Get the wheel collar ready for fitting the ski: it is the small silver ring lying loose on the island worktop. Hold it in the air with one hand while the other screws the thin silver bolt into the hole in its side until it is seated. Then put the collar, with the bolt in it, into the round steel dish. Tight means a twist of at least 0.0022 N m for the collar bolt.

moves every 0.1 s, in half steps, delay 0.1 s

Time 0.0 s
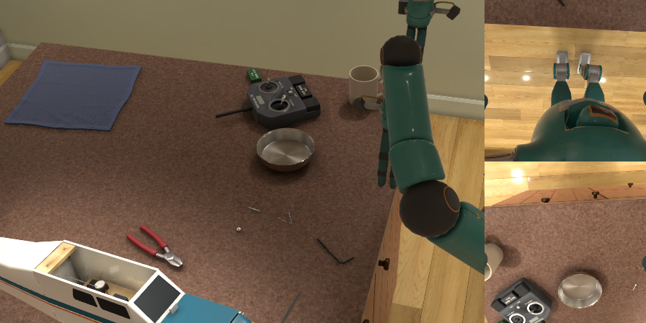C541 R579749626500600500469500405126t500425646i512574647m488574647e641726648 L554756549499600499532501595126t500575645i512426647m488426647e556725479

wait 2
L495504504503500500500
L491508507506500501500
L481514512508498501500
L474518515511498501500e497506490
L466524519514498502500e498506484
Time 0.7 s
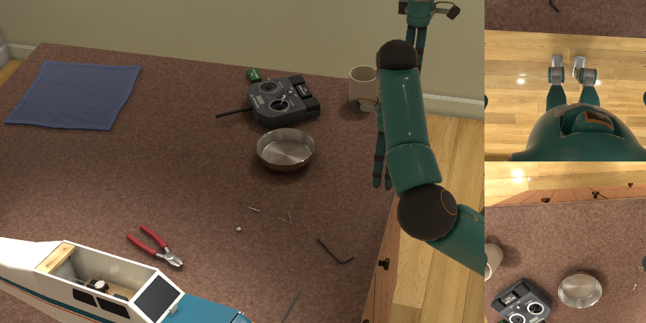C541 R579749626500600500469500405126t500425646i512574647m488574647e641726648 L550759551499600505532495595126t500575645i512426647m488426647e555726477

L462528522518498504500e494510482
L453532524522498506500e491516479
L444536526523498507500e490518477
L437538526526500508500e490520475
L431540526529500511500e491522472
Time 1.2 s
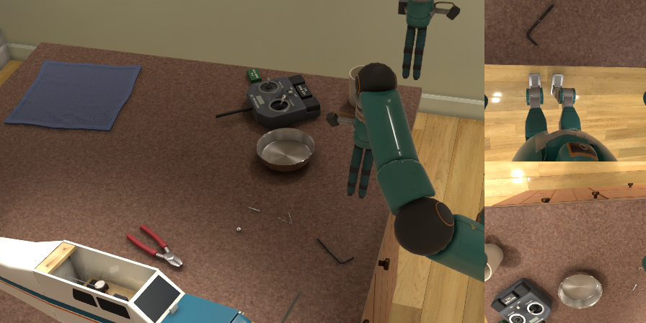C541 R579749626500600500469500405126t500425646i512574647m488574647e641726648 L536768558494597525531478592126t500575645i512426647m488426647e553730472

L426544522528500513500e490526467
L424544519529500515500e491526466
L423544515529502518500e492528463
L421546509530502519500e493530462
L422544505531504524500e496530460
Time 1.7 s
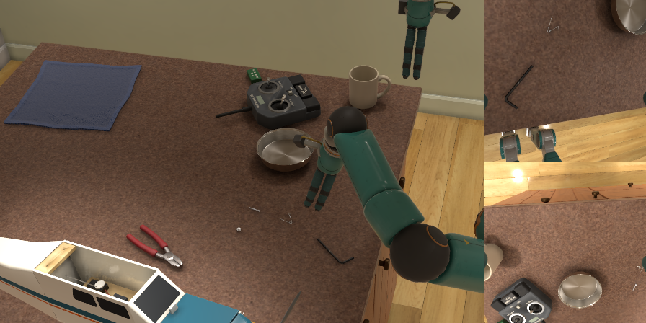C541 R579749626500600500469500405126t500425646i512574647m488574647e641726648 L518779563483587547537461585126t500575645i512426647m488426647e550736465

L428544498530506525500e498530458
L433544492531506527500e501532456
L441542486531506527500e502534458
L450540481529506528500e505534458
L460534478528506529500e508532458
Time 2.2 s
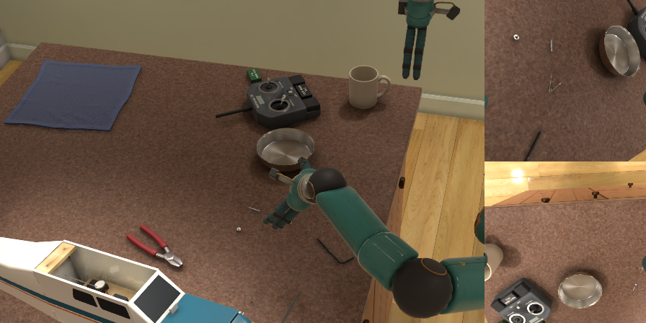C541 R579749626500600500469500405126t500425646i512574647m488574647e641726648 L498791561467562572554450568126t500575645i512426647m488426647e550746452

L471534472528508529500e509532460
L481530469528508529500e512530460
L490524467528508529500e515530463
L500520464528508529500e517530464
L508514461526508530500e515528468
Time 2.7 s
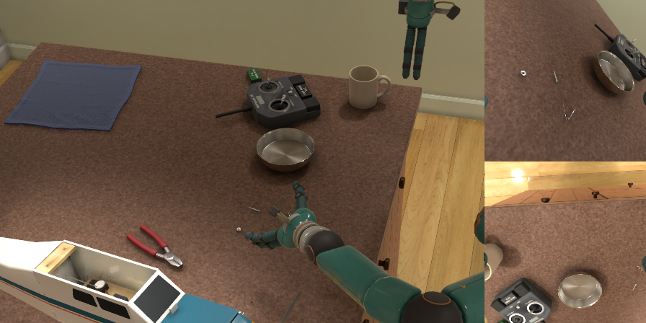C541 R579749626500600500469500405126t500425646i512574647m488574647e641726648 L494798554461535585570451552126t500575645i512426647m488426647e553753444

L516510462525510532500e517524469
L525506468522512531500e515522473
L535504473517516528500e512516480
L538502480511520524500
L540506486506522521500
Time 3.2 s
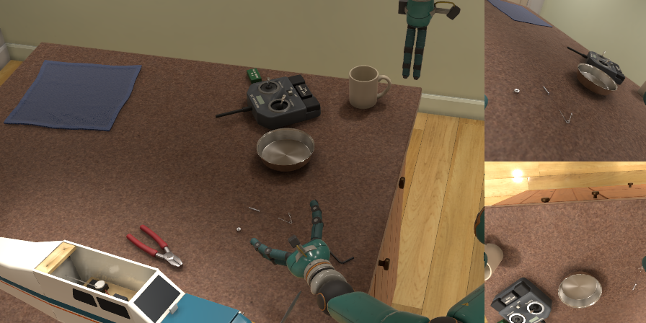C541 R579749626500600500469500405126t500425646i512574647m488574647e641725648 L501799546466507594587464534126t500575645i512426647m488426647e557759436

L540510489504522518500
L540510489503520513500
L537512489503518510500
L534512491502518509500
L529512492501516507500
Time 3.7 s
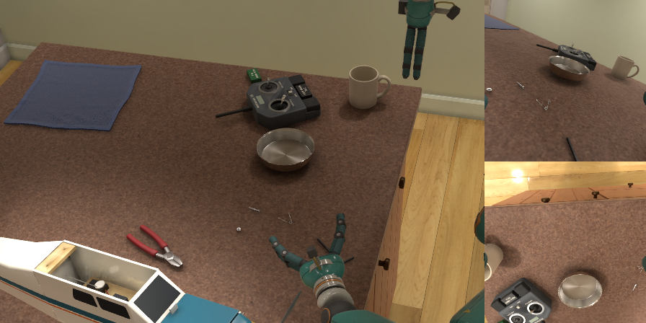C541 R579749626500600500469500405126t500425646i512574647m488574647e641725648 L512802543484501599596476516126t500575645i512426647m488426647e559761433

L525510493501512504500e500496503
L518506494500508503500
L512502499500506503500
L504502499
hold
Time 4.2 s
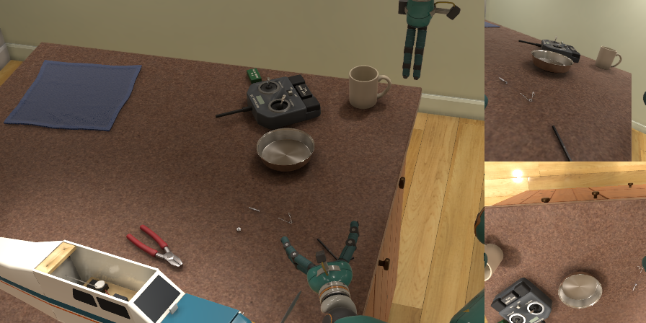C541 R579749626500600500469500405126t500425646i512574647m488574647e641726648 L517803541493500600598479507126t500575645i512426647m488426647e559761433

L500500500
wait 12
R501500504
R502498509500504503500
R504496515501506504500
R508494519499508506500e519500505
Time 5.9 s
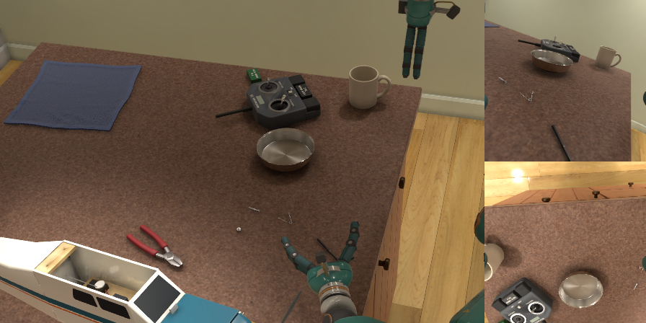C541 R579749627499600500467500406126t500425646i512574647m488574647e642726649 L517803541493500600598479507126t500575645i512426647m488426647e559761433

R510494525501510507500e525500506
R511494530500512510500e527504509
R513494536500512510500e530506512
R515494542499514511500e532508515
R516494546499516511500e535510516
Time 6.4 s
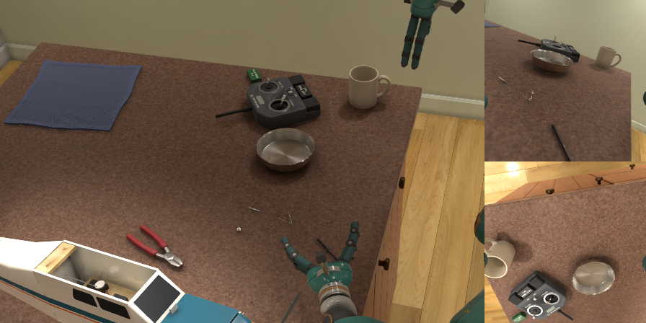C541 R581747634492600500459497409126t500425646i512574647m488574647e648727651 L517804541493500600598479507126t500575645i512426647m488426647e559761433

R517496551497518512500e535514519
R518498552497518512500e539518520
R517504555495518514500e538522523
R519508556493518513500e538526526
R517512558493516513500e537530527
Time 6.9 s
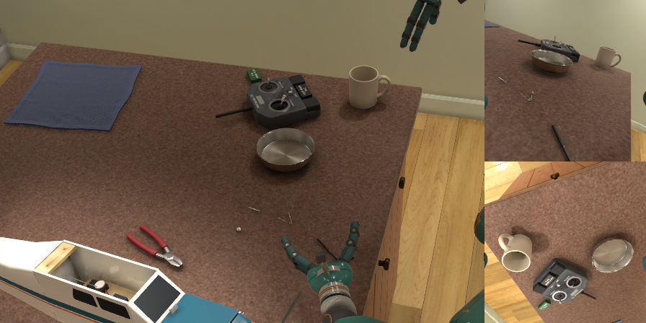C541 R586747649479598499444487418126t500425646i512574647m488574647e660733658 L517803541493500600598479507126t500575645i512426647m488426647e559761433

R514516557493516513500e534534527
R510522555490516513500e528538529
R505528552489514511500e523542530
R500532548489512511500e517544532
R493538543489510509500e510546533
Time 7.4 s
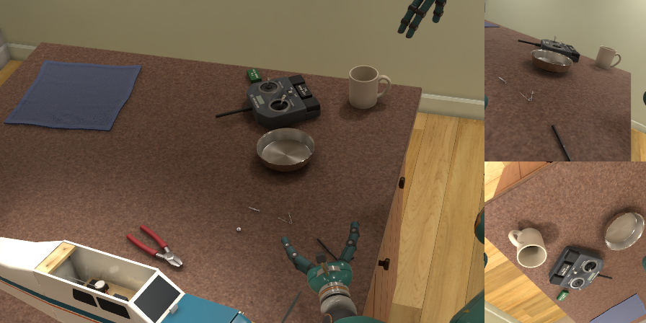C541 R588752664467594493436472428126t500425646i512574647m488574647e667744667 L517803541493500600598479507126t500575645i512426647m488426647e559761433

R484542535489508509500e503546530
R477544526489506509500e496546531
R471544518488504507500e488546530
R462544510489500506500e479542529
R454546500491498505500e470540526
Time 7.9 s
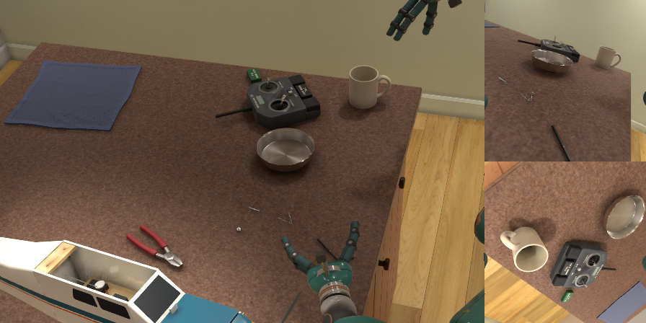C541 R583762671460590486434460436126t500425646i512574647m488574647e667754673 L517803541493500600598479507126t500575645i512426647m488426647e559761433

R447542488492496503500e464534523
R444540477495494504500e456530519
R441534470497492502500e457526516
R439530461500490503500e449516512
R440524453501488502500e448508508
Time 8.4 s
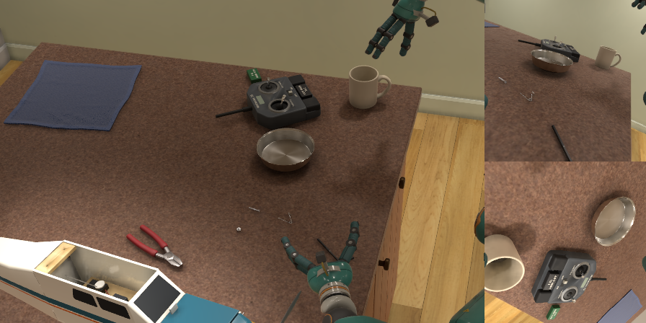C541 R569773667458588478439454436126t500425646i512574647m488574647e656763679 L517804541493500600598479507126t500575645i512426647m488426647e559761433

R442520449504488502500e447502503
R446516443507486502500e449494499
R450512443508486501500e449490497
R453508443508488501500e451484493
R457508442510488503500e454482490
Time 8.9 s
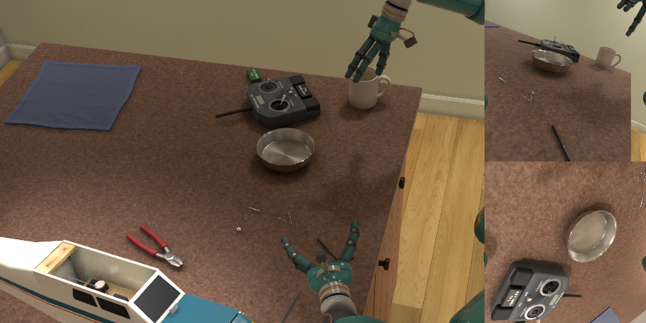C541 R553779652460589477448458426126t500425646i512574647m488574647e639762680 L517803541493500600598479507126t500575645i512426647m488426647e559761433

R463504443512490503500e457480488
R468500446512490503500e463474485
R473500450514490502500e466470483
R477498454514490502500e471470482
R480500458514492505500e475470481
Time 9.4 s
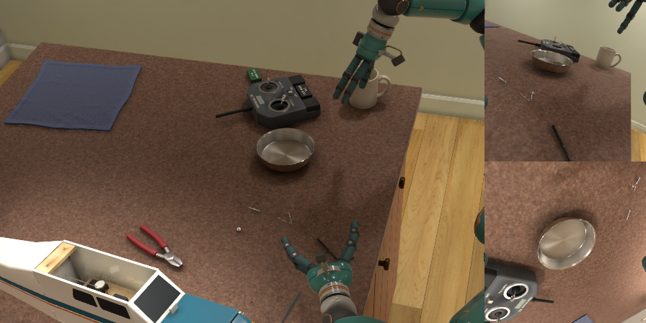C541 R545780638460590483456465417126t500425646i512574647m488574647e630757676 L517803541493500600598479507126t500575645i512426647m488426647e559761433

R483498462514494505500e478472482
R487496467512494503500e481472482
R489496473511494501500e484474482
R490498477510496503500e488476484
R494498482510496503500e492480486
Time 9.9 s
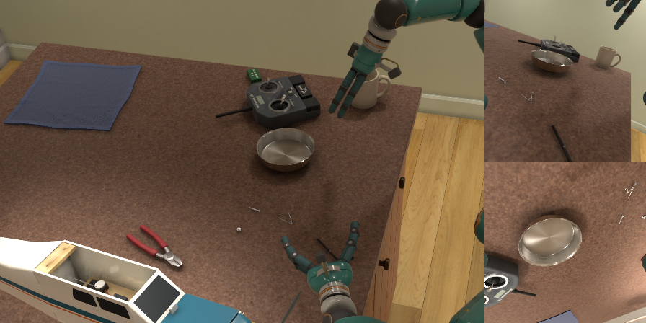C541 R540779629459591492462475411126t500425646i512574647m488574647e625749671 L517803541493500600598479507126t500575645i512426647m488426647e559761433

R496496485507498502500e493484488
R496498488506498501500e494490492
R497498492504498502500e495490494
R498500497
hold
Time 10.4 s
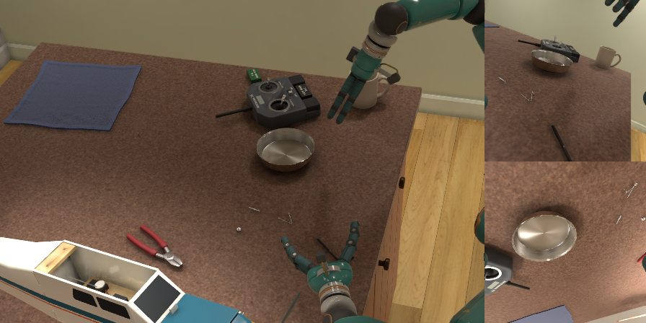C541 R539778625457590497465480409126t500425646i512574647m488574647e623745669 L517803541493500600598479507126t500575645i512426647m488426647e559761433

R500500500502500499500
hold
hold
R495504496
R488506491
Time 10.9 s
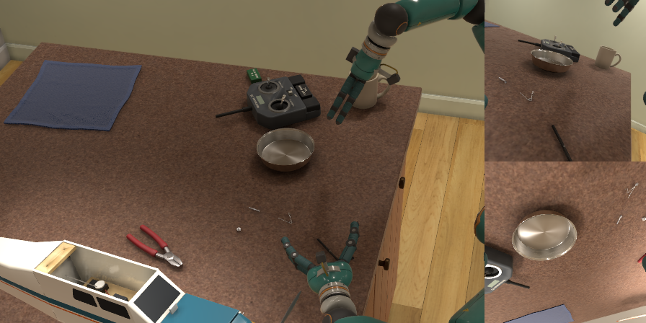C541 R538778625457590497465481408126t500425646i512574647m488574647e622745668 L517803541493500600598479507126t500575645i512426647m488426647e559761433

R478512484
R466516476
R453524468
R441530460
R433534453
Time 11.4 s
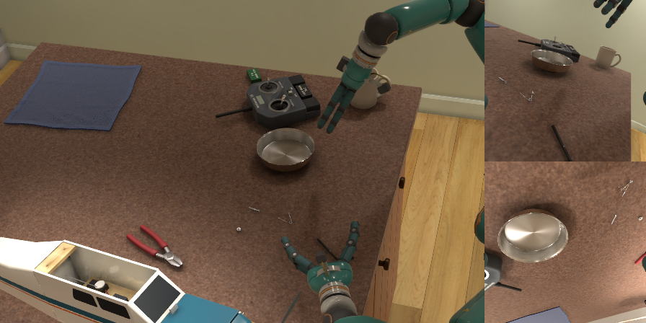C541 R531782620457590497465481408126t500425646i512574647m488574647e615744665 L517803541493500600598479507126t500575645i512426647m488426647e559761433

R428536450
R427536448e433504450
R425536449e435506446
R425536449
R427538448
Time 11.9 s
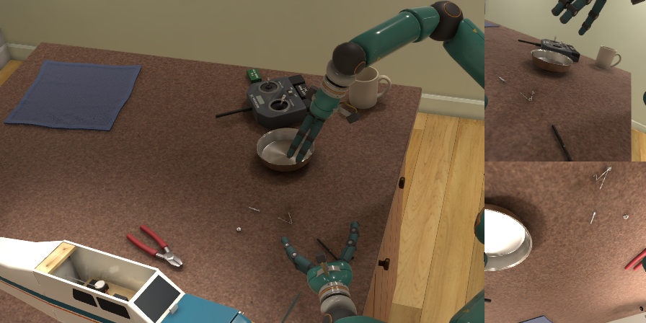C541 R510793605458591497465481408126t500425646i512574647m488574647e593747649 L517803541493500600598479507126t500575645i512426647m488426647e559761433

R427536448
R425536449
R426536451
R428536450
R432534452
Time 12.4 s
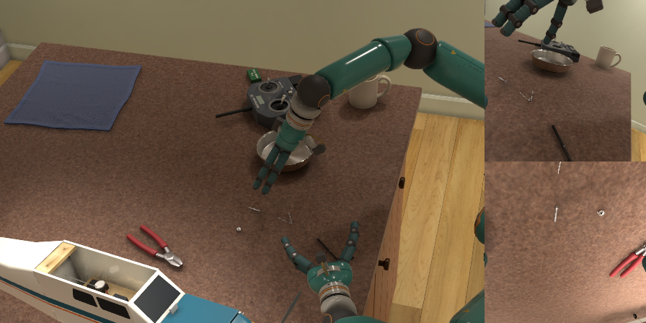C541 R490803592458591497465481408126t500425646i512574647m488574647e577755630 L517803541493500600598479507126t500575645i512426647m488426647e559761433

R438530457
R450524465
R461518472
R472512484
R484508489
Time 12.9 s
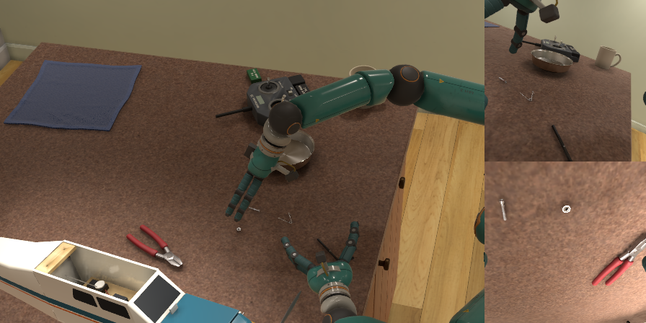C541 R477809582458591497465481408126t500425646i512574647m488574647e570763614 L517803541493500600598479507126t500575645i512426647m488426647e559761433

R492504496
hold
hold
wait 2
Rt500504500i500496500m500496500 Lt500496500i500504500m500504500
R500502500t500512500i500488500m500488500 Lt500488500i500512500m500512500
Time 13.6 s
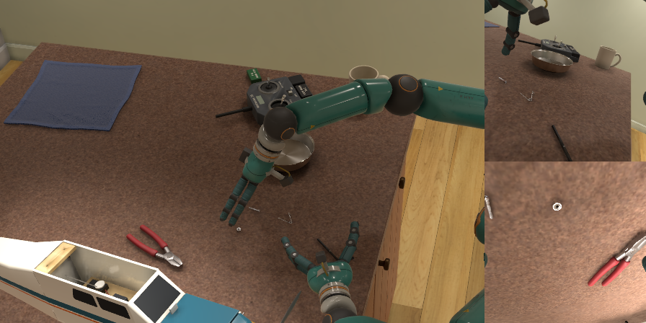C541 R475810581457590497465481408126t500425646i512573647m488573647e569764610 L517803541493500600598479507126t500575645i512426647m488426647e559761433

R497504500 Lt500488500i500512500m500512500
R497508500t500510499i500490499m500490499 Lt500490500i500511500m500511500
R497510500t500507499i500489499m500489499 Lt500493500i500511500m500511500
R497512502t500506500i500489500m500489500 Lt500495500i500511500m500511500
R496512501t500506500i500488500m500488500 Lt500495500i500511500m500511500
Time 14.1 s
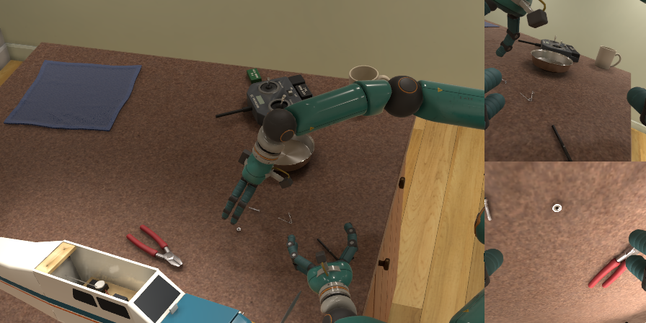C541 R474812581457590497465481408097t500441645i512555646m488555646e568766610 L517803541493500600598479507098t500559646i512444647m488444647e559761433

R494514499t500506500i500487496m500487496 Lt500494500i500511500m500511500
R494514499t500508500i500488493m500488493 Lt500492500i500511500m500511500
R496514501t500508500i500486485m500486485 Lt500491500i500511500m500511500
R496514501t500509498i500488488m500488488 Lt500491500i500512500m500512500
R496514501t500509494i500489492m500489492 Lt500491500i500512500m500512500
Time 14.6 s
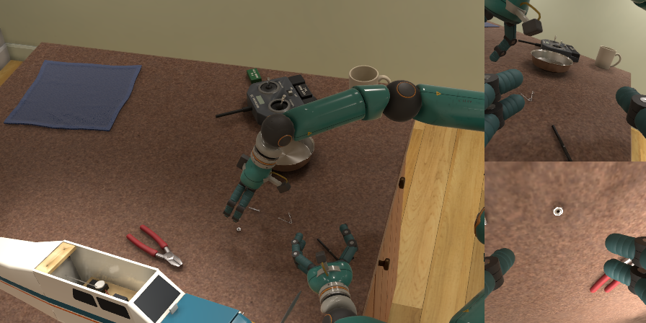C541 R473816581457590497465480408065t500451645i512534636m488534636e567768608 L517803541493500600598479507071t500549646i512461647m488461647e559761433

R496514501t500509490i500490497m500490497 Lt500491500i500512500m500512500
R496514501t500511487i500489499m500489499 Lt500492500i500513500m500513500
R496514501t500511490i500495500m500495500 Lt500489500i500513500m500513500
R494514499t500509494i500495500m500495500 Lt500488500i500506500m500506500
R494516499t500507498 Lt500487499i500505499m500505499
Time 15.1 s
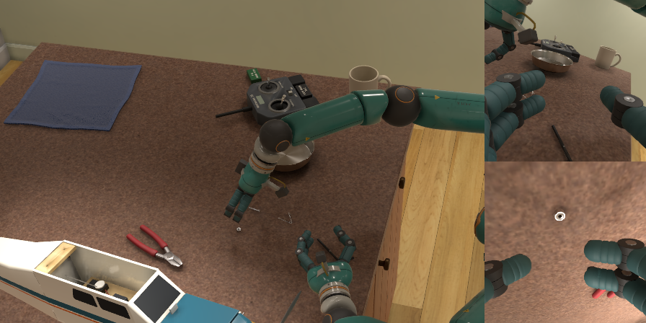C541 R471819581457590497465481408035t500469631i512521631m488521631e567771607 L517803541493500600598479507038t500534646i512479647m488479647e559761433

R496516498t500506500 Lt500486499
R496512501t500506500 Lt500494498i500507498m500507498
R496512501t500503499 Lt500498500i500501500m500501500
R497510500t500505498i500496499m500496499 Lt500496499i500502499m500502499
R497508500t500501500i500499500m500499500 Lt500488497i500506498m500506498
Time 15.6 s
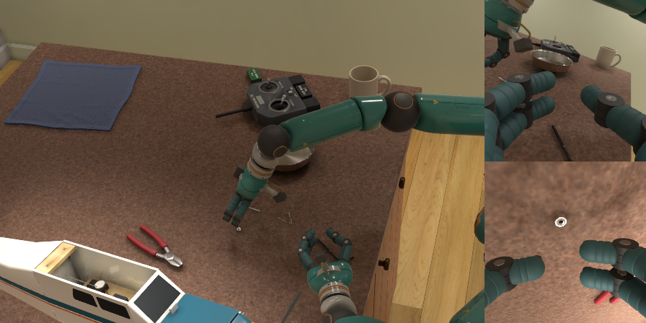C541 R470823581457590497465480408024t500477629i512518631m488518631e566774605 L517803541493500600598479507021t500522645i512484646m488484646e559761433

R498504501t500504499i500497499m500497499 Lt500500501i500499500m500499500
Rt500502501i500502500m500502500 Lt500496499i500503500m500503500
Lt500504502i500495502m500496502
R500502500t500501501 Lt500502501
Lm500496501
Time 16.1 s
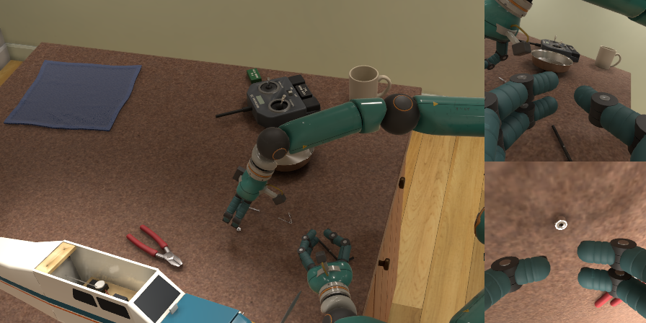C541 R470824581457590497465480408020t500480629i512518630m488518630e566774605 L517803541493500600598479507015t500517645i512485646m488485646e559761433

hold
Lm500499500
R500502500
R499504498
R498512497
R498516497
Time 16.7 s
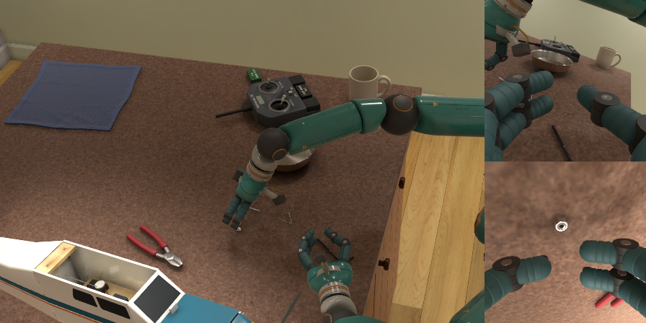C541 R470825581457590497465480408020t500481630i512518630m488518630e566775604 L517803541493500600598479507019t500518645i512482647m488483647e559761433

R498524497
R496526495
R496526495
R499520498
R500514500
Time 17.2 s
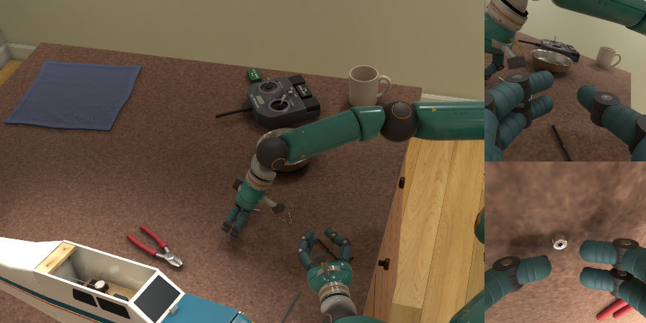C541 R469831580457590497465480409020t500481630i512518630m488518630e566778603 L517803541493500600598479507019t500518645i512482647m488483647e559761433

R498508501
hold
R500502500
hold
hold
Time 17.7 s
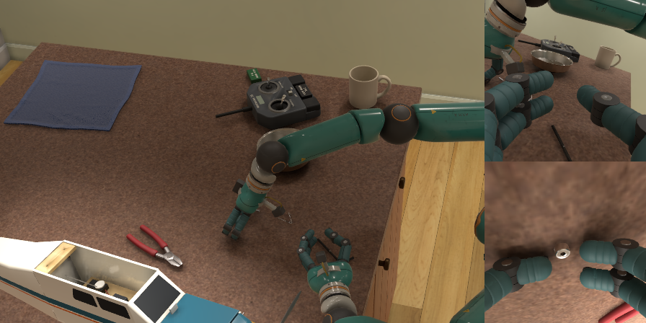C541 R469832580457590497465481409020t500481629i512518630m488518630e566779603 L517803541493500600598479507019t500518645i512482647m488483647e559761433

R500504500
R500508500t500499501
hold
Rt500498501
R500506497t500497502
hold
Rt500502502i500496500m500496500
R496506498t500503501i500495500m500495500
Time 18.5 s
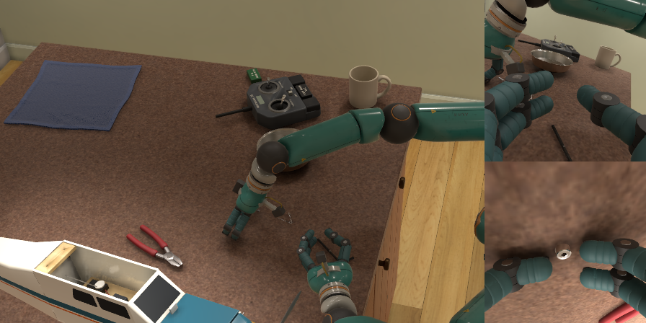C541 R469833580457590497465481408019t500482628i512518630m488518630e566779603 L517803541493500600598479507019t500518645i512482647m488483647e559761433

R495504496t500503501
R495504496t500503501i500495500m500495500
Ri500496500m500495500
Rt500502501i500496501m500495500
Rt500503500i500496500m500495500
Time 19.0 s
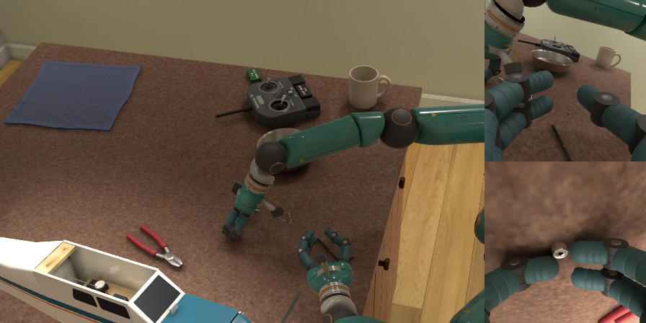C541 R468833580457590497465480409007t500487629i512511630m488511630e566780600 L517803541493500600598479507019t500518645i512482647m488483647e559761433

Rt500504500i500496500m500495500
Rt500504500i500496501m500495500
Rt500501500i500496501
Ri500501500m500500499
Ri500501500
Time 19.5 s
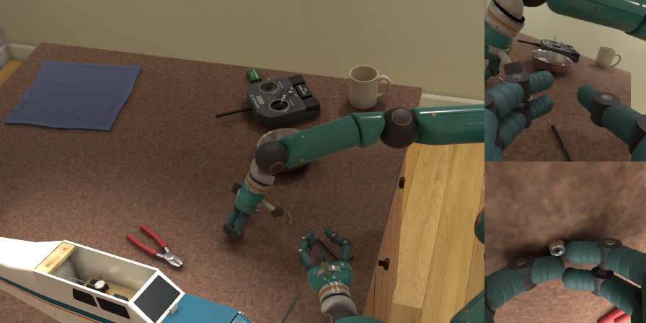C541 R468833580457590497465480409000t500491629i512508630m488504630e566780600 L517803541493500600598479507019t500518645i512482647m488483647e559761433

R503506500t500501499i500499500m500499500
R508504497m500499500
R514504492i500499501
R521504488
R533504484
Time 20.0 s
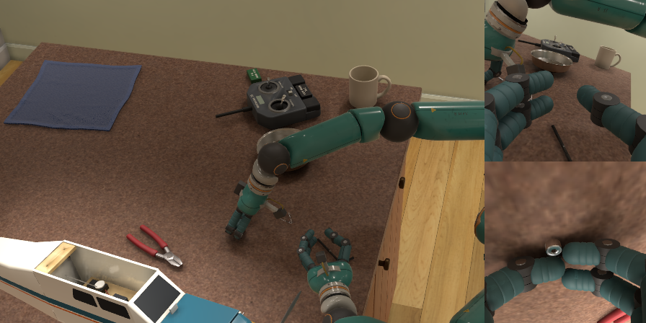C541 R470833579457590497465480409000t500491629i512506629m488504630e566778604 L517803541493500600598479507019t500518645i512482647m488483647e559761433

R541504481
R547504479
R550504476
R552504475
R552504475e513468523
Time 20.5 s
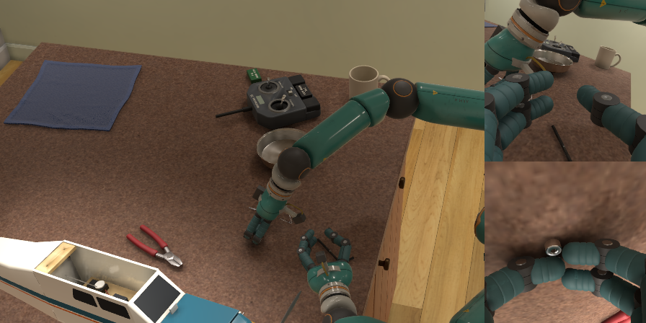C541 R483833573457590497465480409000t500491629i512506628m488504630e568770617 L517803541493500600598479507019t500518645i512482647m488483647e559761433

R550504476
R546504477
R536504482500498500500e507468502
R529504485e510456487
R521504491e510450474
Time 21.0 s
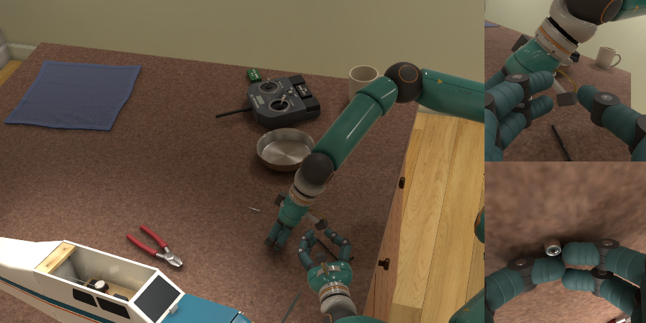C541 R494833568457590497465480408000t500491629i512506628m488504630e571760619 L517804541493500600598479507019t500518645i512482647m488483647e559761433

R514504495e512452470
Re507472479
R501504502
hold
hold
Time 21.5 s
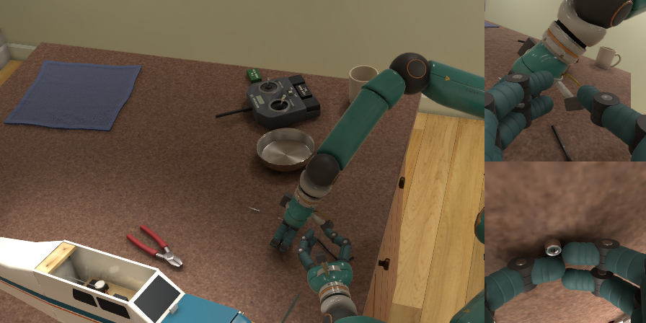C541 R495833567457590497465480408000t500491629i512506628m488504630e573754615 L517803541493500600598479507019t500518645i512482647m488483647e559761433

hold
Rt500498501i500504502m500503501
Rt500493501i500508502m500509501
R500502500t500490501i500511502m500513501
Rt500491501i500511502m500511500
Rt500492502i500509502
R500504503500502500500t500493502i500503501
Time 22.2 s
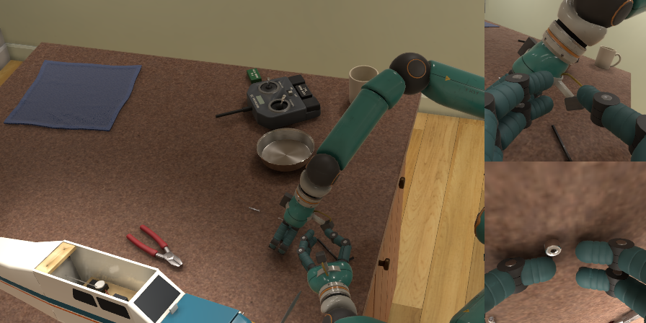C541 R495833567457590497465480408017t500483628i512518630m488517631e573754615 L517803541493500600598479507019t500518645i512482647m488483647e559761433

R500504503
Rt500494503i500499500
hold
R500502503
R500500503t500495503
R500496503t500496503
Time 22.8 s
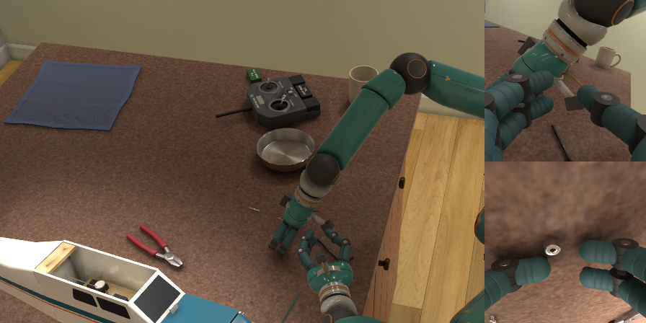C541 R495832567457590497465480409021t500480629i512518631m488518631e573754615 L517803541493500600598479507019t500518645i512482647m488483647e559761433

R498490501
R498486501500498500500t500498502
R500488500502496499500t500502500
R500494500504490499500t500504499
R502498499509480498500t500504498
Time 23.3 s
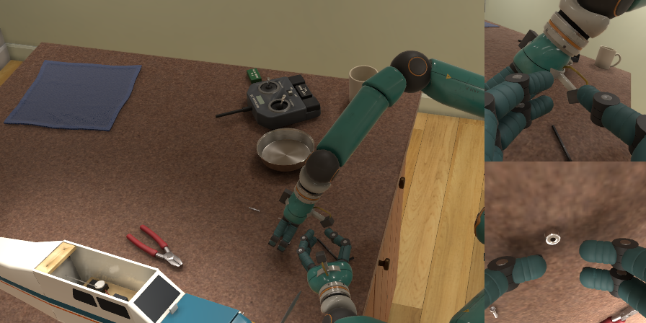C541 R496830567458591497467482408023t500478631i512518631m488518631e573753615 L517803541493500600598479507019t500518645i512482647m488483647e559761433

R502498499515472496500
R503498498518460494500
R503498498522450493500
R504496499524444492500
R506496498525438490500
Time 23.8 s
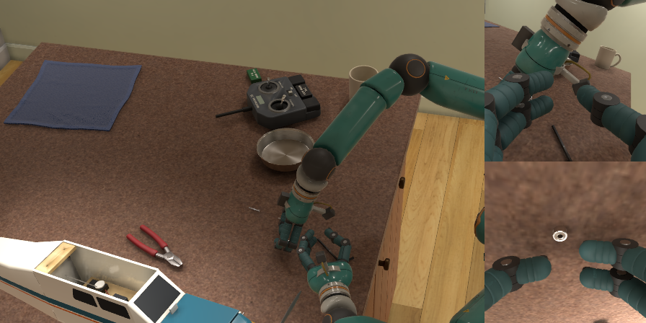C541 R497829567464593498506500400020t500481629i512518631m488518631e572755615 L517803541493500600598479507019t500518645i512482647m488483647e559761433

R505496496524434492500
R503496498524434492500
R504496499523434490500
R506496498520432490500
R506496498518432491500
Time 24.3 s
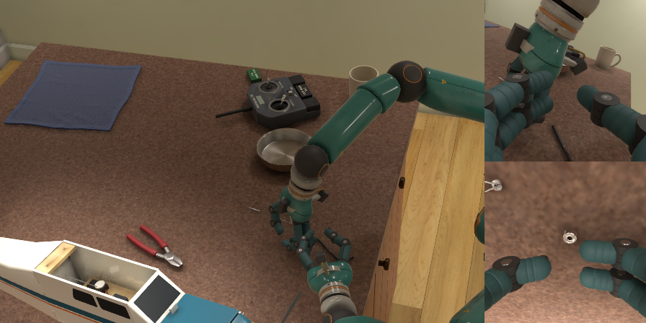C541 R498828566472596498558515420020t500481629i512518631m488518631e571759614 L517803541493500600598479507019t500518645i512482647m488483647e559761433

R506496498518432491500
R505496496518432491500
R503496498515430491500
R505496496514430489500
R504496499513432490500
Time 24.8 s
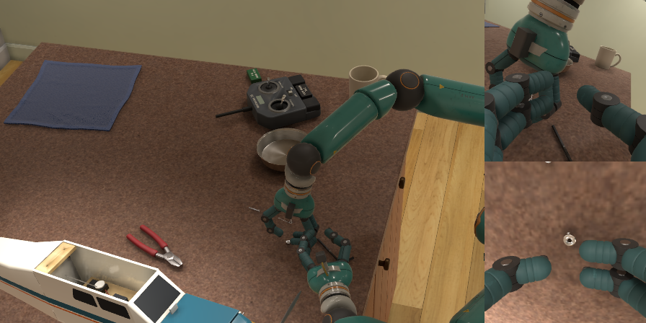C541 R500827565483599499597516480020t500481629i512518631m488518631e569763611 L517803541493500600598479507019t500518645i512482647m488483647e559761433

R505496496511432491500
R505496496510430490500
R506496498510430490500
R504498499507432489500
R504498499505434491500
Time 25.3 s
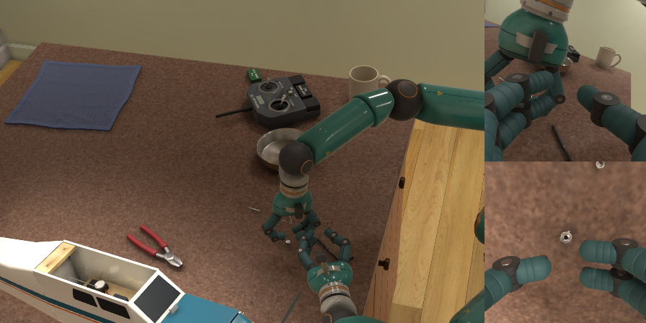C541 R501826565493600500590506542020t500481629i512518631m488518631e568767606 L517803541493500600598479507019t500518645i512482647m488483647e559761433

R503498498504440492500
R503496498502452493500
R503498498502462493500
R502498499502474496500
R500498500500484497500
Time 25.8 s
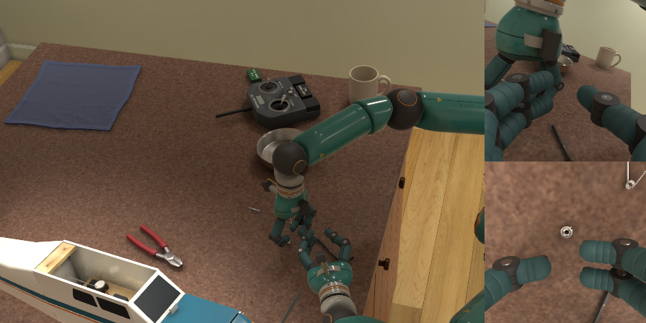C541 R502825564499600500567500574020t500481629i512518631m488518631e567769602 L517803541493500600598479507019t500518645i512482647m488483647e559761433

hold
hold
hold
R501502502500496500500
R500504503500490500500
R500508503500482500500
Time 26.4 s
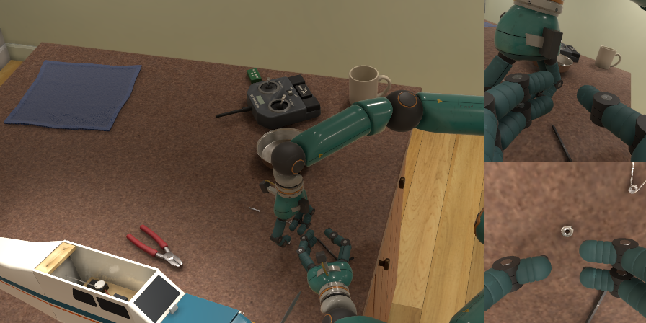C541 R502825565500600500561500579020t500481629i512518631m488518631e567769602 L517803541493500600598479507019t500518645i512482647m488483647e559761433

R500510503500474500500
R499514506500464500500
R499518508500454500500
R497520510500448500500
R497520510500444500500
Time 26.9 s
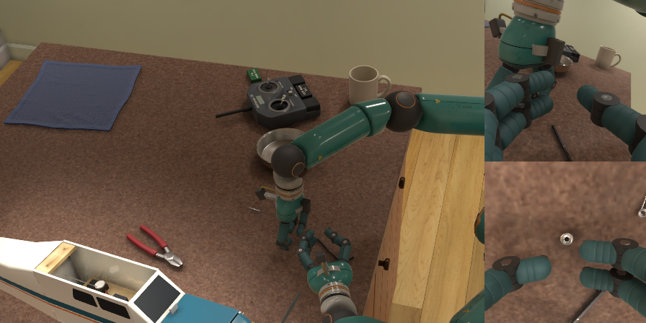C541 R502829566500600500533500594020t500481629i512518631m488518631e567772604 L517803541493500600598479507019t500518645i512482647m488483647e559761433

R499522506500446500500
R501520504500450500500
R500516503500460500500
R500512500500468500500
R500510497500478500500
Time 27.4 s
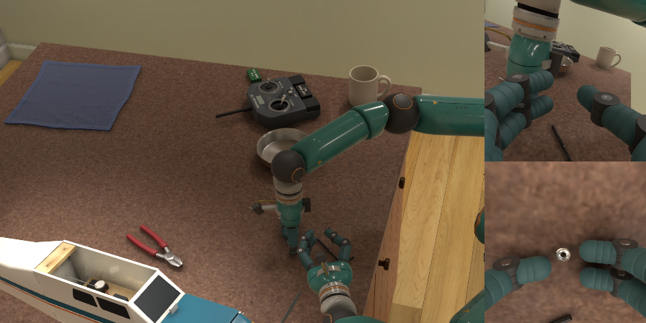C541 R502834567500600500489500599020t500481629i512518631m488518630e566774606 L517803541493500600598479507019t500518645i512482647m488483647e559761433

R500510500500486500500
R500510500
Rt500499501
Rm500501501
hold
Rt500502501i500497501m500497501
R497504500t500504501i500496501m500496501
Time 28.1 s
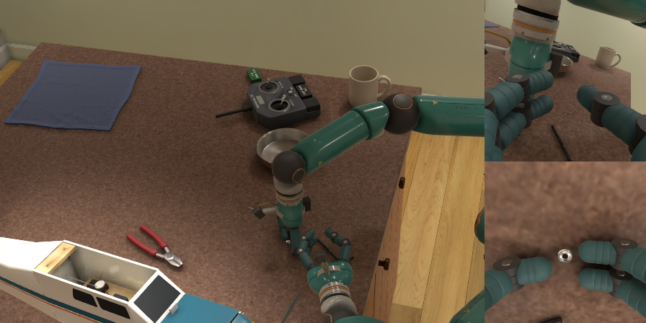C541 R502834567499600500480500598018t500482629i512517630m488517630e566774606 L517803541493500600598479507019t500518645i512482647m488483647e559761433

R497502500i500496501
Rt500504500i500495500m500496500
Rt500503500i500495500m500495500
Rt500503500i500495500
Rt500503500i500495500m500496500
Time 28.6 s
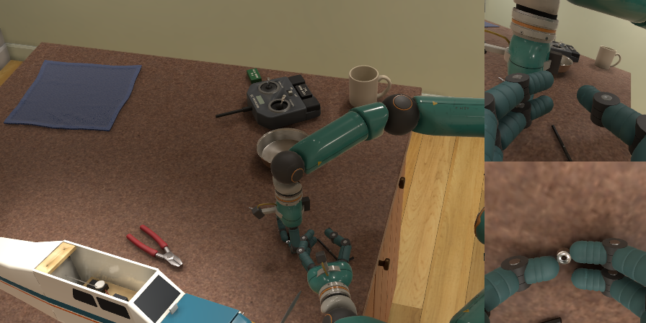C541 R502834567500600500480500598007t500487629i512511630m488511630e566774605 L517803541493500600598479507019t500518645i512482647m488483647e559761433

Rt500499500i500501500m500496500
Rm500495500
Rt500499500i500499500m500498500
Rt500501500i500498500m500501500
hold
Rt500502500
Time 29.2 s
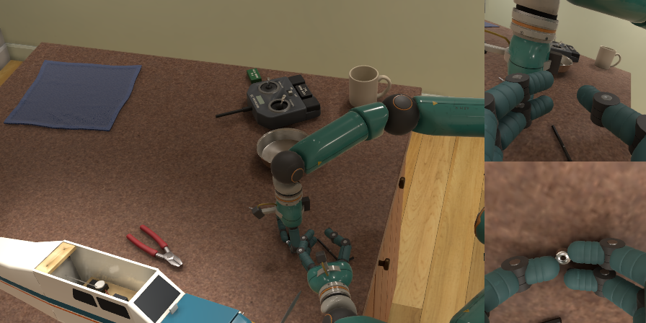C541 R502834567500600500480500598004t500487629i512510630m488507630e566774605 L517803541493500600598479507019t500518645i512482647m488483647e559761433

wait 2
R498498501
R498494501
R500488500
R502482499i500498499m500499500
R501482502
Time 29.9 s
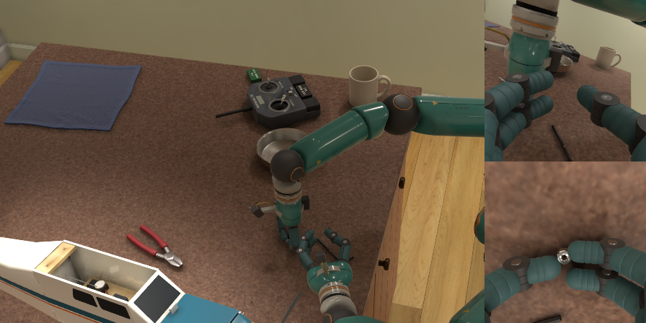C541 R502832567500600500480500598004t500488629i512510631m488508630e566774605 L517804541493500600598479507019t500518645i512482647m488483647e559761433

R501482502500498500500
R501474502500496500500i500497499
R504462502500494500500
R505446504500492500500 L499502508
R509434505500490500500 L499504518
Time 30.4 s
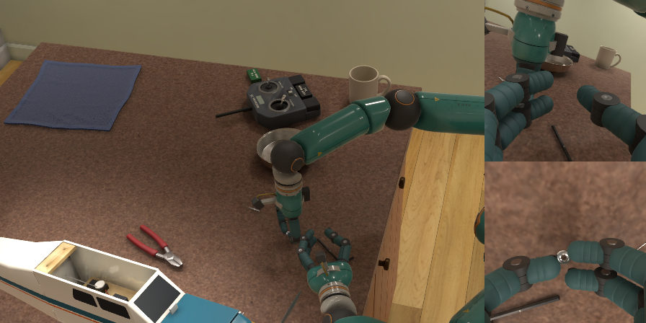C541 R502824568500600500477500597003t500488630i512510631m488507630e567769605 L517803541493500600598479507019t500518645i512482647m488483647e558761434

R515428513500488500500 L497506535e476506518
R524430522500488500500e515452529 L495508552e467516523
R535442529499488498500 L494510568e459518532
R544458534500490497500 L495510572e455516543
R541474534502492499500 L496510569
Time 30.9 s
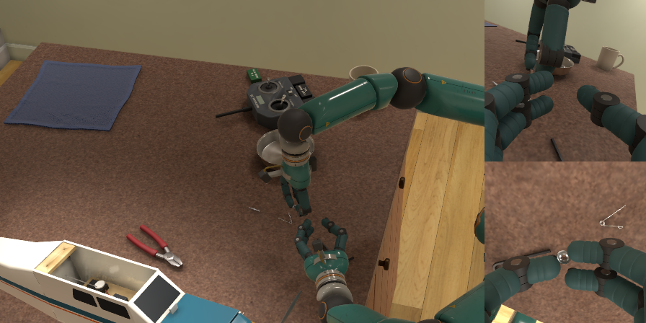C541 R508808572499600500468500595003t500488630i512510631m488507630e570759612 L516805552493500600598479507019t500518645i512482647m488483647e551764439

R534484527500494500500 L496510559
R524490517499496498500 L498506542
R513494510499496498500 L497504525
R505498504 L499500511
L500502503
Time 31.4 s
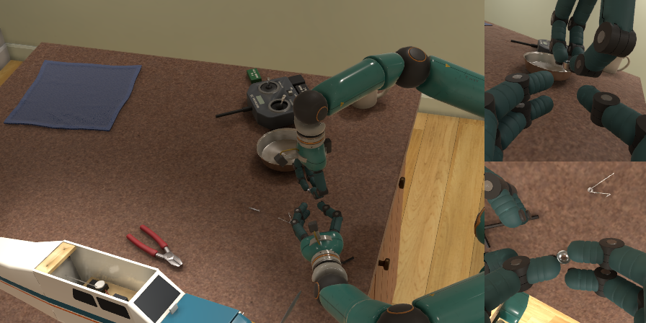C541 R516803578500600500462500593003t500488630i512510631m488507630e574755623 L515807566493500600598479507019t500518645i512482647m488483647e543766449

hold
R500500500
L499500498498500501500
L500498500499500508500
L498498501499500518500
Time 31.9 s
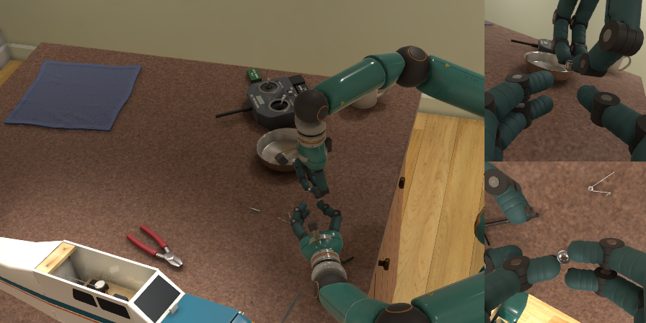C541 R516803579500600500462500592003t500488630i512510631m488507630e574755624 L515807567493500600598480507019t500518645i512482647m488483647e543766450

L498498504497500535500
L496496505495500555500
L496494505493500569500
L495492506493500576500e498502501
L495492506494500581500e498500501
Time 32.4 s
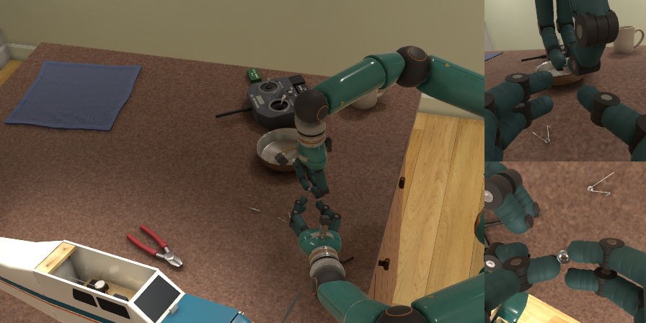C541 R516803579500600500462500593003t500488630i512510631m488507630e574755624 L514806568493500600594533507019t500518645i512482647m488483647e543767449

L496492508494500581500e498500501
L495496506494500573500
L495494506494500563500
L498496504497500545500
L500498503498500527500
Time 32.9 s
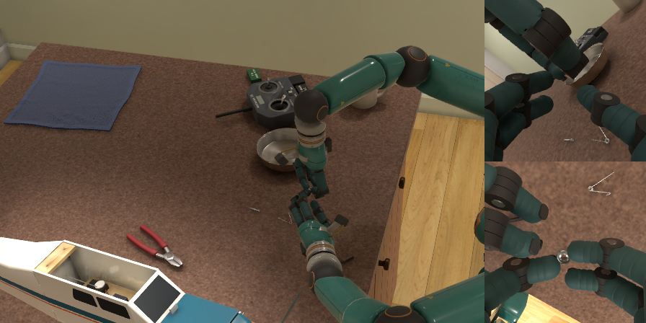C541 R516803579500600500462500592003t500488630i512510631m488507630e574755624 L513804570493500600558581504019t500518645i512482647m488483647e542768449

L499498508498500514500
L499498516
L502500522
L502502522
L502502519
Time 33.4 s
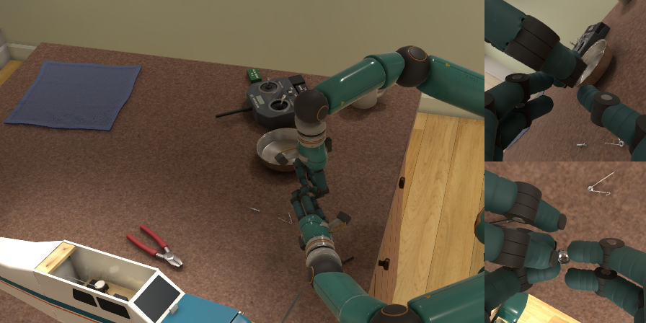C541 R516803579500600500462500593003t500488630i512510631m488507630e574755624 L513804574493501600553585503019t500518645i512482647m488483647e540769452

L501500514
L500500510
L499500506
L500500503
hold
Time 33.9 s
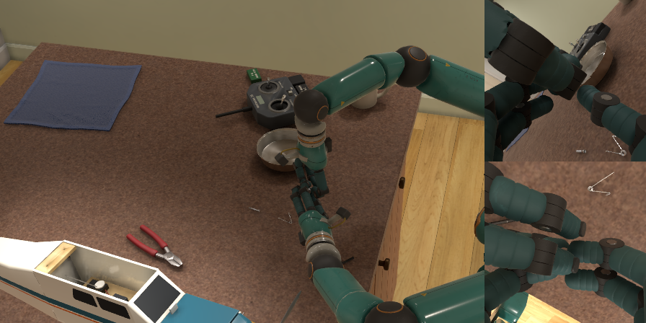C541 R516803579500600500462500593003t500488630i512510631m488507630e574755624 L514804576493501600553585503019t500518645i512482647m488483647e539770454

hold
Lt500495500i500505500m500505500
hold
Lt500495500i500505500m500505500
Lt500495500i500505500m500505500
Lt500495500i500506500m500505500
Lt500495500i500506500m500505500
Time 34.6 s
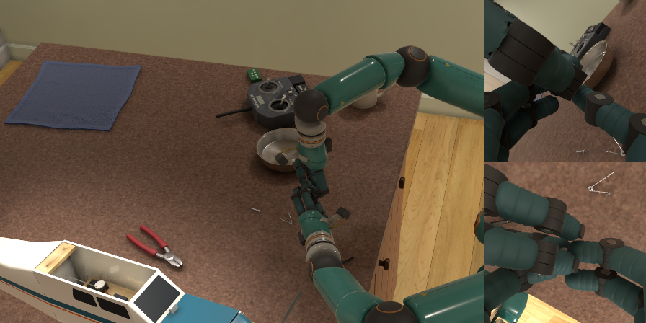C541 R516803579500600500462500593003t500488630i512510631m488507630e574755624 L514804576493501600553585503008t500513645i512487647m488488647e539770454

Lt500501500i500501499m500505500
R500500500 Lt500498499i500504498m500501499
Lt500497499m500501499
Lt500496499m500499500
Lt500497499
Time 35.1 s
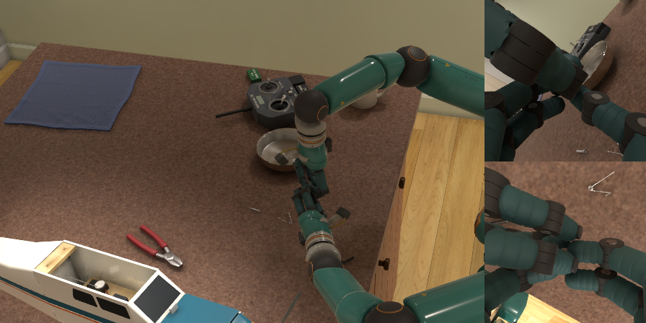C541 R516803579500600500462500593003t500488629i512510631m488507630e574755624 L514804576493501600553585503003t500511646i512489647m488493646e539770454

Lm500501500
hold
Ri500499499 Lt500496498i500506498m500503499
Rt500500501i500499500 Lt500495498i500507498
Rt500498500i500502500m500502500
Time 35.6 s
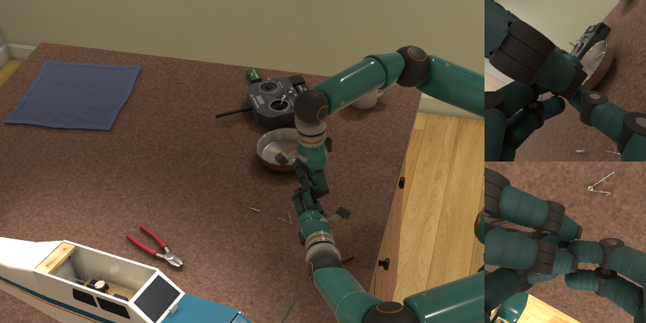C541 R516803579500600500462500593003t500488629i512510631m488507630e574755624 L514804576493501600553585503001t500509645i512489647m488493646e539770454

Rt500497500i500503500m500503500
Rt500495500i500504499m500505500 Lt500496498i500506498
Rt500491501i500508499m500510500 Lt500497499
Rt500489501i500510498m500511500 Lt500498500i500504499
Rt500493501
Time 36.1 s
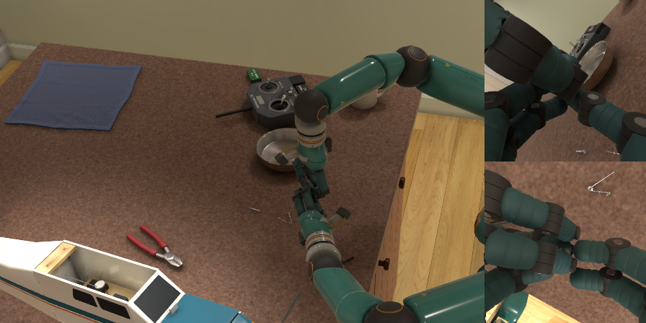C541 R516803579500600500462500593017t500481630i512517631m488514630e574755624 L514804576493501600553585503000t500508645i512491647m488495646e539770454

Rt500499500i500503500 Lt500498499
Rt500502499
Ri500499500
hold
Ri500499500
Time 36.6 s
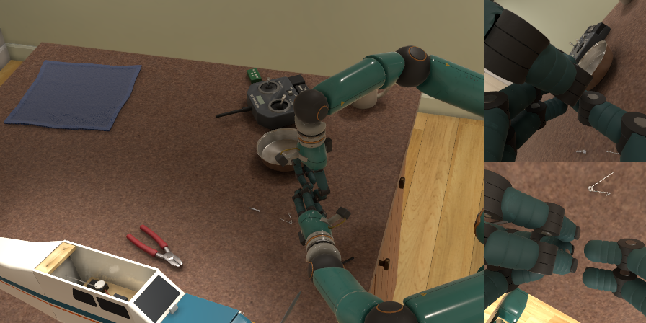C541 R516803579500600500462500593026t500478629i512522631m488520630e574755624 L514804576493501600553585503000t500508645i512491647m488495646e539770454

hold
hold
R502500503t500501500
R508500507t500503499i500498499m500498499
R514500512t500501500i500499500m500500501
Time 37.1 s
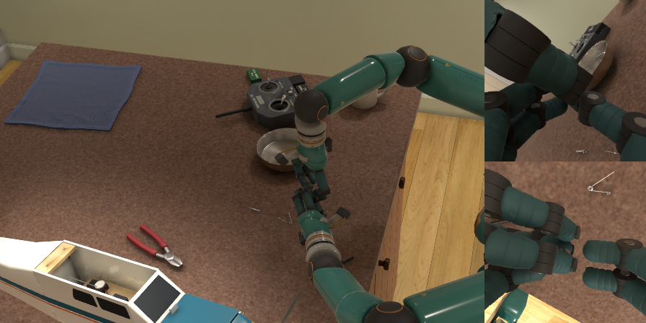C541 R516803579500600500462500592025t500478629i512521631m488520630e575755624 L514804576493501600553585503000t500508645i512491647m488495646e539770454

R518500516t500502499i500498499m500498500
R520500522t500501501i500498501m500498501
R522500528t500501500i500499500m500499500
R523500533t500500501
R520500532500502500500 L500500500500500497500
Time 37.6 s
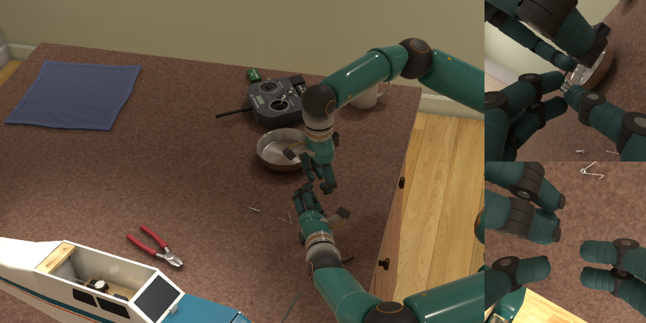C541 R521803585500600500462500593021t500481629i512518630m488518631e579754634 L514804576493501600553585503000t500508645i512491647m488495646e539770454

R513500523500506500500 L500500500501500492500
R504500512500510500500m500499500 L500500497501500484500
R501500512500522500500 L501502494502500470500
R502500516501532502500 L502502493503500455500e502488503
R504500525500546503500 L502502493504500444500
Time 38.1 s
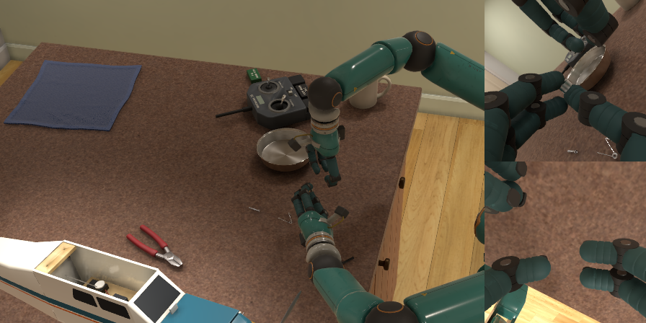C541 R524803590499600500471500596021t500480630i512518630m488518630e581754638 L514804576493501600563577504000t500508645i512491647m488495646e539770454

R502498529498556504500 L505500494505500435500
R495502529498564504500 L504502492506500432500
R485502529498570504500e511488507 L503502490506500432500
R474502522497572502500 L503502490506500432500
R467502516495572504500 L505502491504500434500e504488499
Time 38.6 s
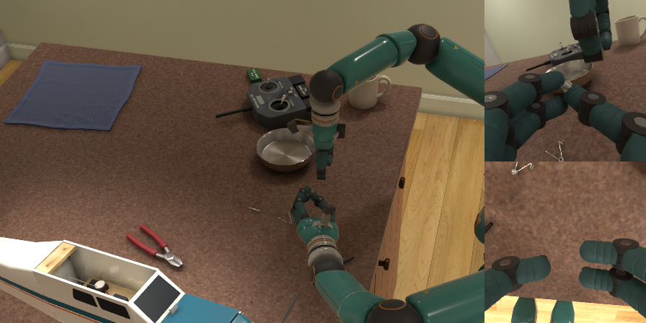C541 R522804598496600500530501595020t500480630i512518630m488518630e584752641 L515805573493501600597523506000t500508645i512491647m488495646e540768453

R465504510496572505500 L504502492503500439500e504486499
R465504507496572505500 L502500493505500448500e503490500
R462504504495572504500 L502500496503500462500
R463504501495572504500 L500500497502500476500
R464506503494572505500
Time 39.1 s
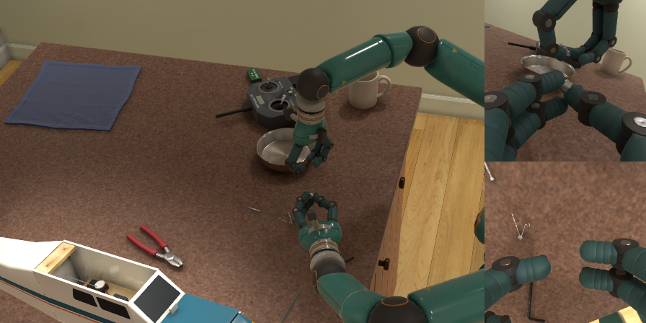C541 R513804600493600499579506561020t500480630i512518630m488518630e582752637 L515805572493501600597478507000t500508645i512491647m488495646e541765453

R464504503494572505500
R463504501492572503500 L500500500500500500500
R463504498492572503500
R462506500492572506500
R463504501492572506500
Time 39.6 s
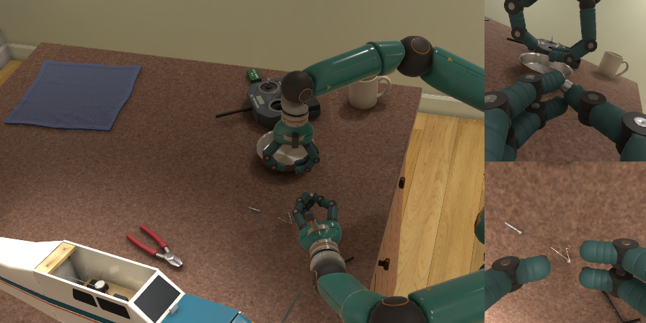C541 R503806600490599499599510498020t500480630i512518630m488518630e577753630 L515805571493501600596474507000t500508645i512491647m488495646e541765452

R463506501491572505500
R463506498490572503500
R463508498490572503500
R464510500489572506500
R467512500489572506500
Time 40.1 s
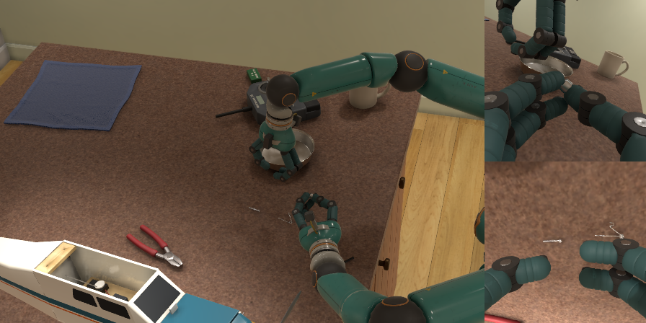C541 R493807600486599499576510435020t500480630i512518630m488518630e573757620 L515805571493501600596474507000t500508645i512491647m488495646e541765452

R470512501488570504500
R476514498488570504500
R482518499488572504500
R486522501486572505500
R487528500485570504500
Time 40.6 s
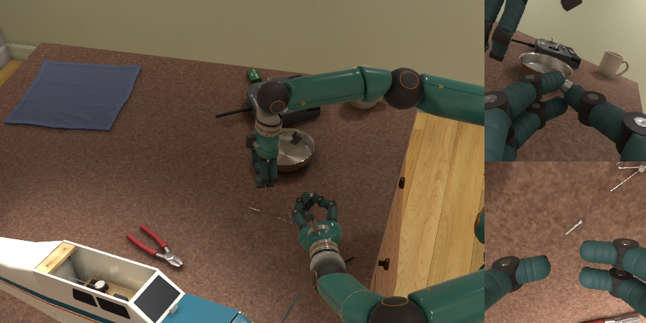C541 R486811600482598500518503402020t500480630i512518630m488518630e569763613 L515805571493501600596474507000t500508645i512491647m488495646e541765452

R488532501485572504500
R486536498485570504500
R486534501484566505500
R487532500485560504500
R491526502488550504500
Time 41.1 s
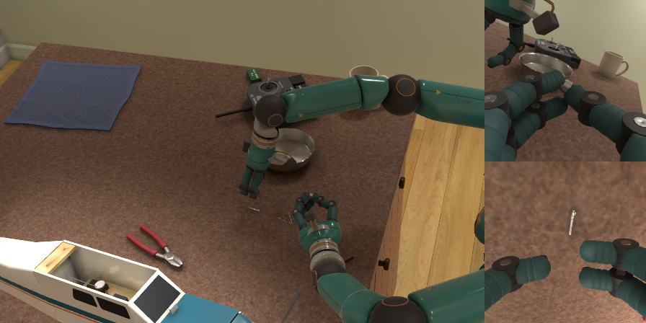C541 R481820600477597499451488414020t500480630i512518630m488518630e568768613 L515805571493501600596474507000t500508645i512491647m488495646e541765452

R494520499491538502500
R496514501493526501500
R497508500496516501500
R499504498
Li500505498
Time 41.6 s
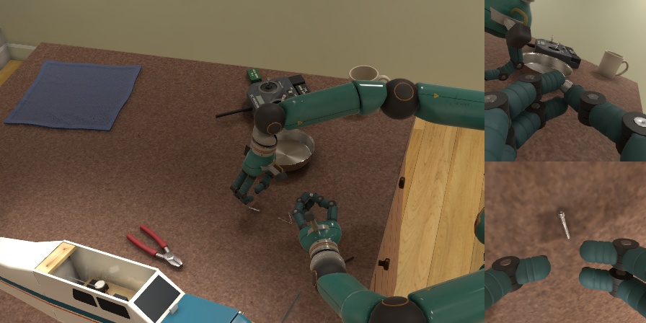C541 R480825600476597499430482431020t500480630i512518630m488518630e568769613 L515805571493501600596474507000t500508645i512491647m488495646e541765452

R500500500500500500500
hold
hold
R499502498
R500504497
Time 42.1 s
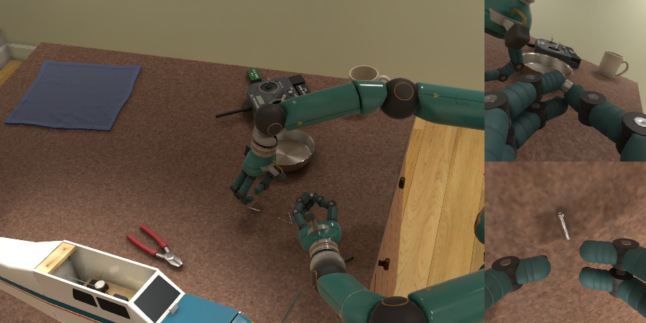C541 R480825600476597499430482431020t500480630i512518630m488518630e568769613 L515805571493501600596474507000t500508645i512491647m488495646e541765452

R501510494e500496497
R501516492
R501524489
R500528490
R501526494
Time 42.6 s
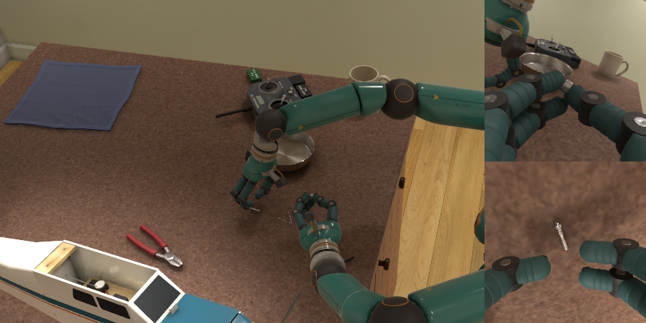C541 R480828598476597499430482431020t500480630i512518630m488518630e568770613 L515805571493501600596474507000t500508645i512491647m488495646e541765452

R500520497
R500514500
R500510500
hold
hold
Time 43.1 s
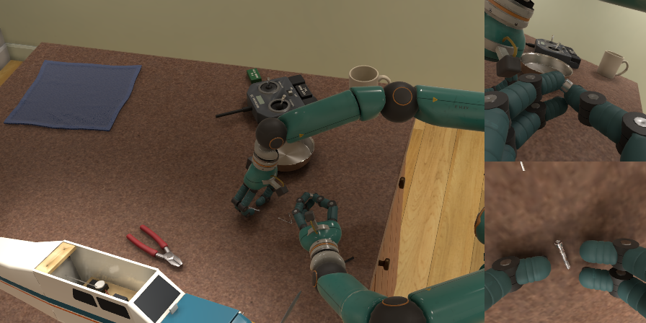C541 R480833597476597499430482431020t500481629i512518630m488518630e567771613 L515805571493501600596474507000t500508645i512491647m488495646e541765452

Rt500504500i500496500m500496500
Rm500495500
Rt500504500i500495500m500495500
Rt500503501i500495500m500495500
Ri500495500m500495500
Rt500503501i500495500m500495500
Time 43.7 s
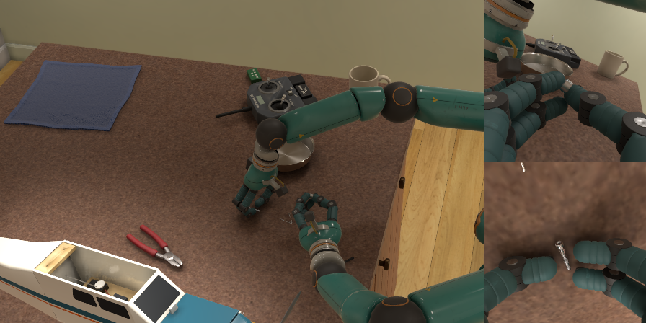C541 R480833597476597499430482431010t500486629i512513630m488512630e567772613 L515805571493501600596474507000t500508645i512491647m488495646e541765452

Rt500503500i500495500m500495500
Rt500504500i500495500m500495500
Rt500504500i500495500
Rt500504500
Rt500504500
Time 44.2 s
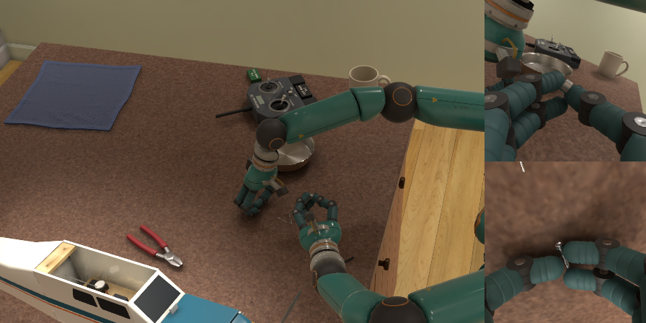C541 R480833597476597499430482431000t500491629i512506630m488505631e567772613 L515805571493501600596474507000t500508645i512491647m488495646e541765452

Rt500500499m500498500
R500502500t500501499i500498499m500497499
hold
Rt500502499i500498499
R498502501m500498499
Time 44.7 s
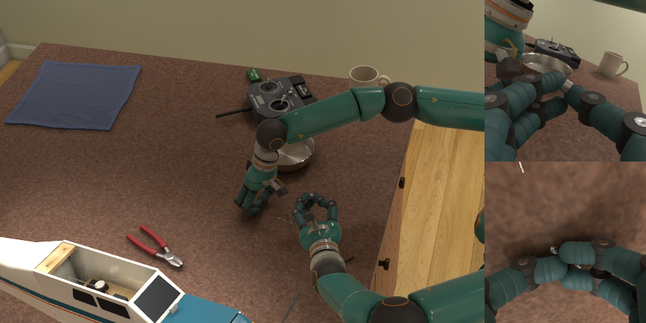C541 R480833597476597499430482431000t500493629i512504630m488503630e567772613 L515805571493501600596474507000t500508645i512491647m488495646e541765452

hold
R500502500
hold
hold
R503502500
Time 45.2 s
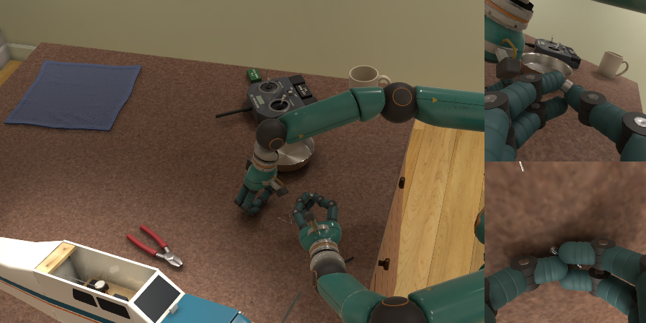C541 R480833597476597499430482431000t500493629i512504630m488502630e567772613 L515805571493501600596474507000t500508645i512491647m488495646e541765452

R507502502
R514502505
R521502507
R527502509
R534502511
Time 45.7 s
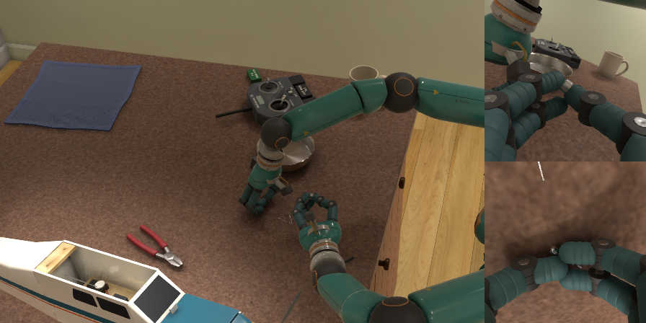C541 R484833598476597499430482431000t500493629i512504630m488502630e570767620 L515805571493501600596474507000t500508645i512491647m488495646e541765452

R538502513
R537502512
R532502508
R525502506
R516502505
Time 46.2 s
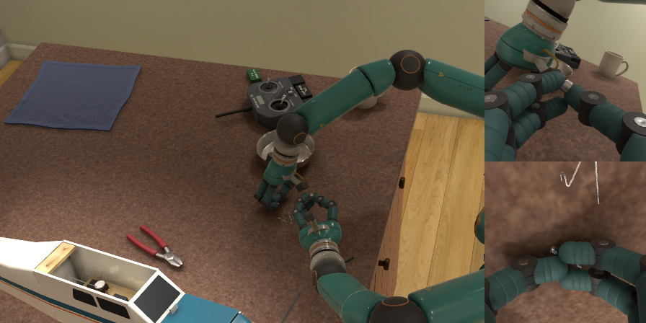C541 R493833601476597499430482431000t500493629i512504630m488502630e574760628 L515805571493501600596474507000t500508645i512491647m488495646e541765452

R509502505
hold
R501502502
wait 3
Rt500499499i500501500m500502499
Rt500494501i500507501m500508501
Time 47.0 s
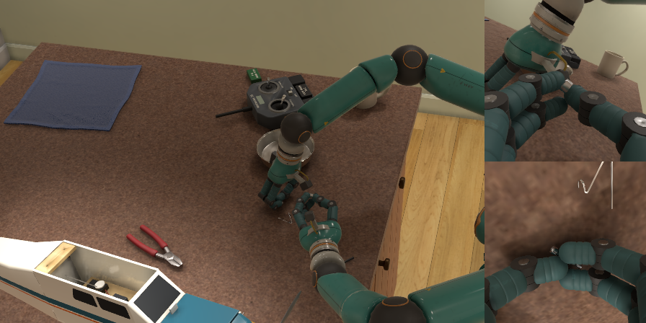C541 R495833601476597499429482431000t500493629i512504630m488503630e575759630 L515805571493501600596474507000t500508645i512491647m488495646e541765452

Rt500491501i500511501m500512501
Rt500491502i500511502m500511501
Rt500492502i500508501
Rt500493502i500503500
Rt500494503
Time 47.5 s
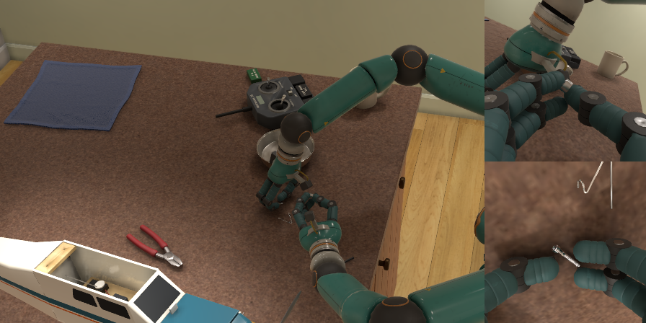C541 R495833601476597499430482431013t500485628i512516631m488515631e575759630 L515805571493501600596474507000t500508645i512491647m488495646e541765452

Rt500494503
R500502500
R500500500t500495503
R500498500t500496503
R498496501
R498490501
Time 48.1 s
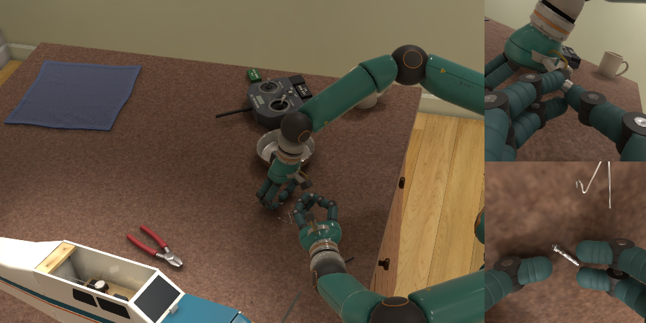C541 R495833601476597499429482431017t500481630i512516631m488516631e575759630 L515805571493501600596474507000t500508645i512491647m488495646e541765452

R498484501t500499502
R500486500501496502500t500502500
R500494500503490500500t500504499
R500498497504480499500t500503498
R500498497508470497500
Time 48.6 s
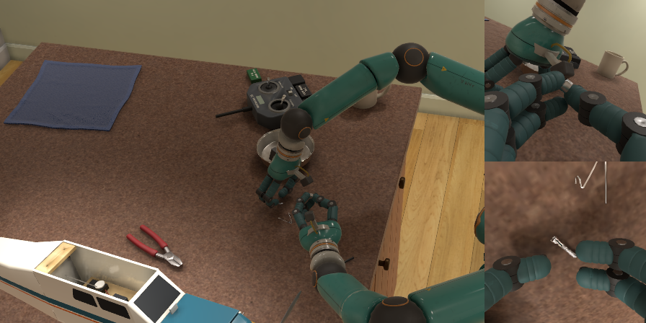C541 R495830601476597499432483429017t500481631i512516631m488516631e576757630 L515805571493501600596474507000t500508645i512491647m488495646e541765452

R502498496509458495500t500501499
R502496496511448494500
R502496496514440495500
R501496494514436495500
R502496496514434495500
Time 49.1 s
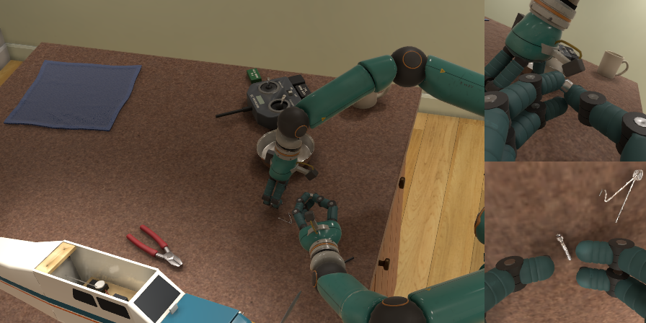C541 R495829601480598499466492406015t500483630i512516631m488516631e575760630 L515805571493501600596474507000t500508645i512491647m488495646e541765452

R502496496512432493500
R502496496512432493500
R504496495511432494500
R502496493511432494500
R504496495509432493500
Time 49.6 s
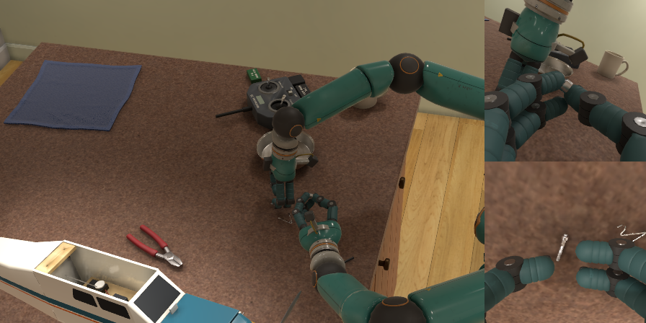C541 R496828599486599499534504406015t500483630i512516631m488516631e573763627 L515805571493501600596474507000t500508645i512491647m488495646e541765452

R502494496508432494500
R502494496508434494500
R502496493507432492500
R502496496505432494500
R502496496505432494500
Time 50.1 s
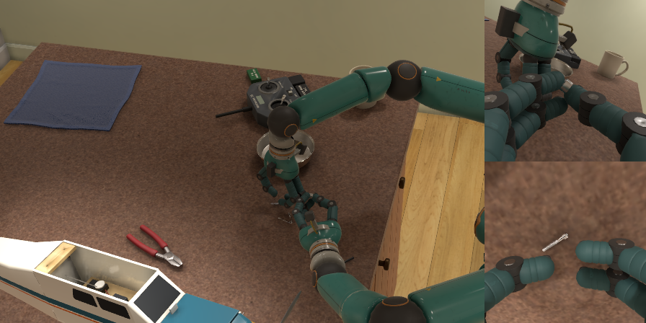C541 R497827598492600500579506439015t500483630i512516631m488516631e571765624 L515805571493501600596474507000t500508645i512491647m488495646e541765452

R502496496505432494500
R502496493504436495500
R502496496501442494500
R502496499501452494500
R502498499502462496500
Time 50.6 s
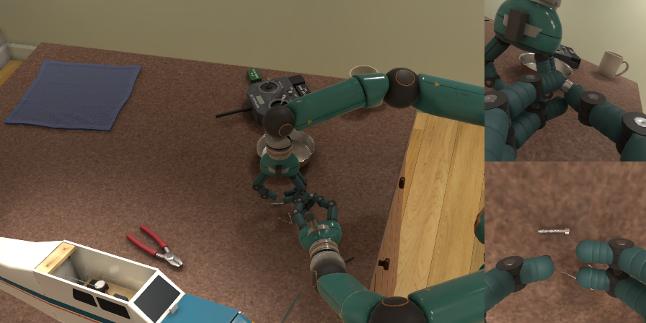C541 R497825597499600499600501499015t500483630i512516631m488516631e569768620 L515805571493501600596474507000t500508645i512491647m488495646e541765452

R500500497502476499500
R500500497500486500500
hold
R501500502500498500500
hold
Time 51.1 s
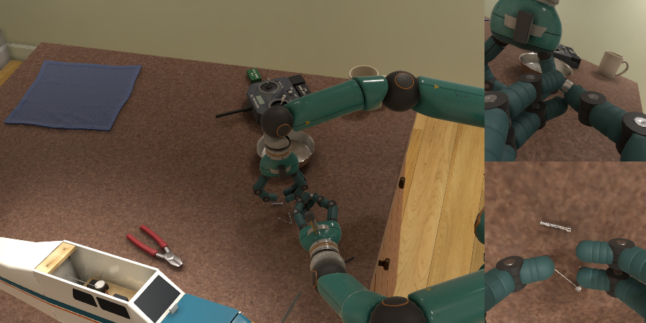C541 R498825596500600500599500516015t500483630i512516631m488516631e569768619 L515805571493501600596474507000t500508645i512491647m488495646e541765452

hold
R500502500500498500500
R498504501500494500500
R498508504500488500500
R499512506500480500500
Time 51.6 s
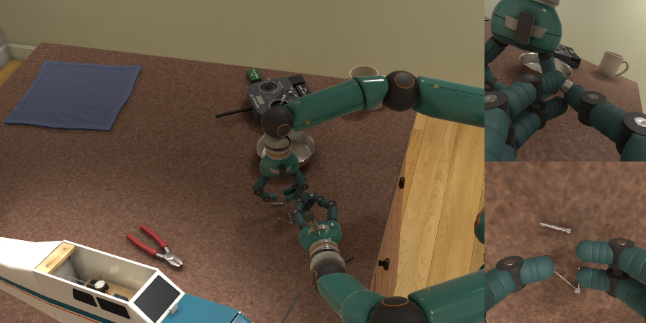C541 R498826597500600500598500518015t500483630i512516631m488516631e569769619 L515805571493501600596474507000t500508645i512491647m488495646e541765452

R501518507500474500500
R502522509500468500500
R501524507500466500500
R499522506500468500500
R500520503500472500500
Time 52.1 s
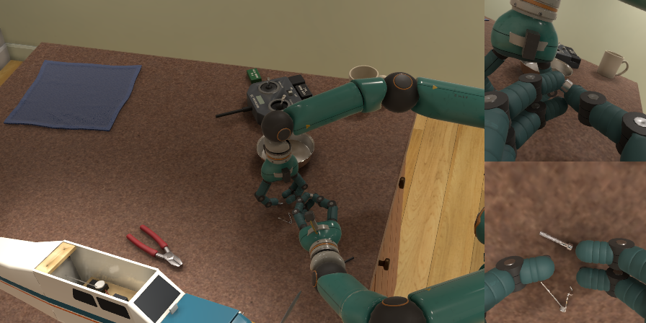C541 R498831599500600500590500545015t500483630i512516631m488516631e569772622 L515805571493501600596474507000t500508645i512491647m488495646e541765452

R500516503500478500500
R501512502502486499500
R500506500502492499500
R500506500500496500500
hold
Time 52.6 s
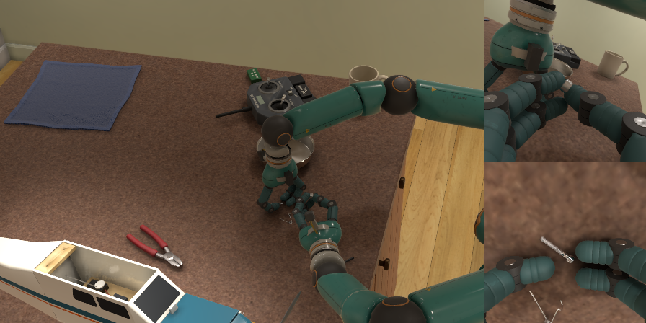C541 R498834599500600500582500558015t500484629i512516630m488515630e569773622 L515805571493501600596474507000t500508645i512491647m488495646e541765452

hold
R498504501t500503501i500496501m500497501
R500502503t500504501m500496501
Rt500504500i500495500m500495500
Rt500504500i500495500m500495500
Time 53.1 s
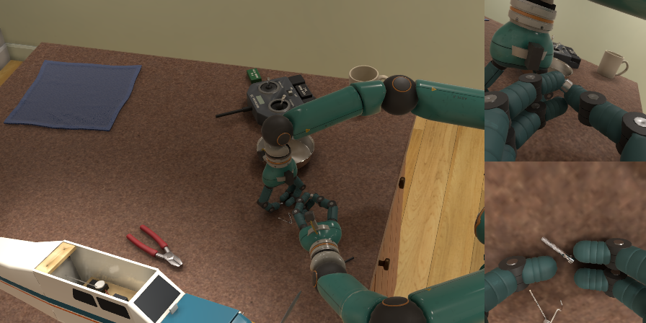C541 R498834599500600500581500558010t500486630i512513631m488513631e569773622 L515805571493501600596474507000t500508645i512491647m488495646e541765452

R500504500t500504500i500495500m500495500 L500500500
Ri500495500m500495500
Rt500504500i500495500m500495500
Rt500504500
Rt500499500i500500501m500500501
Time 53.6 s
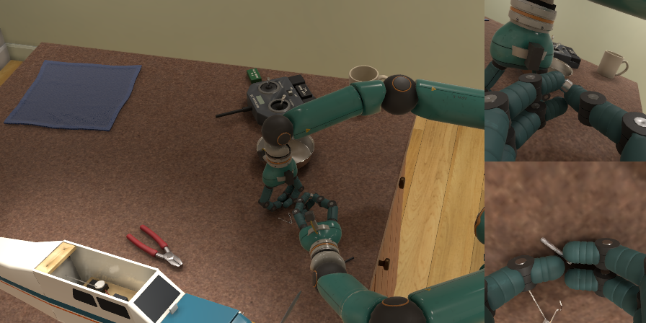C541 R498834599499600500581501558000t500491629i512506630m488506630e569773622 L516805571493501600596474507000t500508645i512491647m488495646e541765452

Rt500501499i500498499m500499499
Rt500502498i500497499m500498499
hold
Rt500502499
hold
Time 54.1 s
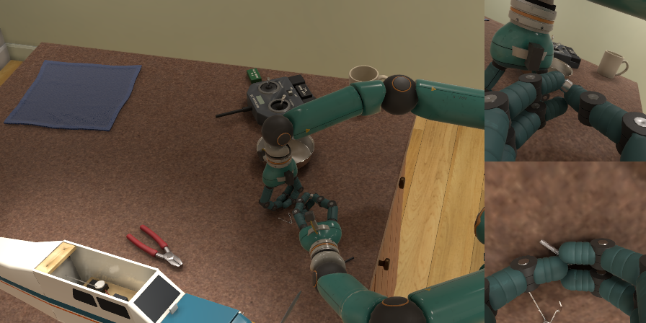C541 R498834599500600500582500558000t500493628i512504630m488504629e569773622 L515805571493501600596474507000t500508645i512491647m488495646e541765452

hold
R500496500
R500492500
R500486500
R500482500
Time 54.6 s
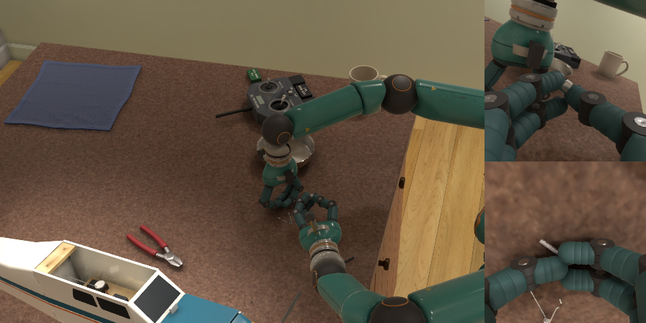C541 R498833599500600500582500558000t500493629i512503630m488503630e569773622 L515805571493501600596474507000t500508645i512491647m488495646e541765452

R500482500499494498500
R500484500497488500500
R503478498496478501500
R506466498493466501500
R509452498490454500500
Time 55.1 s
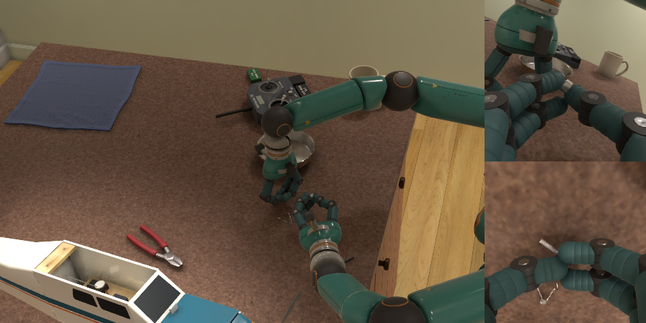C541 R498827599500600497574502568000t500493629i512503630m488503630e569771623 L515805571493501600596474507000t500508645i512491647m488495646e541765452

R510444497487444503500
R519436498484434505500e517470528
R529436498482430506500e521466537
R543442497483428508500e529474553
R556456497483428511500
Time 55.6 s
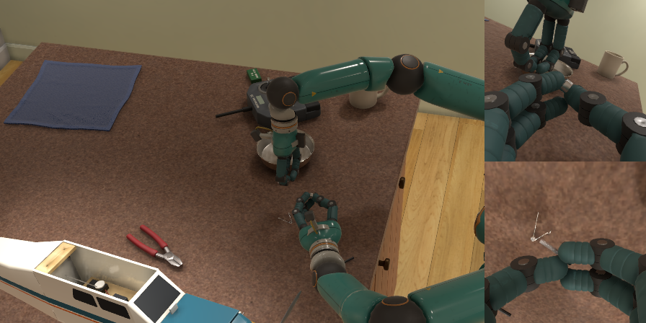C541 R504812598501599484525515596000t500493629i512503630m488503630e573764629 L515805571493501600596474507000t500508645i512491647m488495646e541765452

R556462494483432514500
R553474489484440512500 L500500503
R536484477487450510500 L500500510
R518492471490462510500 L499500518
R506498475492474506500 L497502522
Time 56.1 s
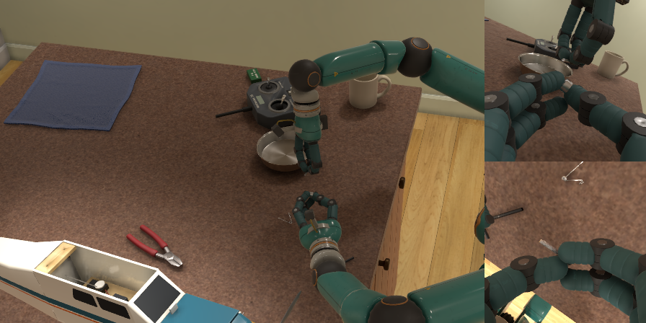C541 R516804594502596472469527591000t500493629i512503630m488503630e580762643 L516805573493501600596474507000t500508645i512491647m488495646e541766453

R502500486495484504500 L497502522
hold
R500500497
L500498500
hold
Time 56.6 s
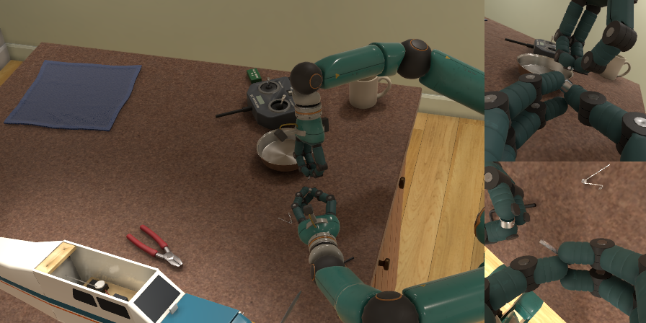C541 R517803591502595469459529587000t500493629i512503630m488503630e580763643 L515805576493501600596474507000t500508645i512491647m488495646e539766456

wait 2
R499500498503498500500
R500500497504494502500
R499500496508490504500
R496500495511486504500
R497498492515480506500
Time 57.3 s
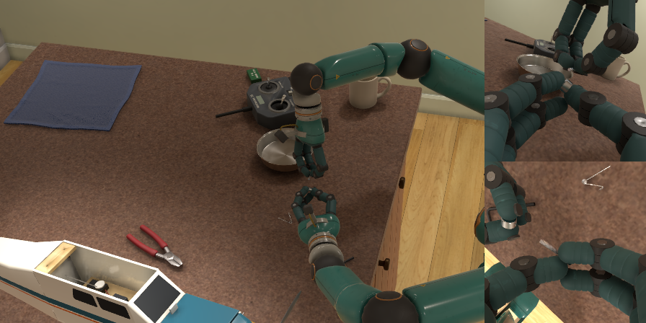C541 R517803591502596472456526586000t500493629i512503630m488503630e580763642 L515805576493501600596474507000t500508645i512491647m488495646e539766456

R497498492518478506500
R497498492515480506500
R495500494514484505500
R498500494511488504500
hold
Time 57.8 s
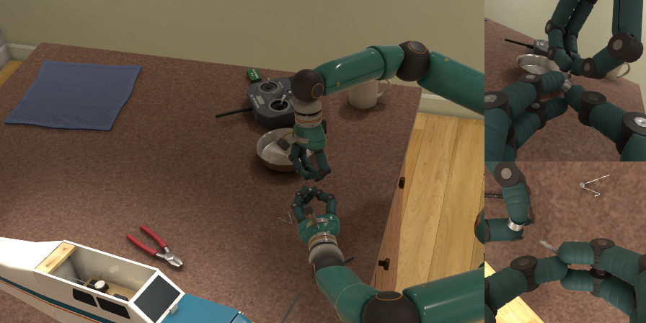C541 R515803589500599487439511578000t500493629i512503630m488503630e577760635 L515805576493501600596474507000t500508645i512491647m488495646e539766456

R500500500501498502500
hold
hold
hold
R502502496
R501506492
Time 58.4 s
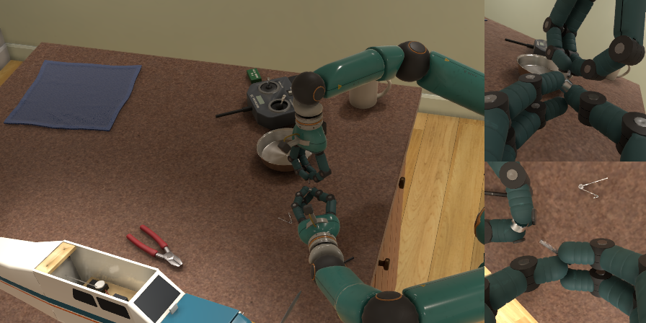C541 R515803589499599488437509578000t500493629i512503630m488503630e577760635 L515805576493501600596474507000t500508645i512491647m488495646e539766456

R500504490500498500500
R499500488
R498498491
R501500494
hold
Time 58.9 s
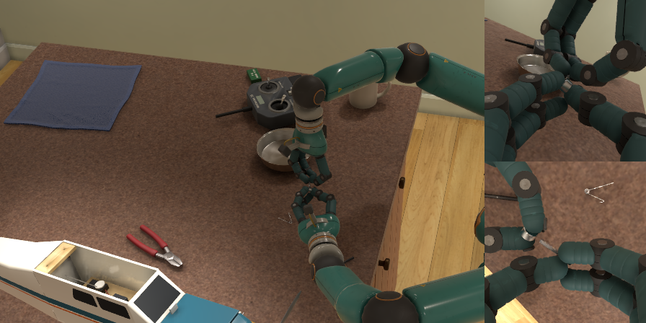C541 R515804586500599488437509577000t500493629i512503630m488503630e576760634 L515805576493501600596474507000t500508645i512491647m488495646e539766456

R500500500
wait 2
R499500498
R499500496
R499500496
hold
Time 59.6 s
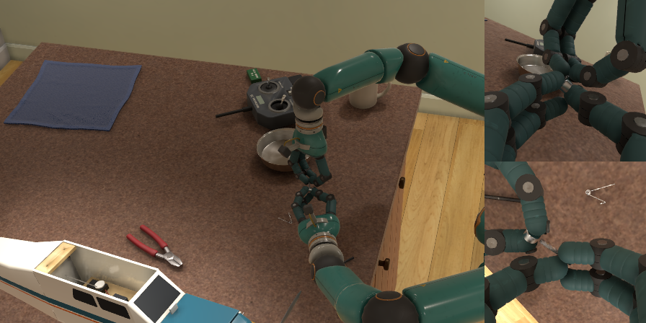C541 R515804586500599488437509577000t500493629i512503630m488503630e576760634 L515805576493501600596474507000t500508645i512491647m488495646e539766456

R500500497
R499500496
hold
hold
L500500500
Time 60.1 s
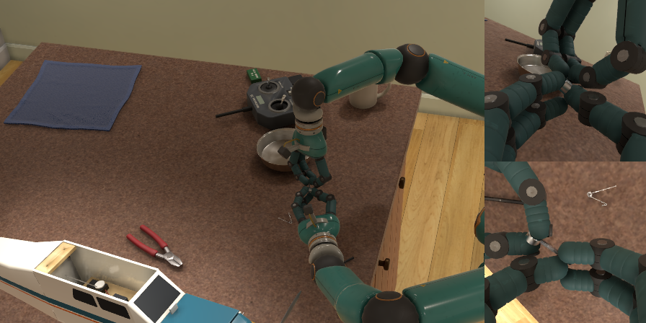C541 R515804585500599488437509577000t500493629i512503630m488503630e576760633 L515805576493501600596474507000t500508645i512492647m488495646e539766456

hold
hold
R500500503
R501500504
R501500504
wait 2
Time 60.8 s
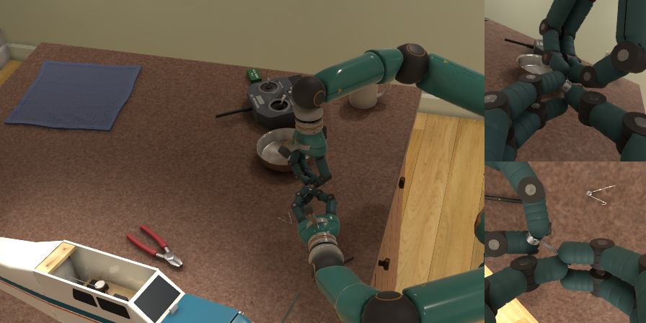C541 R515804585499599488437509577000t500493629i512503630m488503630e576760633 L515805576493501600596474507000t500508645i512492647m488495646e539766456

hold
Rt500501500i500499500
Rt500499500i500501500m500501500
Rt500498500i500503500m500502500
Rt500496500i500504500m500504500
Rt500495500i500505500m500505500
Rt500495500i500507500m500507500
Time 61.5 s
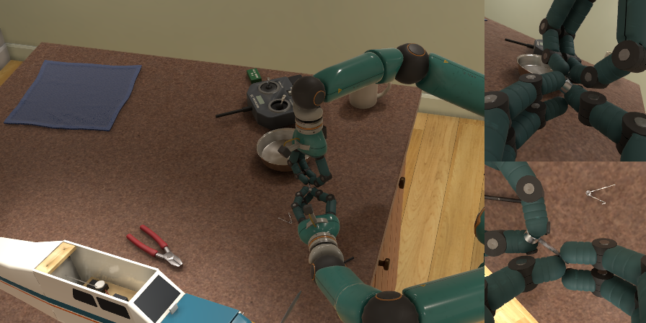C541 R515804586499599488437509577000t500490629i512506630m488506630e576760633 L515805576493501600596474507000t500508645i512492647m488495646e539766456

Rm500506501
hold
hold
hold
R501500502500498500500
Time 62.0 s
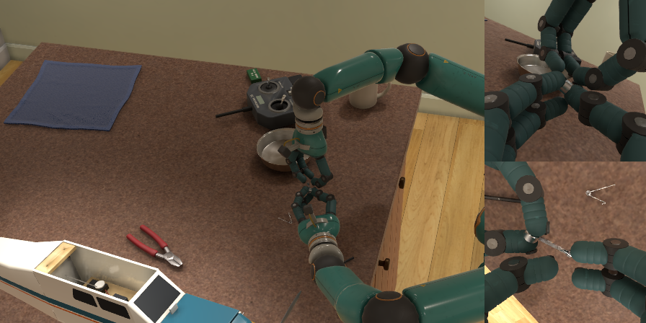C541 R515804586499599488437509577009t500486629i512512630m488512630e576760634 L515805576493501600596474507000t500508645i512492647m488495646e539766456

R500500503500494500500 L500500500500500497500
R500500503498488501500i500501500 L500500500501500484500
R500500503498480501500 L500500500501500466500
R500500503498476501500 L503500500505500435500e499494506
R500500503500474503500 L504500499507500405500
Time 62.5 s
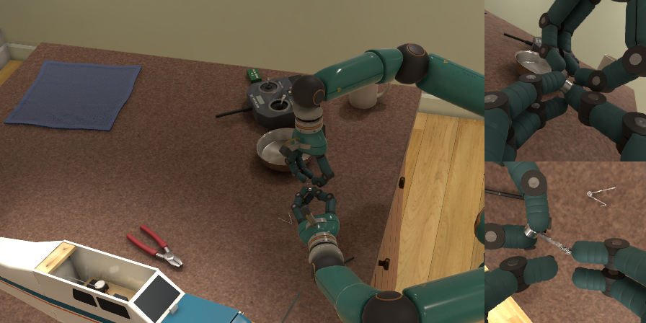C541 R515804586500599487430509571010t500486629i512513630m488512630e576760634 L515805576493501600592462507000t500508645i512492647m488495646e539766456

R501500504500474503500 L504500499508500393500t500497499i500505498
R501502504498478501500 L503500500508500390500t500496499m500501500e501488504
R500500503498486501500 L503498500508500387500t500495498i500506497m500502499
R500500503498492501500 L502496503508500387500t500495498i500507497m500503499
L501496502508500390500t500494498i500508497e501490504
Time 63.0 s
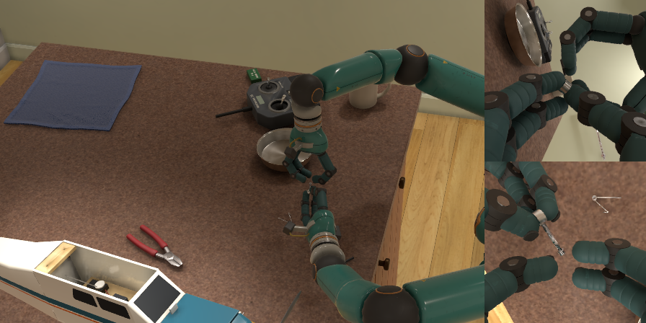C541 R515804587501599486417508555010t500486629i512513630m488512630e576761635 L516805576494501600522402502000t500507645i512492647m488496646e539764457

R500500500500498500500 L502496499508500390500t500494497m500503498
L502496499507500388500
L500496500507500388500t500493497i500509496m500503499e502488503
L498496501508500390500
L498498501510500389500
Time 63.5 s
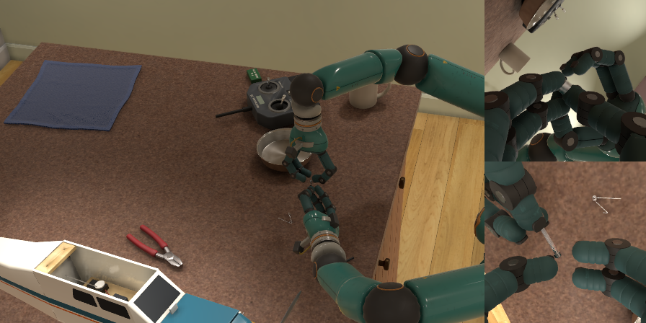C541 R515804587501599486416508554010t500486629i512513630m488512630e576762635 L516804576494501600428431496000t500507644i512492647m488497645e539762458

L497498500508500387500e501490504
L496498498507500388500
L496498501508500390500
L496500501508498387500e499494506
L497500500507500388500
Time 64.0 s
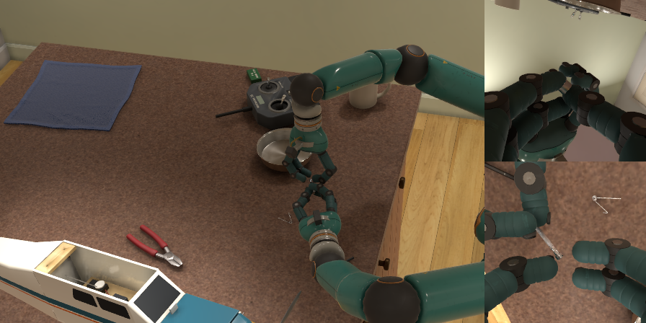C541 R515804587501599486416508554010t500486629i512513630m488512630e576762635 L516803576494501600407537494000t500507645i512492647m488497645e539760460

L497500500508500393500
L497502500506500419500e499496506
L498500501503500449500
L500498500502500476500t500495498i500508497m500501499
L500500500501500492500t500498499i500506498m500499500
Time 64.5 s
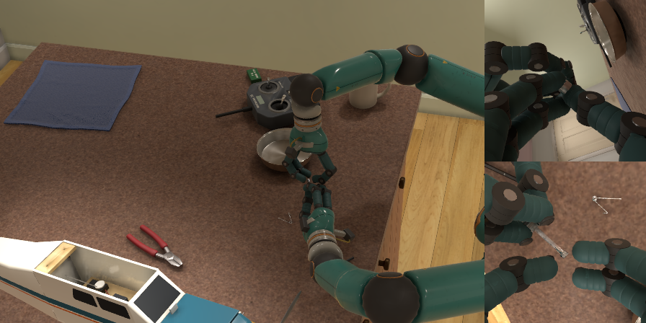C541 R515804587501599486416508554010t500486629i512513630m488512630e576761635 L515803576494501600456590496000t500507645i512492647m488497645e539759460

Li500505498
hold
Rt500504500i500496500m500496500 L500502500
Rt500505500i500495500m500495500 L503504500
Rm500495500 L504506502
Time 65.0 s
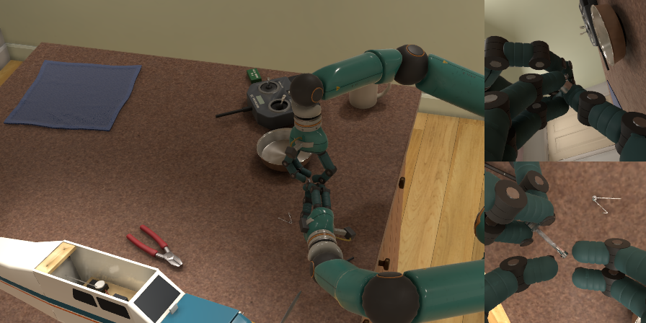C541 R515804587501599486416508554008t500487629i512513630m488512631e576761635 L515803576494501600457590497000t500508645i512492647m488496645e539759460

Rt500504500i500495500m500495500
Ri500495500m500496500
Rt500503500m500497500 L500500500
Rt500500499i500499499m500500499
Rt500502498i500498498m500499499
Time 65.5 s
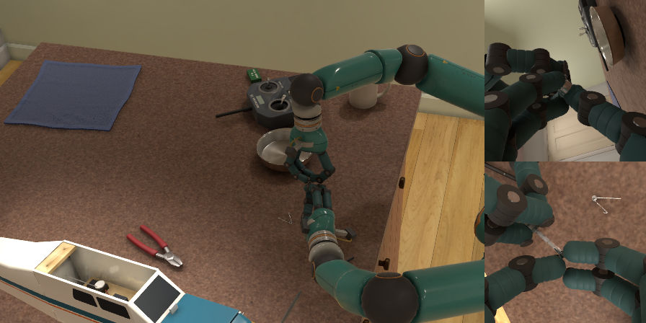C541 R515804587501599486416508554000t500492630i512507631m488505631e576761635 L515804577494501600457590497000t500508645i512492647m488496645e539759461

Rt500501498i500499498m500500499
Rt500502499i500498499m500499500 L500500500499500506500
L501500502500500513500
L500500503499500518500
L500500503499500521500
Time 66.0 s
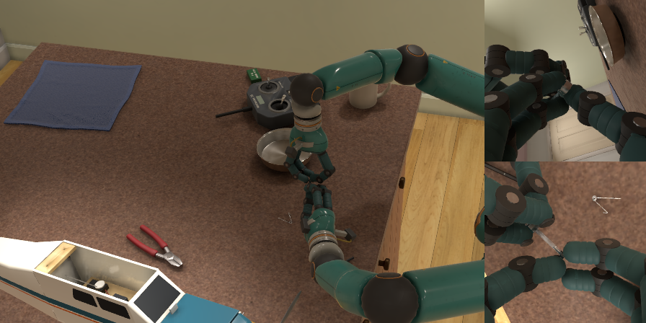C541 R515804587501599486416508554000t500492629i512507630m488504630e576761635 L515804577494500600452587496000t500508645i512492647m488496645e539760461

L498498501498500524500
L500498500498500527500
L500500500497500532500e501494502
L501500502497500538500
L500498503498500542500e500510490
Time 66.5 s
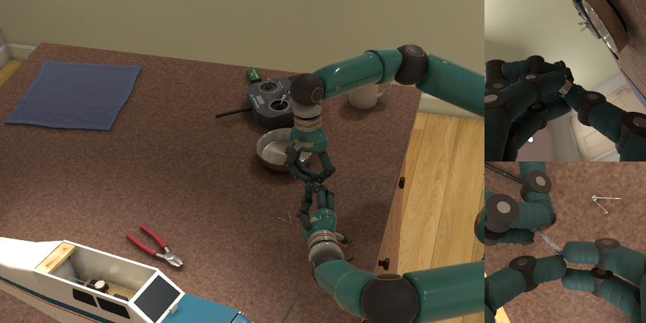C541 R515804587501599486416508554000t500492629i512507630m488504630e576762635 L515804577494501600430572495000t500508645i512492647m488496645e539759461

L498498501497500545500
L499498498498500542500
L500498500498500542500
L501496502495500562500
L501494502492500587500
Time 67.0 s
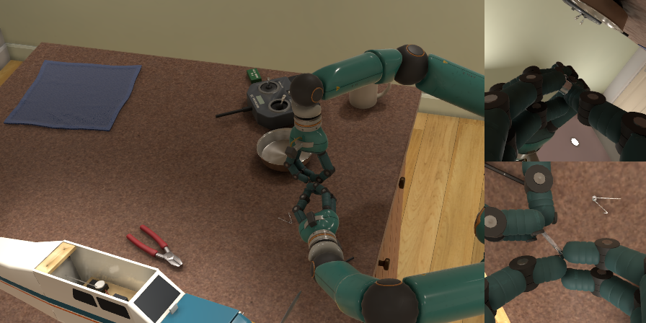C541 R515804587501599486416508554000t500492629i512507630m488504630e576761635 L515804577494500600409542494000t500508645i512492647m488496645e539762459

L503494500492500600500
L506496501494500603500e501506494
L506500501494500603500t500496499m500501500
L506500501493500602500t500495498i500506497
L504502499492500603500t500494497i500507497m500502499e501508494
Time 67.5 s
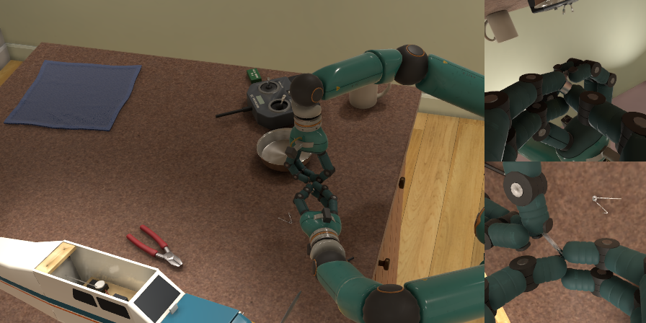C541 R515804587501599486416508554000t500492629i512506630m488504630e576761635 L516803577494501600415448495000t500508645i512492647m488496645e539764457

L504504499493500605500t500493497m500503499
L503506500494500603500t500493497i500508497e499506496
L503504500493500602500
L503504500492500603500
L502506499492500603500e498506501
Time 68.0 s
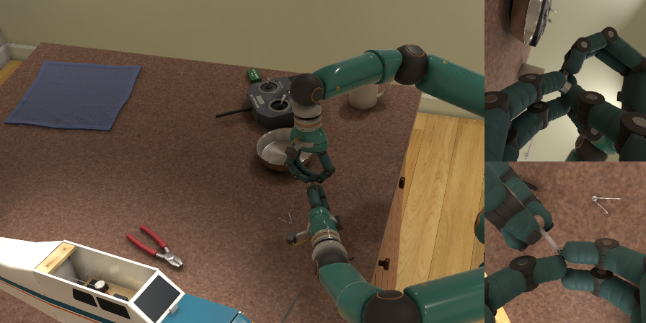C541 R515804587501599486416508554000t500492629i512506630m488504630e576761635 L517804577494501600493400500000t500507645i512492647m488497645e539766456

L500506500494500603500
L498506501493500602500
L497508500492500603500
L496504498493500605500e500504497
L496504498493502605500
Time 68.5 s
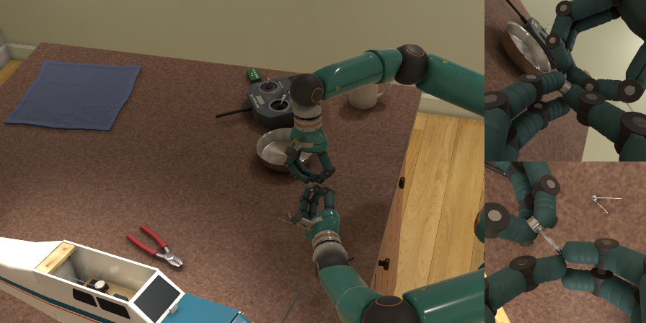C541 R515804587501599486416508554000t500492629i512506630m488504630e576761635 L517805577493501600571429505000t500507645i512492647m488497645e539768455

R500500500 L496502501493502602500
L494502499493500602500
L494502499493500602500e500508497
L494500499492500603500
L494498499492500603500
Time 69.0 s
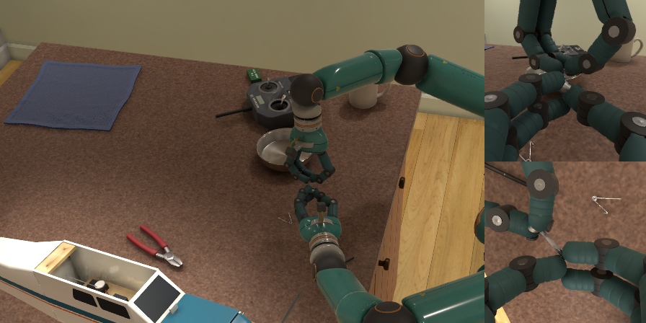C541 R515804587501599486416508554000t500492629i512506630m488504630e576762635 L516806577494501600598517506000t500507645i512492647m488497645e539771455

L496498498493500602500e500506497
L496498498493500602500
L497496500492502603500
L497498500492500597500
L497496500495500575500
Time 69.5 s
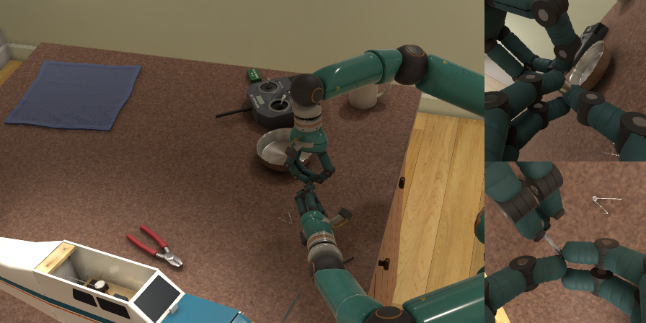C541 R515804587501599486416508554000t500492629i512506630m488504630e576762635 L514805577494501600534594501000t500507645i512492647m488497645e539774453

L499498498497500548500t500495498i500508497m500501499
L499498498498500524500i500507497
L500500500t500498499i500505498m500499500
hold
hold
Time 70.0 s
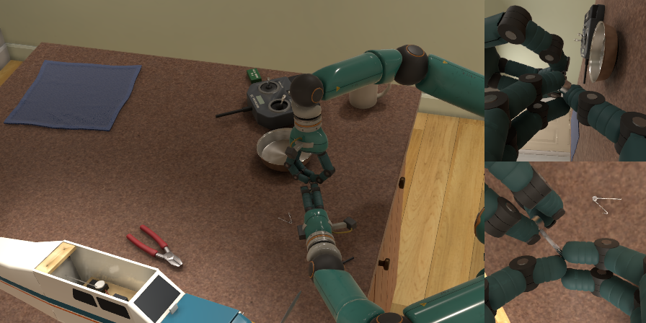C541 R515804587501599486416508554000t500492629i512506630m488504630e576762635 L514805577493501600504600500000t500507645i512492647m488497645e539775452

Ri500499500
Rt500499500i500499500 L500500500501500494500
Rt500498500i500502500m500502500 L500500500502500483500e500490503
Rt500497500i500503500m500503500 L500502500501500466500
Rt500496500i500505500m500505500 L501502502504500434500
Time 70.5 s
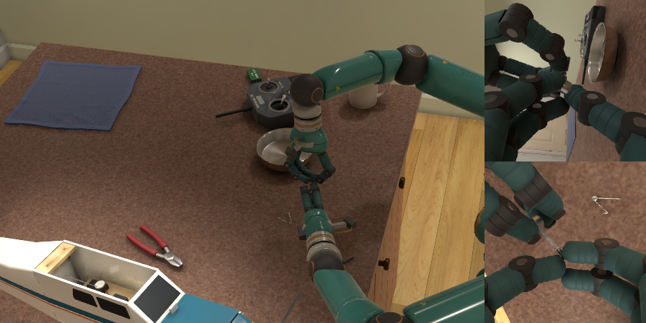C541 R515804587501599486416508554000t500491629i512507631m488504630e576761635 L514805577493500600510600500000t500508645i512492647m488496645e539774452

Rt500496500i500505500m500507500 L503506500508500403500
L504504499508500390500t500496498e498486507
Rm500504501 L506504501508500387500t500495498m500501500
Rt500499500 L507500502508500387500i500506498
L506500501507500385500t500494497i500507497m500502499e499488506
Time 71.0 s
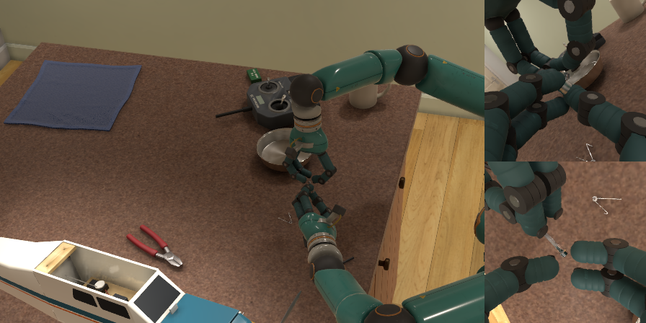C541 R515804587501599486416508554009t500487629i512512631m488512630e576762635 L515806577494500600586550505000t500507645i512492647m488496645e539771454

L506500501507500385500t500494497i500508497
Re498498501 L506500501510500386500t500493497m500503499e501486507
L506502501508500387500i500509496
L504496499507500385500
L504494499507498385500e504486499
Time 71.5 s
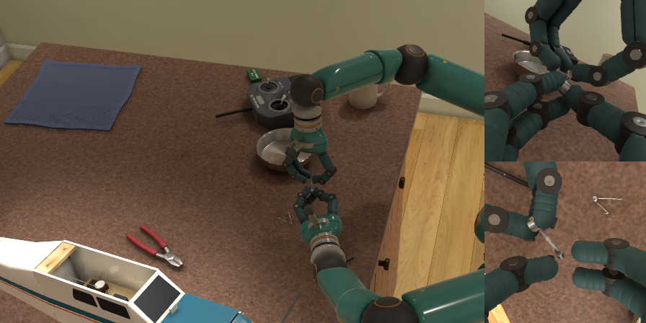C541 R515804587501599486416508554009t500486629i512513631m488512631e576761635 L517806577494500600591459506000t500506644i512492647m488497645e538769455

L503494500507498385500
L501494502508500387500e501490504
L500492500510500386500
L500496500509500384500e501490502
L500498500507500385500
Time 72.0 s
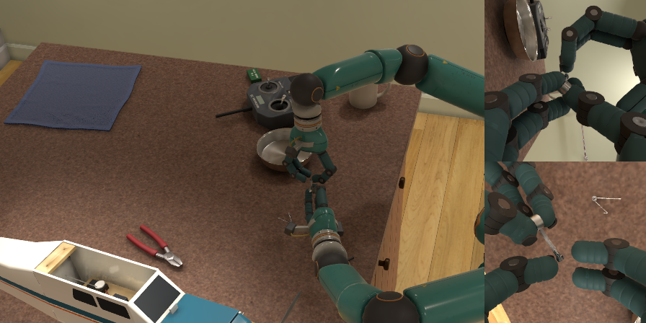C541 R515804587501599486416508554009t500486629i512513631m488512631e576761635 L517804577494501600508400501000t500506645i512492647m488497645e539766456

L497496500508500387500e501490504
L497496500508500387500
L497496500509500384500e501488507
L497498500509500384500
L494496499507500385500
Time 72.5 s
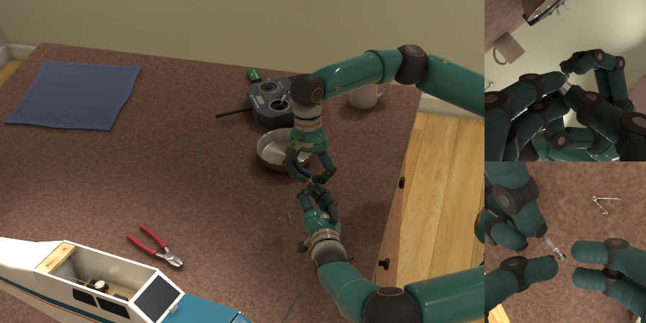C541 R515804587501599486416508554009t500486629i512513631m488512631e576761635 L517803577494501600417444495000t500506645i512492647m488497645e539764457

L494498499507500385500e501490504
L494500499508500387500
L496500501510500386500e499490508
L496502501507500385500
L496502501508500390500
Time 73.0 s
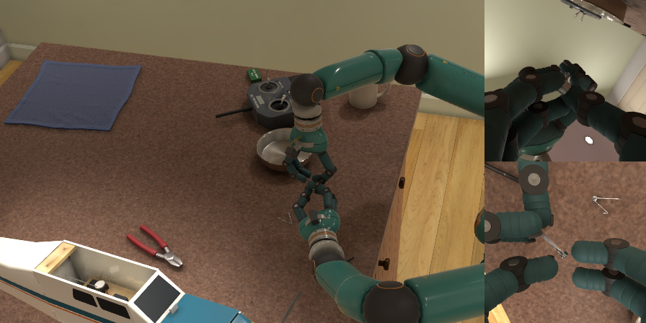C541 R515804587501599486416508554009t500486629i512513631m488512631e576761635 L515803577494500600411545494000t500506645i512492647m488497645e539762458

L497502500506500417500
L499502498504500446500e499496506
L500500500502500476500t500494497i500508497m500501499
L500500500499500493500t500497499i500506498m500499500
Lt500498499i500505498
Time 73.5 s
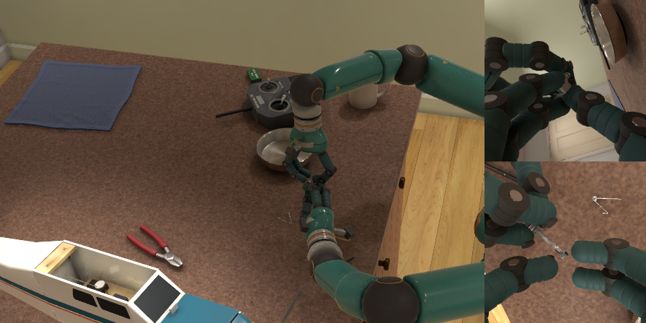C541 R515804587501599486416508554009t500486629i512513631m488512631e576761635 L515803577494500600456590497000t500506645i512492647m488497645e539761460

L500500500500500500500
Rt500504500i500496500m500496500
Rt500505500i500495500m500495500
Rt500505500i500495500m500495500 L500500503
Rt500504500i500495500m500495500
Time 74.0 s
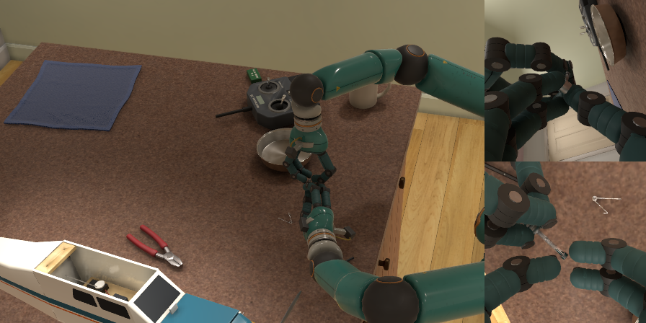C541 R515804587501599486416508554002t500490629i512509631m488509631e576761635 L515803577494501600457590497000t500507645i512492647m488496645e539760460

Rt500504500i500495500m500496500
Rt500501500i500499500m500499500
Rt500500499i500499499m500499499
Rt500502497i500497497m500498498
Rt500503497 L500500500500500503500
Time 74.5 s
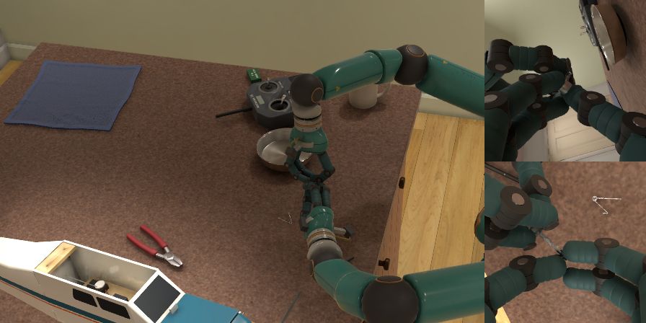C541 R515804587501599486416508554000t500492630i512507631m488505631e576761635 L515803577494501600457590497000t500507645i512492647m488496645e539761460

Rt500504498i500496498m500497499 L500500500498500514500
Rt500504498m500498499 L499500498497500532500
L499500498496500564500
Ri500496498m500498499 L500498500494500591500e500502497
L500496500493500602500t500496498
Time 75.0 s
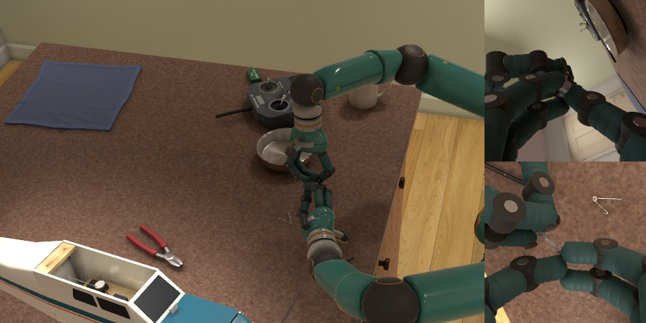C541 R515804587501599486416508554000t500493629i512505630m488503629e576761635 L515803577494501600435576495000t500507645i512492647m488496645e539761459

Rt500504497 L502496499493500605500t500495498m500501500
L503498498492500607500t500494498i500506498e501508494
L504498499492500607500t500494497i500507497m500502499
L506498501492500607500t500493497i500508497m500503499
L506500501493500605500i500509496e501506494
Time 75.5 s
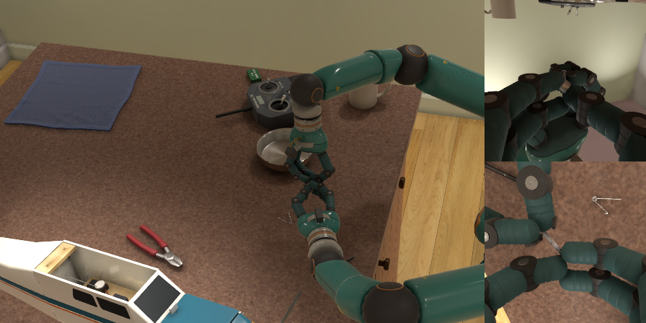C541 R515804587501599486416508554000t500493629i512505630m488503629e576761635 L515802577494501600402479494000t500506645i512491647m488497645e539763457

L506502501491500606500m500503499
L506502501492500607500t500493497i500510496e500502497
L504504499492500607500
L504504499492500607500
L503506500492500607500
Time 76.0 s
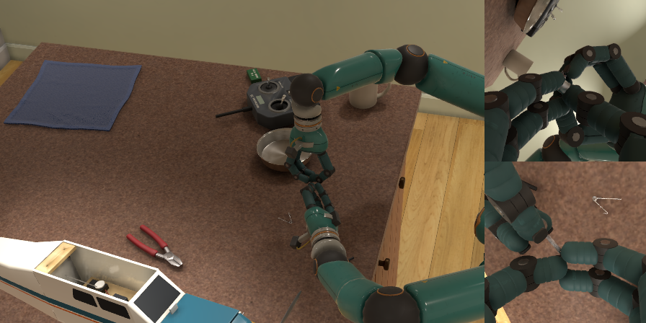C541 R515804587501599486416508554000t500493629i512505630m488503629e576761635 L517803578493501600463407499000t500506645i512491647m488497645e539765456

L503506500492500607500e499508498
L502506499494500606500
L500504500492502607500
L497506500491500606500e499506498
L497506500492500607500
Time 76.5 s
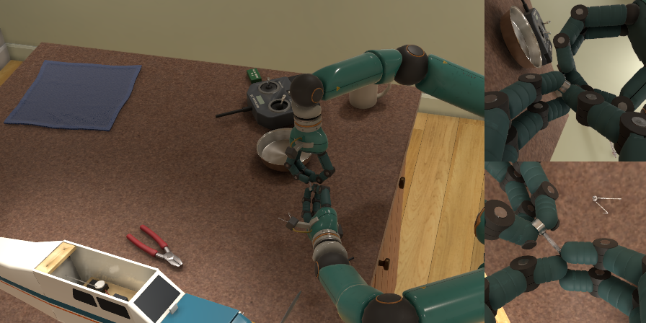C541 R515804587501599486416508554000t500493629i512505630m488503629e576761635 L517805578494501600558418504000t500506645i512491647m488497645e539768456

L497504500494500606500
L496506498491500606500e499512498
L493502498491500606500
L494502499492500607500
L494502499494500606500e498510497
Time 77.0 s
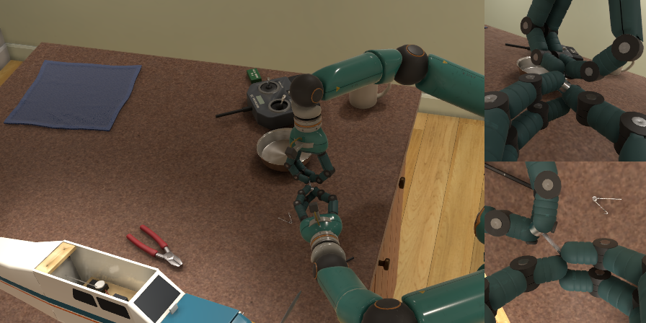C541 R515804587501599486416508554000t500493629i512505630m488503629e576761635 L516806577493501600600503507000t500506645i512491647m488497645e538771455

L494500499491500606500
L494498499491502606500
L496498498492502607500e500506497
L496496498492500607500
L497496500493500602500
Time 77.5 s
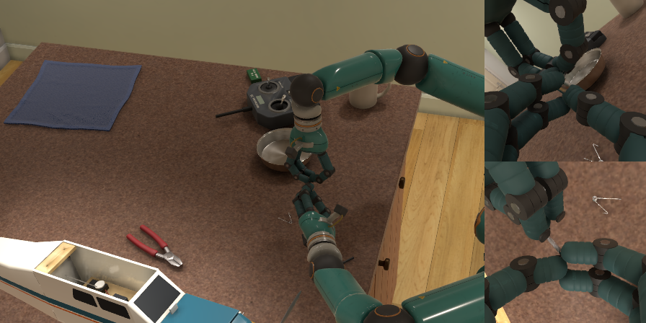C541 R515804587501599486416508554000t500493629i512505630m488503629e576761635 L515805577494501600561580503000t500506645i512491647m488497645e538772454

L497496500493500576500
L497498500497500548500
L499498498498500524500t500494497i500508497m500501499
Lt500497499i500506498m500499500
Lt500498499i500505498
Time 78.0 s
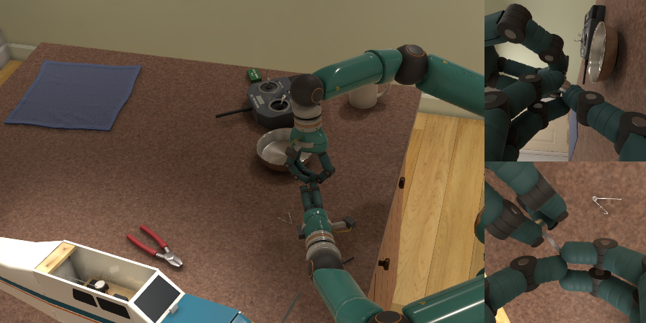C541 R515804587501599486416508554000t500493629i512505630m488503629e576761635 L514805577494501600504600500000t500506645i512491647m488497645e539775453

Li500506498
hold
Rt500502498i500499499m500502500
Rt500497500i500504500m500507501 L500500500501500494500
Rt500494501i500507501m500510502 L500502500502500483500
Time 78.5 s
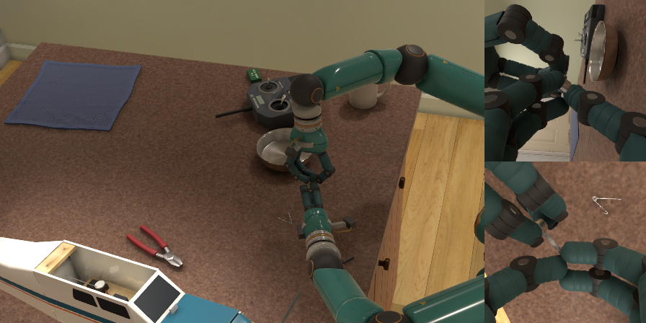C541 R515804587501599486416508554000t500493629i512506630m488504629e576761635 L514805577493501600505600499000t500507645i512491647m488496645e539775453

Rt500493501i500507501 L502502499503500468500e500490503
Ri500505501m500505501 L503504500504500434500
Rt500498500i500502500 L504502502508500403500
L506504501508500390500t500496498e498486507
L506504501508500387500t500495498m500501500
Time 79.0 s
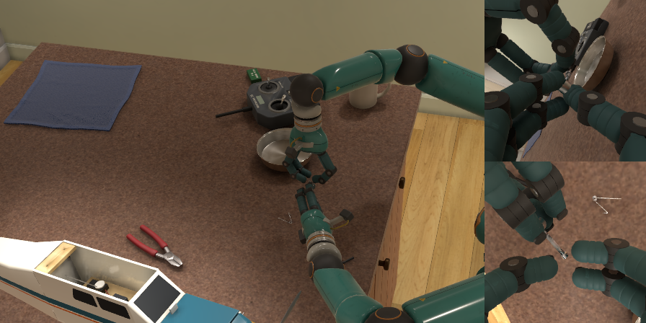C541 R515804587501599486416508554010t500486629i512513631m488513631e576761635 L514805577493501600550587503000t500507645i512492647m488496645e539773454

L506500501508500387500i500506497
L506502501509500384500t500494497i500507497m500502499e498490504
L506500501507500385500t500493497i500508497m500503499
Re498498501 L506498501508500387500i500509496e501486507
L504498499508500387500m500503499
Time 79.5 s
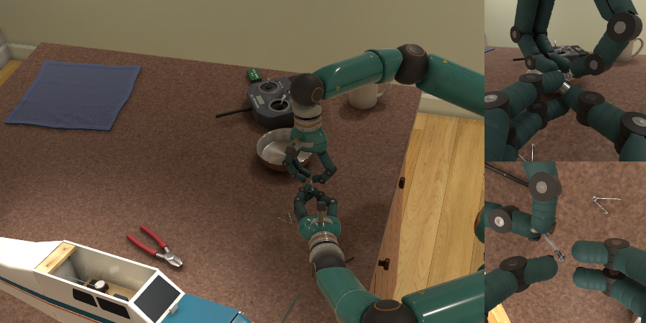C541 R515804587501599486416508554010t500486629i512513631m488513631e576761635 L516806577494501600599489506000t500506644i512491647m488497645e538769455

L503496500508500387500
L503496500507500385500e502488503
Re503496498 L503494500507500385500
L503494500507498385500
L500492500510498386500
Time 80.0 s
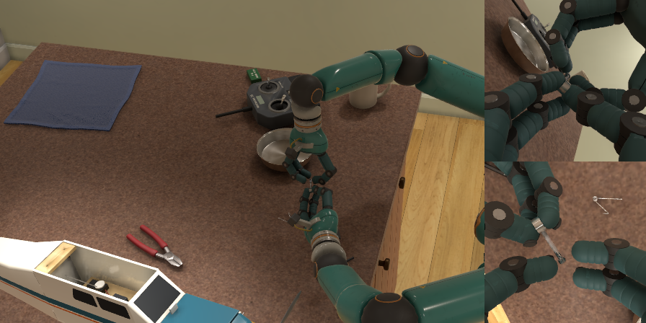C541 R515804587501599486416508554010t500486629i512513631m488513631e576760635 L517804578494501600539408503000t500506645i512492647m488497645e539766456

L500498500509500384500e499494506
L498496501509500384500
L497496500508500387500e501488507
L499498498508500387500
L497494500508500387500
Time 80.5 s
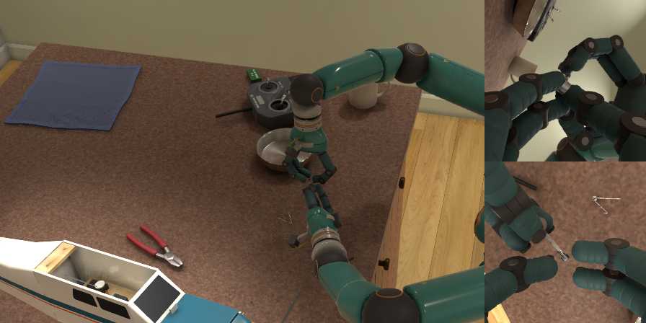C541 R515804587501599486416508554010t500486629i512513631m488513631e576760635 L517804577493501600447415497000t500506645i512492647m488497645e539765457

L496496501509500384500e501490504
L494498499508500387500
L496500501508500387500e499492508
L494500499507500385500
L496500501509500384500e499492508
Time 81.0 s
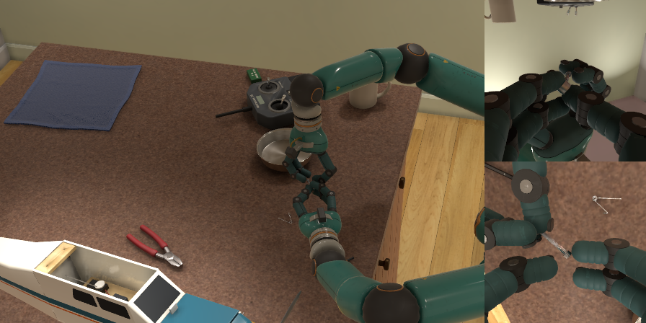C541 R515804587501599486416508554010t500486629i512513631m488513631e576760635 L516803577493501600400504493000t500506645i512492647m488497645e539763458

L497502500508500387500
L497502500509500391500e499494506
L496502498506500417500
L497502500502500448500
L500500500502500473500t500494498i500508497m500502499
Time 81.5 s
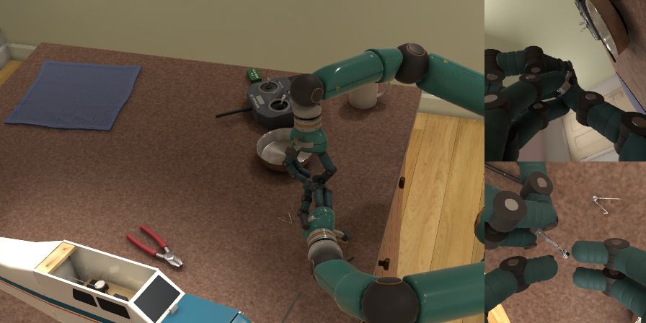C541 R515804587501599486416508554010t500486629i512513631m488513631e576760635 L515803577493501600447584496000t500506645i512492647m488497645e539761460

L500500500t500497499i500506498m500499500
Lt500498499i500505498
hold
Rt500505500i500496500m500495500
Rt500506500i500495500
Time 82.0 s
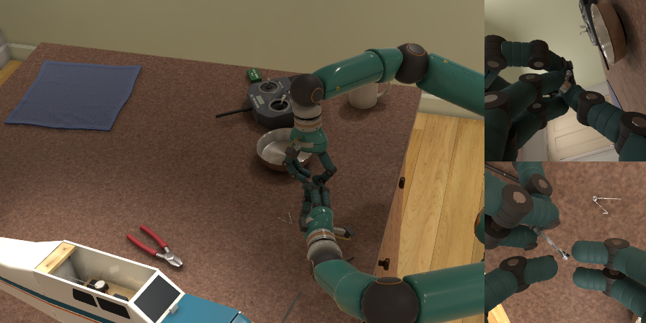C541 R515804587501599486416508554010t500486629i512513631m488513631e576760635 L515803577493501600457590497000t500507645i512491647m488496645e539761460

Ri500495500m500495500 L501498502
Rt500504500i500495500m500495500
Rt500504500i500495500m500495500
Rt500499499i500499499m500499499
Rt500501498i500498498m500499498
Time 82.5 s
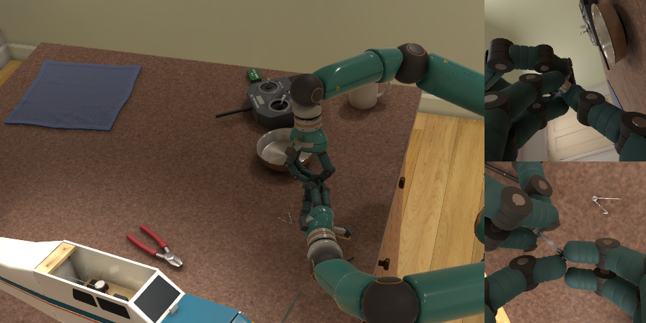C541 R515804587501599486416508554000t500492630i512507631m488506631e576760635 L515803577493501600457590497000t500507645i512491647m488496645e539761460

Rt500503497i500497498m500498498
Ri500497498 L500500500500500503500
Rt500504498m500497499 L499500498499500516500
Ri500496498 L499500498497500532500
L500500500495500562500e500500500
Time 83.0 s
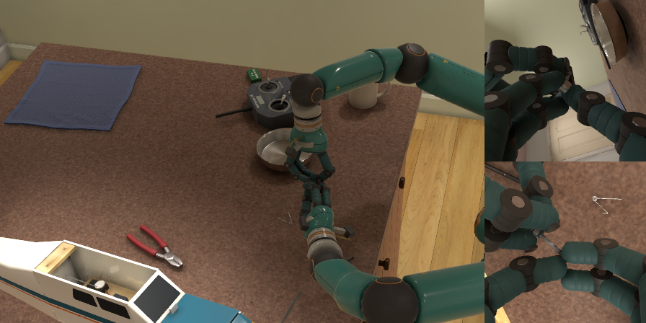C541 R515804587501599486416508554000t500492629i512506630m488503629e576760635 L515803577493500600450586496000t500507645i512491647m488496645e539761459

Rt500504497 L500500500494500591500
L502498499492500603500
L502498499491500606500t500496499i500506498m500501500e502502493
L504498499492500607500t500495498i500507497
L506498501492500607500t500494497m500502499
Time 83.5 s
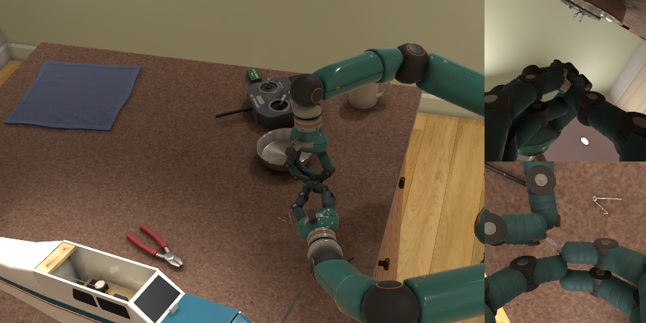C541 R515804587501599486416508554000t500493629i512506630m488503629e576760635 L515803577494501600404528494000t500507645i512491647m488496645e539762459

L506500501492500607500t500494497i500508497m500503499e501506494
L506502501491500606500t500493497i500509497
L506502501493500605500t500493497i500509496m500503499e500502497
L504502499494500606500i500510496
L506504501492500607500
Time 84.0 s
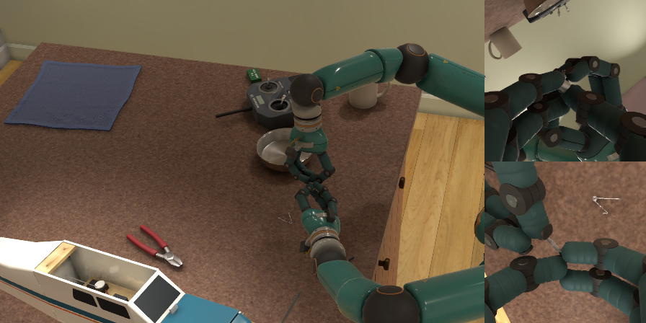C541 R515804587501599486416508554000t500493629i512506630m488503629e576761635 L516803578493501600430428496000t500506645i512491647m488497645e539764457

L504504499492500607500
L502506499492500607500e499506498
L502506499492500607500
L501506502491500606500
L500508500491500606500e499508498
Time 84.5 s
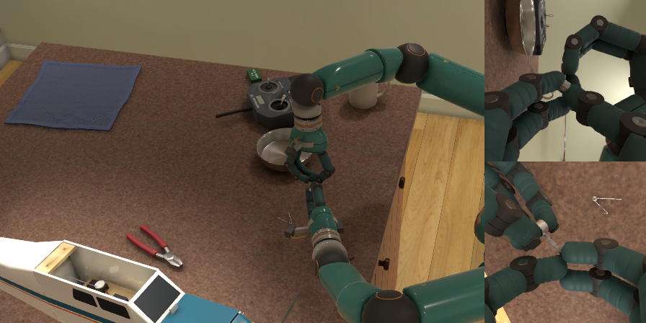C541 R515804587501599486416508554000t500493629i512506630m488503629e576760635 L517804578493500600513401501000t500506645i512491647m488497645e539766456

L499506498493500605500e499508498
L497504500494500606500
L496504498492500607500
L496504498491500606500e500504497
L494504499491500606500
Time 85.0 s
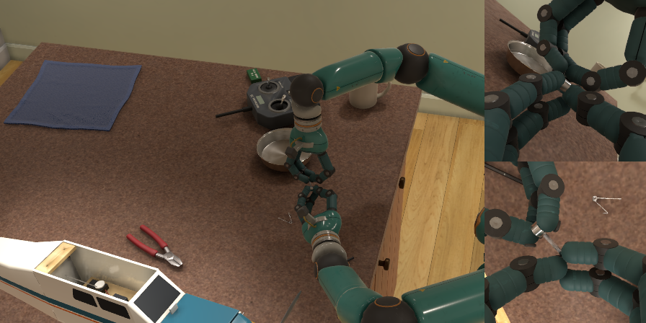C541 R515804587501599486416508554000t500493629i512506630m488503629e576761635 L517805578493500600589456506000t500506645i512491647m488497645e538769455

L494502499492502607500
L493502498492502607500
L493500498492500607500e499506496
L494498499493500605500
L496496501493500605500
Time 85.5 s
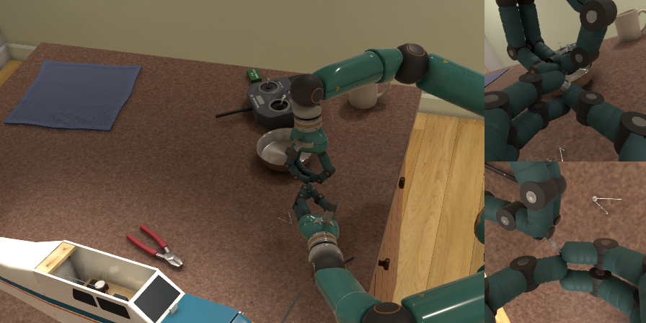C541 R515804587501599486416508554000t500493629i512506630m488503629e576760635 L515806577493501600581559505000t500506645i512491647m488497645e538772455

L494498499492500607500
L496496498493500602500e500506497
L497496500493500576500
L500496500495500549500
L499500498498500524500t500495498i500508497m500501500
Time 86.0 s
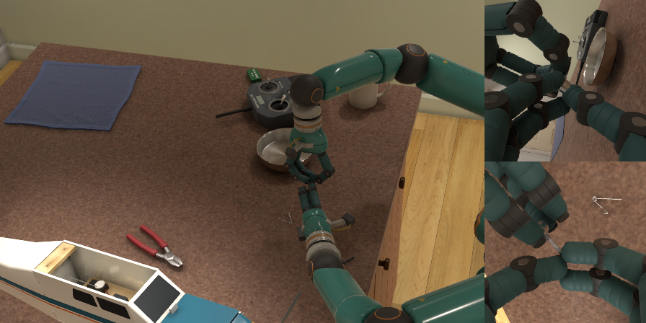C541 R515804587501599486416508554000t500493629i512506630m488503629e576761635 L514805578493501600510599500000t500506645i512491647m488497645e538774453

Lt500498499i500506497m500499500
L500500500
hold
Li500506498
Rt500502499i500499499m500501500
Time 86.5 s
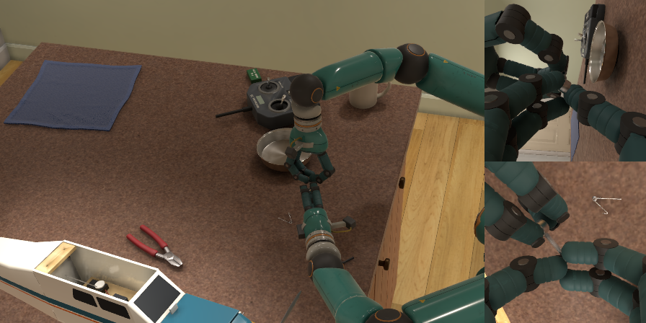C541 R515804587501599486416508554000t500493629i512506630m488503629e576761635 L514805578493501600504600500000t500507645i512491647m488496645e538774453

Rt500497500i500504500m500506501 L500500500499500496500
Rt500494501i500507501m500510502 L500502500502500483500
Rt500493501i500507501 L502502499504500466500
L502504499504500434500
Rt500498500i500502500m500502500 L503502500506500404500e499486506
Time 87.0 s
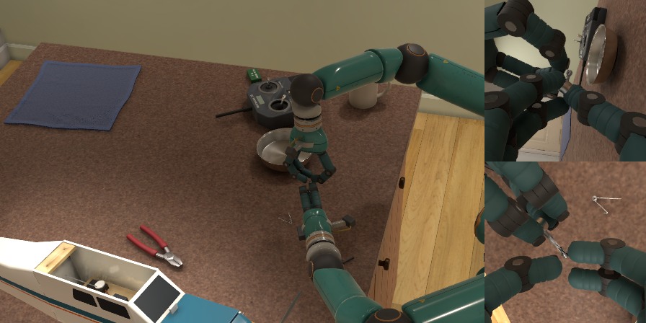C541 R515804587501599486416508554006t500488629i512511631m488511631e576761635 L514805577493500600517599501000t500507645i512492647m488496645e538774453

L506504501508500390500t500496499
L506502501508500387500t500495498i500506497m500501500
L506504501509500384500t500494497i500507497m500502499e498488507
L506500501509500384500t500494497i500508497
L506498501507500385500t500493497i500509496m500503499
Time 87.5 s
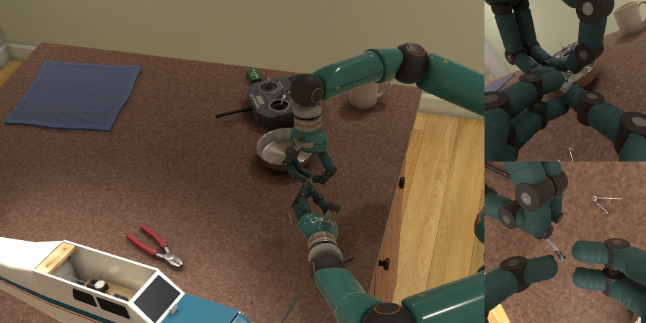C541 R515804587501599486416508554010t500486629i512513631m488513631e577760635 L515806578494500600595531506000t500506645i512492647m488497645e538770455

Re502500499 L506500501507500385500m500503499e501488504
L506498501508498387500i500510496
L506498501508500387500e501488504
L502494499508500387500t500493497
L503494500509500384500
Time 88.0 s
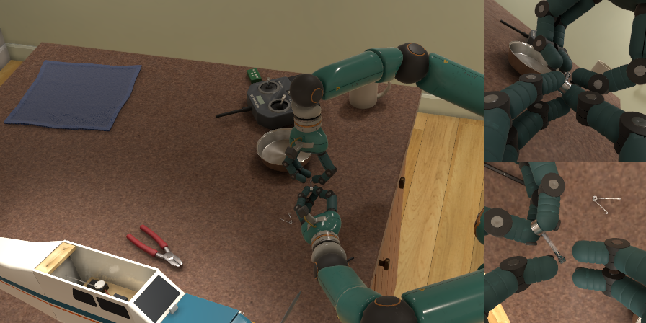C541 R515804587501599486416508554010t500486629i512513631m488513631e577760635 L517805578494501600574433505000t500506645i512492647m488497645e538767456

L502496499507500385500e501492504
Re497506500 L500494500507500385500
L500494500508500387500e501488507
L500498500507498385500
L498492501509498384500
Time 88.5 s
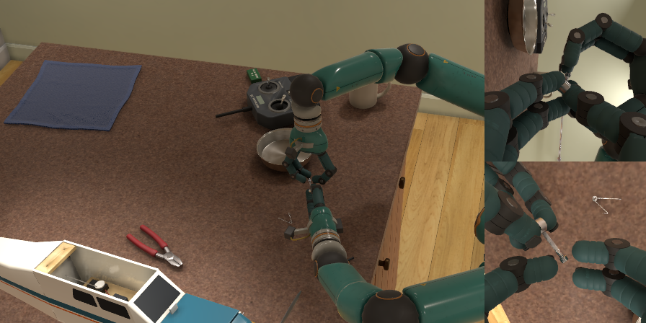C541 R515804587501599486416508554010t500486629i512513631m488513631e576760635 L517804578494501600477403499000t500506645i512492647m488497645e539765457

L497496500509500384500e501490504
L494496499510500386500
L496498501508500387500e501488507
L496498501507500385500
L496498501508500387500
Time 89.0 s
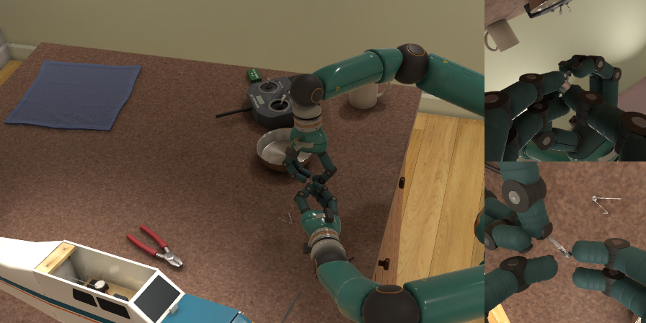C541 R515804587501599486416508554010t500486629i512513631m488513631e576761635 L516803578493501600407463494000t500506645i512492647m488497645e539763458

L494500499510500386500e499492506
L494502499507500385500
L496500501507500385500
L497504500508500390500e499494506
L497502500508500415500
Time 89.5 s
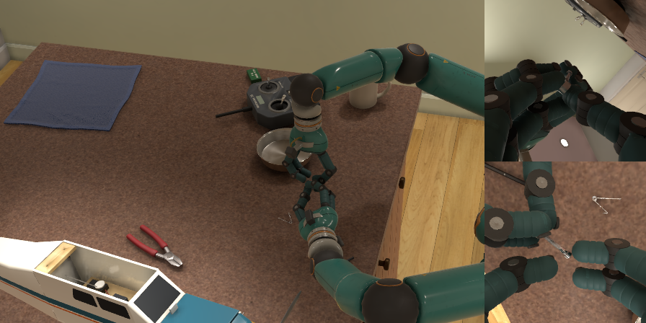C541 R515804587501599486416508554010t500486629i512513631m488513631e576761635 L515803578493501600422562494000t500506645i512492647m488497645e539761459

L497500500505500448500
L499500498502500476500t500494497i500508496m500502499
L500502500499500493500t500497498i500506497m500499500
L500500500t500497499i500506498
L500500500500500500500t500497499
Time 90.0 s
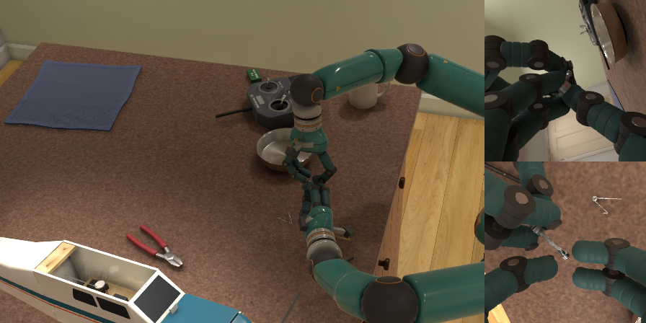C541 R515804587501599486416508554010t500486629i512513631m488513631e576761635 L514803577494501600456590496000t500506645i512492647m488497645e539761460

Rt500505500i500496500m500496500
Rt500506500i500495500m500495500 L500498500
Ri500495500m500495500 L500496500
Rt500504500i500495500m500495500
Rt500504500i500495500m500495500
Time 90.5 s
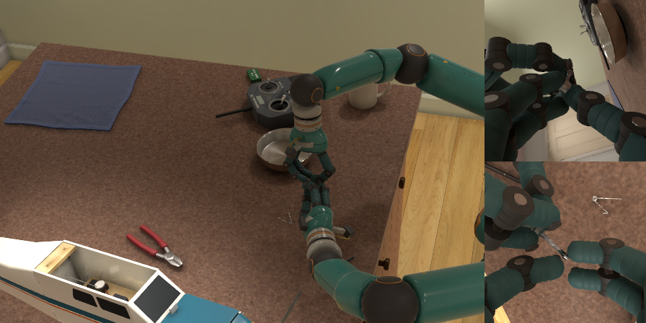C541 R515804587501599486416508554000t500491629i512508631m488508631e576761635 L514803578494501600456590496000t500507645i512492647m488496645e539761460

Rt500500499i500499499m500499499
Rt500501498i500498498m500499499
Rt500503497i500497497m500498498
Rt500504497 L500500500500500503500
Ri500496498m500497498 L500500500498500514500
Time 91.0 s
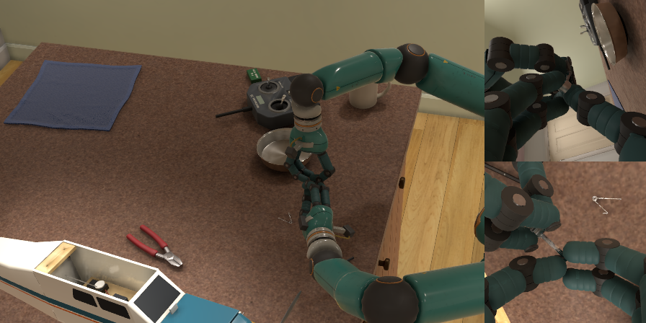C541 R515804587501599486416508554000t500492629i512507630m488504629e576761635 L514803578494501600456590496000t500507645i512492647m488496645e539761460

Rt500504498m500498499 L500500500497500532500
L500500500496500564500e498504501
L502500499494500591500
L502498499493500602500t500496498m500501500
Ri500496499 L502500499491500606500t500495498i500507497e500504497
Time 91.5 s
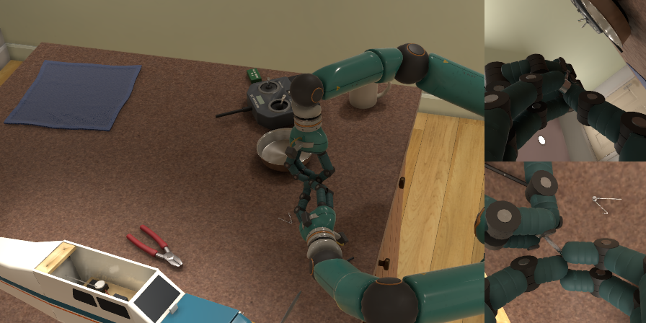C541 R515804587501599486416508554000t500493629i512506630m488503629e576761635 L515803578494500600416554494000t500507645i512492648m488496645e539762459

L503498500491500606500t500494497m500502499
L506498501492500607500t500493497i500508496
L507500499492500607500i500509496m500503499e501508494
L507502499493500605500t500492497i500510496m500503499
L507502499492500607500
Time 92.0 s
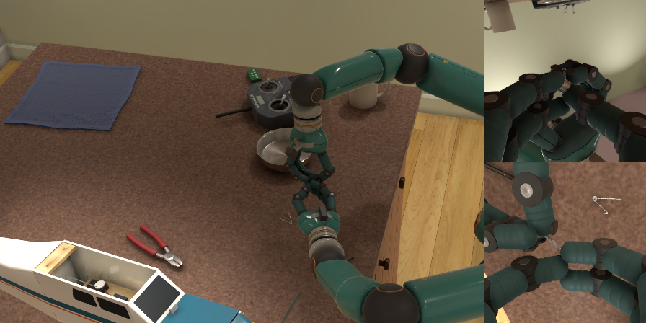C541 R515804587501599486416508554000t500493629i512505630m488503629e576761635 L516802578493501600405469494000t500507645i512491647m488497645e539763458

L504502499492500607500t500492496e500502497
L504504499492500607500
L504506499492500607500
L502508499491500606500
L502506499491500606500e501506494
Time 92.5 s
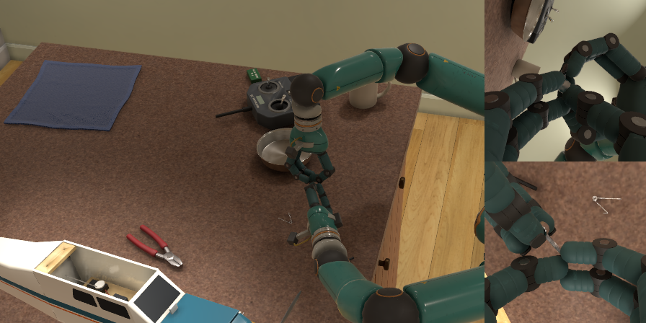C541 R515804587501599486416508554000t500493629i512505630m488503629e576760635 L517803578493501600473404499000t500506645i512491647m488497645e539765457

L502506499492500607500
L500504500492502607500
L497504500494502606500e499506496
L496506498494500606500
L496506498492500607500e499508498
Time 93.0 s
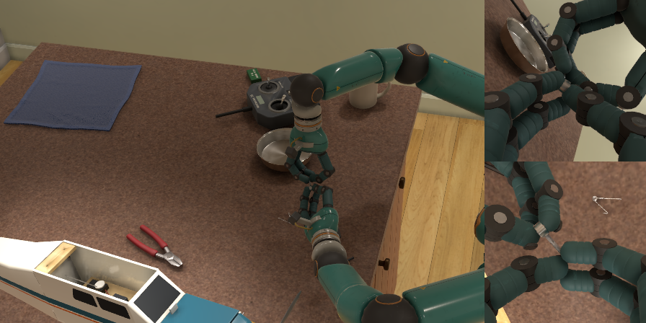C541 R515804587501599486416508554000t500493629i512505630m488503629e576761635 L517805578494501600572431505000t500506645i512491648m488497645e538768456

L496504498492500607500
L494504499491500606500
L493504498491500606500e500506497
L493500498492500607500
L494498499494500606500
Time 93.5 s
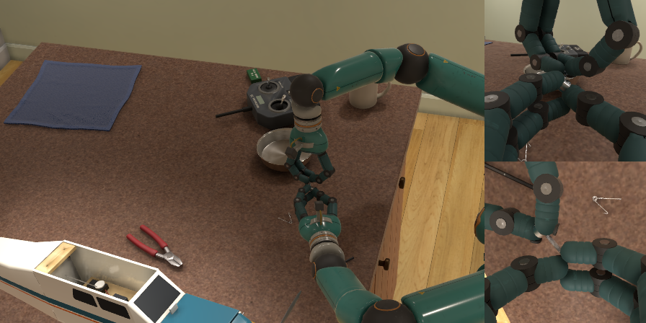C541 R515804587501599486416508554000t500493629i512505630m488503629e576761635 L516806578493501600599513506000t500506645i512491648m488497645e538770455

L496498498493500605500e501508494
L496498498492500607500
L496496498492500607500
L496496498493500602500
L497496500493500579500
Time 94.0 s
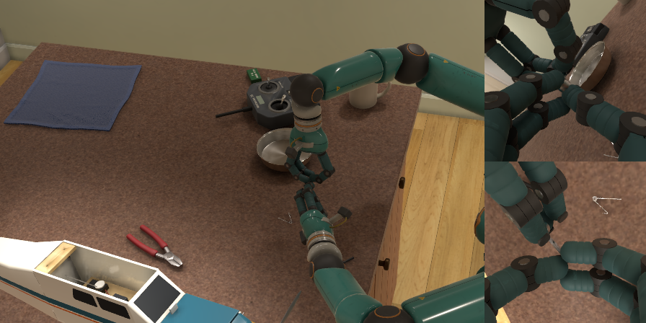C541 R515804587501599486416508554000t500493629i512505630m488503629e576761635 L514805578493500600535594502000t500506645i512491648m488497645e538774453

L497498500495500549500e500500500
L500498500497500522500t500495497m500502499
Lt500497499i500508496m500499500
Lt500498500i500507497
Lt500497499
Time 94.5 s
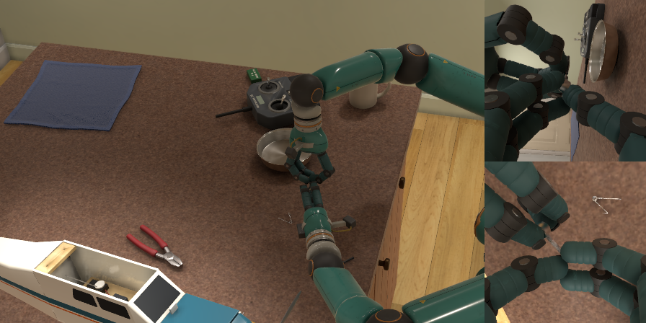C541 R515804587501599486416508554000t500493629i512505630m488503629e576761635 L514804578493501600504600499000t500507645i512491647m488497645e539774453

Rt500504498
Rt500501499i500499499m500501501
Rt500496500i500504500m500506502 L500500500502502496500
Rt500493501i500507500m500509502 L500502500502500483500
Rt500493501i500508500m500508501 L502502499501500466500
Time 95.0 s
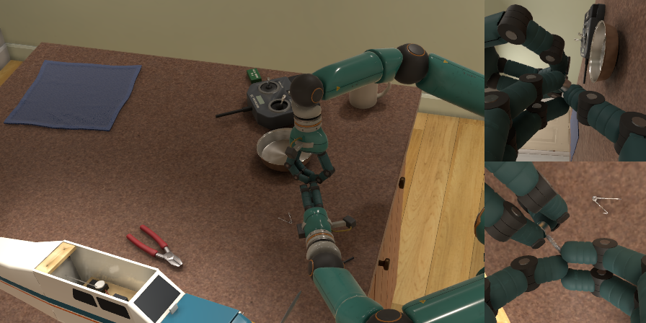C541 R515804587501599486416508554000t500491629i512507630m488506630e576761635 L514805578494501600506600500000t500507645i512492647m488496645e538774453

Ri500505500 L502502499505500435500
Rt500498500 L503504500507500405500e497488510
L504504502508500390500t500496498
L506502501508500387500t500495498m500501500
Re500504500 L506504501508500387500i500508497m500502500e499488506
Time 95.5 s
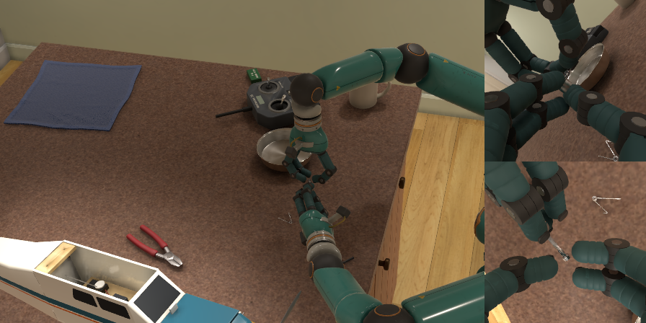C541 R515804587501599486416508554010t500486630i512513630m488513631e576760635 L514805578494501600565576504000t500507645i512492647m488496645e538772454

L504502499507500388500t500494497i500508496m500503499
L506500501507500388500t500493497i500509496
Re498502501 L506500501508498387500t500492496m500503498e501490504
L506496501508498387500i500510496
L506496501508500390500
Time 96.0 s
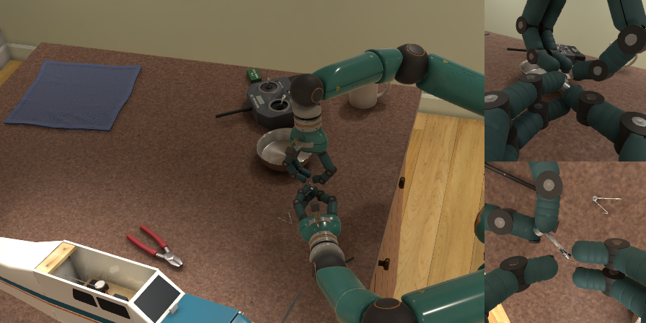C541 R515804587501599486416508554010t500486630i512513630m488513631e576761635 L516806578493501600598481507000t500507645i512492647m488498645e538769456

L504498499510500389500e502488503
L502496499508500387500
L501496502508500387500
L500494500507500388500e502488503
L500496500507500388500
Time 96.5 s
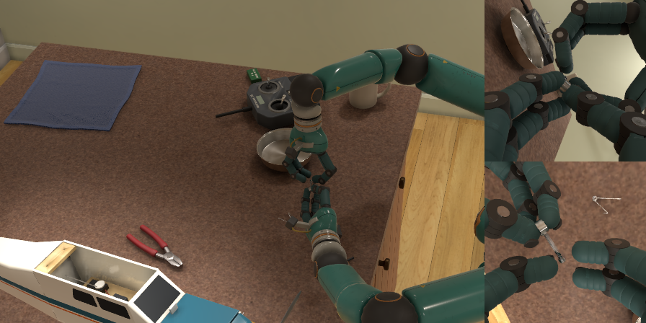C541 R515804587501599486416508554010t500486630i512513630m488513631e576761635 L517805578493501600533406503000t500506645i512491647m488498645e539767456

L500494500510500389500
L500492500510500389500e501490504
L499496498508500387500e501488507
L497496500507500388500
L496498501507500385500
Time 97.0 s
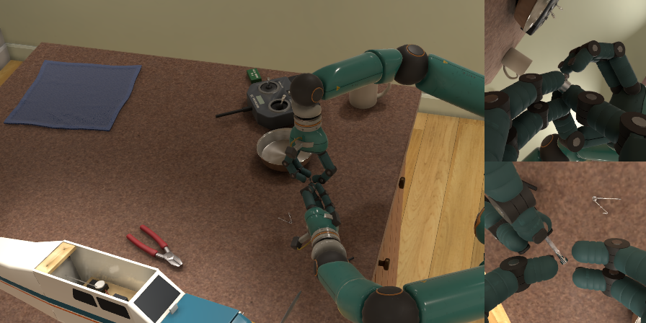C541 R515804587501599486416508554010t500486630i512513630m488513631e576761635 L517803578494500600428431496000t500506645i512491647m488498645e539764457

L496496501508500387500e501488507
L496498501508500393500
L497500500506500419500
L497500500503500449500
L499500498502500473500t500494498i500509496m500501500
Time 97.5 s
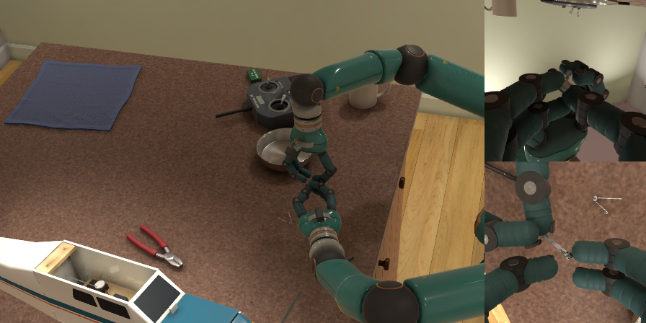C541 R515804587501599486416508554010t500486630i512513630m488513631e576761635 L516803578494501600401508494000t500506645i512491647m488498645e539762458

Lt500497499i500507497m500500501
Lt500498499m500499501
Li500506497
Rt500505500i500496500m500496500
Rt500506500i500495500m500495500 L503498500
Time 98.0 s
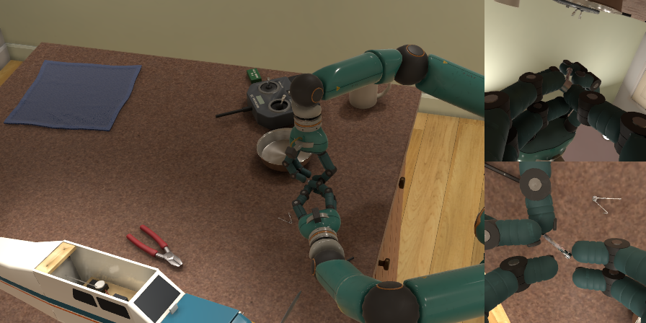C541 R515804587501599486416508554010t500486630i512513630m488513631e576761635 L516803578494501600402520494000t500508645i512492647m488497646e539762458

Ri500495500m500495500 L503496500501498502500
Rt500504500i500495500m500495500
Rt500504500i500495500m500495500
Rt500501499i500499499m500498499
Rt500502497i500498498m500498498
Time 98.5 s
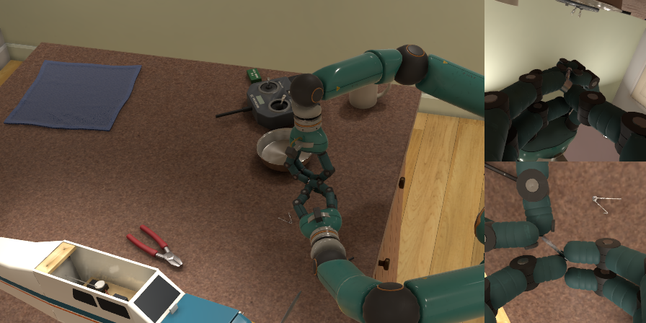C541 R515804587501599486416508554000t500493630i512507631m488506631e576761635 L516802578493500600402519493000t500508645i512492647m488497646e539763458

Rt500502497i500498498
Rt500504498i500497499m500497499 L502500499500500503500
Ri500497499m500498499 L500500500500500513500
L500502500498500530500
Ri500496498m500498499 L500502500496500559500e500498500
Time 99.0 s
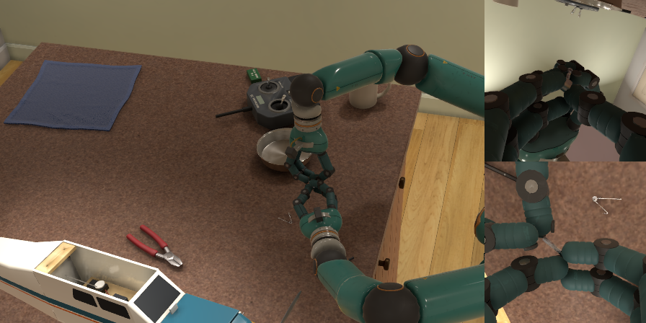C541 R515804587501599486416508554000t500494629i512506630m488504629e576761635 L516802578493500600401515493000t500508645i512492647m488497646e539763458

Rt500504497 L502502499492500585500
L503502500492500597500
Rm500498499 L502502499492500600500t500495498i500505498e500502497
L502504499492498600500t500494497i500506498m500501499
L506502501493498599500t500493497i500507498
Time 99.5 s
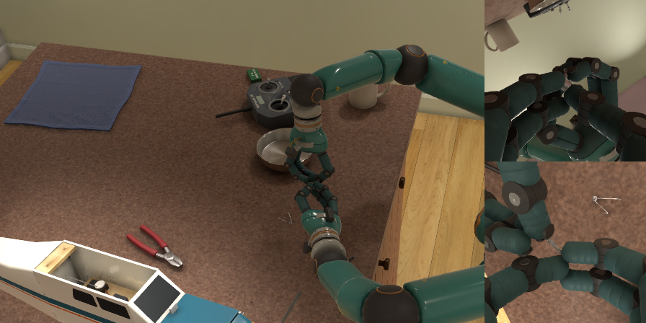C541 R515804587501599486416508554000t500494629i512506630m488503629e576761635 L516803578493500600423436495000t500508645i512491647m488497646e539764457

L506506501493500599500t500493497i500508497m500502499e499506498
L503504500492500600500t500496498i500506497m500499500
Rt500502499i500498499m500499500 L503504500492500600500t500496498i500507497m500501500
Rt500501500i500499500m500500501 L502506499492500600500t500497499i500506498m500500501
L502508499493500599500t500495498m500501500e499504498
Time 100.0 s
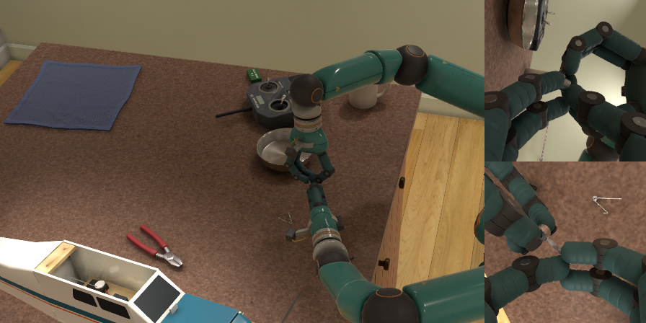C541 R515804587501599486416508554000t500494629i512505630m488503630e576762635 L518804578493500600504400500000t500507645i512491647m488497645e539766457

L499506498493498599500i500507497e498502501
Ri500498499m500499499 L498506501492498600500t500493497i500508497m500502499
L497506500492500600500i500509497
L497506500492500600500t500492496i500509496m500503498
L494504499492500600500t500493497e498506501
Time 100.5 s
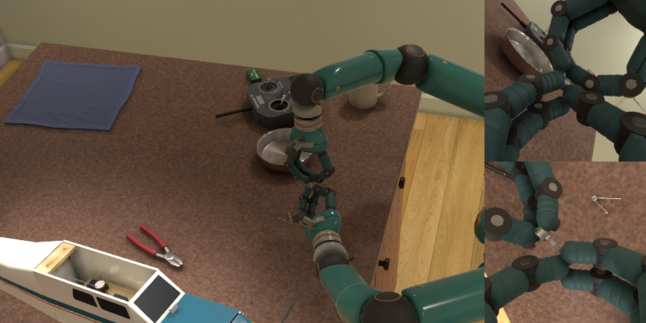C541 R515804587501599486416508554000t500494629i512505630m488504630e576761635 L517806578493500600582443506000t500505644i512495646m488497646e538768456

L494502499492500600500i500505498m500504498
L494502502492500600500
L493502501493500599500e499506498
L493500501493500599500
L494498499493500599500e500500500
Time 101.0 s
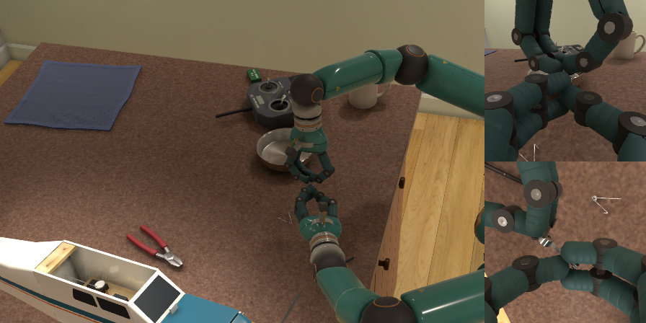C541 R515804587501599486416508554000t500494629i512505631m488503630e576761635 L516806578493500600597522507000t500504644i512496646m488497645e538769456

Rt500502499 L494498499493498595500
Ri500497498m500499499 L496496501494498573500
L497500500497500545500
L498500501499500521500t500495498i500503499m500503499
Ri500497499 Lt500498499i500501499m500501500
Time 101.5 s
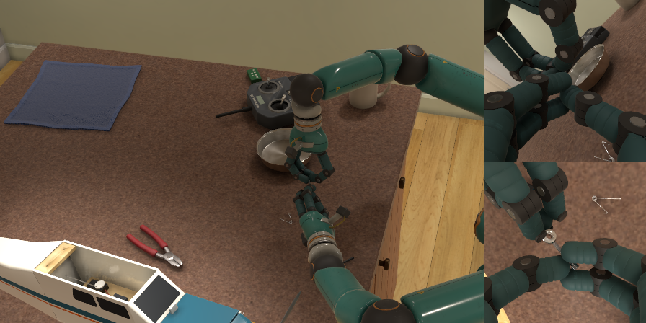C541 R515804587501599486416508554000t500494629i512505631m488504630e576761635 L514806578493500600558582504000t500504644i512497646m488497645e538771455

Lt500499499
L500500500500500500500m500501500
Li500500501m500501500
Lt500502500i500497501m500498500
Lt500507501i500491501m500492501
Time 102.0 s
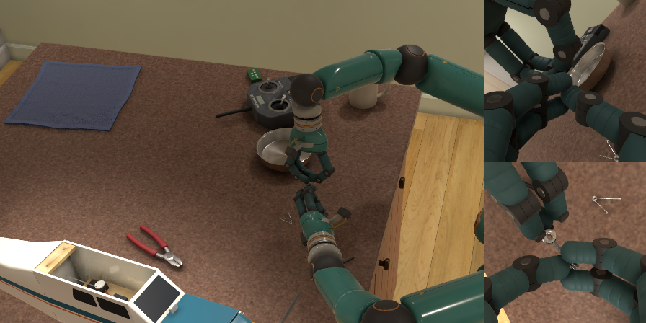C541 R515804587501599486416508554000t500494629i512505631m488504630e576761635 L514806578493500600555583504000t500505644i512497646m488496646e538771455

Lt500511501i500488501m500489501
Ri500499499m500499500 Lm500490501
hold
hold
Lt500501500
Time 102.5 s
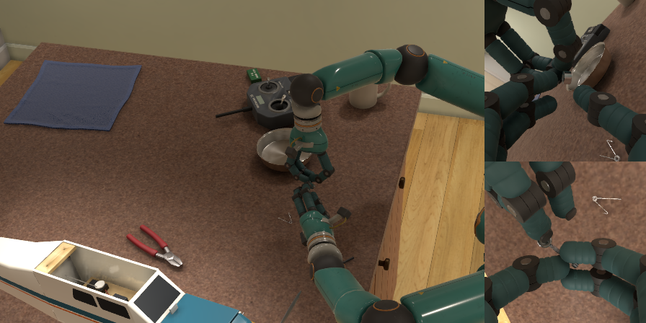C541 R515804587501599486416508554000t500494629i512505631m488504630e576761635 L514806578493500600555583504014t500516645i512485647m488485647e538771455

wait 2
R500500500500502500500 L500500500499500496500
R500500500500504500500 L502500499501500489500
R503500500500510500500 L503500500503500478500
R503500500500514500500 L504500502503500468500
R503500500500516500500 L504500502502502460500
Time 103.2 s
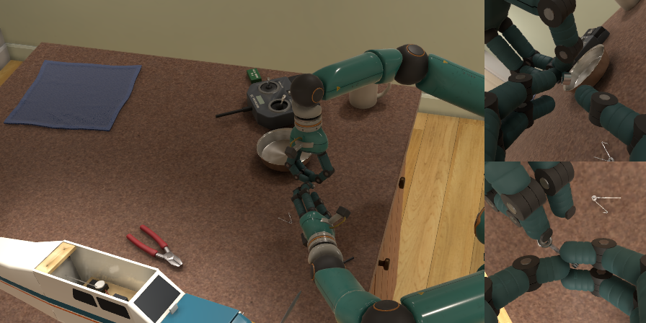C541 R516804587500599486419508558000t500494629i512505631m488504630e577761635 L515806578493500600565576505016t500517645i512484647m488484647e538771455

R503500500500516500500 L506500501504502456500e498494504
R503500500500512500500 L504500502502500458500
R503500500500506500500 L504500502503500462500
L503502500502500473500
L503500500501500484500
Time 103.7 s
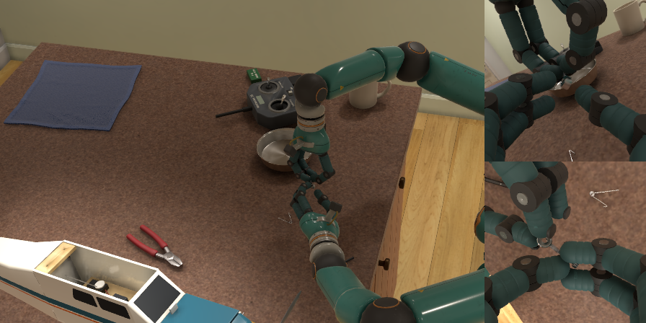C541 R516804587499599486425508566000t500494629i512505631m488504630e577760636 L516806578493500600587549506016t500517645i512484647m488484647e538770456

L501498504
L499500508500500497500
L499500508
L499500508
L499500506
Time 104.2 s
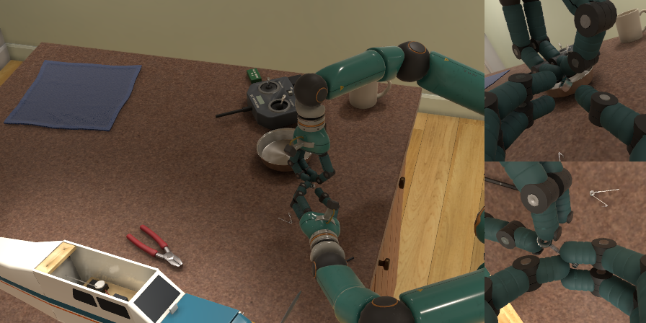C541 R516804587499599486425508566000t500494629i512505631m488504630e577760636 L516806579493500600590542506016t500517645i512484647m488484647e537770457

L501500504
hold
L500500500
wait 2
Lt500496500i500505500m500506500
hold
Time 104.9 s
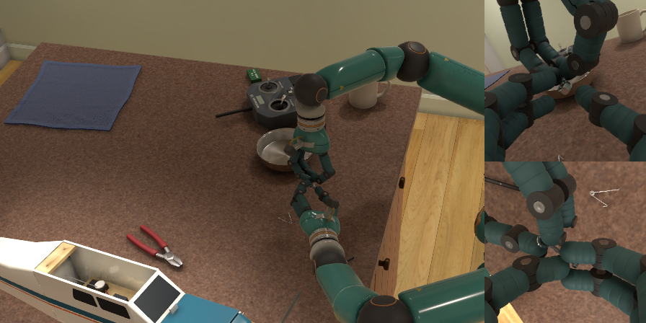C541 R516804587499599486425508566000t500494629i512505631m488504630e577760636 L516806580493500600590543506015t500517645i512485647m488484647e537770458

Lt500496501i500506500m500506500
Lt500496500i500506499m500506499
Lt500495500i500506500m500506500
Lt500494500i500505500m500505500
Lt500499500i500501500m500501500
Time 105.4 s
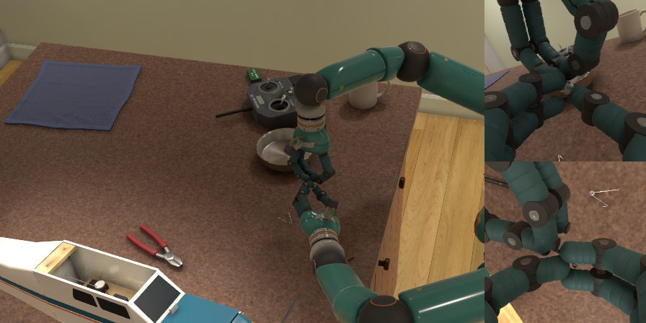C541 R516804587499599486425508566000t500494629i512505631m488504630e577760636 L516806580493500600590543506000t500510646i512492647m488493647e537770458

Lt500497498i500503498m500501499
Lt500495497i500506497m500503498
Lt500492496i500508496m500505497
hold
L500500500499500506500i500508496
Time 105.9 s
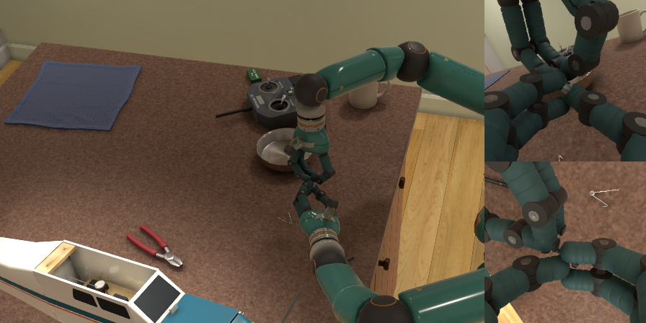C541 R516804587499599486425508566000t500494629i512505631m488504630e577761636 L516806580493500600590543506000t500508645i512492647m488497645e537770458

L500500500498500514500i500508497m500503499
L497500500498500527500e498498501
L497500500497500545500
L497500500496500559500
L497498500495500562500e499498498
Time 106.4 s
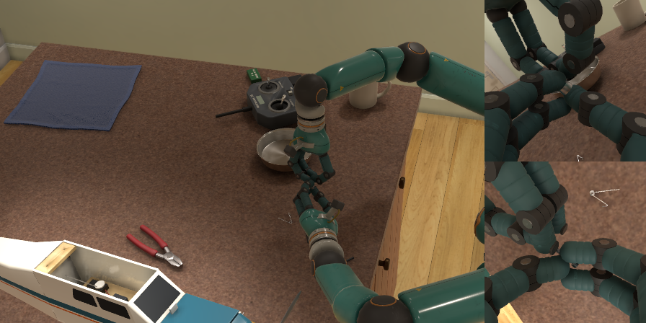C541 R516804587499599486425508566000t500494629i512505631m488504630e577761637 L516806580493500600576565505000t500508644i512492647m488498645e537771458

L497498500495500562500
L498498501495500562500
L499498498496498554500
L500498500497498538500
L501500502498500520500i500509496
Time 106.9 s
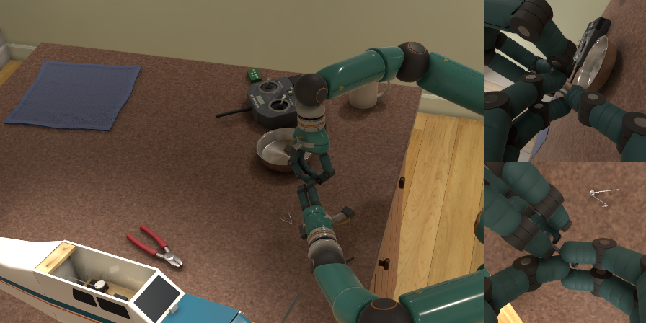C541 R516804587499599486425508566000t500494629i512505631m488504630e577761637 L515805580493500600532595503000t500507644i512492647m488498645e537772457

Ri500498499 Lt500496498i500508496m500502499
Lt500495498
Rt500503498m500498499 Li500509496
Li500510496
Rt500501499i500499499m500499499
Rt500499500i500499500m500501500 L500500500500500503500i500509496
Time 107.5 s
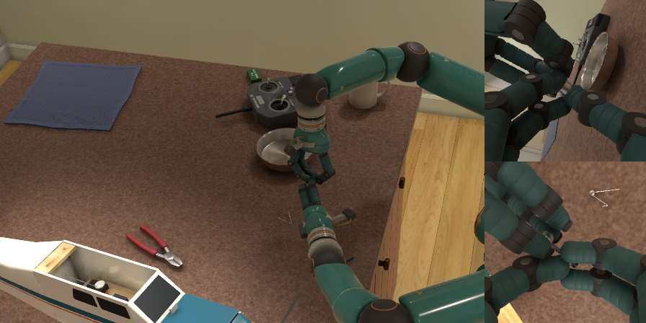C541 R516804587499599486425508566000t500494629i512505631m488503630e577761637 L515805580493500600527596502000t500507645i512492647m488498645e537772457

Rt500498500i500502500m500502500
Rt500497500i500503500m500503500 Li500510496
Rt500496500i500505500m500504500 L503502500500500490500t500493497i500509496
R499498498500498500500t500492501i500508500m500509501 L502502499502500476500e500492503
R499498498500496500500t500491501 L502502496503500449500
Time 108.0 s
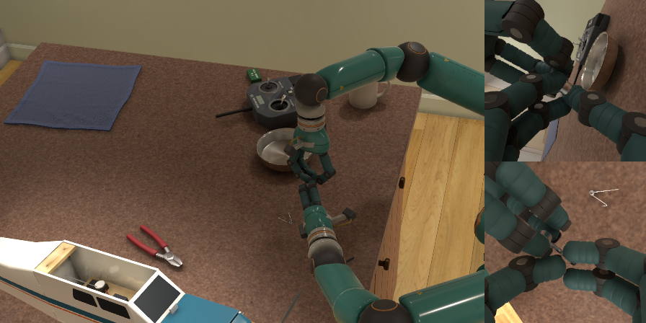C541 R516804587499599486425508566000t500490630i512508631m488507630e577761637 L515805580493500600531595502000t500507644i512492646m488498645e537771457

R500500500500492500500t500492500 L503502498506502417500t500495498i500507497m500501500
R500502500500488500500t500495499 L503502498508500397500t500498499i500505498m500499500e498494501
R498502501500488500500t500500499 L503502498509500391500
R498500501500490500500t500503500e497502500 L503500498510500389500t500497499i500506498e501490504
R501502502500492500500t500503500e500498497 L504502499508500387500t500495498m500501500e500494503
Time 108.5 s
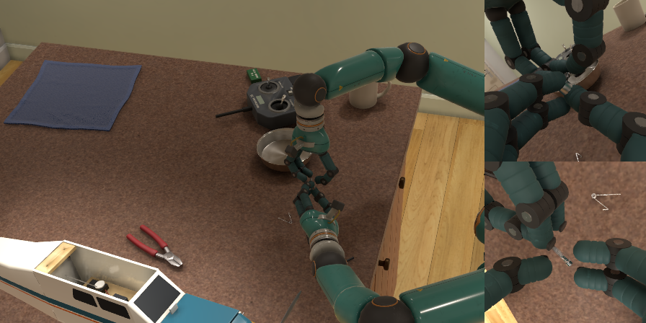C541 R516804587500599486419508559015t500482629i512514631m488514631e577761636 L516806579493500600591541507000t500508645i512492646m488497645e537769457

L506500501510502389500t500494498i500507498m500502500e501488504
L506500498510502389500t500494497i500508497m500503499
R499494498500500500500 L504494499510500389500t500493497i500509496
L503498500507500388500e501494502
L503498500507500388500m500503499
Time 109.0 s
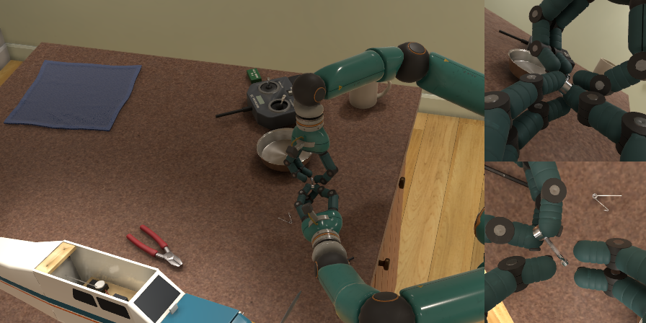C541 R516804587500599486418508557012t500485629i512514631m488514631e577760636 L517806579493500600581442506000t500507644i512492647m488498645e538768457

L504496502510500389500e501490502
L503496500510500389500
L501494502510502389500
L500496500506502404500e501494502
L499496498505500435500
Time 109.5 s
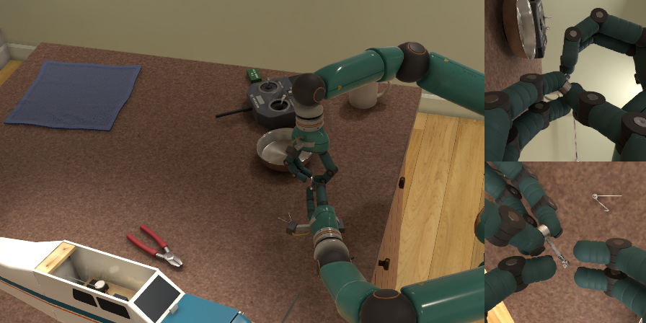C541 R516804587500599486418508557012t500485629i512514631m488514631e577760636 L518804579493500600493400499000t500507644i512492647m488498645e538766458

L500496500502500463500
L500498500501500484500
hold
R500502500 Lm500504498
hold
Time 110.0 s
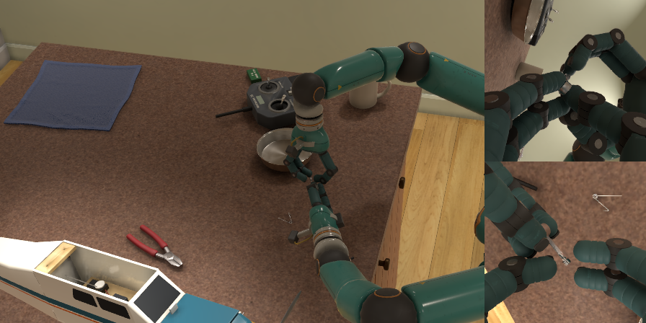C541 R516804587500599486418508557012t500485629i512514631m488514631e577760636 L518804579493500600470405498000t500507644i512492647m488497645e538766458

Rt500504501i500495500m500495500
L498500504
Rt500504501i500495500m500495500
Rt500504500i500494500m500494500
Rt500504500i500495500m500494500 L501498502
Rt500504500i500496500
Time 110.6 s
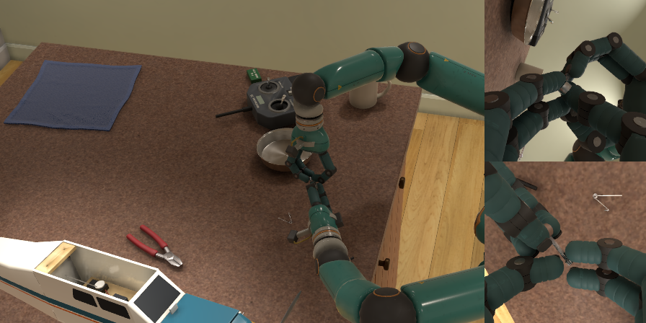C541 R516804587500599486418508556000t500491629i512507631m488506631e577760636 L517804580493500600470405498000t500507644i512492647m488498645e538766458

Rt500499500i500499499m500499499
Rt500502498i500497498m500498498
Rt500503498i500496498m500497498 L500498500501500507500
Rm500496498 L500498500499500518500m500503499
Rm500498499 L500500500498500540500
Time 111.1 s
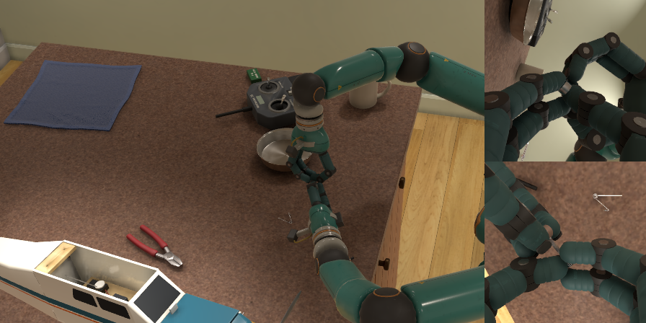C541 R516804587500599486418508556000t500493629i512504630m488503630e577760636 L518804580493500600474404498000t500507644i512492647m488498645e538766458

Rt500502499 L501500502495500565500e500498503
L500502500493500582500
Ri500498499 L503502500493500589500
L502504499493500589500e498506501
L500504500495500588500
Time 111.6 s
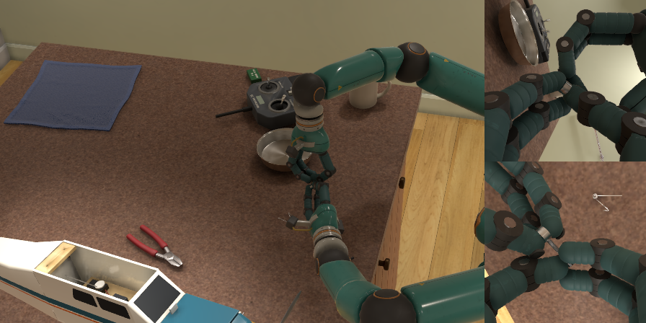C541 R516804587500599486418508557000t500493629i512504630m488503630e577760636 L518804580493500600546411503000t500507645i512492647m488498645e538767458

Rm500499500 L498504501493500589500
L497508500493498589500e498504504
L496502501493500589500
L497502500493500589500
Rt500501499 L494502499493500589500
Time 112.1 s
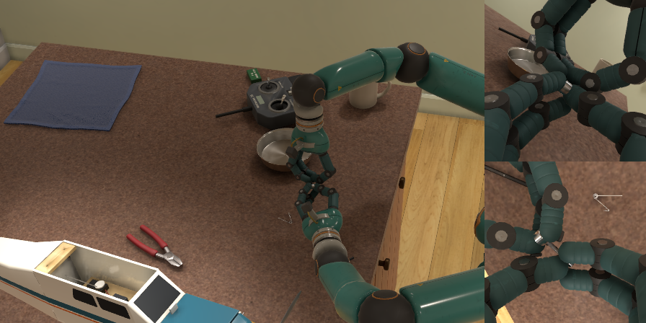C541 R516804587500599486418508557000t500493629i512504630m488503630e577760636 L517805580493500600596473507000t500507645i512493647m488498645e538768458

L494502499493500589500e498506501
L494500499493500589500
L497500500493500589500e500502500
L496500498493498589500
L496498501493498589500
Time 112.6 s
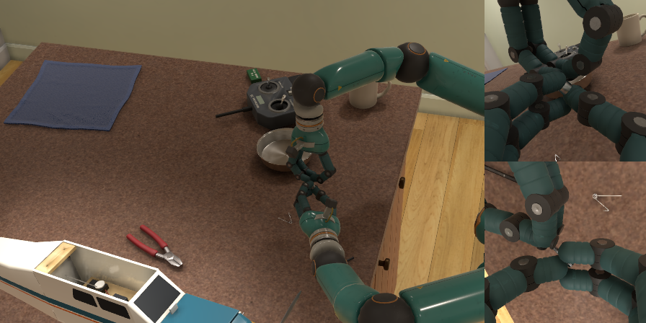C541 R516804587500599486418508557000t500493629i512503630m488503630e577761636 L516805580493500600589546506000t500507645i512493647m488498645e537769458

L497498500495500575500e500500500
L497500500495500552500
L498500501497500528500
L500502500499500511500
hold
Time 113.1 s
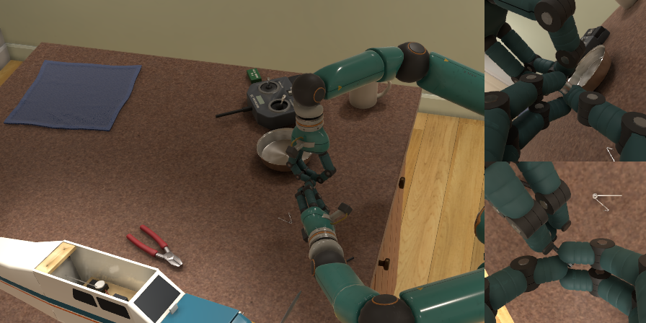C541 R516804587500599486418508557000t500493629i512503630m488503630e577760636 L515805580493500600555583504000t500507645i512493647m488498645e537770457

hold
Ri500499500
Rt500501500m500499500
Rt500499500i500501500m500501500
Rt500498500i500503500m500502500
Rt500496500i500504500m500504500 L500500500502500486500
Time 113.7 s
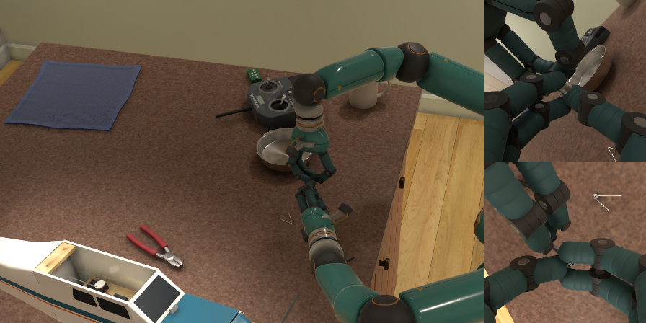C541 R516804587500599486418508557000t500492629i512504630m488503630e577760636 L515805580493500600555583504000t500507645i512493647m488498645e537770457

Rt500495500i500505500m500505500 L502500499503500468500
Rt500495500i500507500m500508500 L502502499504500441500
L503500498506500417500e503494500
L503500498508500403500
L503500498508502400500e501492504
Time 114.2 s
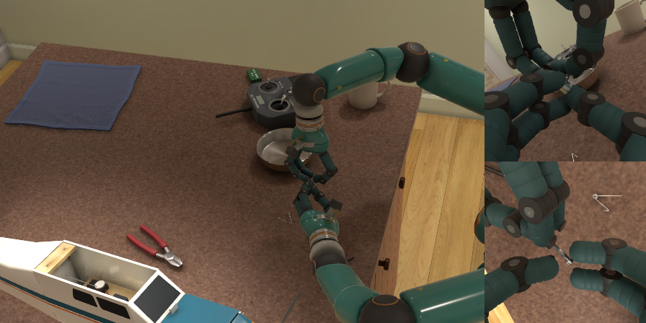C541 R516804587500599486418508557008t500486629i512512630m488511630e577760636 L516805579493500600589546507000t500507645i512493647m488498645e538769457

L503500498508502400500
L503498498508500400500e503488500
L503498498507500401500
L503500498507500401500
L503500498508500400500e502496499
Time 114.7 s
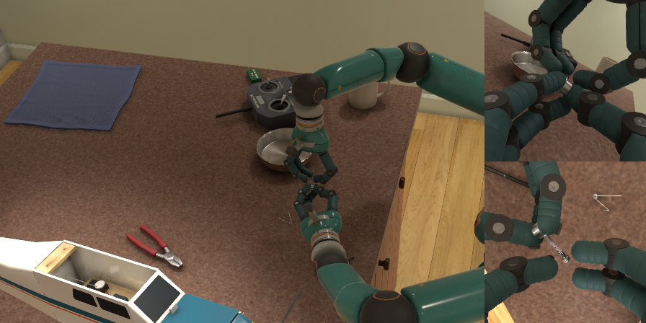C541 R516804587500599486418508557009t500486629i512513631m488512630e577760636 L517805578493500600586449506000t500507645i512493647m488498645e538767457

L503500498507500405500
L502500499506500429500
L502500499504500456500
L502500499503500478500
L500500500
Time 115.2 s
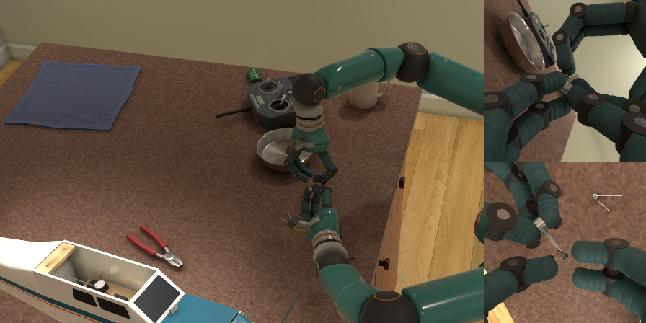C541 R516804587500599486418508557009t500486629i512513631m488512630e577760636 L517805578493500600546411503000t500507645i512493647m488498645e538767457

hold
hold
Rt500504500i500496500m500496500
Rt500505500i500495500 L500498503
Ri500495500m500495500
Rt500504500i500495500m500495500
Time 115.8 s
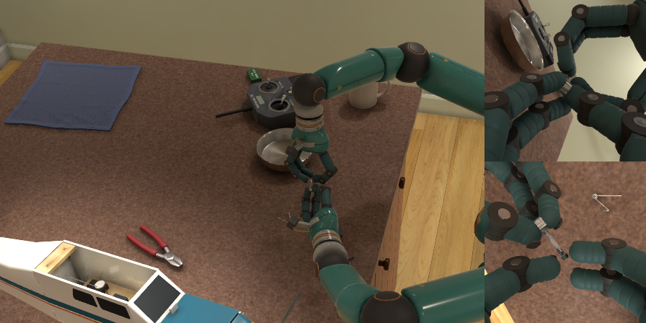C541 R516804587500599486418508557004t500489629i512510631m488510630e577760636 L517805578493500600545411503000t500507645i512493647m488498645e538767457

Ri500495500m500495500
Rt500503500
Rt500499500i500500499m500500499
Rt500501498i500499498m500500499
L502500499499500511500e501494502
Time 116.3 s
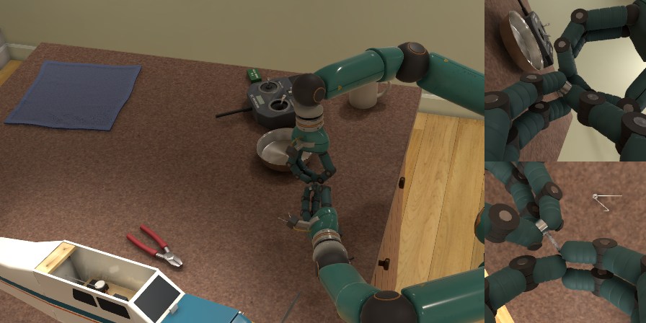C541 R516804587500599486418508557000t500492630i512505631m488505630e577760636 L517805578493500600545411503000t500507645i512493647m488498645e538767457

Rt500503499i500498500m500499500 L502502499497500525500
Ri500498500 L502502499497500551500
L500502500495500572500
Rm500499500 L500504500493500582500e498504501
Ri500497499 L499502498492500585500
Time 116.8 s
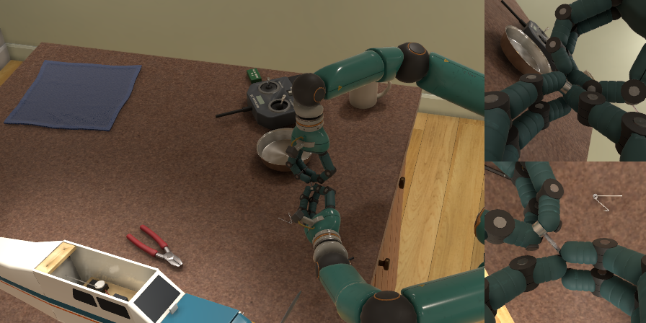C541 R516804587500599486418508557000t500492629i512505631m488504630e577761636 L517805578493500600572431505000t500507645i512493647m488498645e538767457

Ri500498499 L499502498494500586500
L496506498494500583500e498506501
L494502499494500583500
L497500500494500586500
L496500498492498585500e502502496
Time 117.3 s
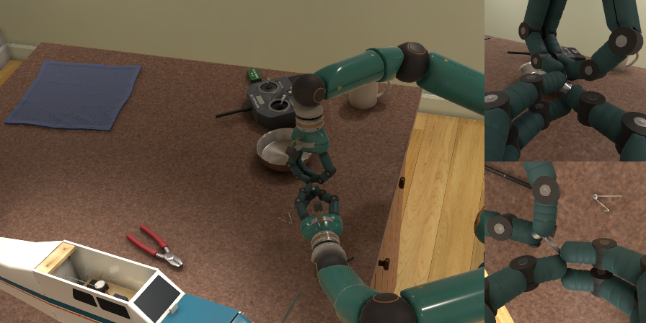C541 R516804587500599486418508557000t500492630i512505631m488504630e577760636 L517806578493500600600502507000t500507645i512492647m488498645e538768457

L496498498492498585500
L496498498494500583500
L496498498494500581500
L497498500495500562500e502498499
L499500498497500538500
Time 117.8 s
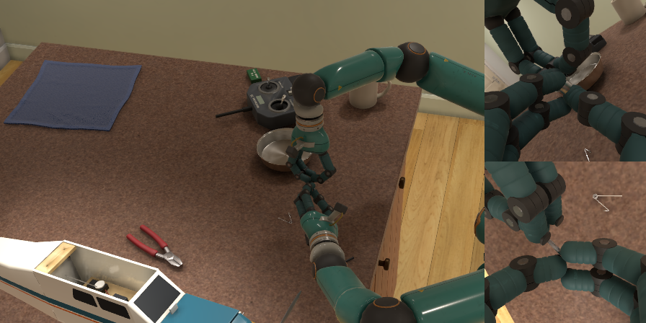C541 R516804587500599486418508557000t500492630i512505631m488504630e577760636 L516805578493500600569572505000t500507645i512492647m488498645e538770456

L500500500499500518500
hold
hold
Lt500495498i500507498m500502499
Lt500498499i500502499m500501499
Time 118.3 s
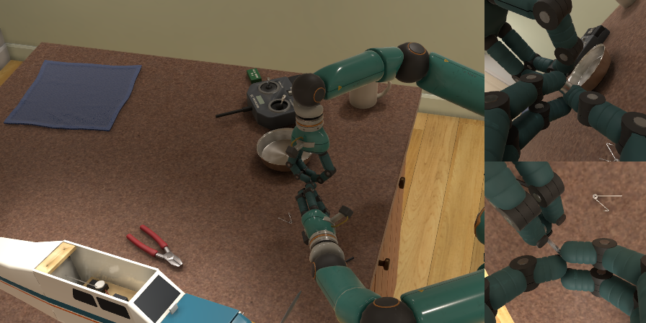C541 R516804587500599486418508557000t500492630i512505631m488504630e577760636 L515805578493500600555583504000t500507645i512492647m488498645e538770456

Lt500501500i500499500m500499500
Lt500502500i500498499m500498500
Lt500503500i500497499m500496500
Lt500504500i500496500m500495500
Lt500508500i500494500m500489501
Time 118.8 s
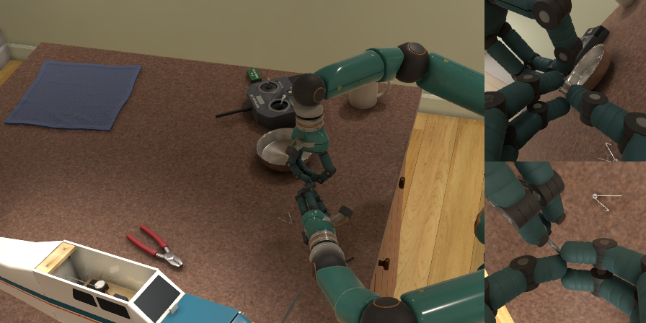C541 R516804587500599486418508557000t500492630i512505631m488504630e577761636 L515805578493500600555583504001t500510645i512489646m488496645e538770456

Lt500506500
Lm500492501
Li500499500m500496501
hold
hold
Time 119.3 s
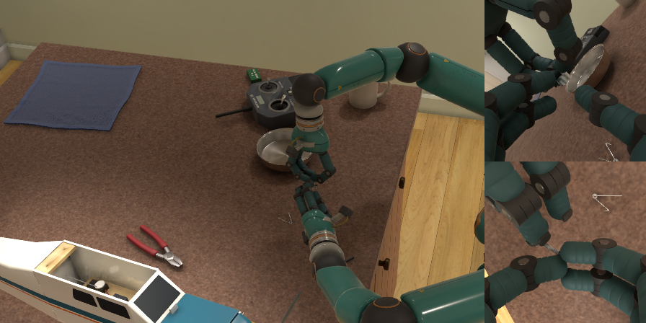C541 R516804587500599486418508557000t500493629i512505630m488504630e577761636 L515805578493500600555583504015t500517645i512484647m488485646e538770456

R501500507 L499498493
R499500516 L502498483
R498500530502500499500 L503494468
R494500545 L503492455
R490502561504500499500 L503490449
R487504574506500501500 L505492451
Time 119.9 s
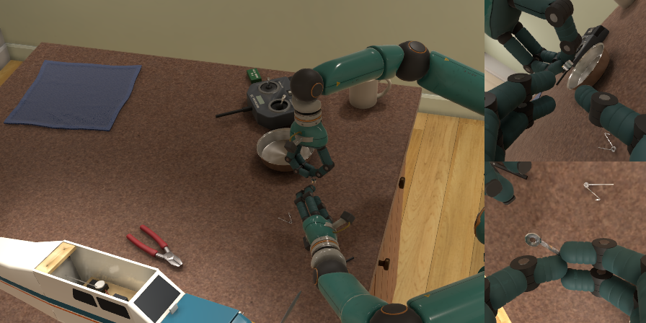C541 R515804595501599487418508557000t500493629i512505630m488504630e578761639 L516804570493500600555583504015t500517645i512484647m488485646e543768448

R484506586506502501500 L503494462
R481506593506502501500 L503496478
R479504597506502501500 L500500490
R479506597506500501500
R480510594507500499500
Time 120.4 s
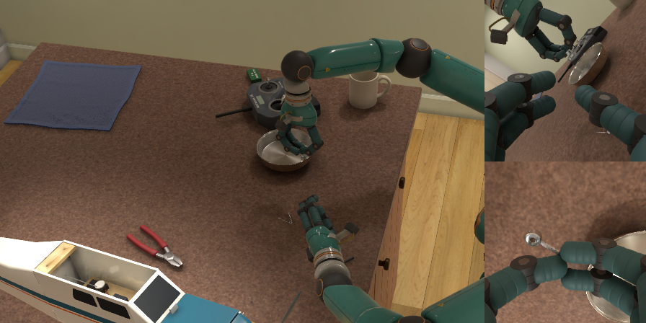C541 R510805619500600492419505558000t500493629i512505630m488504630e580763643 L517803563493500600555583504015t500517645i512484647m488485646e547767443

R479516593507502499500
R480528589506502501500
R483540579506500501500
R487558555506500501500i500498499
R494568528506502501500
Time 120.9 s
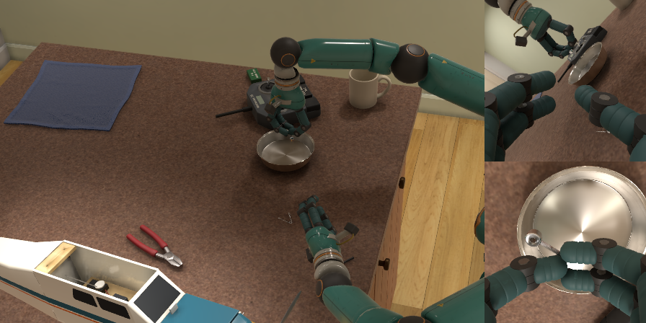C541 R505813642500600496419502559000t500493629i512505630m488504630e578769643 L516803563493500600555583504015t500517645i512484647m488485646e547767444

R499564511506502501500
R500552503
R499538498503500500500
R499528498
R499520498
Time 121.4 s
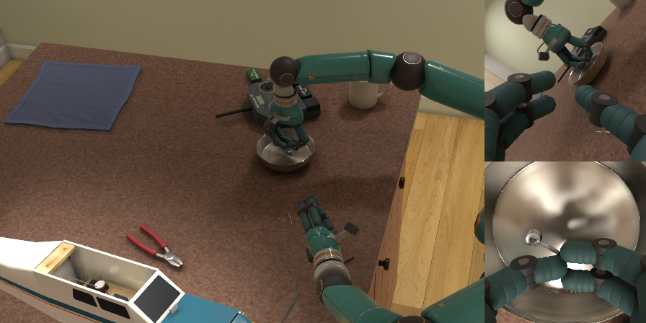C541 R504826645500600500420500559000t500493629i512505630m488504630e579774646 L516803563493500600555583504015t500517645i512484647m488485646e547767444

R500514500
R500510500
R500506500
R500504500
R500504500
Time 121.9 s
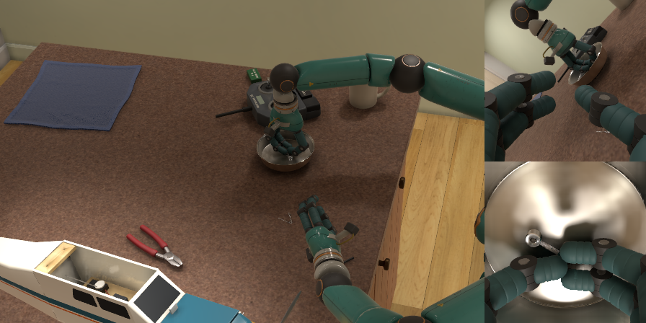C541 R504830645500600500420500560000t500493629i512505630m488504630e579776646 L516803563493500600555583504015t500517645i512484647m488485646e547767444

hold
hold
hold
Rt500495501i500505501m500506502
Rt500483503i500516502m500516502
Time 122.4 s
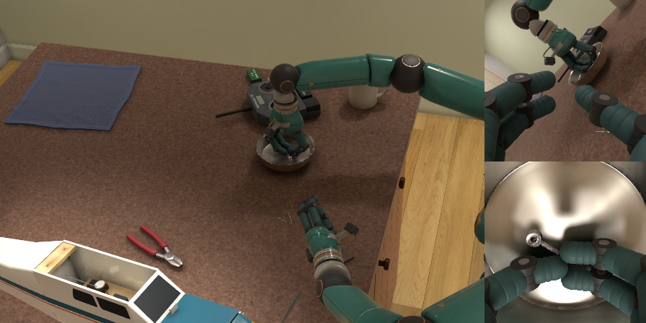C541 R504830645500600500420500559000t500493629i512505630m488504630e579776646 L517803563493500600555583504015t500517645i512484647m488485646e547767444

Rt500479502i500522502m500521502
Rt500478502i500525501m500525501
Rt500479501i500521500m500519500
Rt500482501i500516500m500514500
Rt500486501i500511500m500509500
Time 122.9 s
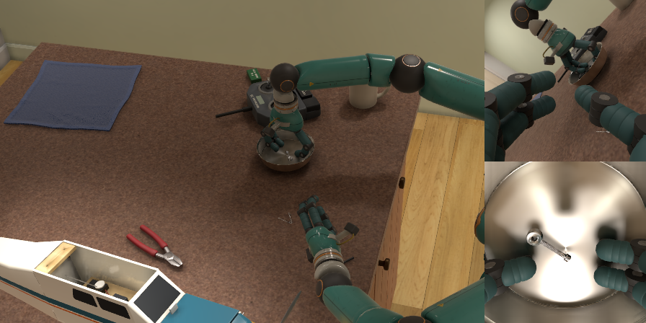C541 R504830645500600500420500560052t500464630i512535631m488533631e579776646 L517803563493500600555583504015t500517645i512484647m488485646e547767444

Rm500506500
R502504499t500495501
R502502499t500497502i500501501m500503501
R500498500t500498502i500499501
R500494500t500500502i500497501m500502501
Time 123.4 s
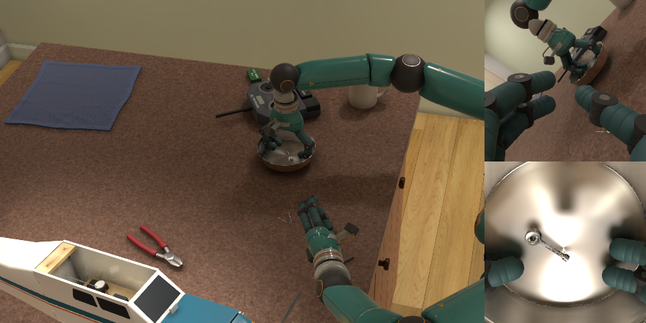C541 R504829645500600500420500559061t500460631i512540632m488536632e579776646 L517803563493500600555583504015t500517645i512484647m488485646e547767444

R500490500t500502501i500495500m500501501
R498486501t500504500i500495500m500498500
R500476500t500505499i500496500m500496500
R499464498
R499450496t500503500
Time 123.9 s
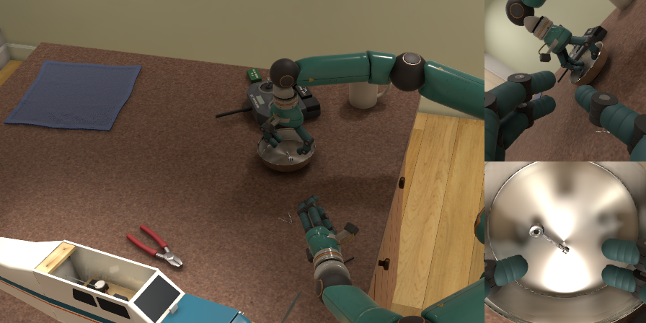C541 R504825645500600500420500559054t500464632i512534632m488535632e579774646 L516803563493500600555583504015t500517645i512484647m488485646e547767444

R500444490 L500500500
R501440484t500501500
R500442480
R498450481
R499462483
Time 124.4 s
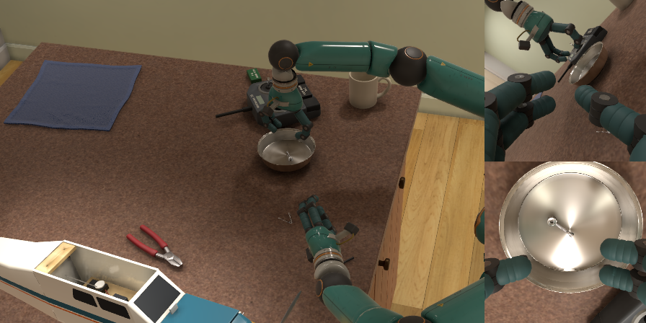C541 R504810641500600500420500559050t500466631i512533632m488534632e578767641 L516803563493500600555583504015t500517645i512484647m488485646e547767444

R499476488
R499486493
R500494497
hold
hold
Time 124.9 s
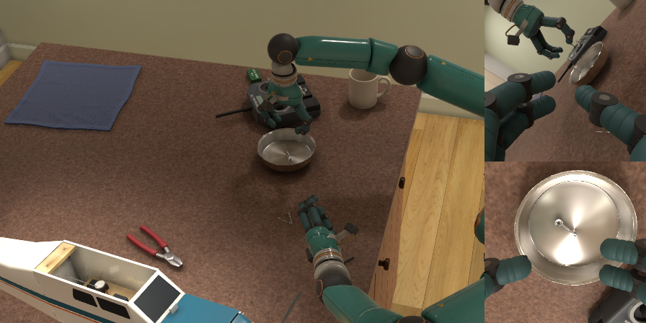C541 R504805639500600500420500559050t500466631i512533632m488534632e577764638 L516803563493500600555583504015t500517645i512484647m488485646e547767444

hold
hold
hold
hold
hold
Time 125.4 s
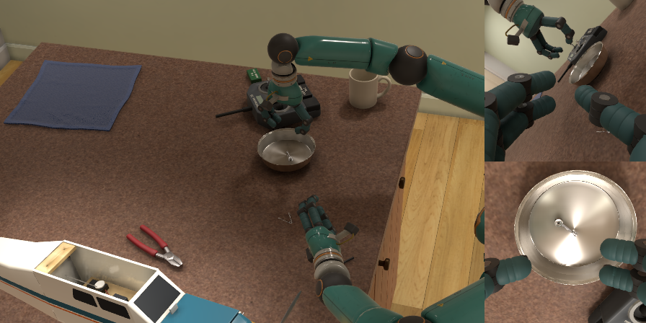C541 R504805639500600500420500559050t500466631i512533632m488534632e577764638 L516803563493500600555583504015t500517645i512484647m488485646e547767444

hold
hold
hold
hold
hold
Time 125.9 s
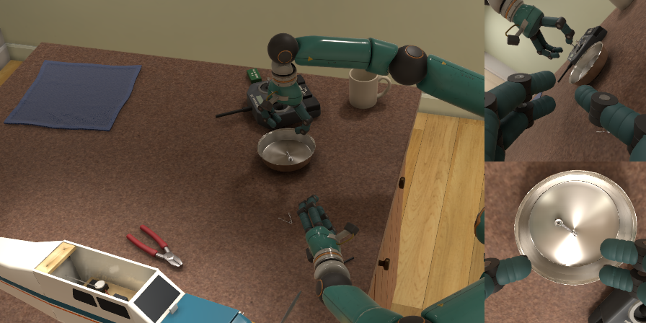C541 R504805639500600500420500559050t500466631i512533632m488534632e577764638 L516803563493500600555583504015t500517645i512484647m488485646e547767444

done
